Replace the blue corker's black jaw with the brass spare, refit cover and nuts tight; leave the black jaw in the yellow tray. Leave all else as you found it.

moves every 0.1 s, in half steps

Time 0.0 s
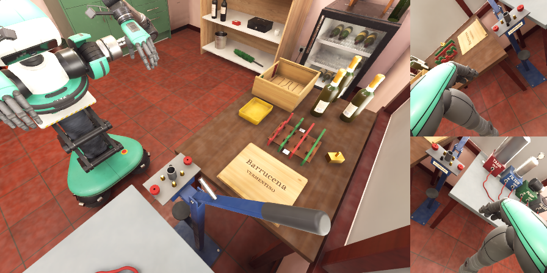C550 R373595350499600500574501433096t515488623i521606624m504606625r487607622l472604602e290573317 L439595427500600499426501567096t515512623i521394624m504394625r487393622l472396602e426599511

hold
R498490501e512506493 L498490501
R497474503498500500500e529512485 L495474503498500500500e498480501
R497456505499500498500e541508486 L495456503e498466500
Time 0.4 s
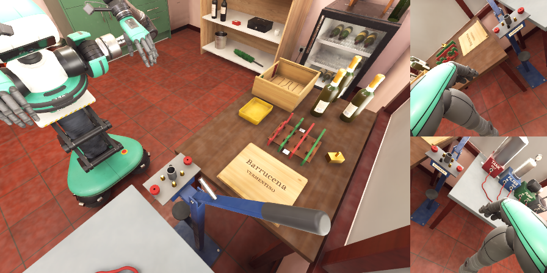C550 R373591350500600500575500433096t515488623i521606624m504606625r487607622l472604602e293574316 L438591427500600498426501567096t515512623i521394624m504394625r487393622l472396602e426597511

R497450503e542506490 L497450503e503460497
R498458500e532498496 L500456502e503462497
R500470498e525496498 L500468498e503472497
R502474499e527500499 L503476497e505476495
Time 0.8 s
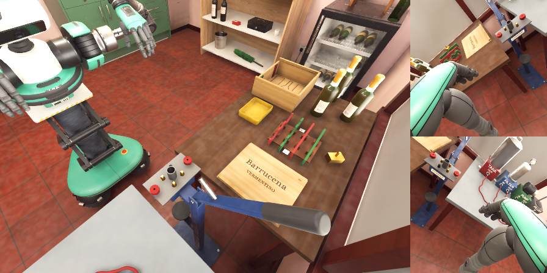C550 R373582351500600500574500433096t515488623i521606624m504606625r487607622l472604602e300575314 L438582427501600498426502567096t515512623i521394624m504394625r487393622l472396602e426590510

R503486497501500502500e525512500 L503486497e505484495
R505498497e516514500 L505498497502500500500e502494499
R503504497 Le503502497
Re502504500 Le502502499
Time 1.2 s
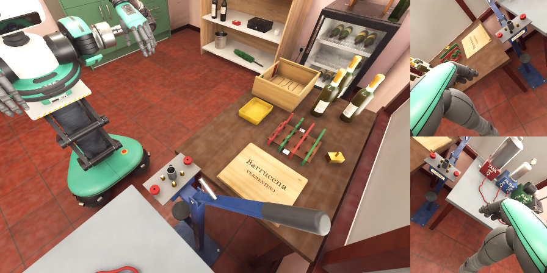C550 R373582350499600501575501433096t515488623i521606624m504606625r487607622l472604602e304577314 L439582427500600499426501567096t515512623i521394624m504394625r487393622l472396602e427588509

Re500500502 Le500502498
L498498500
B501501500
B504505498
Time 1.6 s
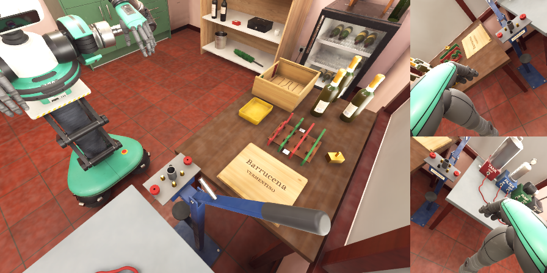C550 R373582350500600500575501433096t515488623i521606624m504606625r487607622l472604602e304577314 L439582427501600499426501567096t515512623i521394624m504394625r487393622l472396602e427588509

B508512496
B513520493
B518526491
B522532489
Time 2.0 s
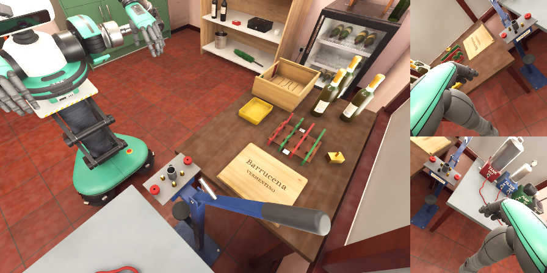C550 R382582351500600500573500432096t515488623i521606624m504606625r487607622l472604602e310577317 L449582427501600499427501569096t515512623i521394624m504394625r487393622l472396602e437588509

B526538487
B529543485
B533547483
B536551482
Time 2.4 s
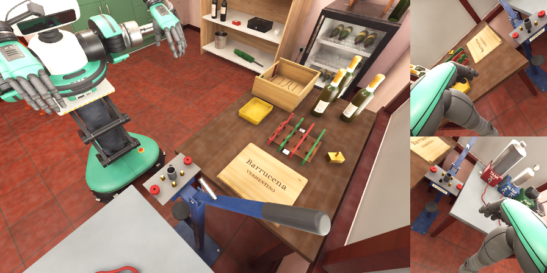C550 R400582353500600500570500428096t515488623i521606624m504606625r487607622l472604602e326577322 L470582426500600499430501572096t515512623i521394624m504394625r487393622l472396602e461588508

B538554481
B540556480
B541558479
B542559479
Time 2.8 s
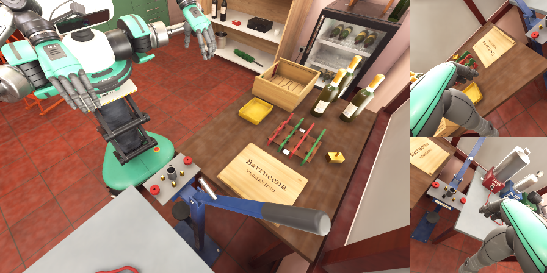C550 R424582354500600500565501424096t515488623i521606624m504606625r487607622l472604602e347577327 L498582422500600499435501576096t515512623i521394624m504394625r487393622l472396602e493588505

B542560479
B541559479
B540557479
B539555480
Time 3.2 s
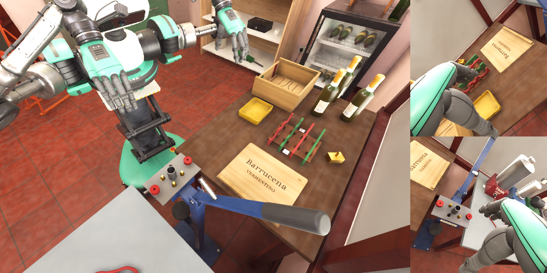C550 R448582354499600500561501420096t515488623i521606624m504606625r487607622l472604602e370577332 L527582417500600499440501580096t515512623i521394624m504394625r487393622l472396602e527588500

B537552482
B533548483
B530543485
B527539486
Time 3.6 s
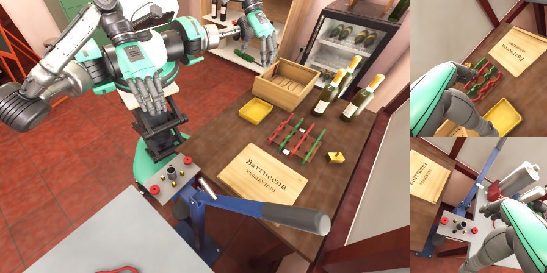C550 R468582353499600500557501418096t515488623i521606624m504606625r487607622l472604602e389577334 L550582412500600499444501583096t515512623i521394624m504394625r487393622l472396602e555588495

B523533488
B519527490
B514521493
B510515495
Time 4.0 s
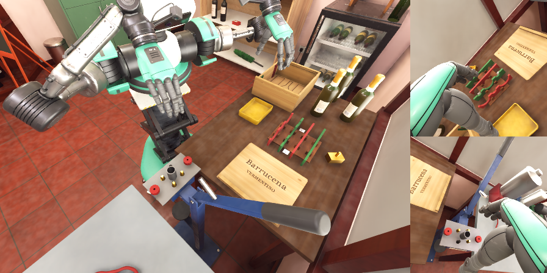C550 R479582351499600501554501416096t515488623i521606624m504606625r487607622l472604602e400577335 L562582408500600499446501584096t515512623i521394624m504394625r487393622l472396602e571588491

hold
hold
hold
hold
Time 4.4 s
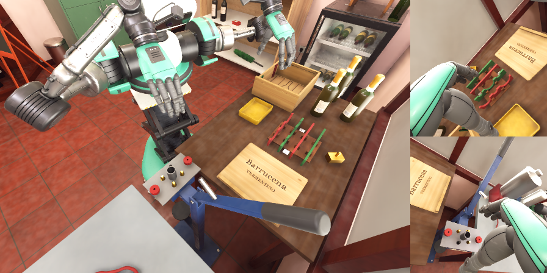C550 R478582351500600500554501416096t515488623i521606624m504606625r487607622l472604602e402577335 L562582408500600499446501584096t515512623i521394624m504394625r487393622l472396602e573588490

hold
R504500501
hold
hold
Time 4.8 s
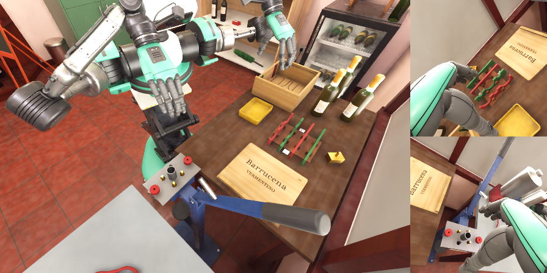C550 R479582351499600500554501416096t515488623i521606624m504606625r487607622l472604602e402577335 L562582408500600499446501584096t515512623i521394624m504394625r487393622l472396602e573588490

hold
Lm500502500
Li498500500m500519499r500511501l500502501
Li496500500m500544485r500542494l502524507
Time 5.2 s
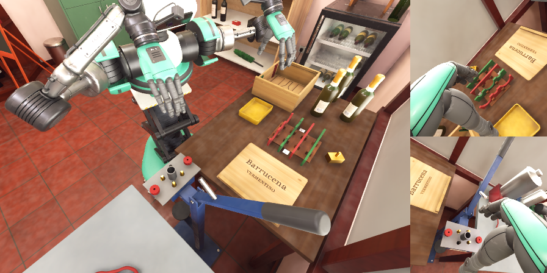C550 R479582351500600500554501416096t515488623i521606624m504606625r487607622l472604602e402577335 L562582408500600499446501584096t515512623i520394624m504405625r488400622l472397603e573588490

Li495500500m501556462r502564467l506554496
Lm502542456r503552448l507562468
Li498500500m502519468r502524453l504539454
Ll502512462
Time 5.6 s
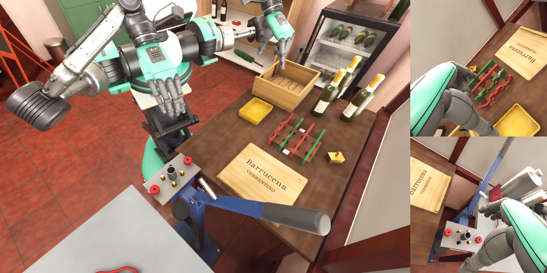C550 R479582351500600500554501416096t515488623i521606624m504606625r487607622l472604602e402577336 L562582408500600499446501584071t515512623i516396624m506456580r490460571l478462570e573588490

Lm501501494
Lm500500495r500500498
Rm500498500 Lr500500498l500500498
Ri498500500m500481499r500489501l500498501
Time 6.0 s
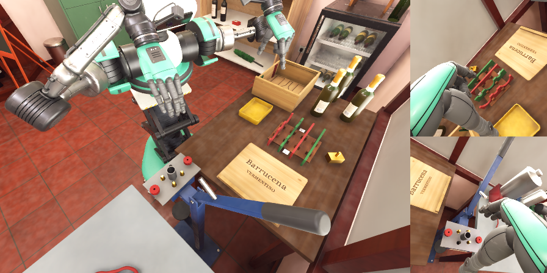C550 R479582351500600500554501416096t515488623i521606624m504605625r487606622l472604602e402577336 L562582408500600499446501584072t515512623i516395624m506456574r490460566l478461560e573588490

Ri496500500m500456485r500458494l502476507
Ri495500500m502444462r502436467l506446496
Rm502458456r503448447l507438468
Ri498500500m502481468r502475456l504461454
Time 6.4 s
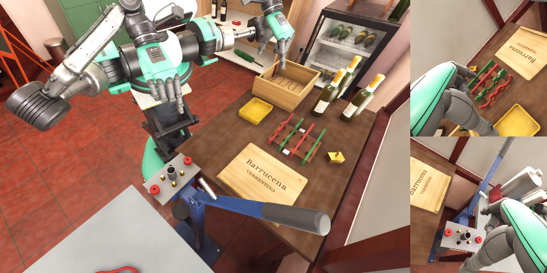C550 R479582351500600500554501416073t515488623i516605624m505548592r489543592l477551599e402577336 L562582408500600499446501584072t515512623i516395624m506457574r490460566l478461560e573588490

Rl502488462
Rm500499493
Ri500499500m500500495r500501495l501501494
R496506493500494500500t500506501i499494501e479504501 L488506489500504500500t500494501i500505501
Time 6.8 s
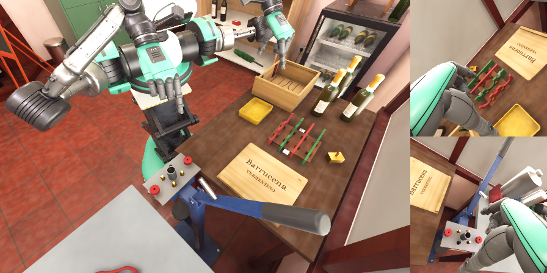C550 R479582351500600500555501416071t515488623i516604624m506543575r490540568l479539560e402577335 L562582408500600499446501584072t515512623i516395624m506457574r490460566l478461560e573588490

R491518479500482500500t500511501i499489501l500500499e460518502 L468518471500512500500t500489501i500511501
R483532461500468500500t500512501i500485501e437538505 L445532449500520500500t500489501i500511501
R476544447500456500500t500513500i500486500 L426542432500526500500t500487500i500512500
R471552437500450500500t500512500i500494500 L417548421500530500500i500503500
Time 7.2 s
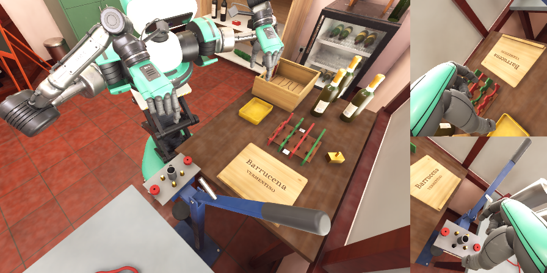C550 R476588344499600500571501429050t515501624i515589625m506544574r490540567l479539560e390584337 L552588399500600499458501591053t515500624i516407625m506457574r490460566l478461560e575589481

R470554433500446500500t500506500i500495500 L415548421500532500500t500484500i500517500m500500499r500500499l501500499
R471556433500446500500t500503500i500497500 L415550421500532500500t500497500i500504500m500500501r500500501l501500500
R471556435498444500500t500511500i501486500m500500498r500500498l500500499 L414550423500532500500t500488500i500512500m500500499r500499500l501500499e500516409
R471556435498444500500t500502500i500499500m501500500r500500499l501500500 L415550421500532502500t500502500i500497500m500500501r500500501l500500501
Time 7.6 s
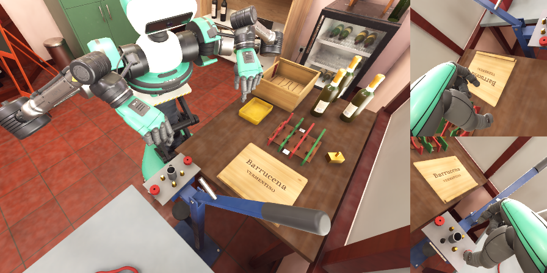C550 R469601329499600500595501467034t515512624i515579625m506544573r490540566l478539559e375593343 L532600379500600500483500599034t515487624i516419625m506456574r490460566l479461559e577593461

R470556433500444500500m500500501 L415548421498530501500l500500501
R471556433500444500500m500500501r500500501l500500501 L415550421498530501500l500500501
R471556433500444500500i500503500 L417550421498532500500l500500499
R471558435498444500500 L417550419500532500500l500500499
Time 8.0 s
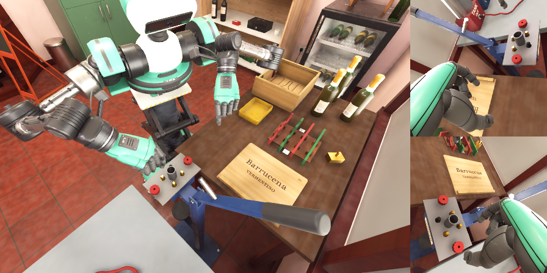C550 R463613314500600501600500507039t515510624i515584625m506544574r490540566l478539560e371598345 L513611362501600500506500600039t515490624i515416625m506457575r490460566l479461560e573598441

R473560435498446500500 L417550419500530502500e463520418
R477566445500452500500 L422556425498528501500e462522431
R481572460500464500500 L432568433498526500500e462530445
R489564477498478500500 L452570453498520500500e471532466
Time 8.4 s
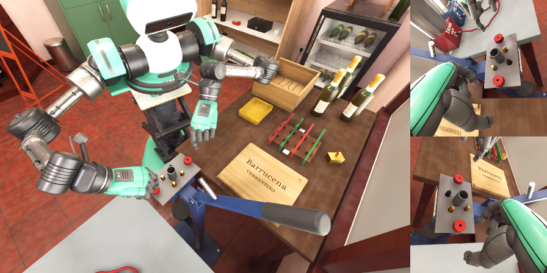C550 R458628304500600501593499537039t515510624i515584625m506544574r490540566l478539560e376603342 L497624347501600501526499597040t515491624i515415625m506457575r490460566l478461559e564603425

R494548490498490501500 L475562477498510501500
R499530498 L493542494
L500518500
R500500500500500500500 L502504500
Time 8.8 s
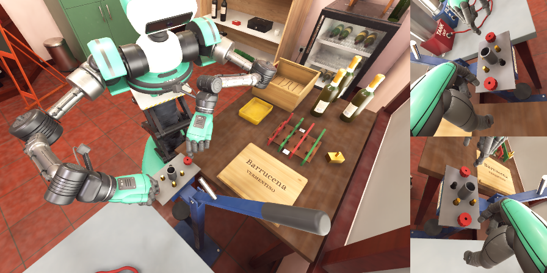C550 R458633303500600500592500540039t515510624i515584625m506544574r490540566l478539560e377605343 L495631346500600500529500596040t515491624i515415625m506457575r490460566l478461559e562608424

hold
hold
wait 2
R501498502 L502498500
hold
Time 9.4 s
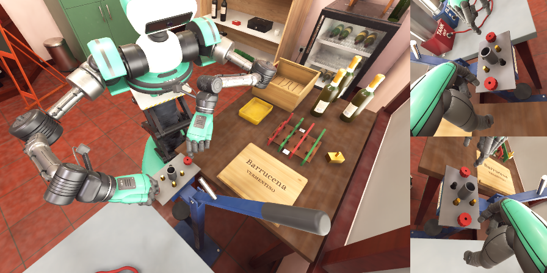C550 R458633303500600500592500540039t515510624i515584625m506544574r490540566l478539560e377605342 L496631345500600500528500596040t515491624i515415625m506457575r490460566l478461559e562608424

hold
R500500500 L500500498
R500510500 L503512495
R498520500 L506524493
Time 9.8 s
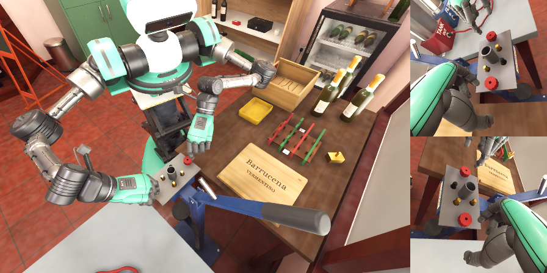C550 R458634303500600500592500540039t515510624i515584625m506544574r490540566l478539560e377606343 L496633345500600500528500596040t515491624i515415625m506457575r490460566l478461559e562608424

R498526500 L507530496
R500526500498498500500 L505530497
R500522500e495498503 L502528499
R499518504 L499522504
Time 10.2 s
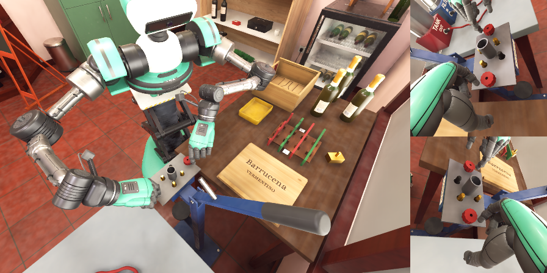C550 R458639303500600499591500540039t515510624i515584625m506544574r490540566l478539560e376606343 L497639344500600500528500596040t515491624i515415625m506457575r490460566l478461559e562611426

R501510527 L495514528
R500506549 L488506548
R483500551 L472498545
R460498537 L454496528i501503500
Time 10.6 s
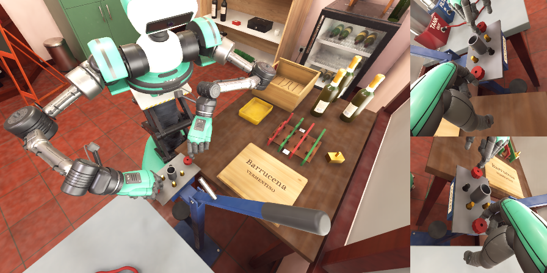C550 R457641311500600499592500540042t515510624i514589625m506544574r490540566l478539560e371605346 L494640351500600500528500596039t515491624i514416625m506457575r490460566l478461559e564613429

R447498505i502495500 L448498495i501502500
R453500474i502492500 L459500465
R479502453i500491500 L492500451i501496500
R511500449i499493500 L522500452i500493500e495490488
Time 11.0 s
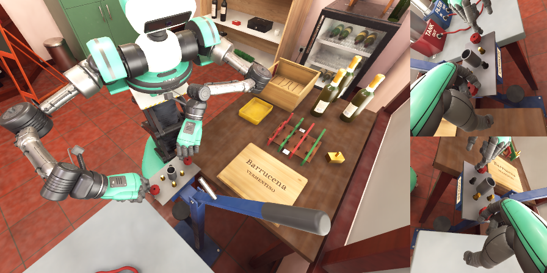C550 R449641306501600499591500540038t515509624i516582625m506544574r490540566l478539560e367604349 L487640346500600500529500596037t515491624i518422625m506457575r490460566l478461559e559613422

R539498469i499500500 L548500475i499492500e514490512
R550498496i499502500 L562500501i496493500
R543498527i499505500 L541500533
R523498549500500500500i500508500 L512498550i498506501
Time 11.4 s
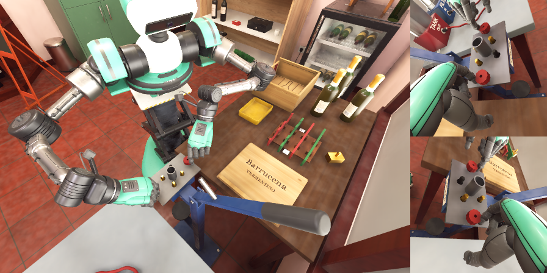C550 R458641305500600499592500540038t515510624i513582625m506544574r490540566l478539560e374607344 L496640347500600500528500596043t515491624i514409625m506457575r490460566l478461559e563612427

R487498550i501508501 L479496544i499506500
R460498537 L454496526i501508501
R447498505 L448498495i502505500
R453500476i502494500 L459500465i502501500
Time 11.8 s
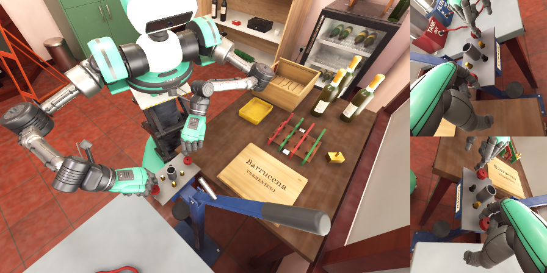C550 R451640311500600500591500541044t515510624i516593625m506544574r490540566l478539560e367604349 L489640351500600500528500596037t515491624i515422625m506457575r490460566l478461559e562613426

R478502455i501491500 L492500451i501497500
R509502449i499490500e532506479 L522502452i500493500
R538500464i498494500 L548502473i499491500
R553500493i498499500 L563502495i497488500
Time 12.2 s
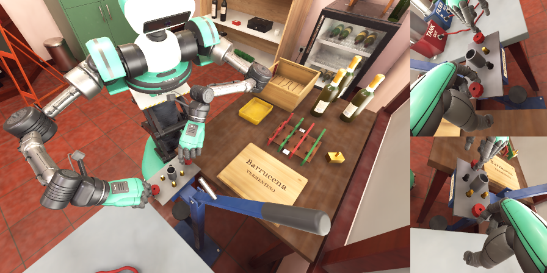C550 R453640303501600500592499540036t515509624i517578625m506544574r490540566l478539560e371605346 L491640344500600500530500595043t515490624i519409625m506457575r490460566l478461559e559612422

R545500526i498501500 L553502528i495498500
R525500550i498508500 L516498550i496506500
R489498553i499511500 L480496547i498509500e508496508
R460498546i502506500 L454496528i500510500
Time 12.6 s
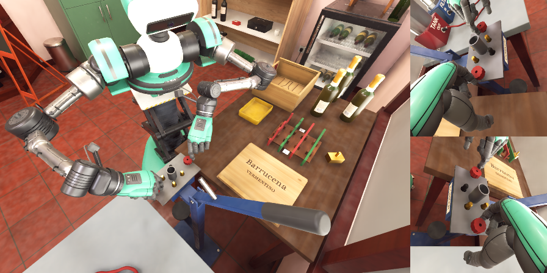C550 R457640311500600500592500540042t515510624i513589625m506544574r490540566l478539560e371606346 L494640351500600500528500596041t515491624i512414625m506457575r490460566l478461559e564613429

R447498507 L448498495i502507501
R451500475i502495501 L459498465i502502501
R477502453i501492501 L492500451i502497501
R507502446i499490500 L522502452i501493500
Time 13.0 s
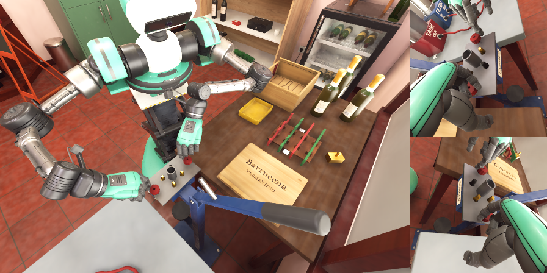C550 R449640306501600500591499541039t515509624i518584626m506544574r490540566l478539560e367604348 L487639346500600500529500596034t515491624i518426625m506457575r490460566l478461559e559612422

R540500465i498494500 L547502470i499490500
R553500493i498499499 L563502495i497486500
R546500524i498503500e510498494 L558502523i494492499
R527500548i498508500 L521502549i496506500
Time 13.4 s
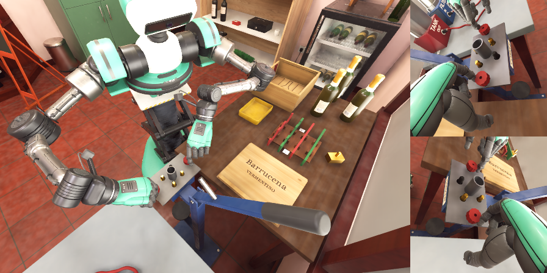C550 R458640305500600500592500540036t515510624i514577625m506544574r490540566l478539560e374606344 L496640347500600500529500596044t515491624i515406624m506457575r490460566l478461559e563612426

R491498553i500511500 L482498547i497509501
R458498543i502506500 L453496530i499510501
R445498507 L445496497i501508501
R451500475i502496501 L459500465i501503500e472492456
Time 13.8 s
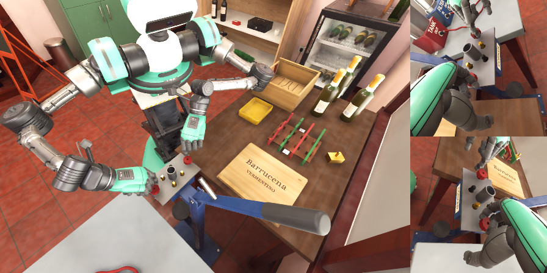C550 R452640311500600500591500541044t515509624i516593625m506544574r490540566l478539560e367604349 L489639351500600500528500596037t515491624i514421625m506457575r490460566l478461559e562613426

R479502453i501492501 L492502449i501498500
R509502447i499490501 L523500450i500494500
R538500464i497493500 L549502471i499490500
R553500493i498499500 L565500496i497485500
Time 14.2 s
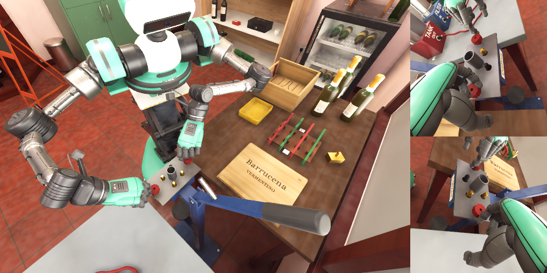C550 R453640303501600500592499540036t515509624i517578626m506544574r490540566l478539560e372606346 L489639345499600500531500595040t515490624i521415626m506457575r490460566l478461559e559612422

R546500524i497501500 L561502521i495487500
R532500543i497508500 L534502544i494505500
R514500543i499513500 L506500541i497510501
R500500533i500512500 Li499511501
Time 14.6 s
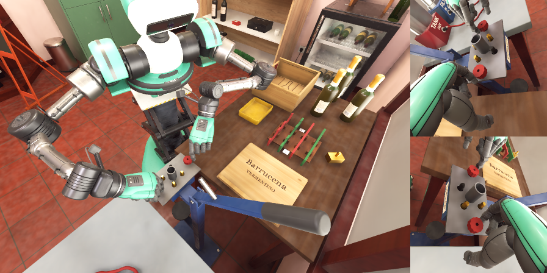C550 R460640309500600500592500540039t515510624i513584625m506543574r490540566l478539560e373607345 L497640351500600500528500596042t515491624i513411625m506457575r490460566l478461559e565613429

Ri502505499 L494496507i500508500
Ri501501500 Li502503500
Ri501498500
Ri501497501
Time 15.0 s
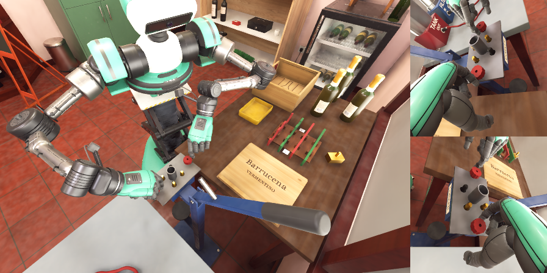C550 R459640309500600500592500540041t515509624i515587625m506543574r490540566l478539560e372607345 L496640351500600500528500596039t515491624i515416625m506457575r490460566l478461559e564613429

R500498500i501496500 L500498500
R499498498
R499500498i500496500 L500500498
hold
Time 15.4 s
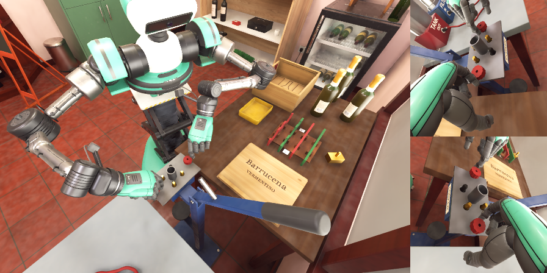C550 R459640309500600500592500540040t515509624i515586625m506543574r490540566l478539560e373607345 L496639351500600500528500596040t515491624i515416625m506457575r490460566l478461559e564612429

Ri500495500
hold
R488500507i500495500
R468500519
R451500513i500493500
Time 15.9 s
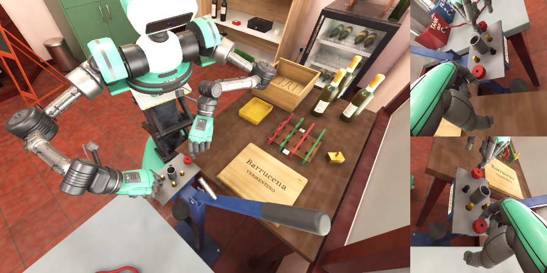C550 R457640311500600500592500540042t515509624i514589625m506543574r490540566l478539560e370606347 L496640350500600500528500596040t515491624i515416625m506457575r490460566l478461559e564613429

R447500489i501490501
R464500464i500488501
R494502449i499490500
R513502458i499499500
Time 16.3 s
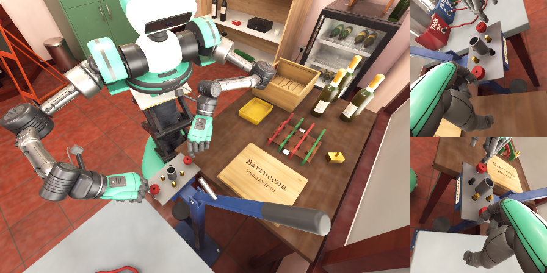C550 R450640306501600500592499540037t515509624i516579626m506543574r490540566l478539560e368605348 L496639351500600500528500596039t515491624i515416625m506457575r490460566l478461559e564613429

Ri499504500
Ri500506500
hold
hold
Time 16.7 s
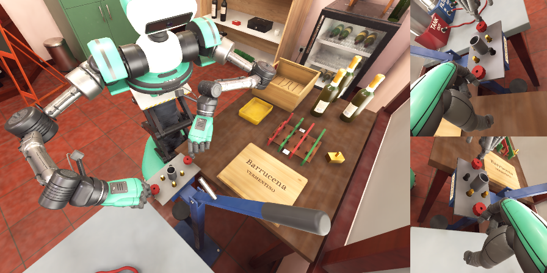C550 R451640303500600500592500540039t515510624i515584626m506543574r490540566l478539560e371606346 L496639351500600500528500596040t515491624i515416625m506457575r490460566l478461559e564613429

hold
L480500507
R504498501 L458500512
R522498501e515498491 L450500494
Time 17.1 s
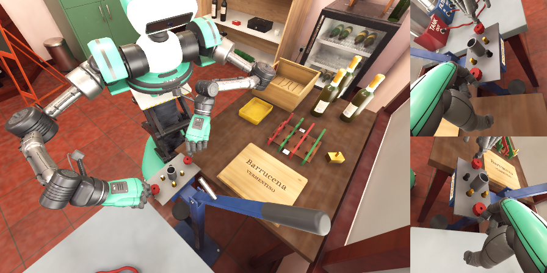C550 R451640303500600500592500540038t515510624i515582626m506543574r490540566l478539560e371606346 L492639352500600500528500596038t515491624i514419625m506457575r490460566l478461559e563613427

R541500502i499502500 L458500471
R539500500i499506500 L472500470i501493501
R525498498i500509500 L487498484i500492500
R511486499i500508499 L496488499i500495500
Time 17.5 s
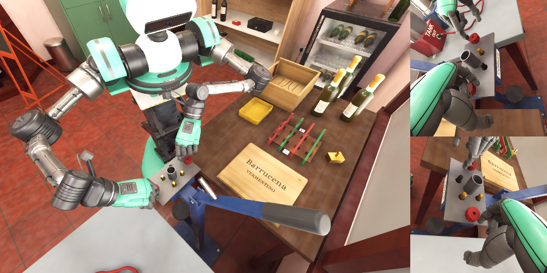C550 R458640303500600500592500540039t515509624i515584626m506543574r490540566l478539560e376607343 L486640347500600500528500596040t515491624i516415626m506457575r490460566l478461559e558613421

R503476503498506500500t499503500i500498500 L498476500498504500500t500498500i500502500
R508470517500530500500t500506500 L504470483500526500500t500495500i500505500
R517470531500560500500i500494500 L511470464500552500500i500510500
R523484539500582500500t500504500i500495500 L515482456500572500500t500496500i500504500
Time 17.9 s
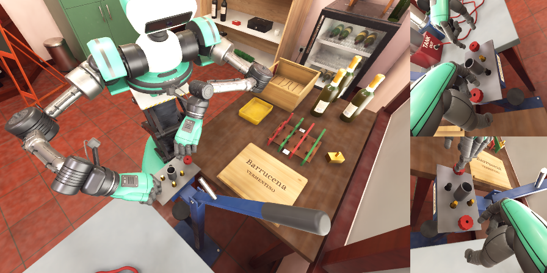C550 R460634306500600500598500519033t515514624i515582626m506543574r490540566l478539560e371604346 L487634344500600500546500589034t515487624i516419625m506457575r490460566l478461559e558610420

R523500539499596498500t500503500i500495500 L515498458500582500500t500497500i500505500
R515516524499602498500t500501500i501498500 L509516473500588502500t500497500
R506524510501602496500t501506499i501494499m500500499r500500498l501500498 L502526490500590502500t500499500m500500499
R501524502501600496500t500503500i500496500m500500501r500500499l501500500 L500526498498588500500t500494499i500508499m500500498r500500498l501500499
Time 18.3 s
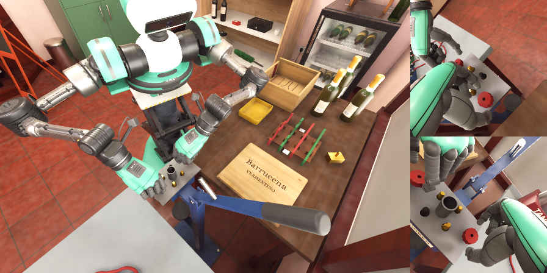C550 R463637311500600500587500450028t515517624i515577625m506544574r490540566l478539560e363601351 L489636338500600501589499545029t515484624i516423626m506457575r490460566l478461559e553612414

R500518500500590498500i500497500m500500499 L500520500498578500500t500496500i499505500m500500499r500500499l501500500
R500510498499558498500t500506499i500493499m500500498r500501499l500500499e517506488 L500512502500548500500t500496500i500505500
R500506498500522500500t500503500i500497500m500500501r500500501l500500501 L501506502500518500500t500497500i500504500m500500501r500500501l500500501
Rt500503500i500496500m500500501 L502500500t500496500i500505500
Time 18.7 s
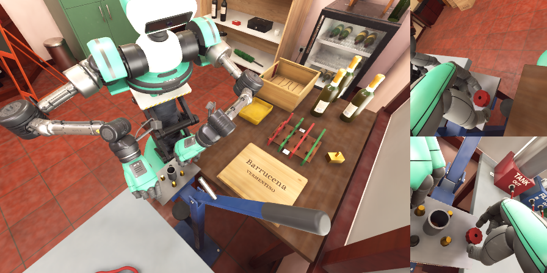C550 R463640311501600500558499418019t515523624i515570625m506543573r490540565l479539559e365602350 L489639338500600500600500509021t515479624i515429625m506457573r490460566l479461559e547612409

R500500502t500502501i500498501r500500501l500500501 Lt500496500i500505500
Rt500503500i500496500 Lt500496500i500504500
Rt500504500i500496500 L500500500t500496500i500499500
Rt500504500i500495500 Lt500496500
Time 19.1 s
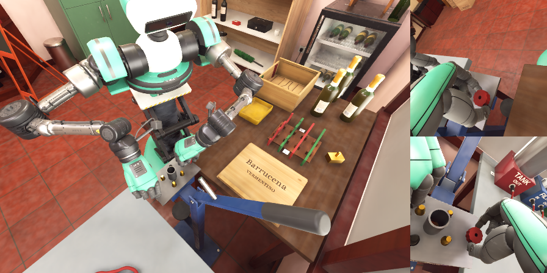C550 R463640311500600500558500419016t515525624i515568625m506543574r490540566l479539560e365602349 L489639338500600500600500510015t515475624i515432626m506457574r490460566l479461560e547612409

R500500500500494500500t500499500 L500500500500494500500t500496500
R500500500500460500500i500495500 L500500500500462500500t500496500e528502521
R500500500500424502500t500505499i500497499 L500500502500426500500t500499500i500503500
R500500502500404502500t500511498i501492497m500500498r500500497l500500498 L500500502498408500500t500494498i500508498m500500499r500500498l500500499
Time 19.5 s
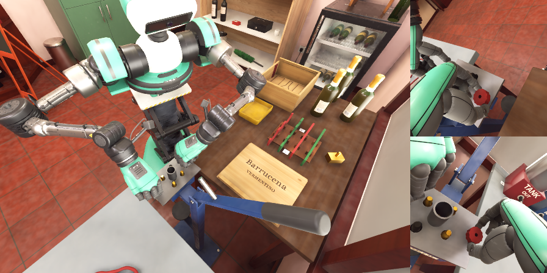C550 R463640311499600500578500438015t515524624i515565626m506543574r490540566l479539560e363601351 L489640338501600500593499536014t514472624i515430626m506457574r490460566l479461560e552612413

R500498502500400500500t501516496i502487495m500500497l501500497 L500498502498404500500t502489497i502514497m500500497r500500497l501500497
R500498500500400498500t500514497i502486496m500500497r500500497 L500498502500404500500t503486496i502515496
R500498500500400500500m500500497r500500497l501501497 L500498502500404502500m500500497r500500497l501499497
R500498500500400500500m500500497r500500497 L498498501500404500500t502486496m500500497r500500497l501500497
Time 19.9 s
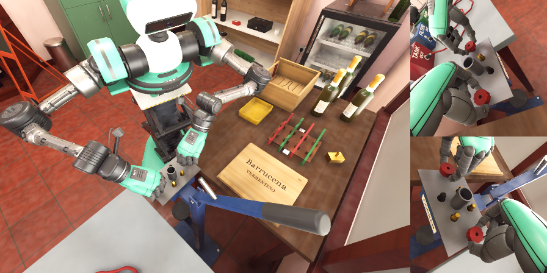C550 R463640311500600500600500505012t515527624i515565625m506544571r490540563l479539557e368604348 L489640338500600500548500588012t515471624i516433625m506456571r490460563l479461557e557612419

R500498500500400500500m500500497r500500497l500500498e570522460 L498498500500402500500m500500497
R498500500500400500500i502486496m500500497r500500497l500500498 L498498500500402500500m500500497r500500497l500500498
R498500501500400502500 L498498500500404500500e455490456
R500500500500400502500m500500497r500501497l500501498 L498498500500404498500m500500497r500499497l500500498e445482449
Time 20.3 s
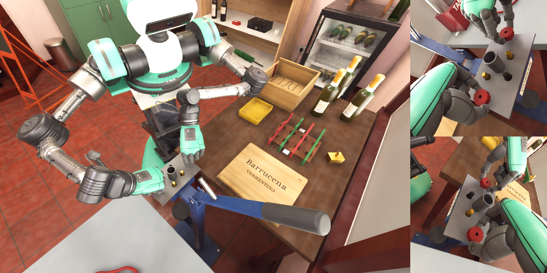C550 R463640311501600500571500570012t515528624i515565625m506544567r490540559l479540554e383608340 L489640338499600500480500598012t515471624i516433625m506456568r490460560l479461554e551611412

R500498500500404502500 L498498500500406498500e443456447
R498498500500422502500t502512497m500500497l500501498e567482480 L499498498500422498500m500500497r500499498l500499498e454440453
R498492500500444502500e541470486 L500492498501442496500e465438466
R498480500500470502500i502486496m500501498r500501499e519466490 L502478499502468499500e478444480
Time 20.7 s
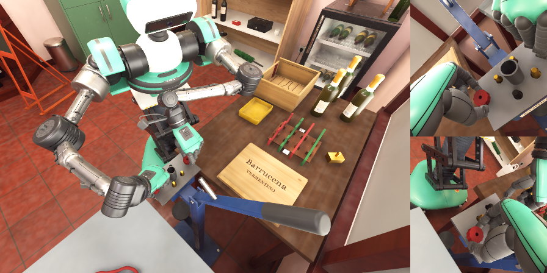C550 R463639311501600500521500598012t515528624i515565625m507544564r490541557l478541552e398605335 L489639338500600499431501573012t515472624i516434625m506456564r490459557l478460552e542601404

R500468500e506466493 L500466498502488499500m500499498r500499499l500499499e492446492
R500464500e499466496 L500464500e499448498
R500468502r499501499l500501499e499470498 L500468502e500454500
R500480502 L501478502t501488497i501511497r499499499l500499500e501470502
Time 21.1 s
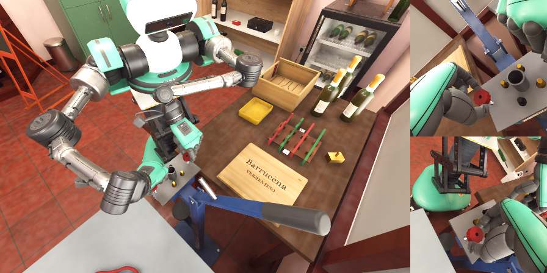C550 R463632311500600500517500599012t515527624i515565625m507545563r490542556l478541551e398598334 L489632338500600499427501569012t515472624i516434625m506455563r490459557l478459551e541590403

R500492502 Lt500493499i500506499
Lt500494499i500505499m500500501r499499500
Lm500500502l501500501
Lr500500501l501501501
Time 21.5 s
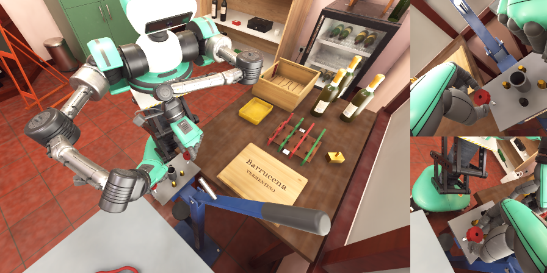C550 R463632311500600500517500599012t515527624i515565625m507545563r490542556l478542551e398597334 L489631338500600500427500569013t515472624i515433625m506455564r489458557l478458552e541589403

Lr500500501
L498498501
R500498502 L497498503
hold
hold
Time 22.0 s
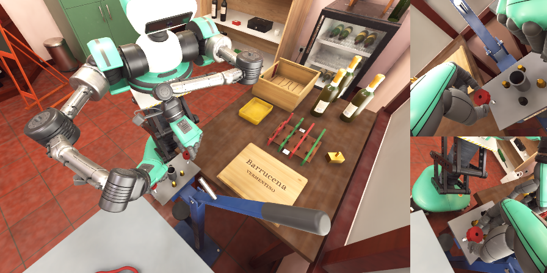C550 R463631311500600500517500599012t515527624i515565625m507545563r490542556l478542551e398597334 L489631338500600500428500569013t515472624i515433625m506455564r490458557l478459552e541588403

hold
R489500495500514500500 L506500516500506500500e516486510
R476500488500530500500 L514500533500512500500e535474525
R464500481500546500500 L524498551500518500500e550482537
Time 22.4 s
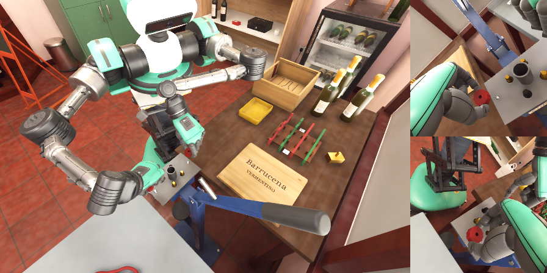C550 R460632310500600500531500595012t515527624i515565625m507545563r490542556l478542551e394598335 L491631342500600500432501573013t515472624i515433625m506455564r490458557l478459552e545586405

R457496475498558500500 L529498565500522500500i501507498m500500501e560494548
R453500474500564498500 L533510572502524500500e564506555
R452498471500564498500 L532520568501524502500t500492498i502508498m500500499e563510561
R452502471500564500500 L526538554502520500500t500490497i502509498r500499499
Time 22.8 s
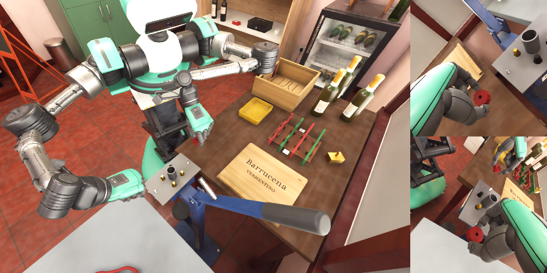C550 R450632304500600500570500571012t515527624i515565625m507545563r490542556l478542551e380597340 L497634357500600499445500584013t515472624i515433625m506455564r490458557l478459552e558586417

R453508474498562500500 L517554537502514500500t500492498i501508498l500499499
R458536477500554500500 L509562521t500494499i500506499
R468562482500542498500 L504564509500502500500m500500501l501500500
R482580489500524500500 L502560500r500501501l501501501
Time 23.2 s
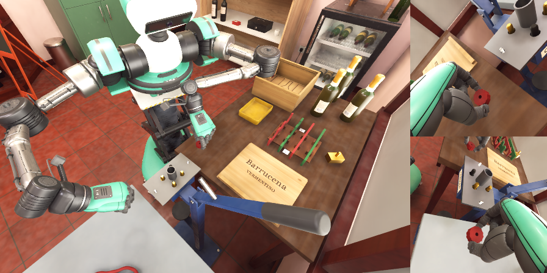C550 R442641299500600500591500541012t515527624i515565625m507545563r490542556l478542551e368598347 L499647361500600500449500586013t515472624i515433625m506456564r490457557l478458552e562593421

R493582496 L500556500e499520498
R500572500 L500542500
R500558500 L500528500
R500538500 L500518500
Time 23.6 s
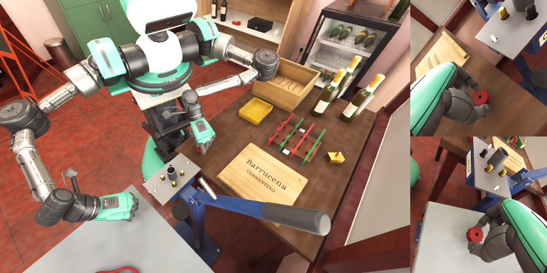C550 R442655299500600500592500540012t515527624i515565625m507545563r490542556l478542551e367601348 L499656361500600500449500586013t515472624i515432625m506456564r490458558l479459552e562596421

R500522500 L500512502
R500510500 L500506502
Lt500493498i501508498
R500504500500500500500 Lt500491498i502509498r500499499
Lt500490497i502511497m500500499l500499499
Rt501510497i502490497 Lt500492498i501509498
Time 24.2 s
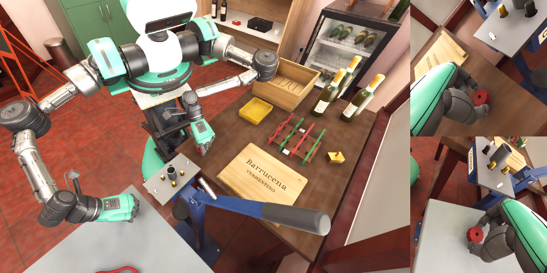C550 R442657299500600500592500540012t515527624i515565625m507545563r490542556l478542551e367602348 L499657361500600499449500586012t515471624i515433625m507455564r490457557l478458552e562597421

Rt500503499i500497499 L500502500t500498499i500503499l500500499
R500502500t500499500i500501500 Lt500501500i500499500m500500501r500501501l500501501
Rt500499500i500501500 Lt500501500i500498500m500500501
Rt500498500i500502500 Lt500502500i500498500
Rt500498500i500502500 Lt500503500i500498500
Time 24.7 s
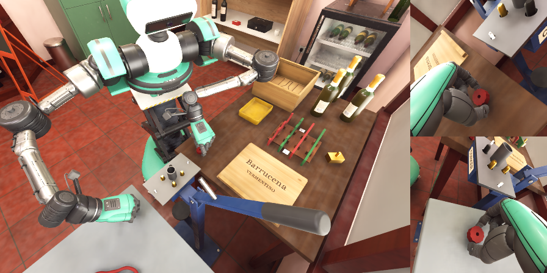C550 R442657299500600500592500540015t515525624i515567625m507545563r490542556l478542551e367602348 L499657361500600500449500586015t515473624i515431625m506455564r490458558l478459552e562597421

Rt500495500i500505500m500500502r500499502l500499501 Lt500504500i500496500
Rt500497500m500499506r501497503l501497503 Li500495500
R500494502r500499506l501497504 L500496500t501503500
R500474502t500494500i500507500m500500506r500499504l500500504e495488503 L500484500t501508500i500493500m500501505r500500502l501501502
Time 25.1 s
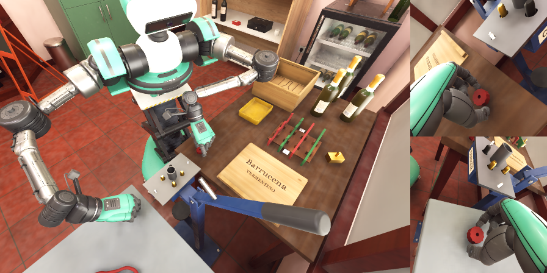C550 R442657299500600500592500540021t515522624i515572625m507544568r490540559l478540553e367602348 L499657361500600500449500586021t515477624i515426625m506455564r490458558l478459552e562597421

R500448500t500488500i500512500m500500506r500500503l500500503e496480501 L500468500t500514500i500489500m500500506l501502503
R500420500t500484500i500516500r500501504 L500452500t500517500i500485500m500500506r500501506l501501505
R501404502500502500500i500512500r500501504l501500502 L500440502i500490500m500500505
R512396509500508500500t500493500 L502430500500502500500r500501505e503464505
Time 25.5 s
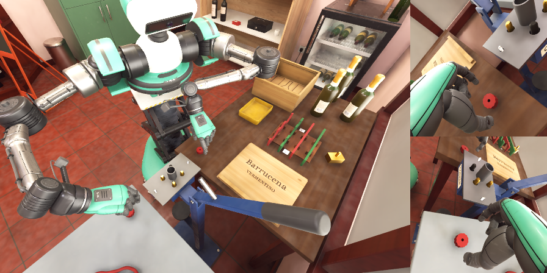C550 R442639299500600500592500539044t515506624i515588625m506544574r490541565l478540557e366598348 L499646361500600500449500586045t515494624i515411625m507456572r490459564l479461558e562593421

R524402520500518500500m500500501r500500502l500500502 L504428501500504500500m500500503r500500502l500500502e504462509
R546422538500534500500r500499501 L508426500500510500500r500500502e508464517
R567444554500548500500 L516428502500518500500
R583470564500556500500l501500501 L528442505502530500500l500500501
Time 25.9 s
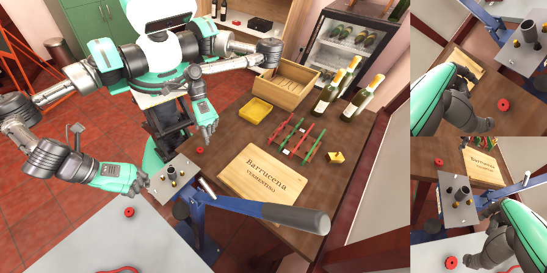C550 R453624308499600499599501513047t515504624i515589625m506544574r490540566l478540558e364594349 L501630361500600500458500591047t515496624i515411625m506456574r490459566l479461559e565586425

R588486568500562498500 L536458505500538500500
R590498570500562498500 L536476503500538500500
R584500567501560496500l500499501 L530490503500534500500
R565498552501548496500 L522496501500526500500
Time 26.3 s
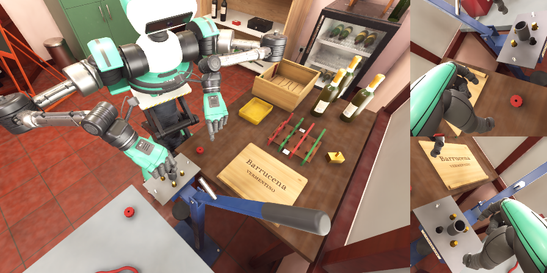C550 R471624322500600500595500470047t515504624i515589625m506544574r490540566l479539560e367594348 L509626362500600500483500599047t515495624i515411625m506456574r490459566l478461560e571586437

R545498536500532498500 L514500501500518502500
R522500518500518500500 L506500500
L502500500500502500500
hold
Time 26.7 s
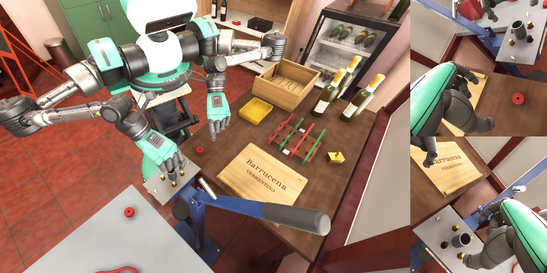C550 R475624325500600499591500459047t515504624i515589625m506544574r490540566l478539560e371594345 L510626362500600500489500599047t515495624i515411625m506456574r490459566l478461560e573587441

hold
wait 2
Rt500498500i501503500m499500504
Rt500493500i504508500m499505522
Rt500488500i506513500m498523542
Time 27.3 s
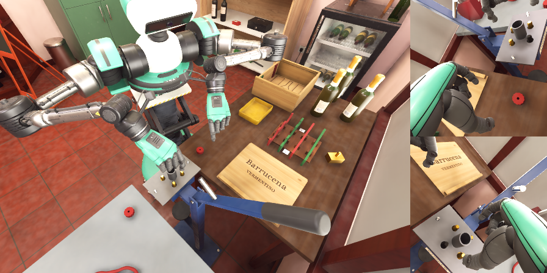C550 R475624325500600500592500460050t515502624i516592625m506543581r490540566l478539560e371594345 L510626362500600500489500599047t515495624i515411625m506456574r490459566l478461560e573587441

Rt500486499i506510500m499554544
Rt500490499i505509499m500555529
Rm503538508
Rm502518500
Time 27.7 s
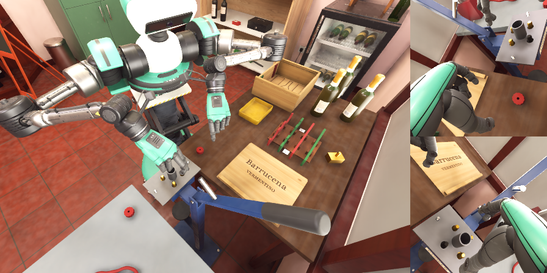C550 R475624325500600500592500460096t515489623i523605624m505599626r490540566l478539560e371594345 L510626362500600500489500599047t515495624i515411625m506456574r490459566l478461560e573587441

Rm501507499
hold
Lt500501500i500498500m500500501
Lt500505501i502494501m499499514
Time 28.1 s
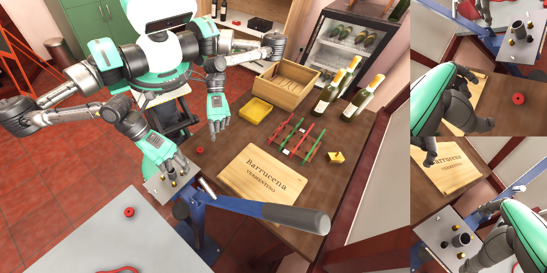C550 R475624325500600500591500460096t515488623i523606624m506606625r490540566l478539560e371594345 L510626362500600500489500599047t515496624i515411625m506456574r490459566l478461560e573587441

Lt500511501i506489501m498486535
Lt500514499i506487499m499456547
Lt500511498i507490498m501446535
Lm502458516
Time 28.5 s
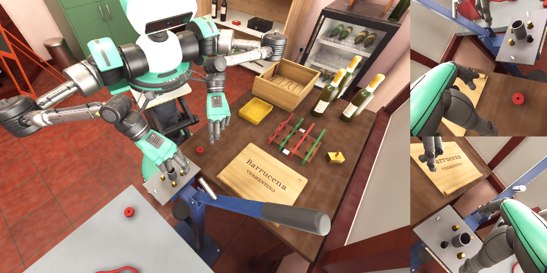C550 R475624325500600500592500460096t515488623i523606624m506606625r490540566l478539560e371594345 L510626362500600500489500599090t515510624i522398626m505411625r490459566l478461560e573587441

Lm501474502
hold
hold
hold
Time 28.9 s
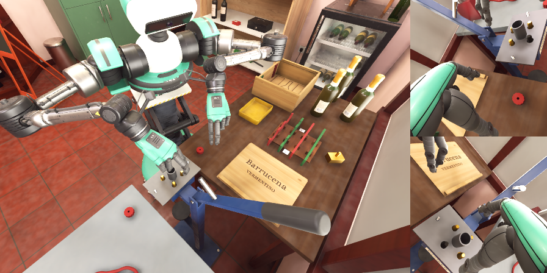C550 R475624325500600500592500460096t515488623i523606624m506606625r490540566l478539560e371594345 L510626362500600500489500599096t515512623i524398625m506394625r490459566l478461560e573587441

R500504502t500508501i500494501m500496500e498494501 L500498500t500492501i500501500m500504500
R500508502t500513501i500488501m500491500 L500496500t500487501i500507500m500510500
R500512500t500515501i500486501m500487500 Lt500485501i500509500m500512500
R500514500t500513500i500488500m500487500 Lt500487500m500512500
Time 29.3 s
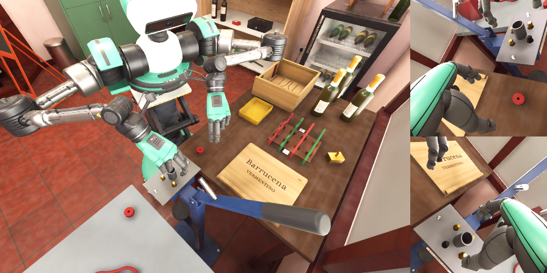C550 R475626325500600500592500460077t515502624i523593625m506596625r490540566l478539560e370594345 L510625362500600500489500599077t515498624i524407626m506405625r490459566l478461560e573587441

R500516502t500513500i500488500m500488500 Lt500487500i500508499m500512500
R500518502t500514500i500489500m500488500 Lt500486500i500510499m500512500
R498518501t500508500i500488500m500488500 Lt500486500i500510500m500512500
R498514500t500505500i500495500m500488500 Lt500489500i500512500m500512500
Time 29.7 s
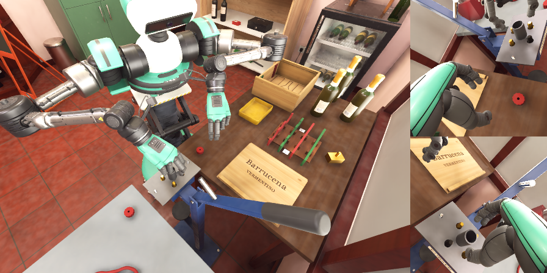C550 R475629326500600500591500460049t515515624i523578626m506581625r490540566l478539560e370595346 L510625362500600500489500599048t515482624i524417625m506420625r490459566l478461560e573587441

R500512500t500503500i500495500m500495500 Lt500491500i500512500m500512500
R500512500i500497500m500496500 Lt500493500i500512500m500511500
R500512502t500503500 Lt500498500i500505500m500505500
R500512502t500504500i500497500m500496500l501500499 Lt500498500i500505500m500504500
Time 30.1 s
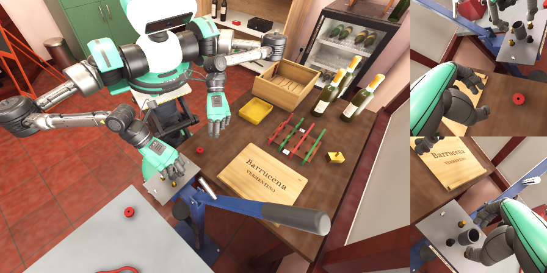C550 R475632326500600500591500460041t515518624i523575626m506575625r490540566l478539560e369595346 L510625362500600500489500599030t515475624i524429625m506431625r490459566l478461560e573587441

R500510500t500501500i500499500m500499500l501500500 Lt500498499i500502499
R500508500t500506499i500497499m500497499l500500499 Lt501490498i500505499m500505499r500500498l500500498
R500508500t500499500i500501500m500501500l500501500 Lt500499500i500501500m500501500r500501500l501500500
R500510500t500499500 Lt500492498i500504499m500504498r500500498l501500499
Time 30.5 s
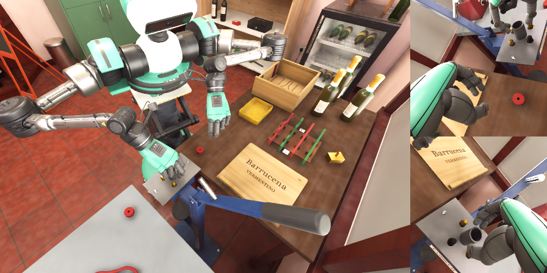C550 R475634326500600500591500460037t515521624i523573625m506573625r490540566l479539559e369596346 L510625362500600500489500599021t516470624i524433625m506434625r490460566l479461559e573587441

R500510500 Lt499505501i500500501m500498501r500500501l500500501
R500510500t500502500i500497500m500498500
R500508502t500504500i500495500m500495500l500499500 Li500498501l500500501
R500506502t500504500
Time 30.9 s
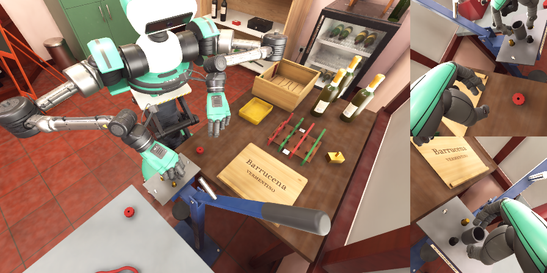C550 R475636326500600500591500460033t515523624i523571625m506571625r490540566l479539559e369596346 L510625362500600500489500599026t515474624i524433626m506433626r490460566l479461560e573587441

Rt500504500i500495500m500496500
Rt500503500i500495500m500496500
Rt500503500i500495500m500496500
Rt500504500i500495500m500496500
Rt500504500i501500500m500501500
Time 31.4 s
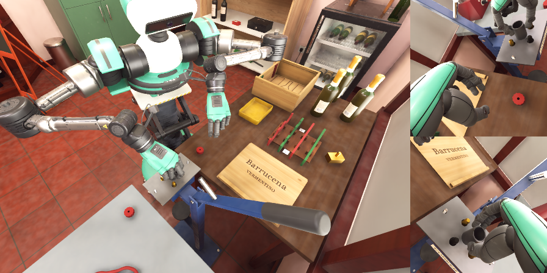C550 R475637326500600500591500460025t515526624i524566626m506566625r490540566l478539559e369596346 L510625362500600500489500599026t515474624i524433626m506433626r490460566l479461560e573587441

Rt500507499i500496499m500497499r500500499
Rt501515496i499492497m500493497r500500497l501501498
Rt502521493i498487496m500489496
Rr500500497l501501497
Rt502521493i498487496m499489496r500500497
R500496500l500500498
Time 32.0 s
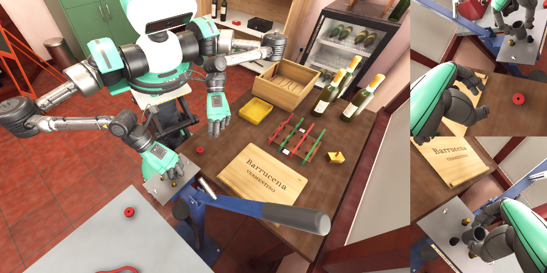C550 R475637326500600500591500460022t516528624i524565625m506565625r490540562l479540556e369596346 L510625362500600500489500599026t515474624i524433626m506433626r490460566l479461560e573587441

R500480500500498500500r500500497l500500498
R500462500l500500498
R500448500
R495442495t501522493r500501497l500501498
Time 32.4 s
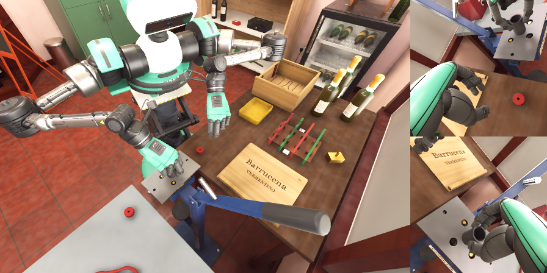C550 R475630326500600500592500460021t515528624i524564625m505565625r490540559l479540554e369595346 L510625361500600500489500599026t515474624i524433626m506433626r490460566l479461560e573587441

R474446471500498500500
R451456442500494500500
R432478419502492500500t502522493r500501499l500501498
R421494406502492500500 L497498497
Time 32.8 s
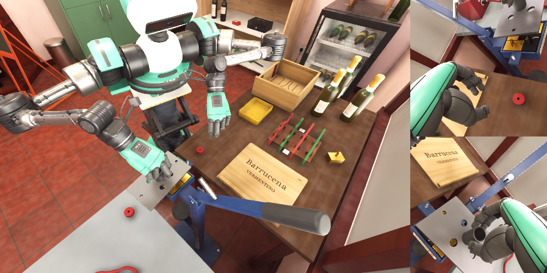C550 R466622315500600500593500464021t515528624i524564625m505565625r490541557l478541552e366593348 L510625362500600500489500599026t515474624i524433626m506433626r490460566l479461560e573587441

R417502403500492500500 L480498483500496500500e487490470
R417502403498492500500r499501499 L457498466498492500500e475486442
R418504401500490500500 L435498448494490499500e457486417
R418504401500490500500 L421498437494488499500e440488402
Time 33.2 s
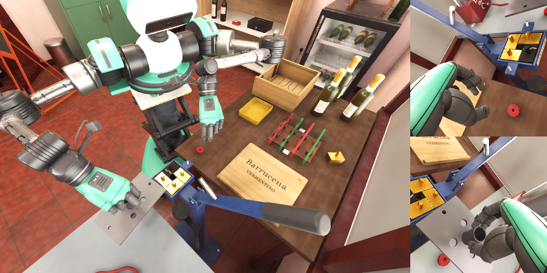C550 R449623294500600501595500470021t515528624i524564625m505565625r490542556l478542551e363594351 L502625355500600498484502599026t515474624i524433626m506433626r490460566l479461560e567585430

R421502404498490500500 L414496433494486499500e426486399
R424502411500492502500e523500481 L412500432494484499500e419490405
R439500429500494502500e526496480 L414498433492484498500e412492416
R459496450498494501500 L419500436492486498500e414492431
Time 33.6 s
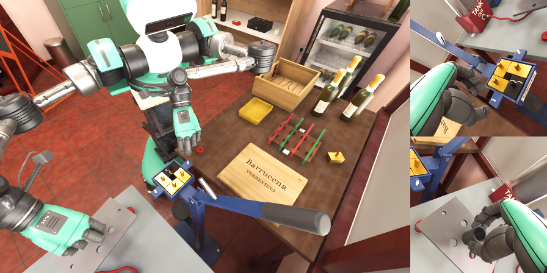C550 R433624275501600501597500475021t515528624i524564625m505565625r490542556l478542551e367594347 L484625340502600495473505596026t515474624i524433626m506433626r490460566l479461560e550583410

R479498476 L439512456494490499500
R493498494 L462522472496494499500
L484516488
R501496502
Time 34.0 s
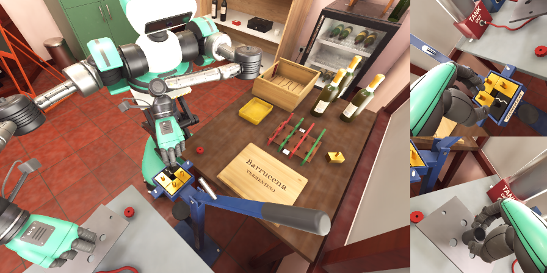C550 R430624272500600500597500477021t515528624i524564625m505565625r490542556l478542551e369594346 L474628333503600493469508595026t515474624i524433626m506433626r490460566l479461560e539583402

L501500502
hold
L500502502
L500520502
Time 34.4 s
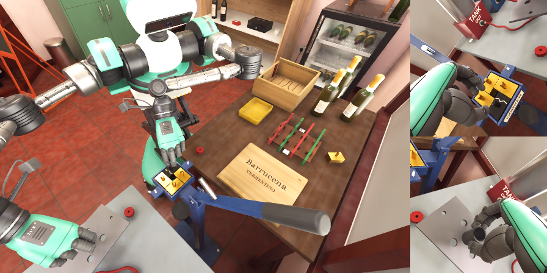C550 R431624272500600500597500477021t515528624i524564625m505565625r490542556l478542551e369594346 L474628333503600492469508595026t515474624i524433626m506433626r490460566l479461560e540584402

L497538503498500501500
L495546503
L498546501t500497500i500503500m500504500
L500538502t500495500i500505500m500506500
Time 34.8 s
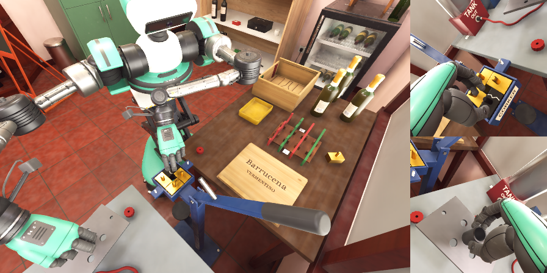C550 R431624272500600500597500477021t515528624i524564625m505565625r490542556l478542551e369594346 L474638333502600491469509595025t515474624i524433626m506433626r490460566l479461560e540588402

L500530502i500505500m500506499e500508500
L500516502t500496500i500506500m500506499
Lt500496500i500506500m500506500
L500500500t500496500i500506500
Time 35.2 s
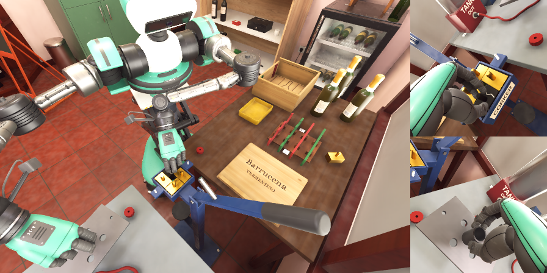C550 R431624272500600500597500477021t515528624i524564625m505565625r490542556l478542551e369593346 L474642333502600491469509595012t515468624i524440626m506441625r490460566l479461560e540589402

Lt500496500i500506500m500505500
Lt500496500i500501499m500500499
Lt500496500i500500499
Lt500498499i500503499m500502499
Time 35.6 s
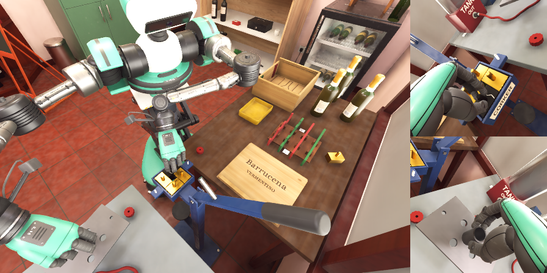C550 R431624272500600500597500477021t515528624i524564625m505565625r490542556l478542551e369593346 L474642333502600491469509595006t515464625i524443625m506443625r490460566l479461560e540590402

Rt504522492r500501500 Lt501494498i499507499m500506499r500500498l500500499
Lt501489496i498510498m500509497r500500497l501500497
Lt502487495
Lt502486495i498508497m500507497r500500497
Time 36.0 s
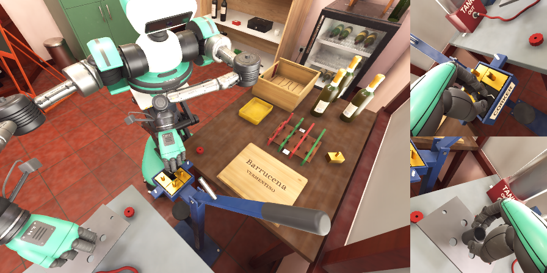C550 R431624272500600500597500477021t516528624i524564625m505565625r490543556l478542551e369593346 L474642333502600491469509595002t515463624i524446626m506446625r490460563l479461557e540590402

Lr500500497l501500497
L500496502
L500480502r500500497
L500462502r500500497l500500498
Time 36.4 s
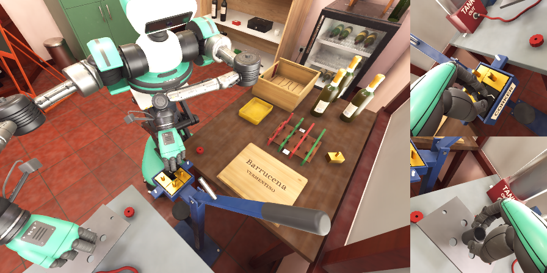C550 R431624271500600500597500477021t516528624i524564625m505565625r490543556l478542551e369594346 L474640333502600491469509595002t515464624i524446626m506446625r491460560l480461554e540589402

Rt502522493 L500448502
L503444505
L512430509500502500500r499499498l500499498e514466512
L529420518500506500500e528464521
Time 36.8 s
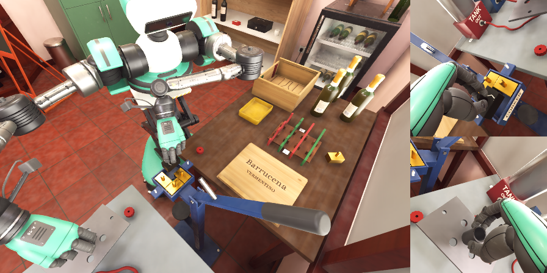C550 R430624271500600500597500477021t516528624i524564625m505565625r490543556l478542551e369594346 L475627334502600491470509595002t515464624i524446626m507446625r490460558l479460552e541584403

L557438535500512500500e562476547
L586466553500518500500e589496572
L599486564500520500500r500498499l500499499e597508590
L600496569500520500500e593516604
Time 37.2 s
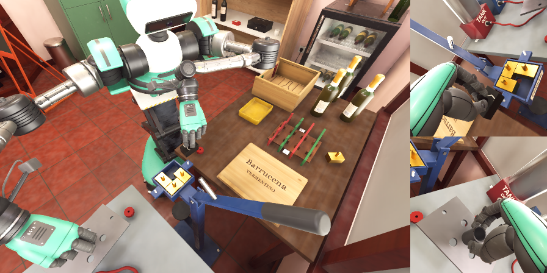C550 R431624271500600500597500477021t516528624i524564625m505565625r490543556l478542551e369594346 L490620343502600490480510598002t515464624i524446626m507446625r490459557l479460551e558582417

L595500571502522500500e584518616
L593498573502522500500e573520628
L593498575502522500500e560522637
L592498579500522500500e544520645
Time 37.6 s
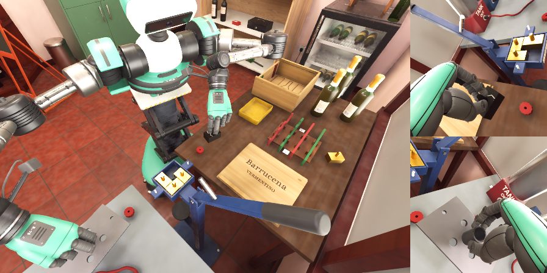C550 R431624272500600500597500477021t516528624i524564625m505565625r490543556l478542551e369594346 L513621360500600491498509600002t515464624i524446626m507446625r490458556l478459551e573586443

L589498580500522500500e528518649
L587498582502520500500e511512651
L584500585502520500500
L583496587500522500500
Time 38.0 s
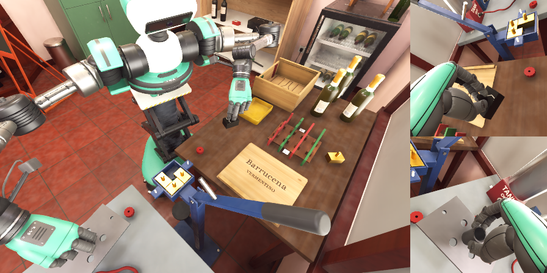C550 R431624271500600500597500477021t516528624i524564625m505565625r490543556l478542551e369594346 L531621378499600490513510599002t515464624i524446626m507446625r490458556l478459551e576590476

L580498590502522500500
Rt501522493m501490496 L578498592502522500500
L576498593502522500500
L573498595502522500500
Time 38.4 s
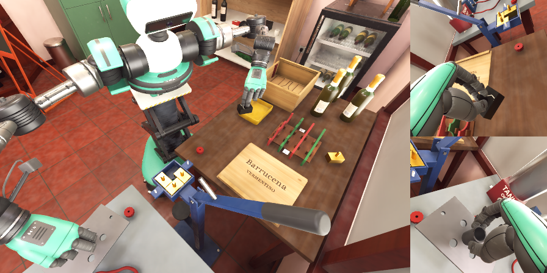C550 R431624272500600500597500477021t514528624i524564625m507565625r490543556l478542551e369594346 L547621397498600491529509595002t515464624i524446626m507446625r490458556l478459551e567591504

L571498596501522502500e442512584
L566502597501520502500e441512570
L559524587500518500500e447510555
L546550571502516500500e460510537
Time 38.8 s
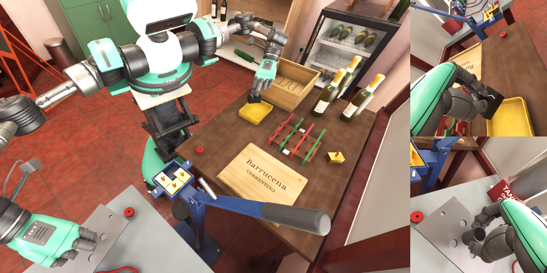C550 R431624272500600500597500477021t514528624i524564625m507565625r490543556l478542551e369594346 L560625416497599491542510590002t515464624i524446626m507446625r490458556l478459551e554593519

L527556542e476504521
L510550519502504500500
L503528505
Rt504523493i498489497
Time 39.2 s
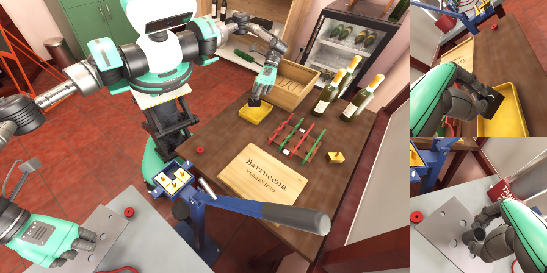C550 R431624272500600500597500477021t514528624i524564625m507565625r490543556l478542551e369594346 L563634420496600492544509589002t515464624i524446626m507446625r490458556l478459551e550593522

L500498500
hold
L500502502
L503522503
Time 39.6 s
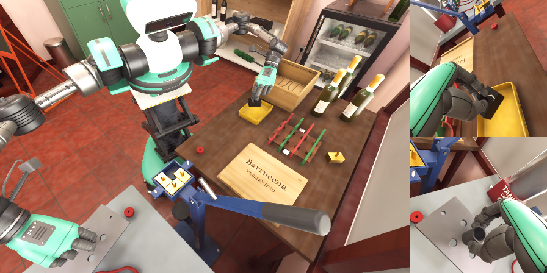C550 R431624272500600500597500477021t515528624i524564626m507565625r490543556l478542551e369594346 L563635420496600492544509589002t515464624i524446626m507446625r490458556l478459551e550593522

L507544504502500500500
L505554503
L502552500
L498538500
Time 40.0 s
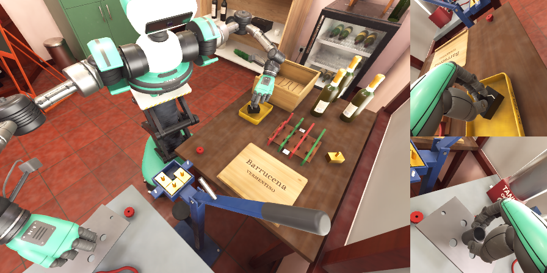C550 R431624272500600500597500477021t515528624i524564626m507565625r490543556l478542551e369594346 L564646420495600493544508589002t515464624i524446626m507446625r490458556l478459551e551592522

L498522501
L500508502
hold
L500498502
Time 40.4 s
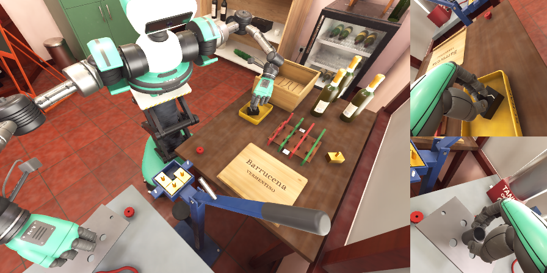C550 R431624272500600500597500477021t515528624i524564626m507565625r490543556l478542551e369594346 L564648421496600493544509589002t515464624i524446626m507446625r490458556l478459551e551592522

hold
L500500500t501490497i499505499m499505498
Lt500496499i500502499m500502499
L500498500t500501500i500499500m500499500
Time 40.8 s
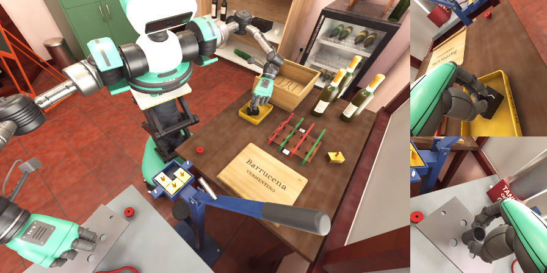C550 R431624272500600500597500477021t515528624i524564626m507565625r490543556l478542551e369594346 L564648420496600493544509589003t515464624i524446626m506446625r490458556l478459551e551592522

Lt500501500m500498500
Lt500502500i499498500m500498500
Lt500502500i500498500m500497500
Lt500505500i500493500m500492500r500501501l500501501
Lt500506500i500491499m500492500r500503503l500501503
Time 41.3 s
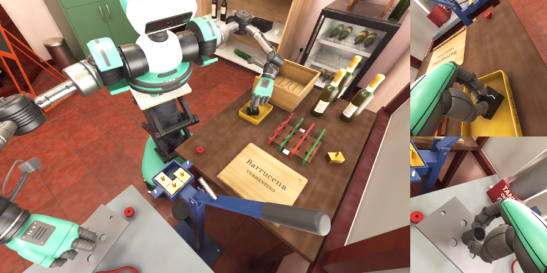C550 R431624272500600500597500477021t515528624i524564626m507565625r490543556l478542551e369594346 L564648420496600493544508589011t515468624i524442626m506442625r490458556l478459551e551592522

L500496502t500501500i500497500m500497500r500502506l501502506
L500478502t500505500i500495500m500495500
L500454502t500503500i500496500m500496500r500500503
L500426500r500500502l500500502
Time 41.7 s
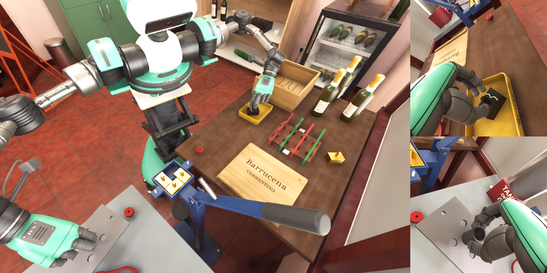C550 R431624272500600500597500477021t515528624i524564626m507565625r490543556l478542551e369594346 L564645421496600493544508589021t515472624i524436626m506436625r490460562l479461556e551592522

L505408495500496500500r500500502l500500502e505508495
L522406479500482500500r500500502
L541418461500466500500r500500502l500500502
L562450441500450500500r500500502
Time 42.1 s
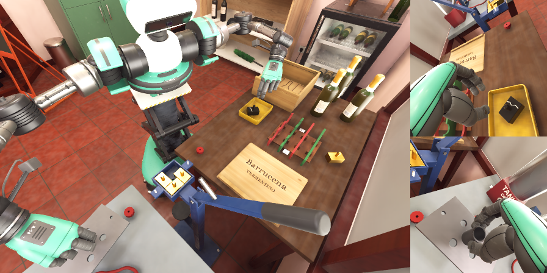C550 R430624272500600500597500477021t515528624i524564626m507565625r490543556l478542551e369594346 L568625416497600492533509594026t515474624i524433625m506433625r490460564l479461559e554592519

L576480428500438498500
L579498423500432498500
L579502423499432498500
L581502423499432498500
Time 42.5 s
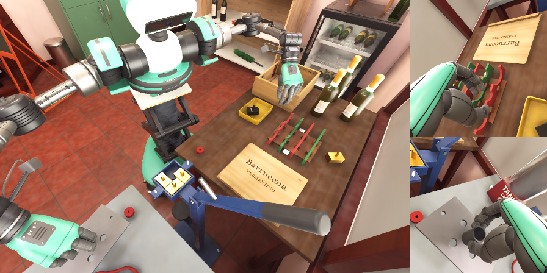C550 R431624272500600500597500477021t515528624i524564626m507565625r490543556l478542551e369594346 L585622401501600492486508599026t515474624i524433625m506433625r490460566l478461559e563590509

L581500423499432498500
L582500422500432498500
L582502422501432496500
L582502422501432496500e537504388
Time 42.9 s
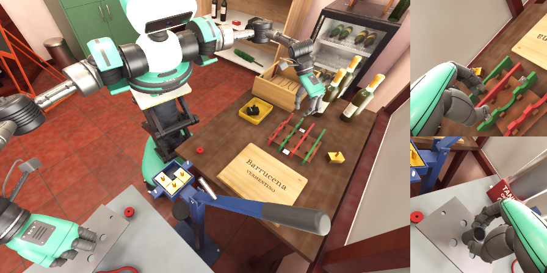C550 R431624272500600500597500477021t515528624i524564626m507565625r490543556l478542551e369594346 L602622384504600494441507581026t515474624i524433625m506433625r490460566l478461559e573592490

L581502423499432496500e527500383
Rt504523492m499490496 L583500424499432496500e518498371
L583504424501432496500e507498359
L581504423501434496500e493492356
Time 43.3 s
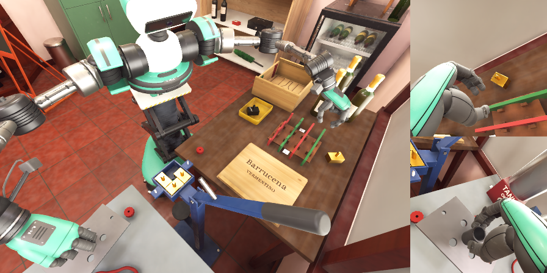C550 R431624272500600500597500477021t516528624i524564626m507565625r490543556l478542551e369593346 L620622368506600496410508543026t515474624i524433625m506433625r490460566l478461559e577592463

L576510428501436496500
L565534440501446496500
R500494502500500498500 L549564453501458496500
L531574475501474496500
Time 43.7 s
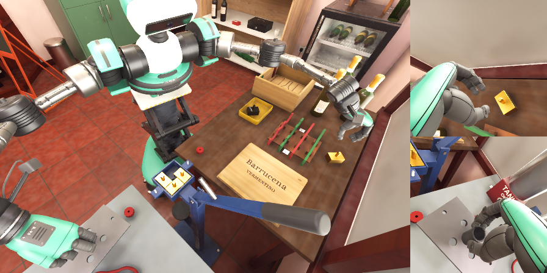C550 R431624272500600500597500477021t517528624i524565626m507565625r490543556l478542551e369594346 L633629354507600499400508505026t515474624i524433625m506433625r490460566l478461559e571592435

R500496502 L514562493
L504538501500498498500
hold
hold
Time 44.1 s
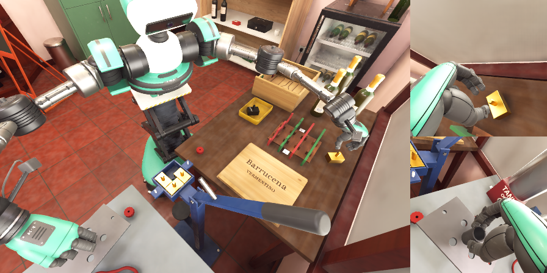C550 R431624272501600500597499477021t517528624i524565626m507565625r490543556l478542551e369594346 L635638353508600500400508500026t515474624i524433625m506433625r490460566l478461559e569596431

Rt501522492
L501502502
L502520500
L502542500t500498500i500502500m500502500
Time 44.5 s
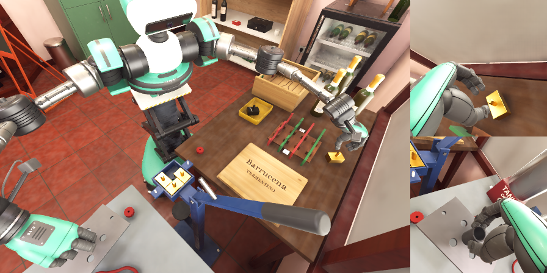C550 R431624272501600500597499477021t516528624i524565626m507565625r490543556l478542551e369594346 L635639353509600500400509501026t515474624i524433625m506433625r490460566l478461559e568596431

L500552500t500495500i500505500m500505500
L500546500m500505500
L500528500t500495500i500505500m500505500
Lt500496500i500505500m500505500
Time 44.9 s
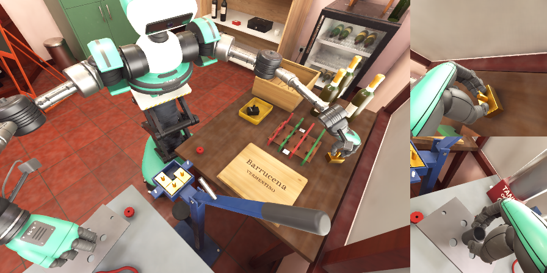C550 R431624272501600500597500477021t516528624i524565626m507565625r490543556l478542551e369594346 L635649353509600500400509501016t515469624i524438625m506438625r490460566l478461559e568600430

L500500502t500496500i500505500m500505500
Lt500496500i500505500m500505500
Lt500496500i500505500m500505500
Lt500496500i500502500m500503500
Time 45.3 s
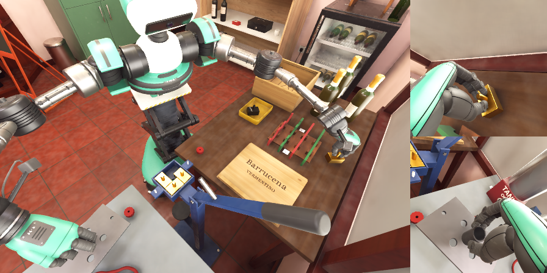C550 R431624272501600500597499477021t516528624i524565626m507565625r490543556l478542551e369594346 L635649353509600500400509501006t515464624i524443626m506443626r490460566l478461559e568601430

Li499500500m500500499
Lt500495498i499503499m500503498
Lt501490496i498506498m500506497r500500497l501499498
Lt501487495i498509497m499508497
Lr500500497l501499497
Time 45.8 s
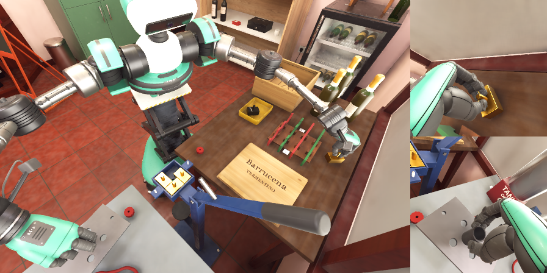C550 R431624272501600500597499477021t516528624i524565626m507565625r490543556l478542551e369594346 L635649353509600500400509501003t515463624i524444626m506445625r490460563l479460558e568601430

Lt501487495r500500497
L500496500r500500497l500500498
L500480500r500500497l500500498
L500458500e502476500
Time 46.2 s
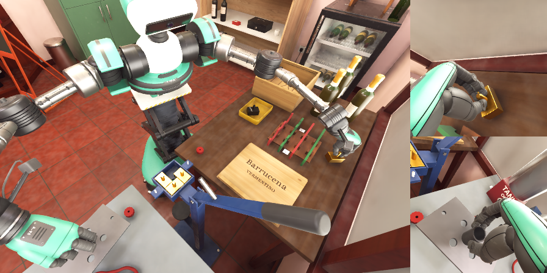C550 R431624272500600500597500477021t516528624i524565626m507565625r490543556l478542551e369594346 L635647353509600500400509501002t515462624i524444626m505446625r490460560l479460555e568600430

L500426502r500499497l500499498e502464500
L496400501e500458502
L471394499500510500500e510462519
L442408494500524500500r500499498l500499498e520470542
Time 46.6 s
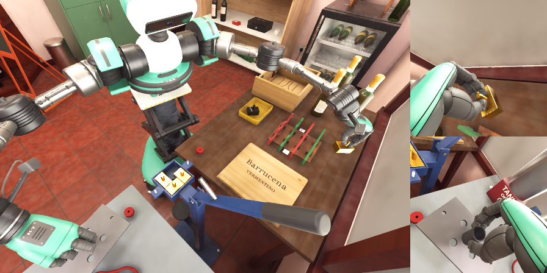C550 R431624272501600500597499477021t516528624i524565626m507565625r490543556l478542551e369594346 L633630353509600500400509503002t515462624i524444626m505446625r490459558l478459553e569592432

L411438492500538500500e527484558
L387472490500546500500e524498560
L373492489501550502500t501488496i498508497r499499499l500500499e518506552
L371498486501552502500e513508540
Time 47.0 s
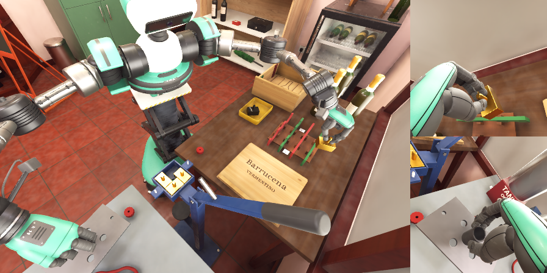C550 R431624272501600500597499477021t516528624i524565626m507565625r490543556l478542551e369594346 L608622350509600497408509538002t515462624i523444626m505446625r490458556l478458551e574591444

L370498486500554502500e510506533
L370500486500554502500e507506529
L371500486501554502500e504504516
L371498486501554502500e501504504
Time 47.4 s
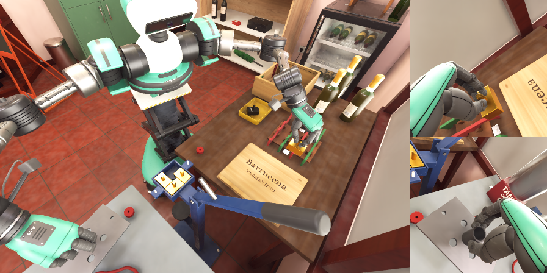C550 R431624272501600500597499477021t516528624i524565626m507565625r490543556l478542551e369594346 L584623346507600495426509566002t515462624i523444626m505446625r490458556l478458551e575592449

L370498486500554502500e500504500
L370498486500554502500e498502491
L371498486500554502500e496504483
L372498484500552502500i499509497m500504498r500499500e494504476
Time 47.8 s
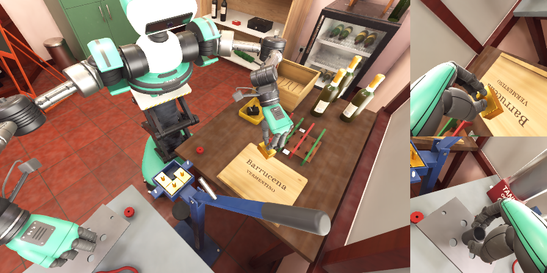C550 R431624272501600500597500477021t516528624i524565626m507565625r490543556l478542551e369594346 L554622343505600492461509592002t515462624i523444626m505446625r490458556l478458551e575593447

L372498484500552502500e490504467
L371498486501554502500e487504462
L371498486501554502500e485504455
L371496486500552502500i498507497m500505497e480502450
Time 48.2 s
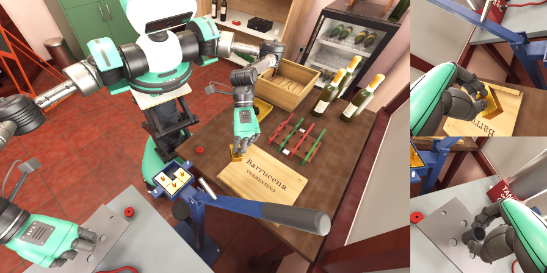C550 R431624272501600500597500477021t516528624i524565626m507565625r490543556l478542551e369594346 L527623339501600492499508600002t515462624i524445626m505446625r490457556l478458551e572593439

L373498487500552502500e476504447
L374494485500552502500e470504441
L373498487500552502500e464506437
L374496485500552502500e457506433
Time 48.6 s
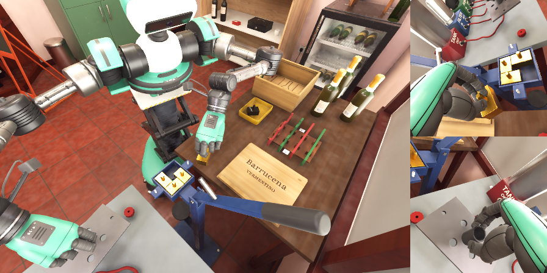C550 R431624272501600500597500477021t516528624i524565626m507565625r490543556l478542551e369594346 L500623336498600493536508593001t515462624i524445625m505447624r490457556l478458551e566594426

L378498486500552502500e451506434
L380500486500550502500e446508435
Rt501522493 L403508490500540502500e453510449
L435516494500526502500
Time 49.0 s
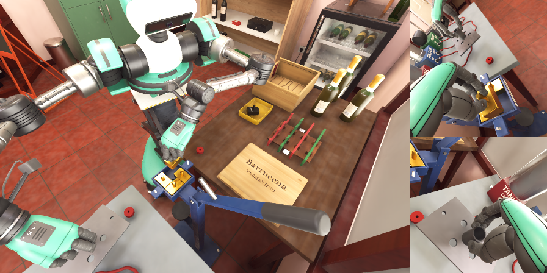C550 R430625272500600500597500477021t516528624i524565626m507565625r490543556l478542551e369594346 L478624333495600494563508578001t515462624i524445625m505446624r490457556l478458551e555596413

L469510498498514501500
L489504501
hold
hold
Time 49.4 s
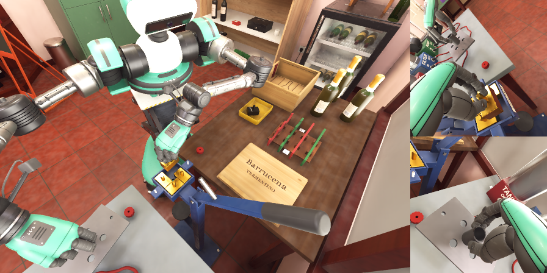C550 R431624272501600500597499477021t515528624i524564626m507565625r490543556l478542551e369594346 L474626333494600494567509573001t515462624i524445625m505446624r490457556l478458551e552597411

L502514500499502504500
L502532500499506506500
L504538501499504506500
L502530500
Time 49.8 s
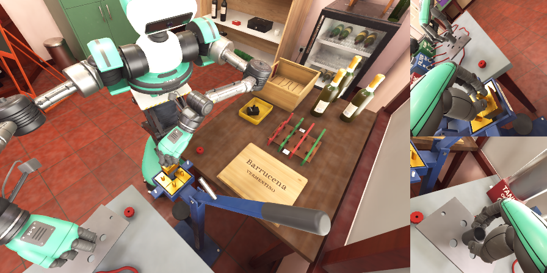C550 R431624272501600500597500477021t515528624i524564626m507565625r490543556l478542551e369594346 L475632332491599493569511572001t515462624i524445625m505446624r490457556l478458551e553602412

L500516502500500500500
L499504504
hold
hold
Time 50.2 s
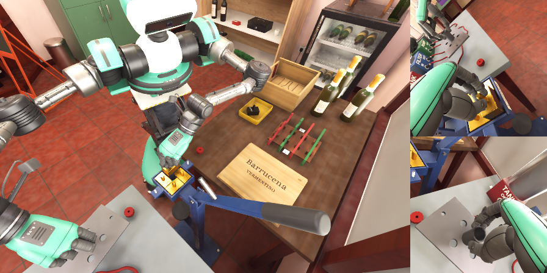C550 R431624272501600500597499477021t515528624i524564626m507565625r490543556l478542551e369594346 L475634332491599493569511572001t515462624i524445625m505446624r490457556l478458551e553603412

hold
L500498502500502500500
L500500502
L500502502
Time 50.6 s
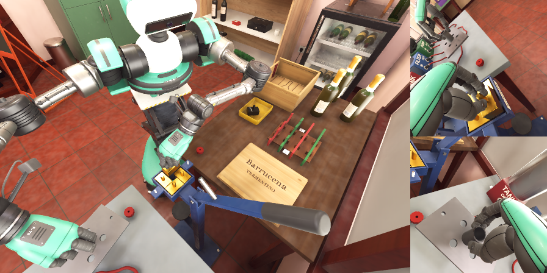C550 R431624272501600500597499477021t515528624i524564626m507565625r490543556l478542551e369594346 L475635332491599493569511571001t515462624i524445625m505446624r490457556l478458551e553603412

L500506502
L500508502
L501508502
Rt503522493i498488496 L501508502
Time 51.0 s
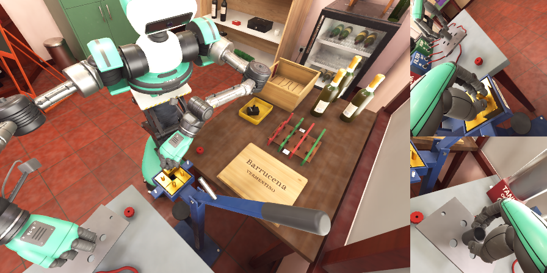C550 R431624272501600500597499477021t515528624i524564626m507565625r490543556l478542551e369594346 L475637332491599493569511571001t515462624i524445625m505446624r490457556l478458551e553604413

L500508502
L500508502
L500508502
L500508502
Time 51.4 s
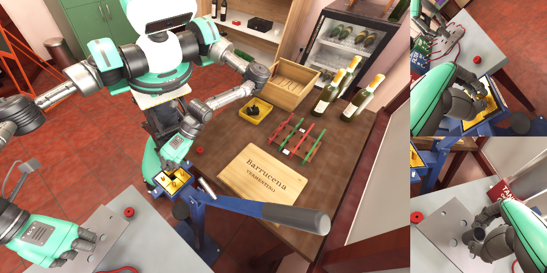C550 R431624272501600500597499477021t515528624i524564626m507565625r490543556l478542551e369594346 L475639333491599493569511571001t515462624i524445625m505446624r490457556l478458551e553605413

L500508502
L500508502
L500508502
L501508502
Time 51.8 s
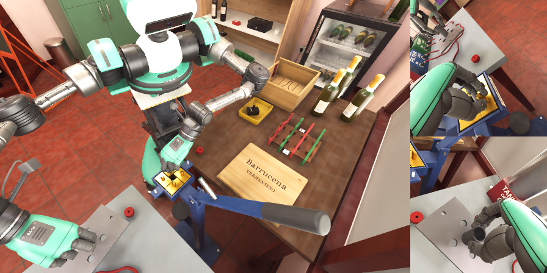C550 R431624272501600500597499477021t515528624i524564626m507565625r490543556l478542551e369594346 L475642333491599493569511571001t515462624i524445625m505446624r490457556l478458551e553607413

L501508502
L500504502
hold
hold
Lt501489496i498505498m500504498
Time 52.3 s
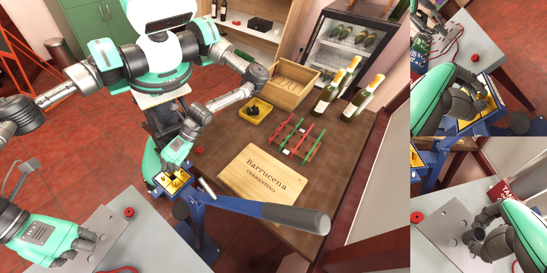C550 R431624272501600500597499477021t515528624i524564626m507565625r490543556l478542551e369594346 L475642333491599493569511571001t515462624i524445625m505447624r490457556l478458551e553607413

Lt501497499i499500499m501498500r500502504l501501503
Lt500505501i500493500m501491501r500503508l501502507
Lt500509501i500492500m501490501r500502506l501502505
Lt500509501i500492500m500490501
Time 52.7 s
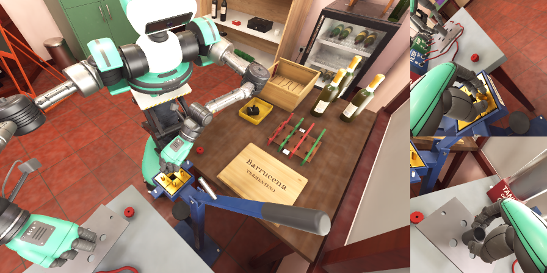C550 R431624272501600500597499477021t515528624i524564626m507565625r490543556l478542551e369594346 L475643333491599493569511571013t515466624i524438625m506438625r490460563l479460557e553607413

R503496505 Lt500509500i500496500m500495500r500500502l500500502
R516496518500502500500 Lt500507501m500499500
R531496539500506500500 L502496500t500508500i500499500m500499500r500500502
R550494562498508500500 L501478502t500514500i500493500m500493500r500500502l500500501e502484499
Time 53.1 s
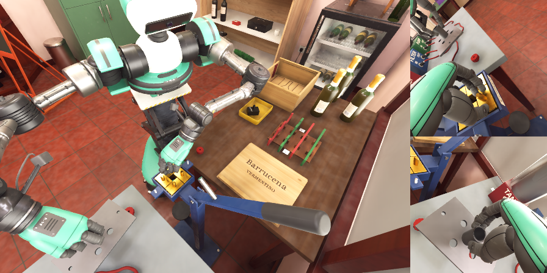C550 R435624277500600500597500474021t515528624i524564626m507565625r490543556l478542551e367594348 L475642333491599494569511571024t515474624i524435625m506435625r490460565l478460558e553607413

R566494581498510500500 L503456505500498500500t500517500i500489500m500489500e506474500
R573494588500510500500t504522492 L514438518500486498500t500508500e516464508
R572496590500510500500 L527436532502470499500t500501500e528460521
R574496591498510500500 L545458551503450497500m500498500
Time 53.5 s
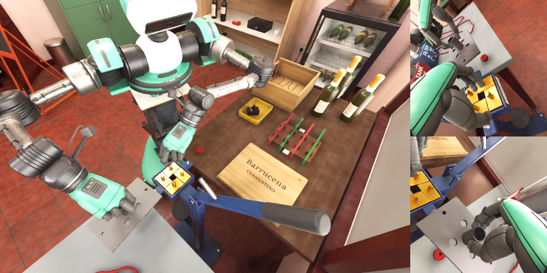C550 R450624295500600499594500467021t516528624i524564626m507565625r490543556l478542551e362593351 L479630337493600493558510581045t515484624i524424625m506424625r490460566l478460559e557600415

R574496591499512498500 L559484568506436493500
R574496591500512498500 L565498576508430494500
R575496589500510498500 L566502574509428496500
R573498586500510498500e528496478 L562520571509430496500
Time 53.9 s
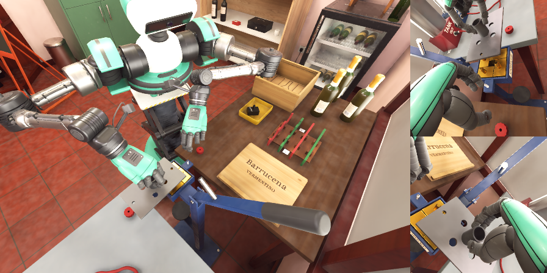C550 R466624314501600498592499460021t516528624i524564626m507565625r490543556l478542551e364594350 L492630353498600496511504599044t515483624i524424625m506424625r490460566l478460559e565596426

R566500581500510498500 L556540564509438496500
R549508560500508500500 L537554542507458498500
R530516538 L517556521504480499500
R515512516 L504536507
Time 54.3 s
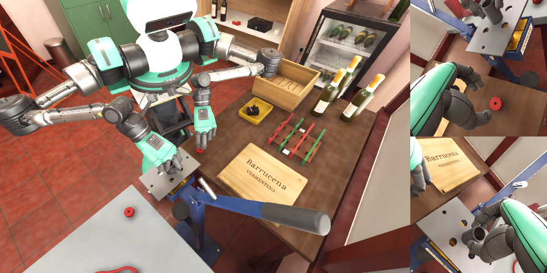C550 R475627326500600498590499456021t517528624i524564626m507565625r490543556l478542551e370594346 L499641360500600499485501599044t515483624i524424625m506424625r490460566l478460559e568599431

Rt502521493
hold
hold
R497512503498496500500
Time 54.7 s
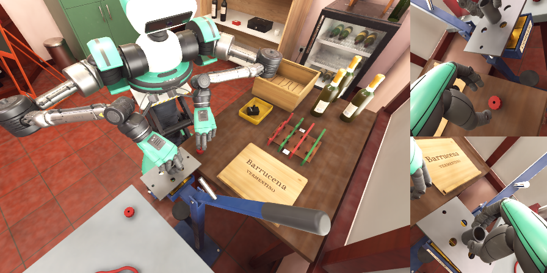C550 R476627326501600498590499456021t516528624i524564626m507565625r490543556l478542551e370594345 L499641361500600499485501599044t515483624i524424625m506424625r490460566l478460559e568599431

R497526503498492500500
R497520503498494501500
R500504502
hold
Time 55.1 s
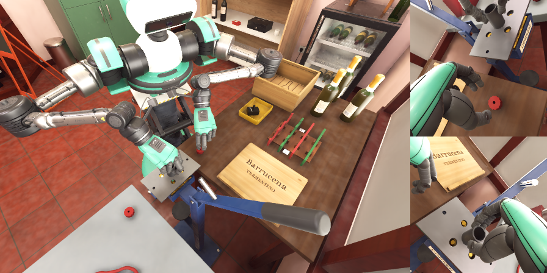C550 R475631326500600497591499459021t516528624i524564626m507565625r490543556l478542551e369595346 L499641361500600500485500599044t515483624i524424625m506424625r490460566l478460559e568599431

Rt501521493
R500498500
R500500500502500499500
R500502498503500497500
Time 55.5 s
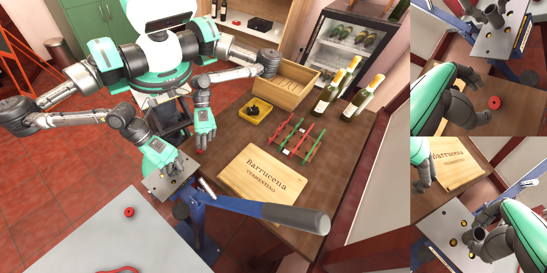C550 R475631326501600498591498459021t516528624i524564626m507565625r490543556l478542551e369595346 L499641361500600500485500599044t515483624i524424625m506424625r490460566l478460559e568599431

R500504498
R500506500
R500508502
R500508502
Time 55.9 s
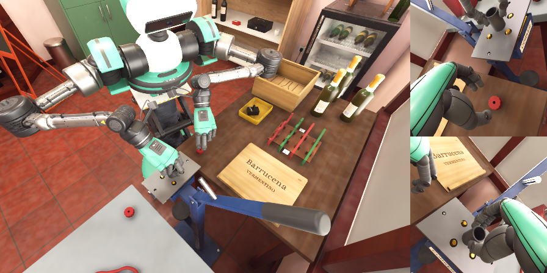C550 R475633326502600498591498459021t516528624i524564626m507565625r490543556l478542551e369596346 L499641361500600500485500599044t515483624i524424625m506424625r490460566l478460559e568599431

R500508500
R500508500
R498510500
R498512500502502500500
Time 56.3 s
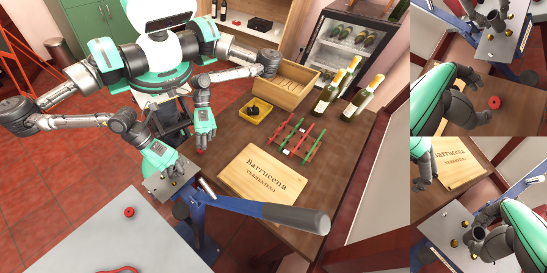C550 R476635326502600498591498459021t516528624i524564626m507565625r490543556l478542551e369596346 L499641361500600499485501599044t515483624i524424625m506424625r490460566l478460559e568599431

R498514500
R500492500500498498500
R500482500498498500500
hold
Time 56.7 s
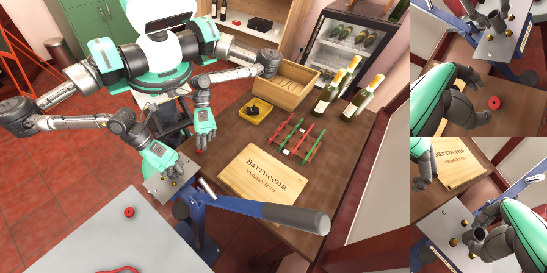C550 R475635326502600498591498459021t516528624i524564626m507565625r490543556l478542551e368596347 L499641361500600500485500599044t515483624i524424625m506424625r490460566l478460559e568599431

hold
hold
hold
R500482502
R500472502
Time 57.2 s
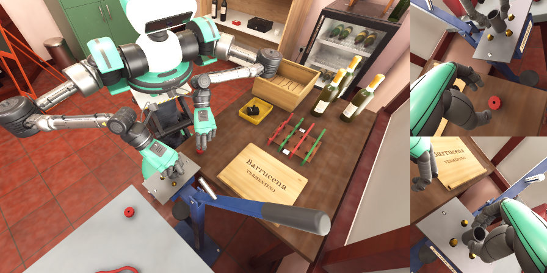C550 R475634326502600499591498459021t516528624i524564626m507565625r490543556l478542551e369596346 L499641361500600500485500599044t515483624i524424625m506424625r490460566l478460559e568599431

R500476502
hold
hold
R500498500
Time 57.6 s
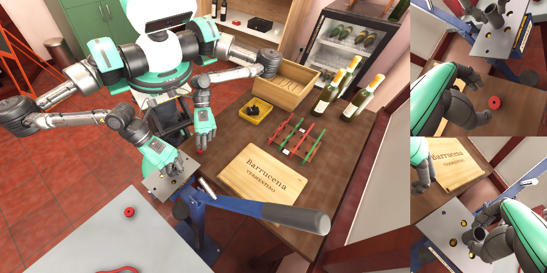C550 R475631326502600498591498459021t516528624i524564626m507565625r490543556l478542551e369595346 L499641361500600500485500599044t515483624i524424625m506424625r490460566l478460559e568599431

hold
hold
R500498502502502500500
R500500502502504499500
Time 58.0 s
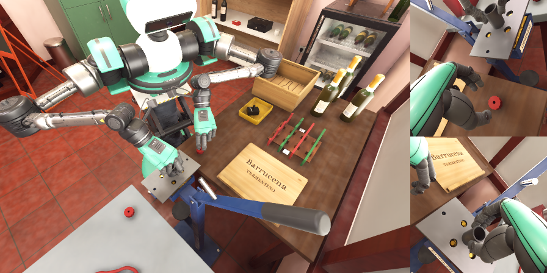C550 R475631326501600499591498459021t516528624i524564626m507565625r490543556l478542551e369595346 L499641361500600500485500599044t515483624i524424625m506424625r490460566l478460559e568599431

R500502500502506499500
R500504500502504499500
R500506500
R500506502
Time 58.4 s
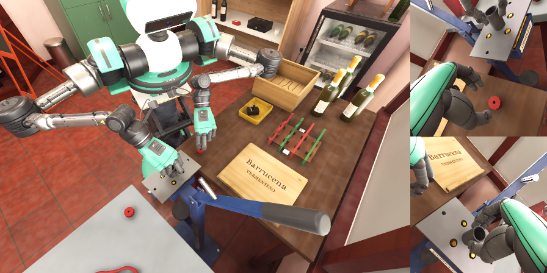C550 R475633326502600501590498456021t516528624i524564626m507565625r490543556l478542551e369596346 L499641361500600500485500599044t515483624i524424625m506424625r490460566l478460559e568599431

R500508502
R500508500
R500508500
R500508502
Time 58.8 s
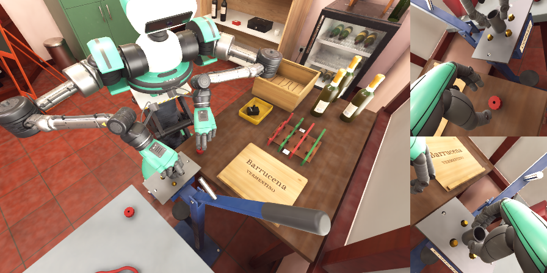C550 R475635326502600501590498456021t516528624i524564626m507565625r490543556l478542551e368596347 L499641361500600500485500599044t515483624i524424625m506424625r490460566l478460559e568599431

R500508502
R500508500
R500506500
R500504502
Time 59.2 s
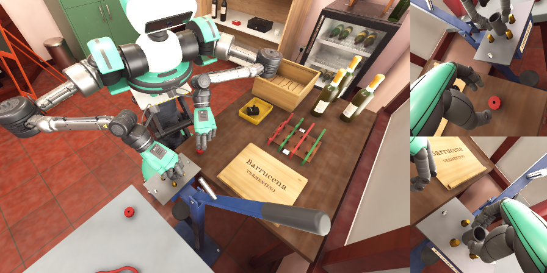C550 R476637326503600500590498456021t516528624i524564626m507565625r490543556l478542551e368597347 L499641361500600500485500599044t515483624i524424625m506424625r490460566l478460559e568599431

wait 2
Rt500511497i499494498m499494498
Rt501500500i500500501m500499500
Rt500499500i500501500m500501500
Rt500499500i500502500m501502500
Rt500498500i500502499m500502500
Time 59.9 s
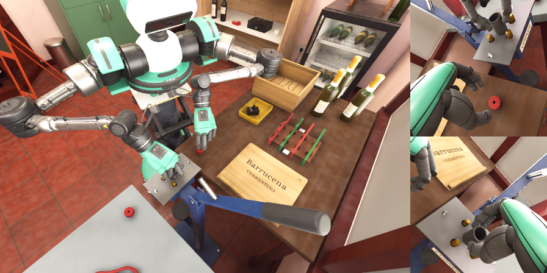C550 R476637326503600500590498456025t515526624i524566626m507567625r490543556l478542551e368597347 L499641361500600500485500599044t515483624i524424625m506424625r490460566l478460559e568599431

Rt500498500i500503500m500503500
R500498500t500495500i500506500m500506500r500499502l500499503
R500494500t500497500i500504500m500503500
R500478500t500493500i500508500m500507500r500498506l501497504
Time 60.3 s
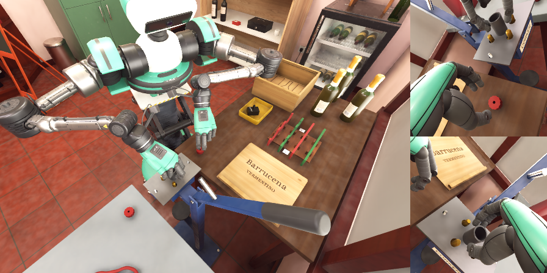C550 R475637326502600501590498456034t515523624i524571626m507572625r490542558l478541553e368597347 L499641361500600500485500599044t515483624i524424625m506424625r490460566l478460559e568599431

R498462500t500492501i500508500m500507500r500499504l501499504
R488452491500488500500
R474452481500474500500r500500502l500500503
R457470466502456500500t500498500r500500502l501499502
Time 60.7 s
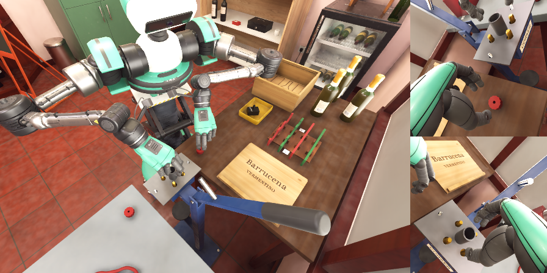C550 R473628324502600501593498464049t515515625i524579626m507579625r490541562l478539557e367595347 L499641361500600500485500599044t515483624i524424625m506424625r490460566l478460559e568599431

R443490457501442502500r500500502l500500502
R437500449500434502500r500500502l500500502
R437500449500432502500r500500502l500500501
R438500451500432500500
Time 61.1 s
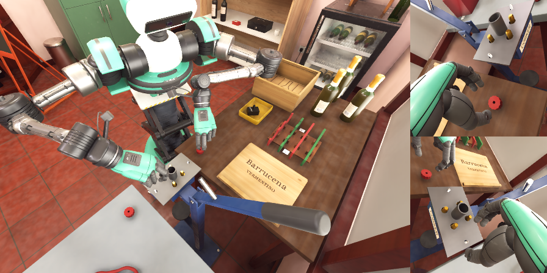C550 R460627314501600502600499508050t515514625i524579626m507579625r490541565l478539559e365595349 L499641361500600500485500599044t515483624i524424625m506424625r490460566l478460559e568599431

R438500453500434500500r500499501e523500483
R438502451498434501500
R440510452498434501500
R448540460498444501500
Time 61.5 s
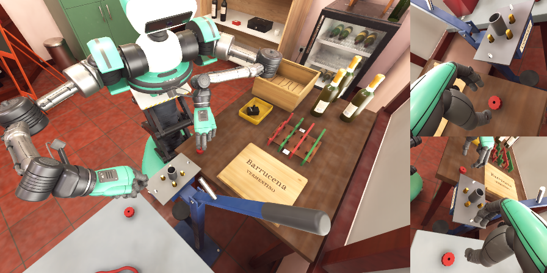C550 R447627304501600501584498554050t515514625i524579626m507579625r490540566l478539559e371596345 L499641361500600500485500599044t515483624i524424625m506424625r490460566l478460559e568599431

R460570469499458504500
R477572484499476504500
R491554494
R498530500498498501500
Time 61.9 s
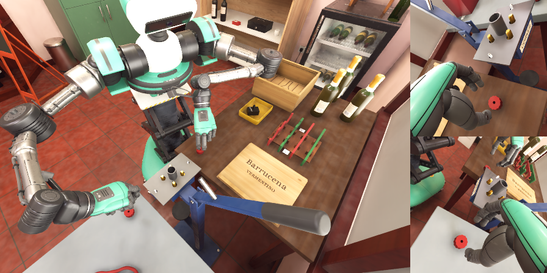C550 R441641299500600501572499569050t515514625i524579626m507579625r490540566l478539559e375600343 L499641360500600500485500599044t515483624i524424625m506424625r490460566l478460559e568599431

hold
hold
hold
Lt499501501i499498501m500501500
Lt500507502i498491502m499509497
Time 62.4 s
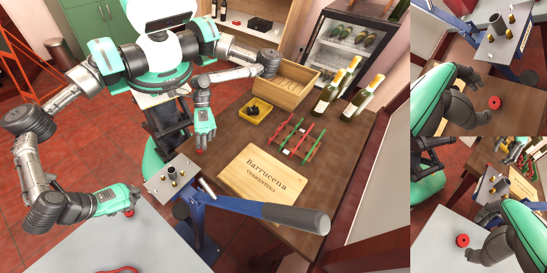C550 R441642299500600500572500570050t515514625i524579626m507579625r490540566l478539559e375600343 L499641361500600500485500599044t515483624i524424625m506424625r490460566l478460559e568599431

Lt500517501i495481501m499525480
Lt500524499i494476498m500531459
Lt500522497i494480496m500521460
Li498489497m500508471
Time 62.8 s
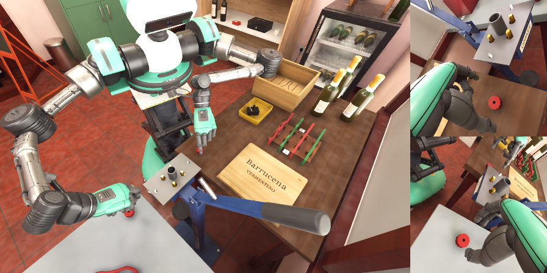C550 R441642299500600500572500569050t515514625i524579626m507579625r490540566l478539559e375600343 L499641361500600500485500599064t515506625i518399625m505455588r490460566l478460559e568599431

Li497495499m501502489
Lm501501494
Lt500501500
hold
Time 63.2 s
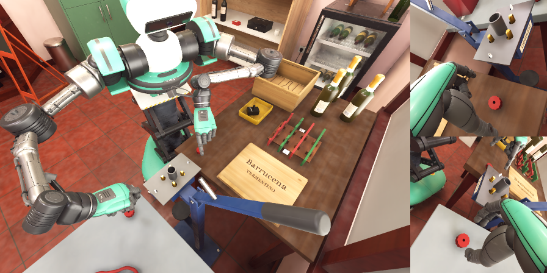C550 R441642299500600500572500569050t515514625i524579626m507579625r490540566l478539559e375600343 L499641361500600500485500599072t515512623i515394623m507457575r490460566l478460559e568599431

Rt500497501i499505501m499494498
Rt500488501i497514501m498481487
Rt500480500i494521500m499469470
Rt500478498i494521497m500471457
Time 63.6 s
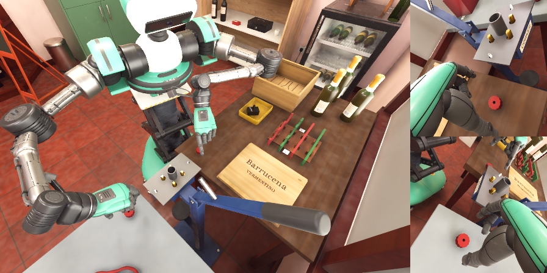C550 R441642299500600500572500569061t515499626i519597626m505553604r490540566l478539559e375600343 L499641361500600500485500599072t515512623i515394623m507457575r490460566l478460559e568599431

Rt500485497i494513497m502484464
Rt500492498m501495480
Rm500500492
Rm500500497
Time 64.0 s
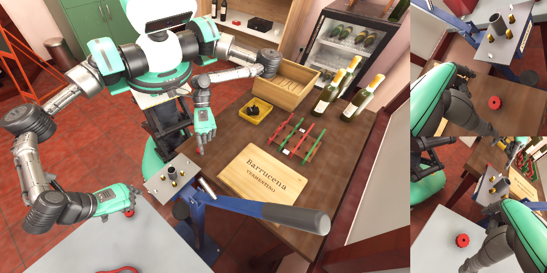C550 R441642299500600500572500569072t515487623i515606624m506544575r490540566l478539559e375600343 L499641361500600500485500599072t515512623i515394623m507457575r490460566l478460559e568599431

hold
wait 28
R500504500t500503501i500497501 L500504500500498500500t500492501i500510502
R500510500t500509502i500492502 L500510500t500487501i500515502
R500514500t500511501i500489501 L500514500500496500500t500484501i500517501
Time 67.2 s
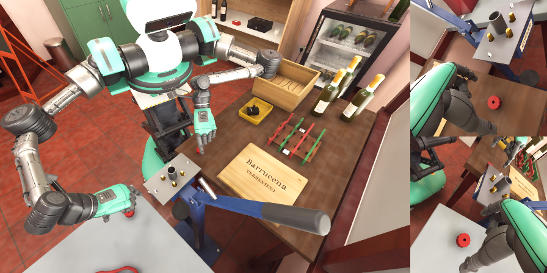C550 R441644299500600500572500569063t515493624i515600625m506543574r490540566l478539559e375600343 L499642361500600500484500599056t515502624i515406625m507457575r490460566l478460559e568600431

R500516500t500511501i500488501 L500518500500496500500t500487500i500512500
R500520500t500510500i500489500 L500520500500496500500t500487500i500512500
R500520500t500511500i500488500 L500518500500494500500t500486500i500512500
R498518500t500510500i500489500 L498518500t500496500i500503500m500500499
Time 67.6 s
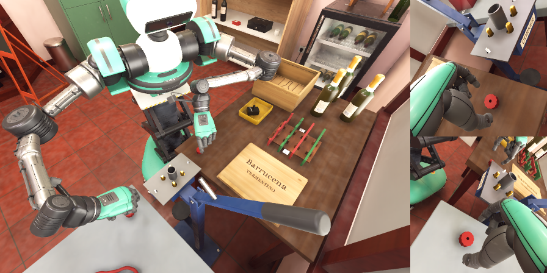C550 R442648299500600500572500569042t515506625i515585626m506543574r490540566l478539559e375602343 L499647360500600500481500598032t515486624i515421625m507457575r490460566l478460559e567602431

R498516500t500510500i500489500 L498518500500496500500t501491499i501508499m500500498r500500498l501500499
R500516500500498500500t500510500i500495500 L500518502t500499500i500503500m499500500r501500500l501500501
R500516500i500495500 L501514502500498500500t500497500r500500501
R500514500t500502499i500495499 L500514500t500498500i500503500r500500501l500500501
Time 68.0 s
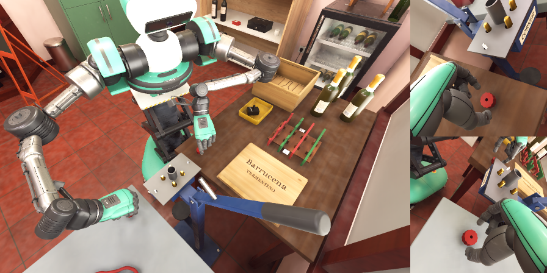C550 R441651299500600500571500570029t515516625i515577626m506543574r490540566l478539559e375603343 L499650360500600500479500598027t515483624i515425625m506457574r490460566l479461559e567604430

R500512500t500499500i500498500 L500514500t501491499i501510499m500500498r500500498l500500498
R500510500t500501500i500498500 L500512500t500499500i500501500m500499500r500500499l500501500
R500510500t501508499i501493499m500500499r500500499l501501499 L500510500i499497500r500500501
R500510500t500502500i500501500m500500501r500500501l501500500 L500510500r500500501l500500501
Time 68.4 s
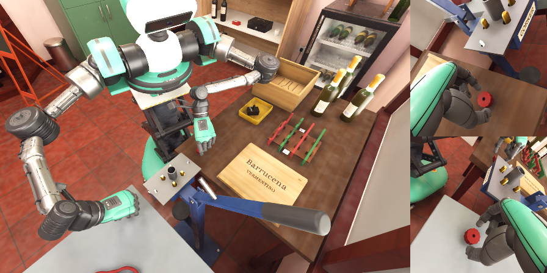C550 R441654299500600500571500570022t516520624i516571625m506543574r490540565l479539559e375603343 L499653360500600500479500598024t515481624i515426625m506456574r490460566l479461560e567606430

R500512500i500502500m500500501 L500510500r500500501
R500510500m500500501r500500501l500500501e500496500 L500510500
R500510502t500502500i500498500 L500510502t500497500i500502500
R500508500t500505500i500496500 L500508502t500495500i500504500
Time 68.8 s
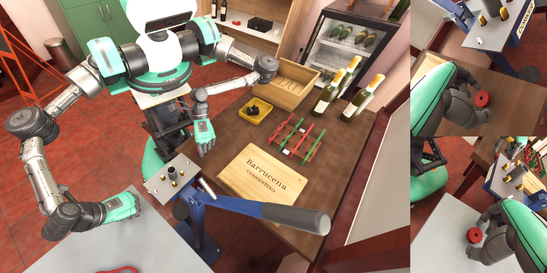C550 R441656299500600500571500570024t515520624i515574625m506543575r490540566l479539560e375603343 L499655360500600500479500598024t515480624i515425625m506456574r490460566l479461560e567607431

R500508500t500506500i500496500 L500508502
R500504500t500505500i500496500 Lt500496500i500504500
Rt500504500i500496500 Lt500497500i500504500
Rt500504500i500496500 Lt500497500i500504500
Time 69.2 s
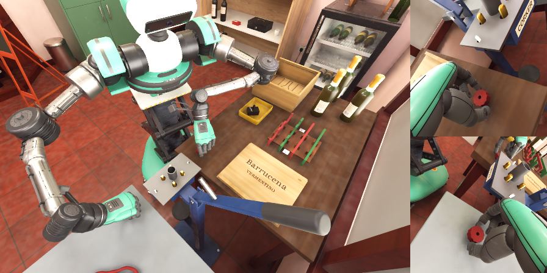C550 R442657299500600500571500570016t516525625i515569625m506543575r490540566l479539560e376604343 L499656360500600500479500598017t515475624i515430625m506456574r490460566l479461560e567607431

Rt499504500i499496500 Lt500497500i500504500
Rt500502499i500498499 Lt500497500i500504500
Rt500508498i501492498m500500498r500501498l500500498 L500500500t500497500i500504500
Rt501514496i502486496m500500497r500500497 Lt499500500i499500500
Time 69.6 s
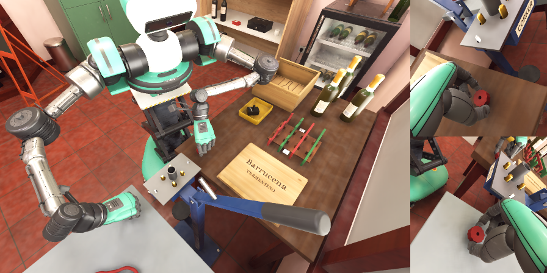C550 R441657299500600500571500570013t515527624i515568625m506543574r490540565l478539559e376604343 L499656360500600500479500598014t515473624i515432626m506456574r490460566l479461560e567607431

Rt501517496i502484496m500500497r500500497l501500497 Lt500494499i501506499m500500499r500500499l500500499
R500494500i502484496m500500497r500500497 L500496500t501488497i502512497m500500497r500500497l501500497
R500472500m500500497r500500497l501501497 L500474500t502483495i503517495e501482496
R500446502t501516495i502484495m500500497r500500497 L500446500i502515495m500500497r500500497e503470495
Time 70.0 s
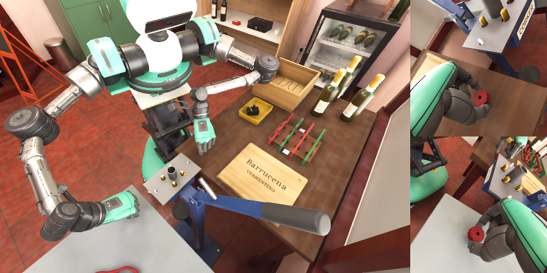C550 R442653299500600500571500570012t515528624i515567625m506543570r490540562l479540556e375603343 L499653360500600500479500598012t515472624i516434625m506456571r490460563l479461557e567606431

R501418502m500500497r500500497l500500498 L500418500t502483495i502516495m500500497r500500497l501500498e502460492
R507400506m500500497r500500497l500500498 L498402493i501516495m500500497l500500498e498456485
R529400516 L489402470500504500500m500500497r500500497l500500498e487454470
R552418530m500500497r500501497l500501498 L477420445500506500500m500500497r500500497l500500498
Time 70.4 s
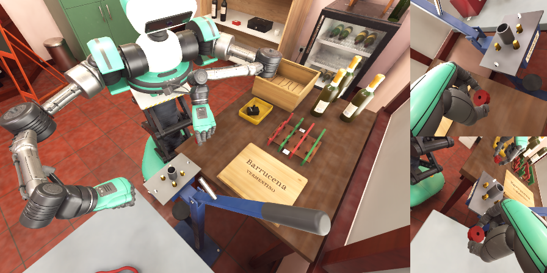C550 R444636300500600500571500570012t516528624i515567625m507543567r490540559l479540553e376598342 L498635358500600500480500598011t515472624i515434625m506456568r490460561l479461555e566597427

R576452542 L467450419500510500500
R587482547 L463480408500512500500m500500497r500499497l500499498
R575496539500500498500m500501498r500501499l500501499 L468498422500510500500
R553500528e516498494 L477502445498508500500m500500497l500499498
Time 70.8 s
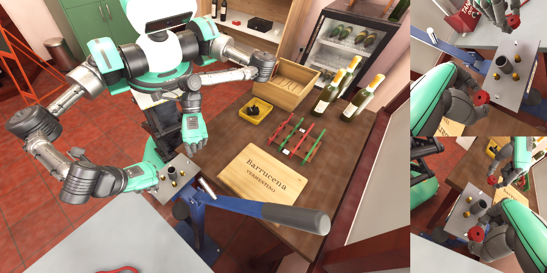C550 R461630310500600500571500570012t516528624i515567625m507544564r490541557l478541552e382598339 L491629339500600501488499599012t515472624i515434625m506456564r491459557l479460552e557594415

R527500517 L488502472
Rm500501499r499501499 L496500493m500499498r499499499l500499499
L500500500
hold
Lr500498499
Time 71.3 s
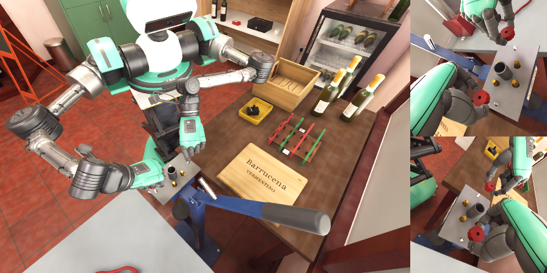C550 R464630311500600500571499570012t516528624i515567625m507545563r490542556l478542551e383598339 L490629337500600500489500599012t515472624i515434625m506455562r490459556l478459551e555594413

hold
R500502500 L500502502
R498520501 L497518505
R498538501 L494536507
R498542501 L495540505e500512500
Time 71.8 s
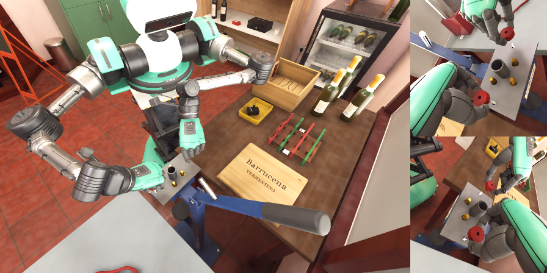C550 R463634311500600500571499570012t516528624i515567625m507545563r490542556l478542551e383599339 L489633338500600500489500599012t515472624i515434625m506455562r490457556l478459551e555596413

R500534500500504500500 L498534501500502500500
R500522500500516500500 L500520500500516500500
R498510501500532500500 L500510502500532500500
R498504501500554500500t500515495r500501500 L498502501500554500500
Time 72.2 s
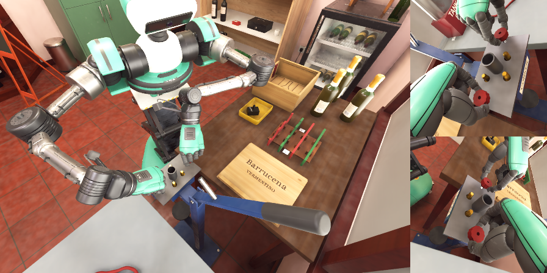C550 R463639311500600501579500561012t516528624i515567625m507545563r490542556l478542551e379601341 L489638338500600500500500600012t515472624i515434625m506455562r490457556l478459551e556598415

R500502500498560500500 L500502502500558500500
R500500500498504500500 L500500500500504502500e501496502
R500500502500436500500 L500500500500438502500
R502500500500404500500e582504463 L500500500500404500500
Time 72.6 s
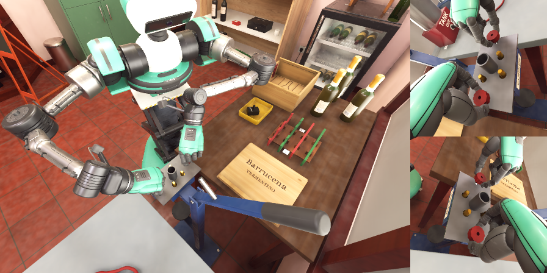C550 R463640311500600500581500559013t515528624i515567625m507545563r490543556l478542551e378601341 L489638338500600500503500600012t515472624i515434625m506455562r490457556l478459551e557598415

R502500500502410500500 L500502498500410500500
R500498500500474500500 L500498500500474498500
R500500502500536500500 L500498502500536498500
R500498502500542500500 L501498502498542500500
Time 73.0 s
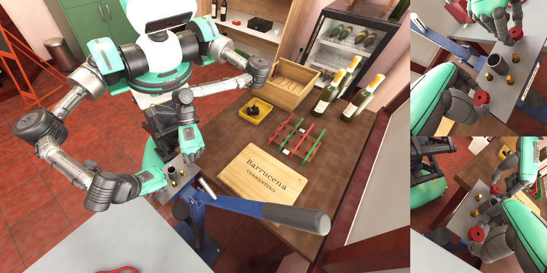C550 R463640311500600500566500576013t515528624i515567625m507545563r490543556l478542551e384601339 L489639338500600500481500598012t515472624i515434625m506455562r490457556l478459551e553598412

R500498500500518500500
R500500498500504500500 L500500500500504500500
hold
hold
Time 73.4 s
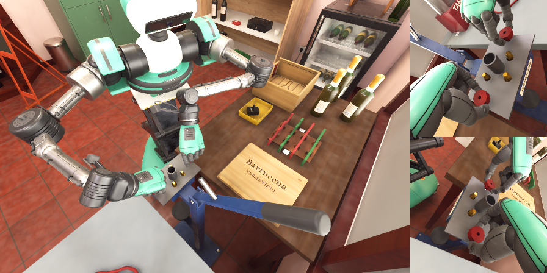C550 R463640311500600500572500570013t515528624i515567625m507545563r490543556l478542551e382601340 L489639338500600500489500599012t515472624i515434625m506455562r490457556l478459551e555599413

R500502502 L500504500e500494500
R500506502500504500500 L500508500500504500500
R498506500500532500500 L500506500500532500500
R500502500500562500500 L500504500500562500500
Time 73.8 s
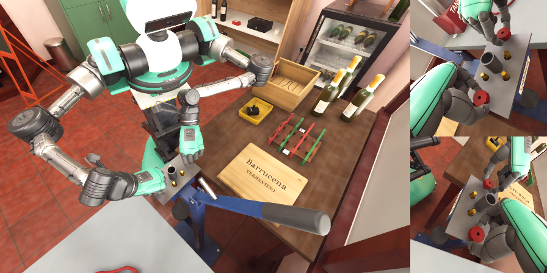C550 R463641311500600500574500567013t515528624i515566625m507545563r490543556l478542551e380601341 L489639338500600500493500600012t516472624i515434625m506455562r490457556l478459551e556598415

R500502500500576500500 L501502502500576502500
R500502500500580500500e440482534 L500502500501580502500
R500502500500580498500 L500502500502582500500
R498500500499574498500 L500502502500576502500t500484495i503517495
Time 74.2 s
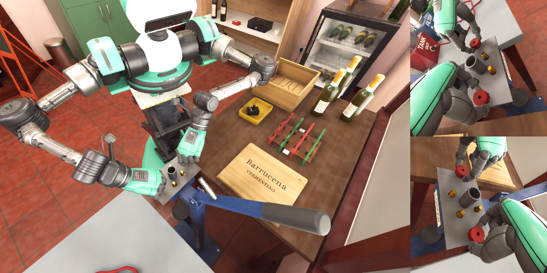C550 R463641311500600500599500511013t515528624i515566625m507545563r490543556l478542551e368598347 L489640338501600500552499585012t516471624i515434625m506455562r490457556l478459551e559600419

R500496500498546500500 L500498500500548502500
R500492500500518500500 L500494500
L500494500
L500494502
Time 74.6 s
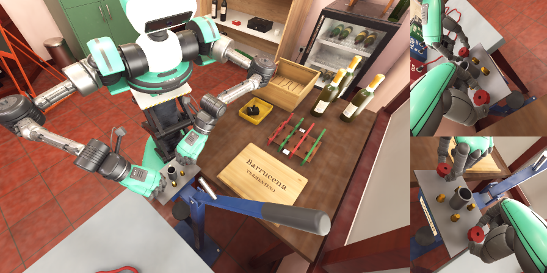C550 R463641311500600500600500490013t515528624i515566625m507545562r490543556l478542551e364597350 L489639338500600500569500573012t515471624i515434625m506455562r490457556l478459551e559602419

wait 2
R500496500t500508498i502492498 L500496502t500492498i501509498
Rt499500500i500500501 L500498502t500499500i500500501
Rt500499500i500501500 Lt500501500i500499500
Rt500499500i500502500 Lt500502500i500499500
Rt500498500i500502499 Lt500502500i500498499
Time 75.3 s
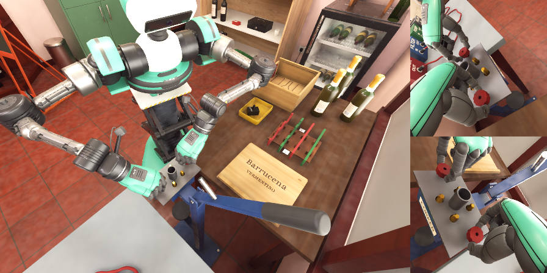C550 R463640311501600500600500490016t515526624i515568625m507545563r490543556l478542551e365597350 L489639338500600500569500573015t515473624i515432626m506455562r490457556l478459551e559602419

R498500501t500501500i500499500 Lt500499500i500502500
R491498504t500495500i499504500m500500501 L507500506t500504500i500496500m500500501
R481498501t500489500i499510500m500499505r500498504l500498504 L511500515t500511500i500490500m500501505r500501502l501502503
R466500487t500485500i500516500m500499506r500499503l500499503 L510502535t500517500i500483499m500501506r500502506l500502505
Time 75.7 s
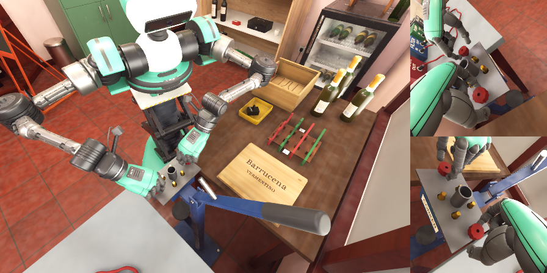C550 R460640311500600500600500490027t515519624i514578625m507545565r490542558l478540553e363597351 L490639340500600500568500573026t515480624i515422626m506456565r490458557l479460552e560602420

R453502476i501514499m500500506r500498507l501498506 L507502553i501485499m500500506r500502505l500501504e530496536
R443500488t500493500i501510499m500500506 L522502553i501491499m500500506r500503504l500500502
R445500513i501505500m500499505r500500504l501499504 L542500537i501498500m500500505r500502503l501500502
R465498539i501499501m500499504r500500502 L552498507i500503500m500501504r500501503
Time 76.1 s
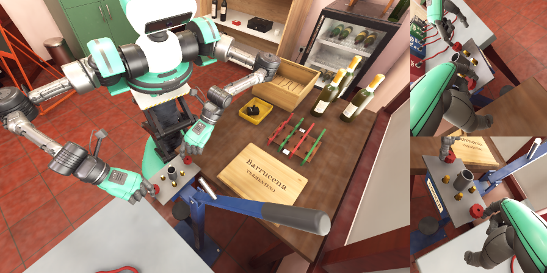C550 R449640309501600500599499489045t515509624i512595623m507544573r490541564l479539558e357595356 L495640349500600500569500572046t515491624i520403624m506456572r490461563l479461556e566602428

R491500553i504493502r500500502l500500502 L550498480i498509501
R528500552i505493501l500500501 L530498456i495511501r500500502l500500502
R551502525i504499501 L510500443i490513501m500500501r500500502
R553504485i500497500 L489502452i487512500r500499501l500500502
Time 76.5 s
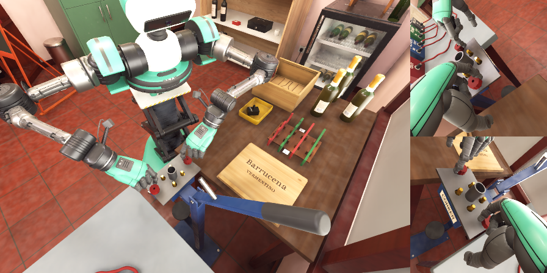C550 R454640318500600500599500490041t515509624i517586626m507544574r490541565l478539560e356594358 L495639344499600501571500570045t515491624i526405625m506457574r490461565l479461559e564603426

R535504457 L476502473i486514500r500499501
R506500452 L476500515i491518500e502490500
R473500458 L487498544i496515500
R452498484i497495500 L513500549
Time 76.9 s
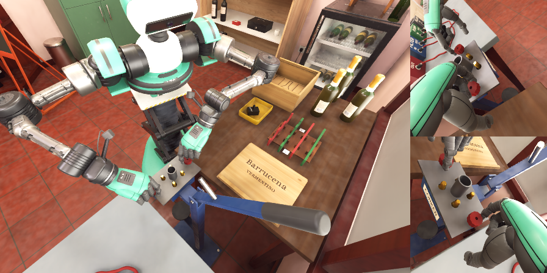C550 R454640308501600501600500490042t515509624i515590625m507544574r490541565l478539560e360596353 L491640346499600500569500572044t515491624i512407624m506457574r490460566l479461559e564601425

R448498512i498493500 L540500537i500520500
R469498540i500491500 L557500504i500521500
R497500551i502493500 L554500472i499515499
R528502536i501499500 L520500453i500499500
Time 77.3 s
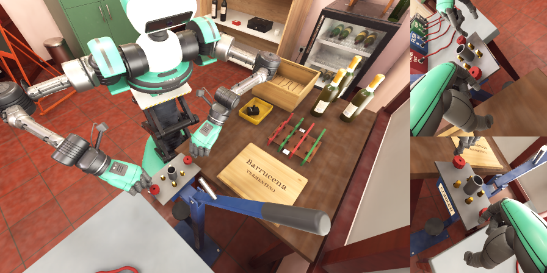C550 R450640316500600500599500490038t515509624i514581625m507544574r490541565l478539560e354593360 L501640346500600500569500573034t515491624i514427625m506457574r490460566l479461559e567602430

R544500515i501502500 L486500451500500500500i501491500
R543500486i500506500 L460498469i501490500
R530498462i499507500e533508467 L453500497i501492500e484492475
R502498451i498508500 L458500529i502492500
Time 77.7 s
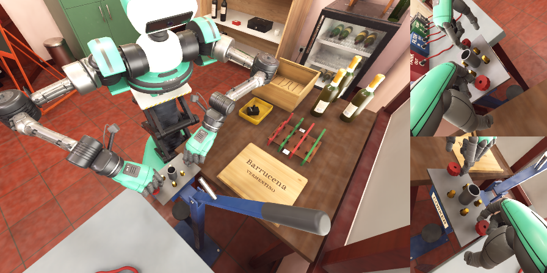C550 R458640313500600501600500491040t515509624i517586625m507544574r490541566l478539560e360596354 L494640341500600500568500573041t515491624i512412625m506457574r490460566l479461559e563602424

R471498451i497504500 L470500552i503498501
R451500481 L505500553i504506501
R448498512i499494501 L536498538i503510502
R468500537i500491501 L550500506i501512501
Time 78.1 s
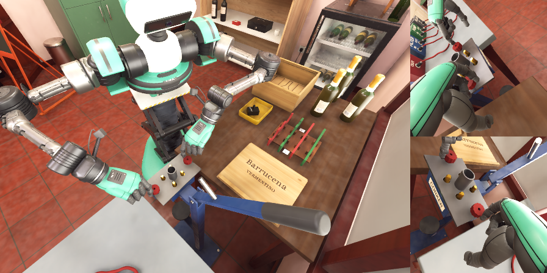C550 R448640310501600500599499489042t515509624i512589625m507544574r490541565l478539560e357594357 L495640350500600500569500572043t515491624i519410626m506457574r490460566l479461559e567602429

R496500550i502491501 L548500475i500513501
R527502540i503496501 L524502453i498507500
R546502516i502499500 L492502451i498500500
R545502486i501503500 L463502468i497495500e478492464
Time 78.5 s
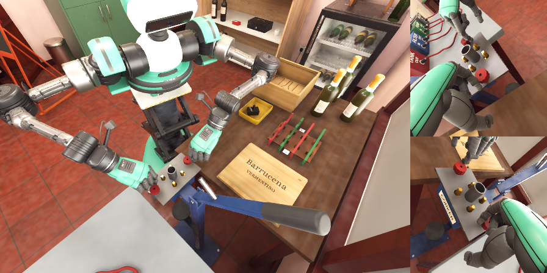C550 R455640317500600500600500490037t515509624i516580626m507544574r490541566l478539560e356594357 L499639341500600500569500573033t515491624i517428625m506457574r490460566l479461559e565602427

R530500462 L448502495i497490500
R500498451i498506499 L452502527i498487500
R468498455 L465502551i500487500
R449498483 L491500560i502499500
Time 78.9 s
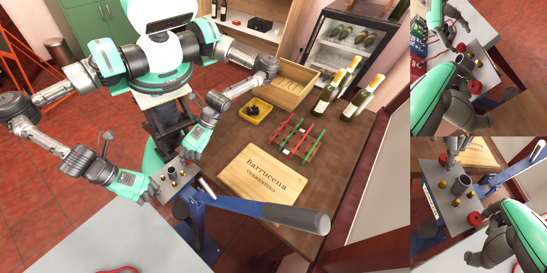C550 R454641308500600501600500490042t515509624i514589625m507544574r490541566l478539560e360596353 L492640345500600500568501573045t515491624i512404624m506457574r490460566l479461559e564602425

R447496513i499496500 L530498543i503508501
R471498540i500495501 L551500511i502513501
R497500551i501495501 L551500478i499516501
R528500536i501499500 L531502452i497515500
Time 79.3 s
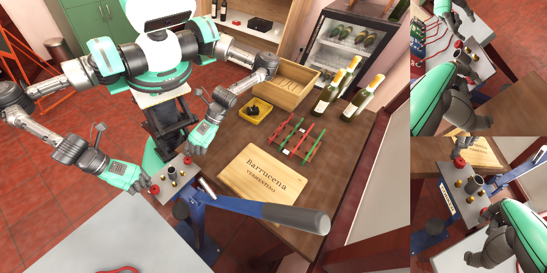C550 R449640317501600500599499490039t515509624i514583625m507544574r490541566l478539560e354593360 L499639347500600500570500571037t515491624i519420626m506457574r490460566l479461559e567602430

R547502512i501500500 L504502441i494507499
R546504483i501501500 L466504465i497498500e476492463
R532500465 L449502489i496493500e482490473
R514498470i498503500 L458500504i498490501
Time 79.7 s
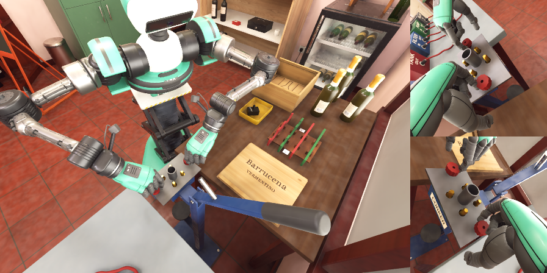C550 R459641313500600501600500491040t515509624i516585625m507544574r490541566l478539560e360596354 L496640340500600499568500574037t515491624i513421625m506457574r490460566l479461559e563601424

R501498486i498501500 Li500490500
Li501497500
L496498507
R497500497i500497500 L498500508i502501501
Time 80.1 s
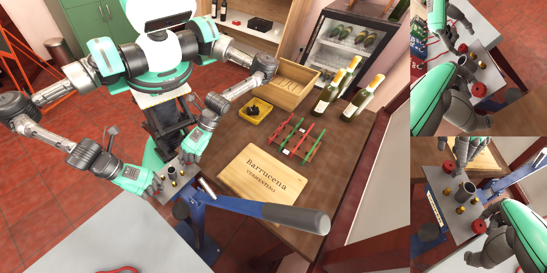C550 R458640312500600500600500490041t515509624i514588625m507544574r490541566l478539560e361596353 L492640341500600500569500573041t515491624i513413625m506457574r490460566l479461559e562601422

R482500483i500496500 L496500526
R466498471i500495500 L495500546i502503501
R452498486i500493500 L513500549i502506500
R450498512i501491500 L536500536i501510500
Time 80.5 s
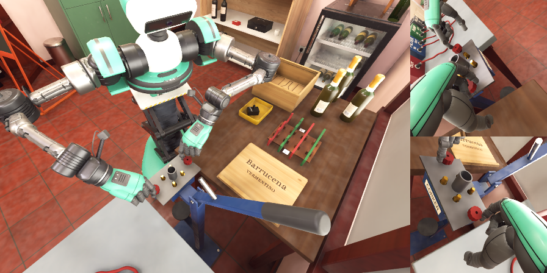C550 R451640309501600500599499490041t515509624i513588625m507544574r490541566l478539560e359595355 L493640349500600500569500572042t515491624i516410625m506457574r490460566l479461559e565602427

R467498539i502490500 L548500506i500510500
R496500550 L543498476i499508500
R526500537i500501500 L518500455i499502500
R546502516i500504500 L487502451i499499500
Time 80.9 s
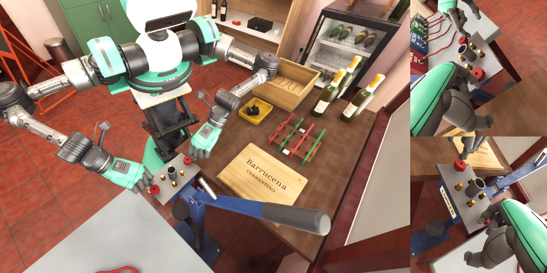C550 R450640317500600500599500490038t515509624i515580625m507544574r490541566l478539560e354593359 L500640345500600500569500573036t515491624i516422625m506457574r490460566l479461559e566602429

R545502486 L462500470i499494500e479492462
R530500462 L448502495i499489500
R500498451i498505500e517504484 L452500527i501486501
R469498453i497502500 L460500554i502488500
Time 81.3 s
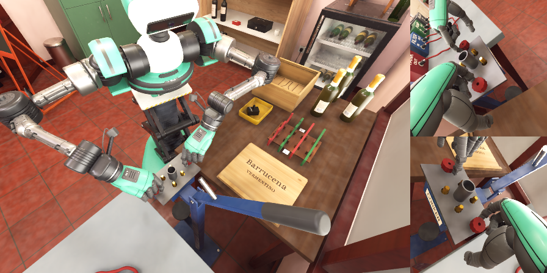C550 R457641310500600501600500491042t515509624i516589625m507544574r490541566l478539560e360596353 L493640343499600500568501574044t515491624i512406624m506457574r490460566l479461559e564601424

R448496485 L494498558i504502501
R448498512i499495501 L531500541i503508501
R469498515i501493501 L550500506i501508501
R490500508i502494501 L549502479i500509501
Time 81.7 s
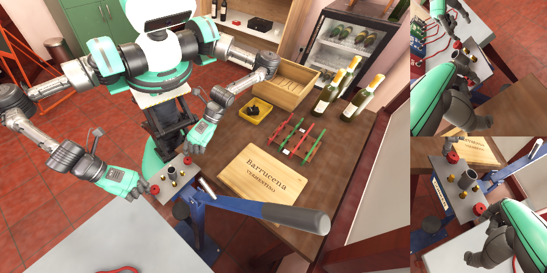C550 R448640311501600500599499490040t515509624i514585625m507544574r490541566l478539560e355594358 L497640349500600500569500572040t515491624i519414626m506457574r490460566l479461559e567602430

Ri501498500 L534500473i499507500
Li499501500
Li498500499
L500498502i498498500
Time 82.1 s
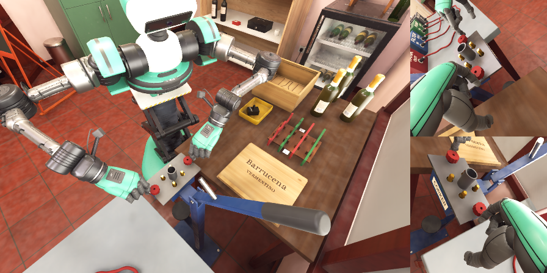C550 R448641310500600500600500490039t515509624i515584625m507544574r490541566l478539560e355594358 L500640346500600500569500573038t515491624i516418625m506457574r490460566l479461559e567602430

Li498498500
hold
hold
L500502498
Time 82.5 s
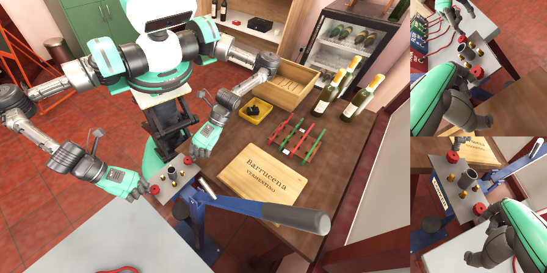C550 R448641310500600500600500490039t515509624i515584625m507544574r490541566l478539560e355594358 L501640347500600500569500573039t515491624i515416626m506457574r490460566l479461559e567602430

hold
hold
hold
R500500523 L490500481
R508500543 L479500462
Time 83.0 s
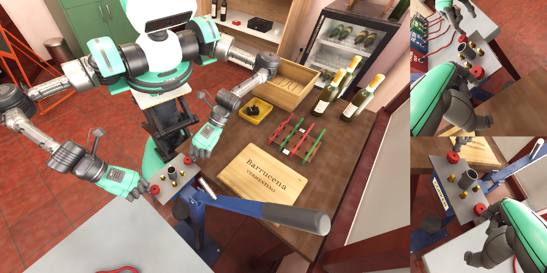C550 R448640312500600500600500490039t515509624i514583625m507544574r490541566l478539560e355594359 L500640345500600500569500573038t515491624i515419626m506457574r490460566l479461559e566602429

R526500537 L460500471
R543500517i501502500 L448500493i500493499
R544500488 L460500504i502493499
R535500468i499508500 L477500509
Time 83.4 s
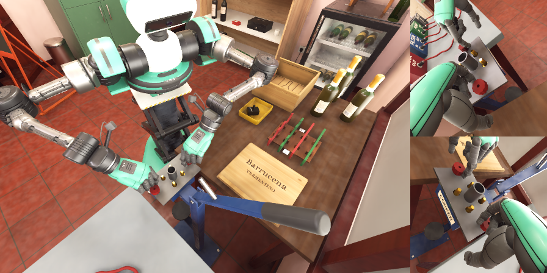C550 R455641316500600501600500491037t515509624i517579626m507544574r490541566l478539560e358595356 L493641341500600500568500573041t515491624i513412625m506457574r490460566l479461559e562602423

R520498468 Li503502500
Ri497506499 Li502504501
Ri497501499 Li501505501
Ri498499500 Li501505501
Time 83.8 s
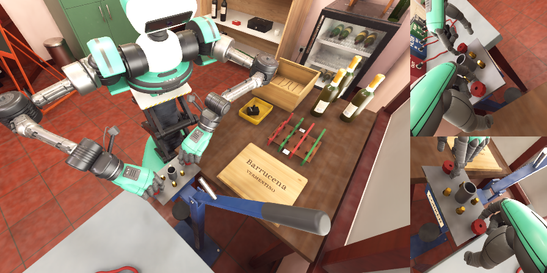C550 R458641312500600500600500490041t515509624i515588625m507544574r490541566l478539560e361597353 L492641341500600500569500573041t515491624i516412625m506457574r490460566l479461559e562602423

Ri498498500 Li500505501
Ri499497500 Li500505500
R490502489i500496500 Li500506500
R476502473i501496500 Li499507500
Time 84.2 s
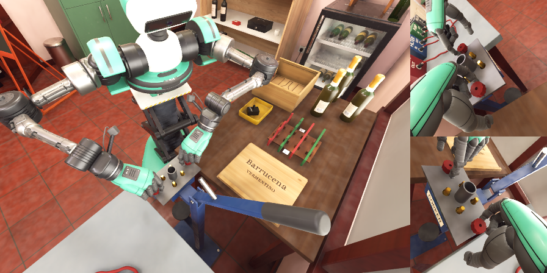C550 R457641312500600500600500490042t515509624i513588625m507544574r490541566l478539560e361597353 L492640342500600500569500573041t515491624i516413625m506457574r490460566l479461559e562602423

R459502475i501495501 L499500514
R449500497i501492501 L495500536i499508500e516492518
R458500527i502491501 L507500547
R481498549i502492500 L530498545i501512500
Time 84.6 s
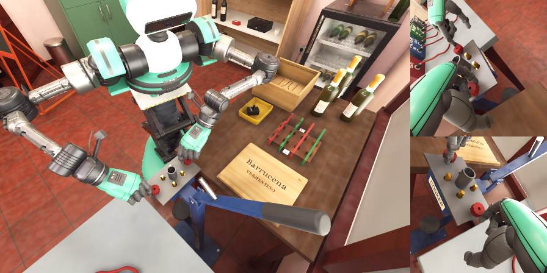C550 R449641310501600500599499490039t515509624i514583625m507544574r490541566l478539560e356595358 L491641347500600500569500572042t515491624i515410625m506457574r490460566l479461559e565601426

R498490547i501498500 L539492533i500514500
R499482527i500502500 L528482519i499513500
R511474505502482500500i500503500 L501474496500482500500i500499500
R538470487502450500500i500503500e552516443 L478468464500448498500i500494500
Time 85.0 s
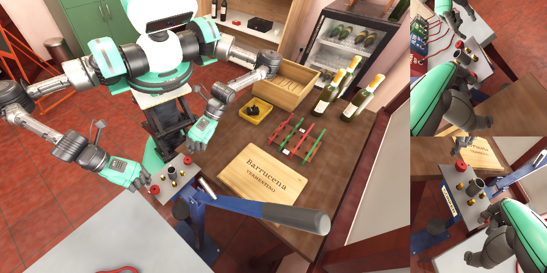C550 R449638317500600500600500495039t515509624i515583625m507544574r490541566l478539560e354593360 L497637351500600499565501576036t515491624i515423625m506457574r490460566l479461559e568600431

R561476478500422500500t500505500i500495500e592528414 L466476440502418499500t500495500i500501500
R570490476500404502500i500495500 L465492433500400500500
R556510483500396500500t500505500i500495500 L472508448498390500500t500494500
R531522491500390500500t500504500i500497500 L484522473499382498500t500499500i500501500
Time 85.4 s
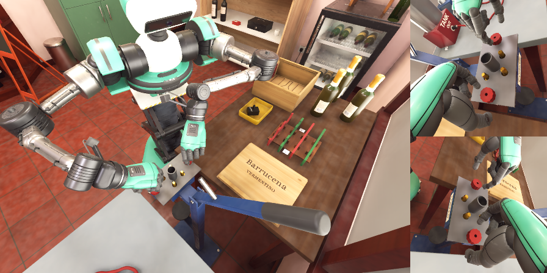C550 R462636312500600500582500557032t515514624i515579625m507544574r490541566l478539560e376600342 L490635339499600501504499600031t515486624i515423625m506457574r490460566l479461559e558594416

R509526498500390500500t500504500i500495500e603514460 L494524492499382498500t501491499i501508499m500500499r500500499l500500499e426496432
R500522502500394502500t500504500e592504470 L498522500499386498500t500499500i500501500m500499500r499500500l500501500e422500439
R498514501498416501500t500504500i500495500e571500481 L500514500499410498500t500496500i500504500m500499500e434504452
R498510500500454502500t501504500i500495500e537500493 L500510502499452498500t499497501i499503501m500500501r500500501l500500501
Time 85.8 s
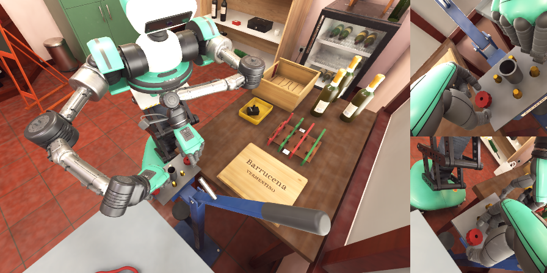C550 R463640312501600501523499597025t515518624i515574625m507544574r490541566l478539560e396602335 L489640338499600500432499574026t515482624i515426625m506456574r490460566l478461559e543595404

R498504500t500504500i500495500
Rt500504500i500495500 Lt500496500i500505500
Rt500504500i500495500 Lt500495500i500506500
Rt500504500i500495500 Lt500495500i500507500
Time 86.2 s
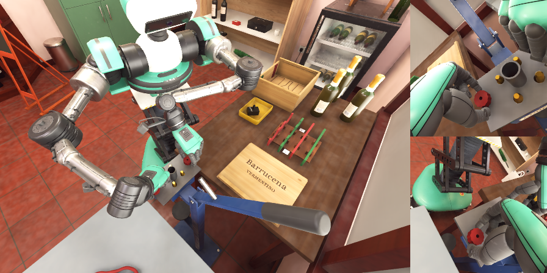C550 R463641312500600501517499599018t515523624i515568626m507544574r490541566l478539560e397602335 L489640338500600499428500569018t515477624i515432626m506457575r490460566l478461560e542595403

Rt500504500i500494500 Lt500495500i500506500
Rt500504500i500494500 Lt500501500i500507500
Ri500495498 Lt501488497i502512496m500500499r500500499l501500499
Rt502517496i503482494m500500498r500500498l501500498 Lt502475492i504524490m500500497r500500497l501500497
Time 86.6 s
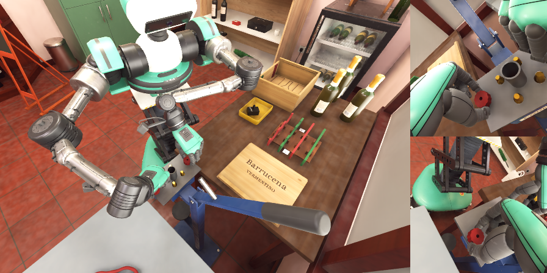C550 R463641312500600501517500599014t515525625i515564626m507544574r490541565l478539560e397602335 L489640338500600500428500569014t515476625i515437626m506456574r490460566l479461559e542595403

Rt503529489i506471487m500500497r500500497 Lt504463485i507534483
Rt503534486i506467484l501500497 Li507533484m500500497r500500497l501500497
Rt503534486i507466484m500500497r500500497 Lm500500497r500500497l501500497
Rm500500497r500500497l501500497 L498498500m500500497r500500497
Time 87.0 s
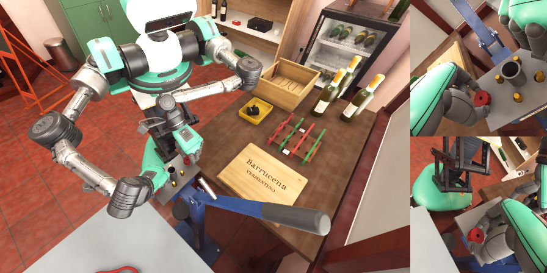C550 R463641312500600501517499599011t515527624i515563625m507544570r490541562l479539556e397602335 L489641338500600500428500569012t516474624i515437625m506456570r490460562l479461556e542595403

Rm500500497 Lm500500497r500500497l500500498
Rm500500497r500500497l500501498 Lm500500497r500500497l500500498
Rm500500497l500500498
Li507534483m500500497r500499497l500499498
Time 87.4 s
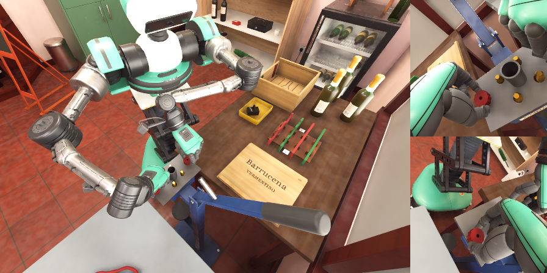C550 R463641312500600501517499599011t515527624i515563625m507544567r490540559l479539554e397602335 L489641338500600500428500569012t516474624i515437625m506456567r490460559l479461553e542595403

R500500500500504500500m500500497r500501498l500501498 L498498500500502500500
R500500500498524500500 L498498500500522500500m500500497
R498500500499548498500 L498498501500548500500
R499500498500560498500m500501498r500501499l500501499 L496498501500562500500t501465486m500499498r499499499l500499499
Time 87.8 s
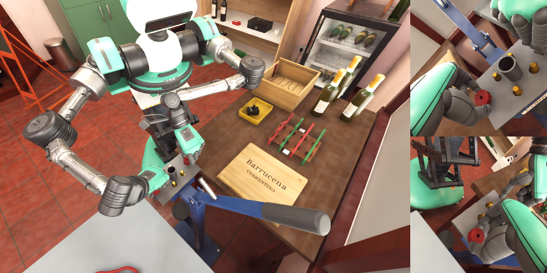C550 R463641312500600500539500592011t514527624i515563625m507544564r490541557l479541552e393602336 L489641338501600500444500583012t519473624i515437626m506456564r490459557l479460552e545595405

R500500498500564500500 L494498499500564502500
R499498498500564500500 L494498500500564502500e543498535
R499500498500564498500r499501499l500501499 L496498501500566502500t499466486r500498499l500499499
R499500498499564498500 L495498503500566502500
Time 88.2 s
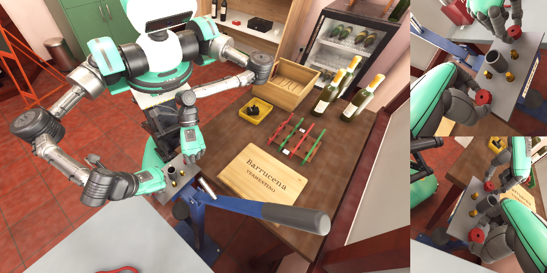C550 R463641312500600501576499565011t514528624i515564625m507545563r490542556l478542551e381602340 L490641338500600500486500599011t517472624i515437625m506455563r490458556l478458551e554595412

R499498498498566500500e442486527 L493498502500566502500
R497498497498566500500 L489498501500566502500t499469487
R497498497498566500500 L489498503501566502500
R497498497498564500500 L488498505501566502500e513504516
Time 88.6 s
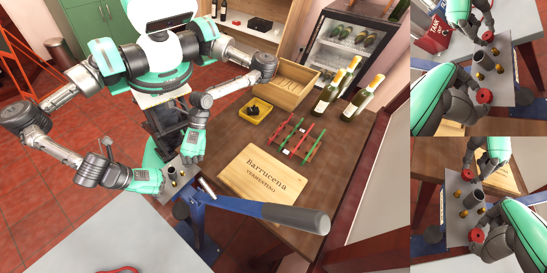C550 R463641312500600501597500523011t513528624i515563625m507545563r490543556l478542551e370600346 L490641337500600500530500595010t519471624i515437626m506455563r490457556l478458550e559597418

R497498497499562498500 L488498505500566502500
R497498497499550498500t507533487 L486498507500552502500t496470488
R495498497498534500500 L485498509500536502500
R495498497500524500500 L485498511501528502500
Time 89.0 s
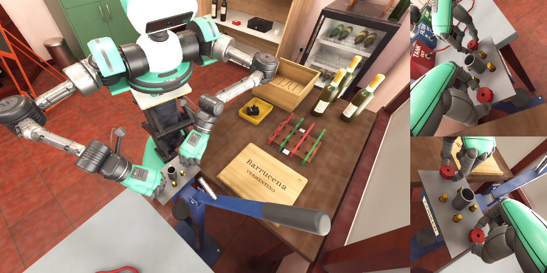C550 R463641312501600501600500492011t512528624i516563625m507545563r490543556l478542551e364598350 L491641337500600499557501582009t520470624i515436626m506455563r490457556l478458550e560598419

R498498501500500500500 L498498501500498500500
Lt493471488i507536482
hold
Rt510533487 L495498503500504500500
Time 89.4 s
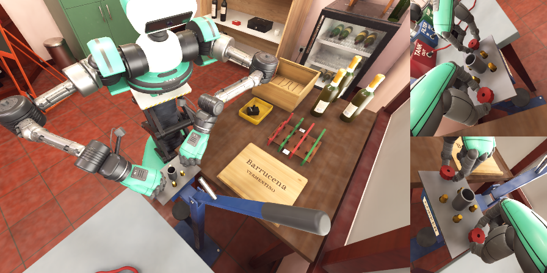C550 R463641312501600501600499493011t512528624i515563625m507545563r490543556l478542551e365598350 L491641337501600499554501584009t520470624i515437625m506455563r490457556l478458550e560598420

hold
hold
R494498499498516500500 Lt493470487
R493498496498542501500
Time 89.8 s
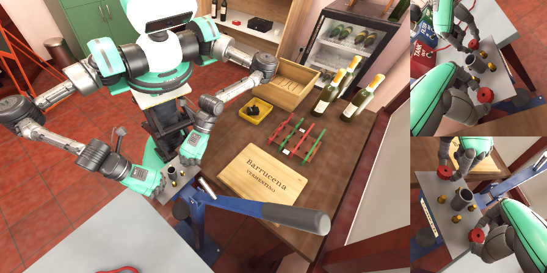C550 R463641312501600501599499486011t512528624i515564626m507545563r490543556l478542551e364598350 L491641337501600499555501584009t519470624i515437625m506455563r490457556l478458550e560598420

R491498496498558501500
R493498496498562501500 Lt492471488
R493498496498564501500
R493498496500564500500
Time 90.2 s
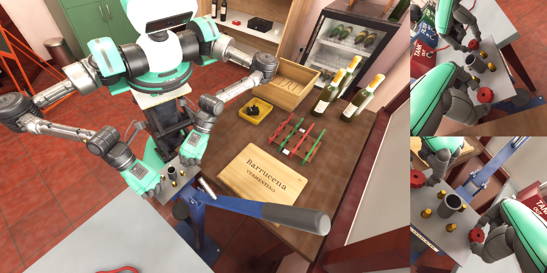C550 R463641312500600500584500445011t511528624i516564626m507545563r490543556l478542551e362597352 L491641337501600499555501584009t519470624i515437625m506455563r490457556l478458550e560598420

R493498496500552500500t512532487i506466484
R491496496498536501500
R491496496498526501500t515533486 Lt491471487i507536481
R491498496500524502500
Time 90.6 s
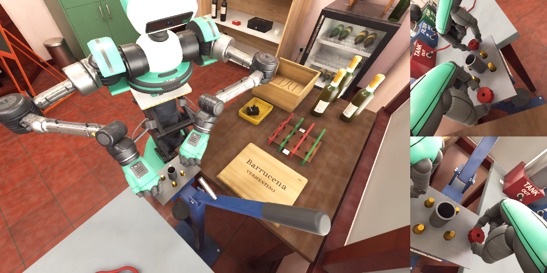C550 R464641312501600500569499427011t509528623i516564626m507545563r490543556l478542551e363597351 L491640336501600498555501584002t511464622i516439625m506455563r490457556l478458550e560598420

R498498501500496500500 L498498501500500500500
Lt510483493i506532484
Rt516534485i506467484 Lt510494499
Lt509494499
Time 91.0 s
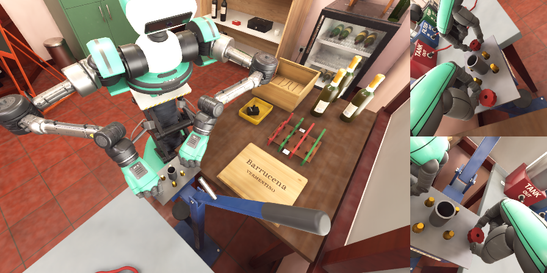C550 R463641312502600500572499430011t511528624i516563626m507545563r490543556l478542551e362598351 L490641335501600498554501584000t509446614i517445624m506455563r490457556l478458550e560598419

Lt509492498i506530484
Rt512526491i504475490 Lt508492497i506531484
Rt504509498i501491497 Lt508499501i504523490m500500502r500501502l500501501
R497496503t500499500i500501500 L499496514t507514506i501505497m500500504r500502507l501502505
Rt500499500i500501500 Lt506524508i499493500m500501506r500502506l501502508
Rt501498500i500501500 Lt506524508i499492500m500502509r500501508l501501505
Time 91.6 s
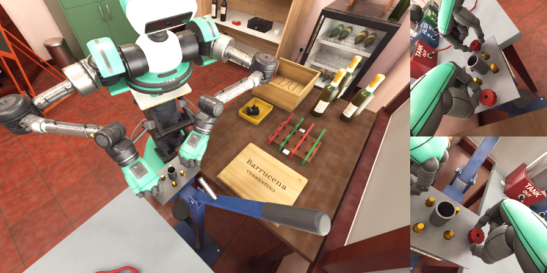C550 R463641312501600500572499430014t510526624i516565626m507545563r490543556l478542551e363598351 L491640335500600498554501584000t509447616i516443625m506455565r490459560l478460553e560598419

Rt501498500i500501500 Lt507526508i499492500
Rt502495500i500505500m500500502r500499501l500499501 Lt509521506i499494501r500501503l500500502
Rt503495500i500507499m500499506r501497503l501497503 Lt508513503m500500502r500500501
R498496500t503499500i500504499m500498507r500498506 L498498501t502505500i500496500
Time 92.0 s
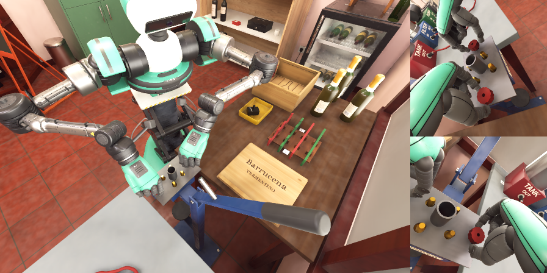C550 R463641312501600500571499430020t512522624i516570626m507544565r490541557l478541552e363598351 L490640337500600499555501584017t517476625i515432626m507457573r490460566l479460559e560598420

R500482500t502496501i499506500m499499507r500499505l500500504 L500484500t498504499i500492499l500501501
R500466500t502491500i500509500m499500506l500500503 L500466500t497507499i500488499
R500450502t501485500i500514500r500500502 L500450502t498512500i500486500
R494440500500498500500t501483500i500516500r500500502l501500502 L500438506500498500500t499516500i500485500
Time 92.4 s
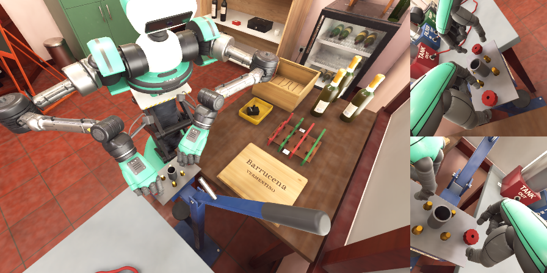C550 R463635312501600500571499430033t515513624i515581625m506543573r490540562l478540556e363597351 L490634337500600499555501584030t515484625i515421625m507457574r490460566l478461560e560596419

R478426497500488500500t500486500i500514500m500500501r500500502 L502424525500494500500t500517499i501485500
R456418493500474502500i500508500r500500502l500500502 L503416546500488500500t500512499i500490500e517454523
R433422489501460502500r500500502l500500502 L503424571500480500500
R415434485501450502500r500500502 L504438590502476500500t500502500
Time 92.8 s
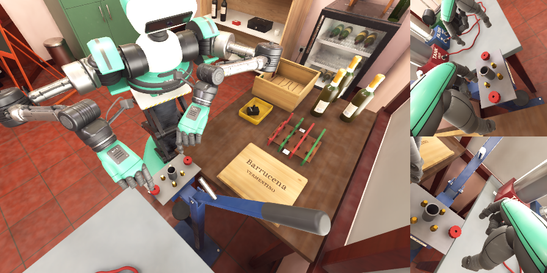C550 R455619310500600500582500443054t515500624i515594625m506543574r490540565l478540558e359593355 L491618346500600498547501588054t515500624i515406625m507457574r490460566l478461560e564587424

R410446481501446502500 L505448596502476500500
R414452482500446502500l501499501 L506456592502476500500
R429464486500456500500 L504466573504480499500
R451476490500470500500 L502476550504486499500
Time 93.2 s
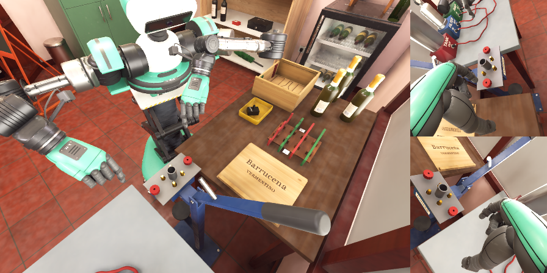C550 R437608307500600499597500476054t515499624i515594625m506543574r490540566l479539559e353590361 L492608365500600499532501595054t515501624i515406625m507457574r490460566l478461560e569582433

R475488494501484502500 L500488525
L502496509
hold
L500500500500500500500
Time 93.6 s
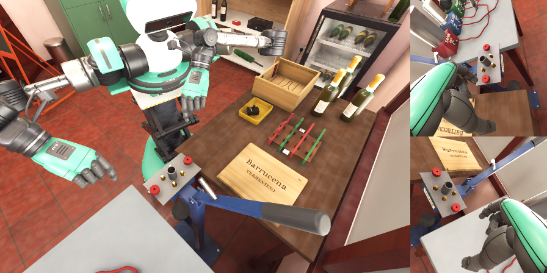C550 R434607306499600500599501483054t515499624i515594625m506543574r490540566l479539560e354590360 L492607368500600500529500596054t515501624i515406625m507457574r490460566l478461560e569581435

hold
hold
hold
hold
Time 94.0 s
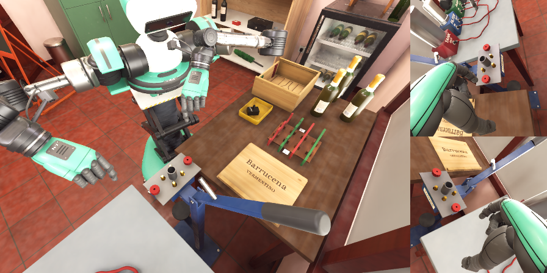C550 R434607306499600500599501483054t515499624i515594625m506543574r490540566l479539560e354590360 L492607368500600500529500596054t515501624i515406625m507457574r490460566l478461560e569581435

hold
hold
hold
hold
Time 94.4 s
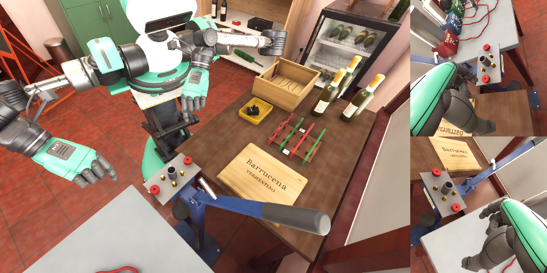C550 R434607306499600500599501483054t515499624i515594625m506543574r490540566l479539560e354590360 L492607368500600500529500596054t515501624i515406625m507457574r490460566l478461560e569581435

hold
hold
hold
hold
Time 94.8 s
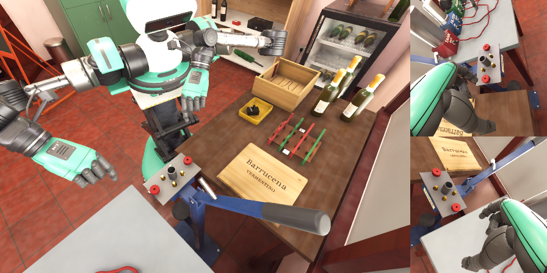C550 R434607306499600500599501483054t515499624i515594625m506543574r490540566l479539560e354590360 L492607368500600500529500596054t515501624i515406625m507457574r490460566l478461560e569581435

done
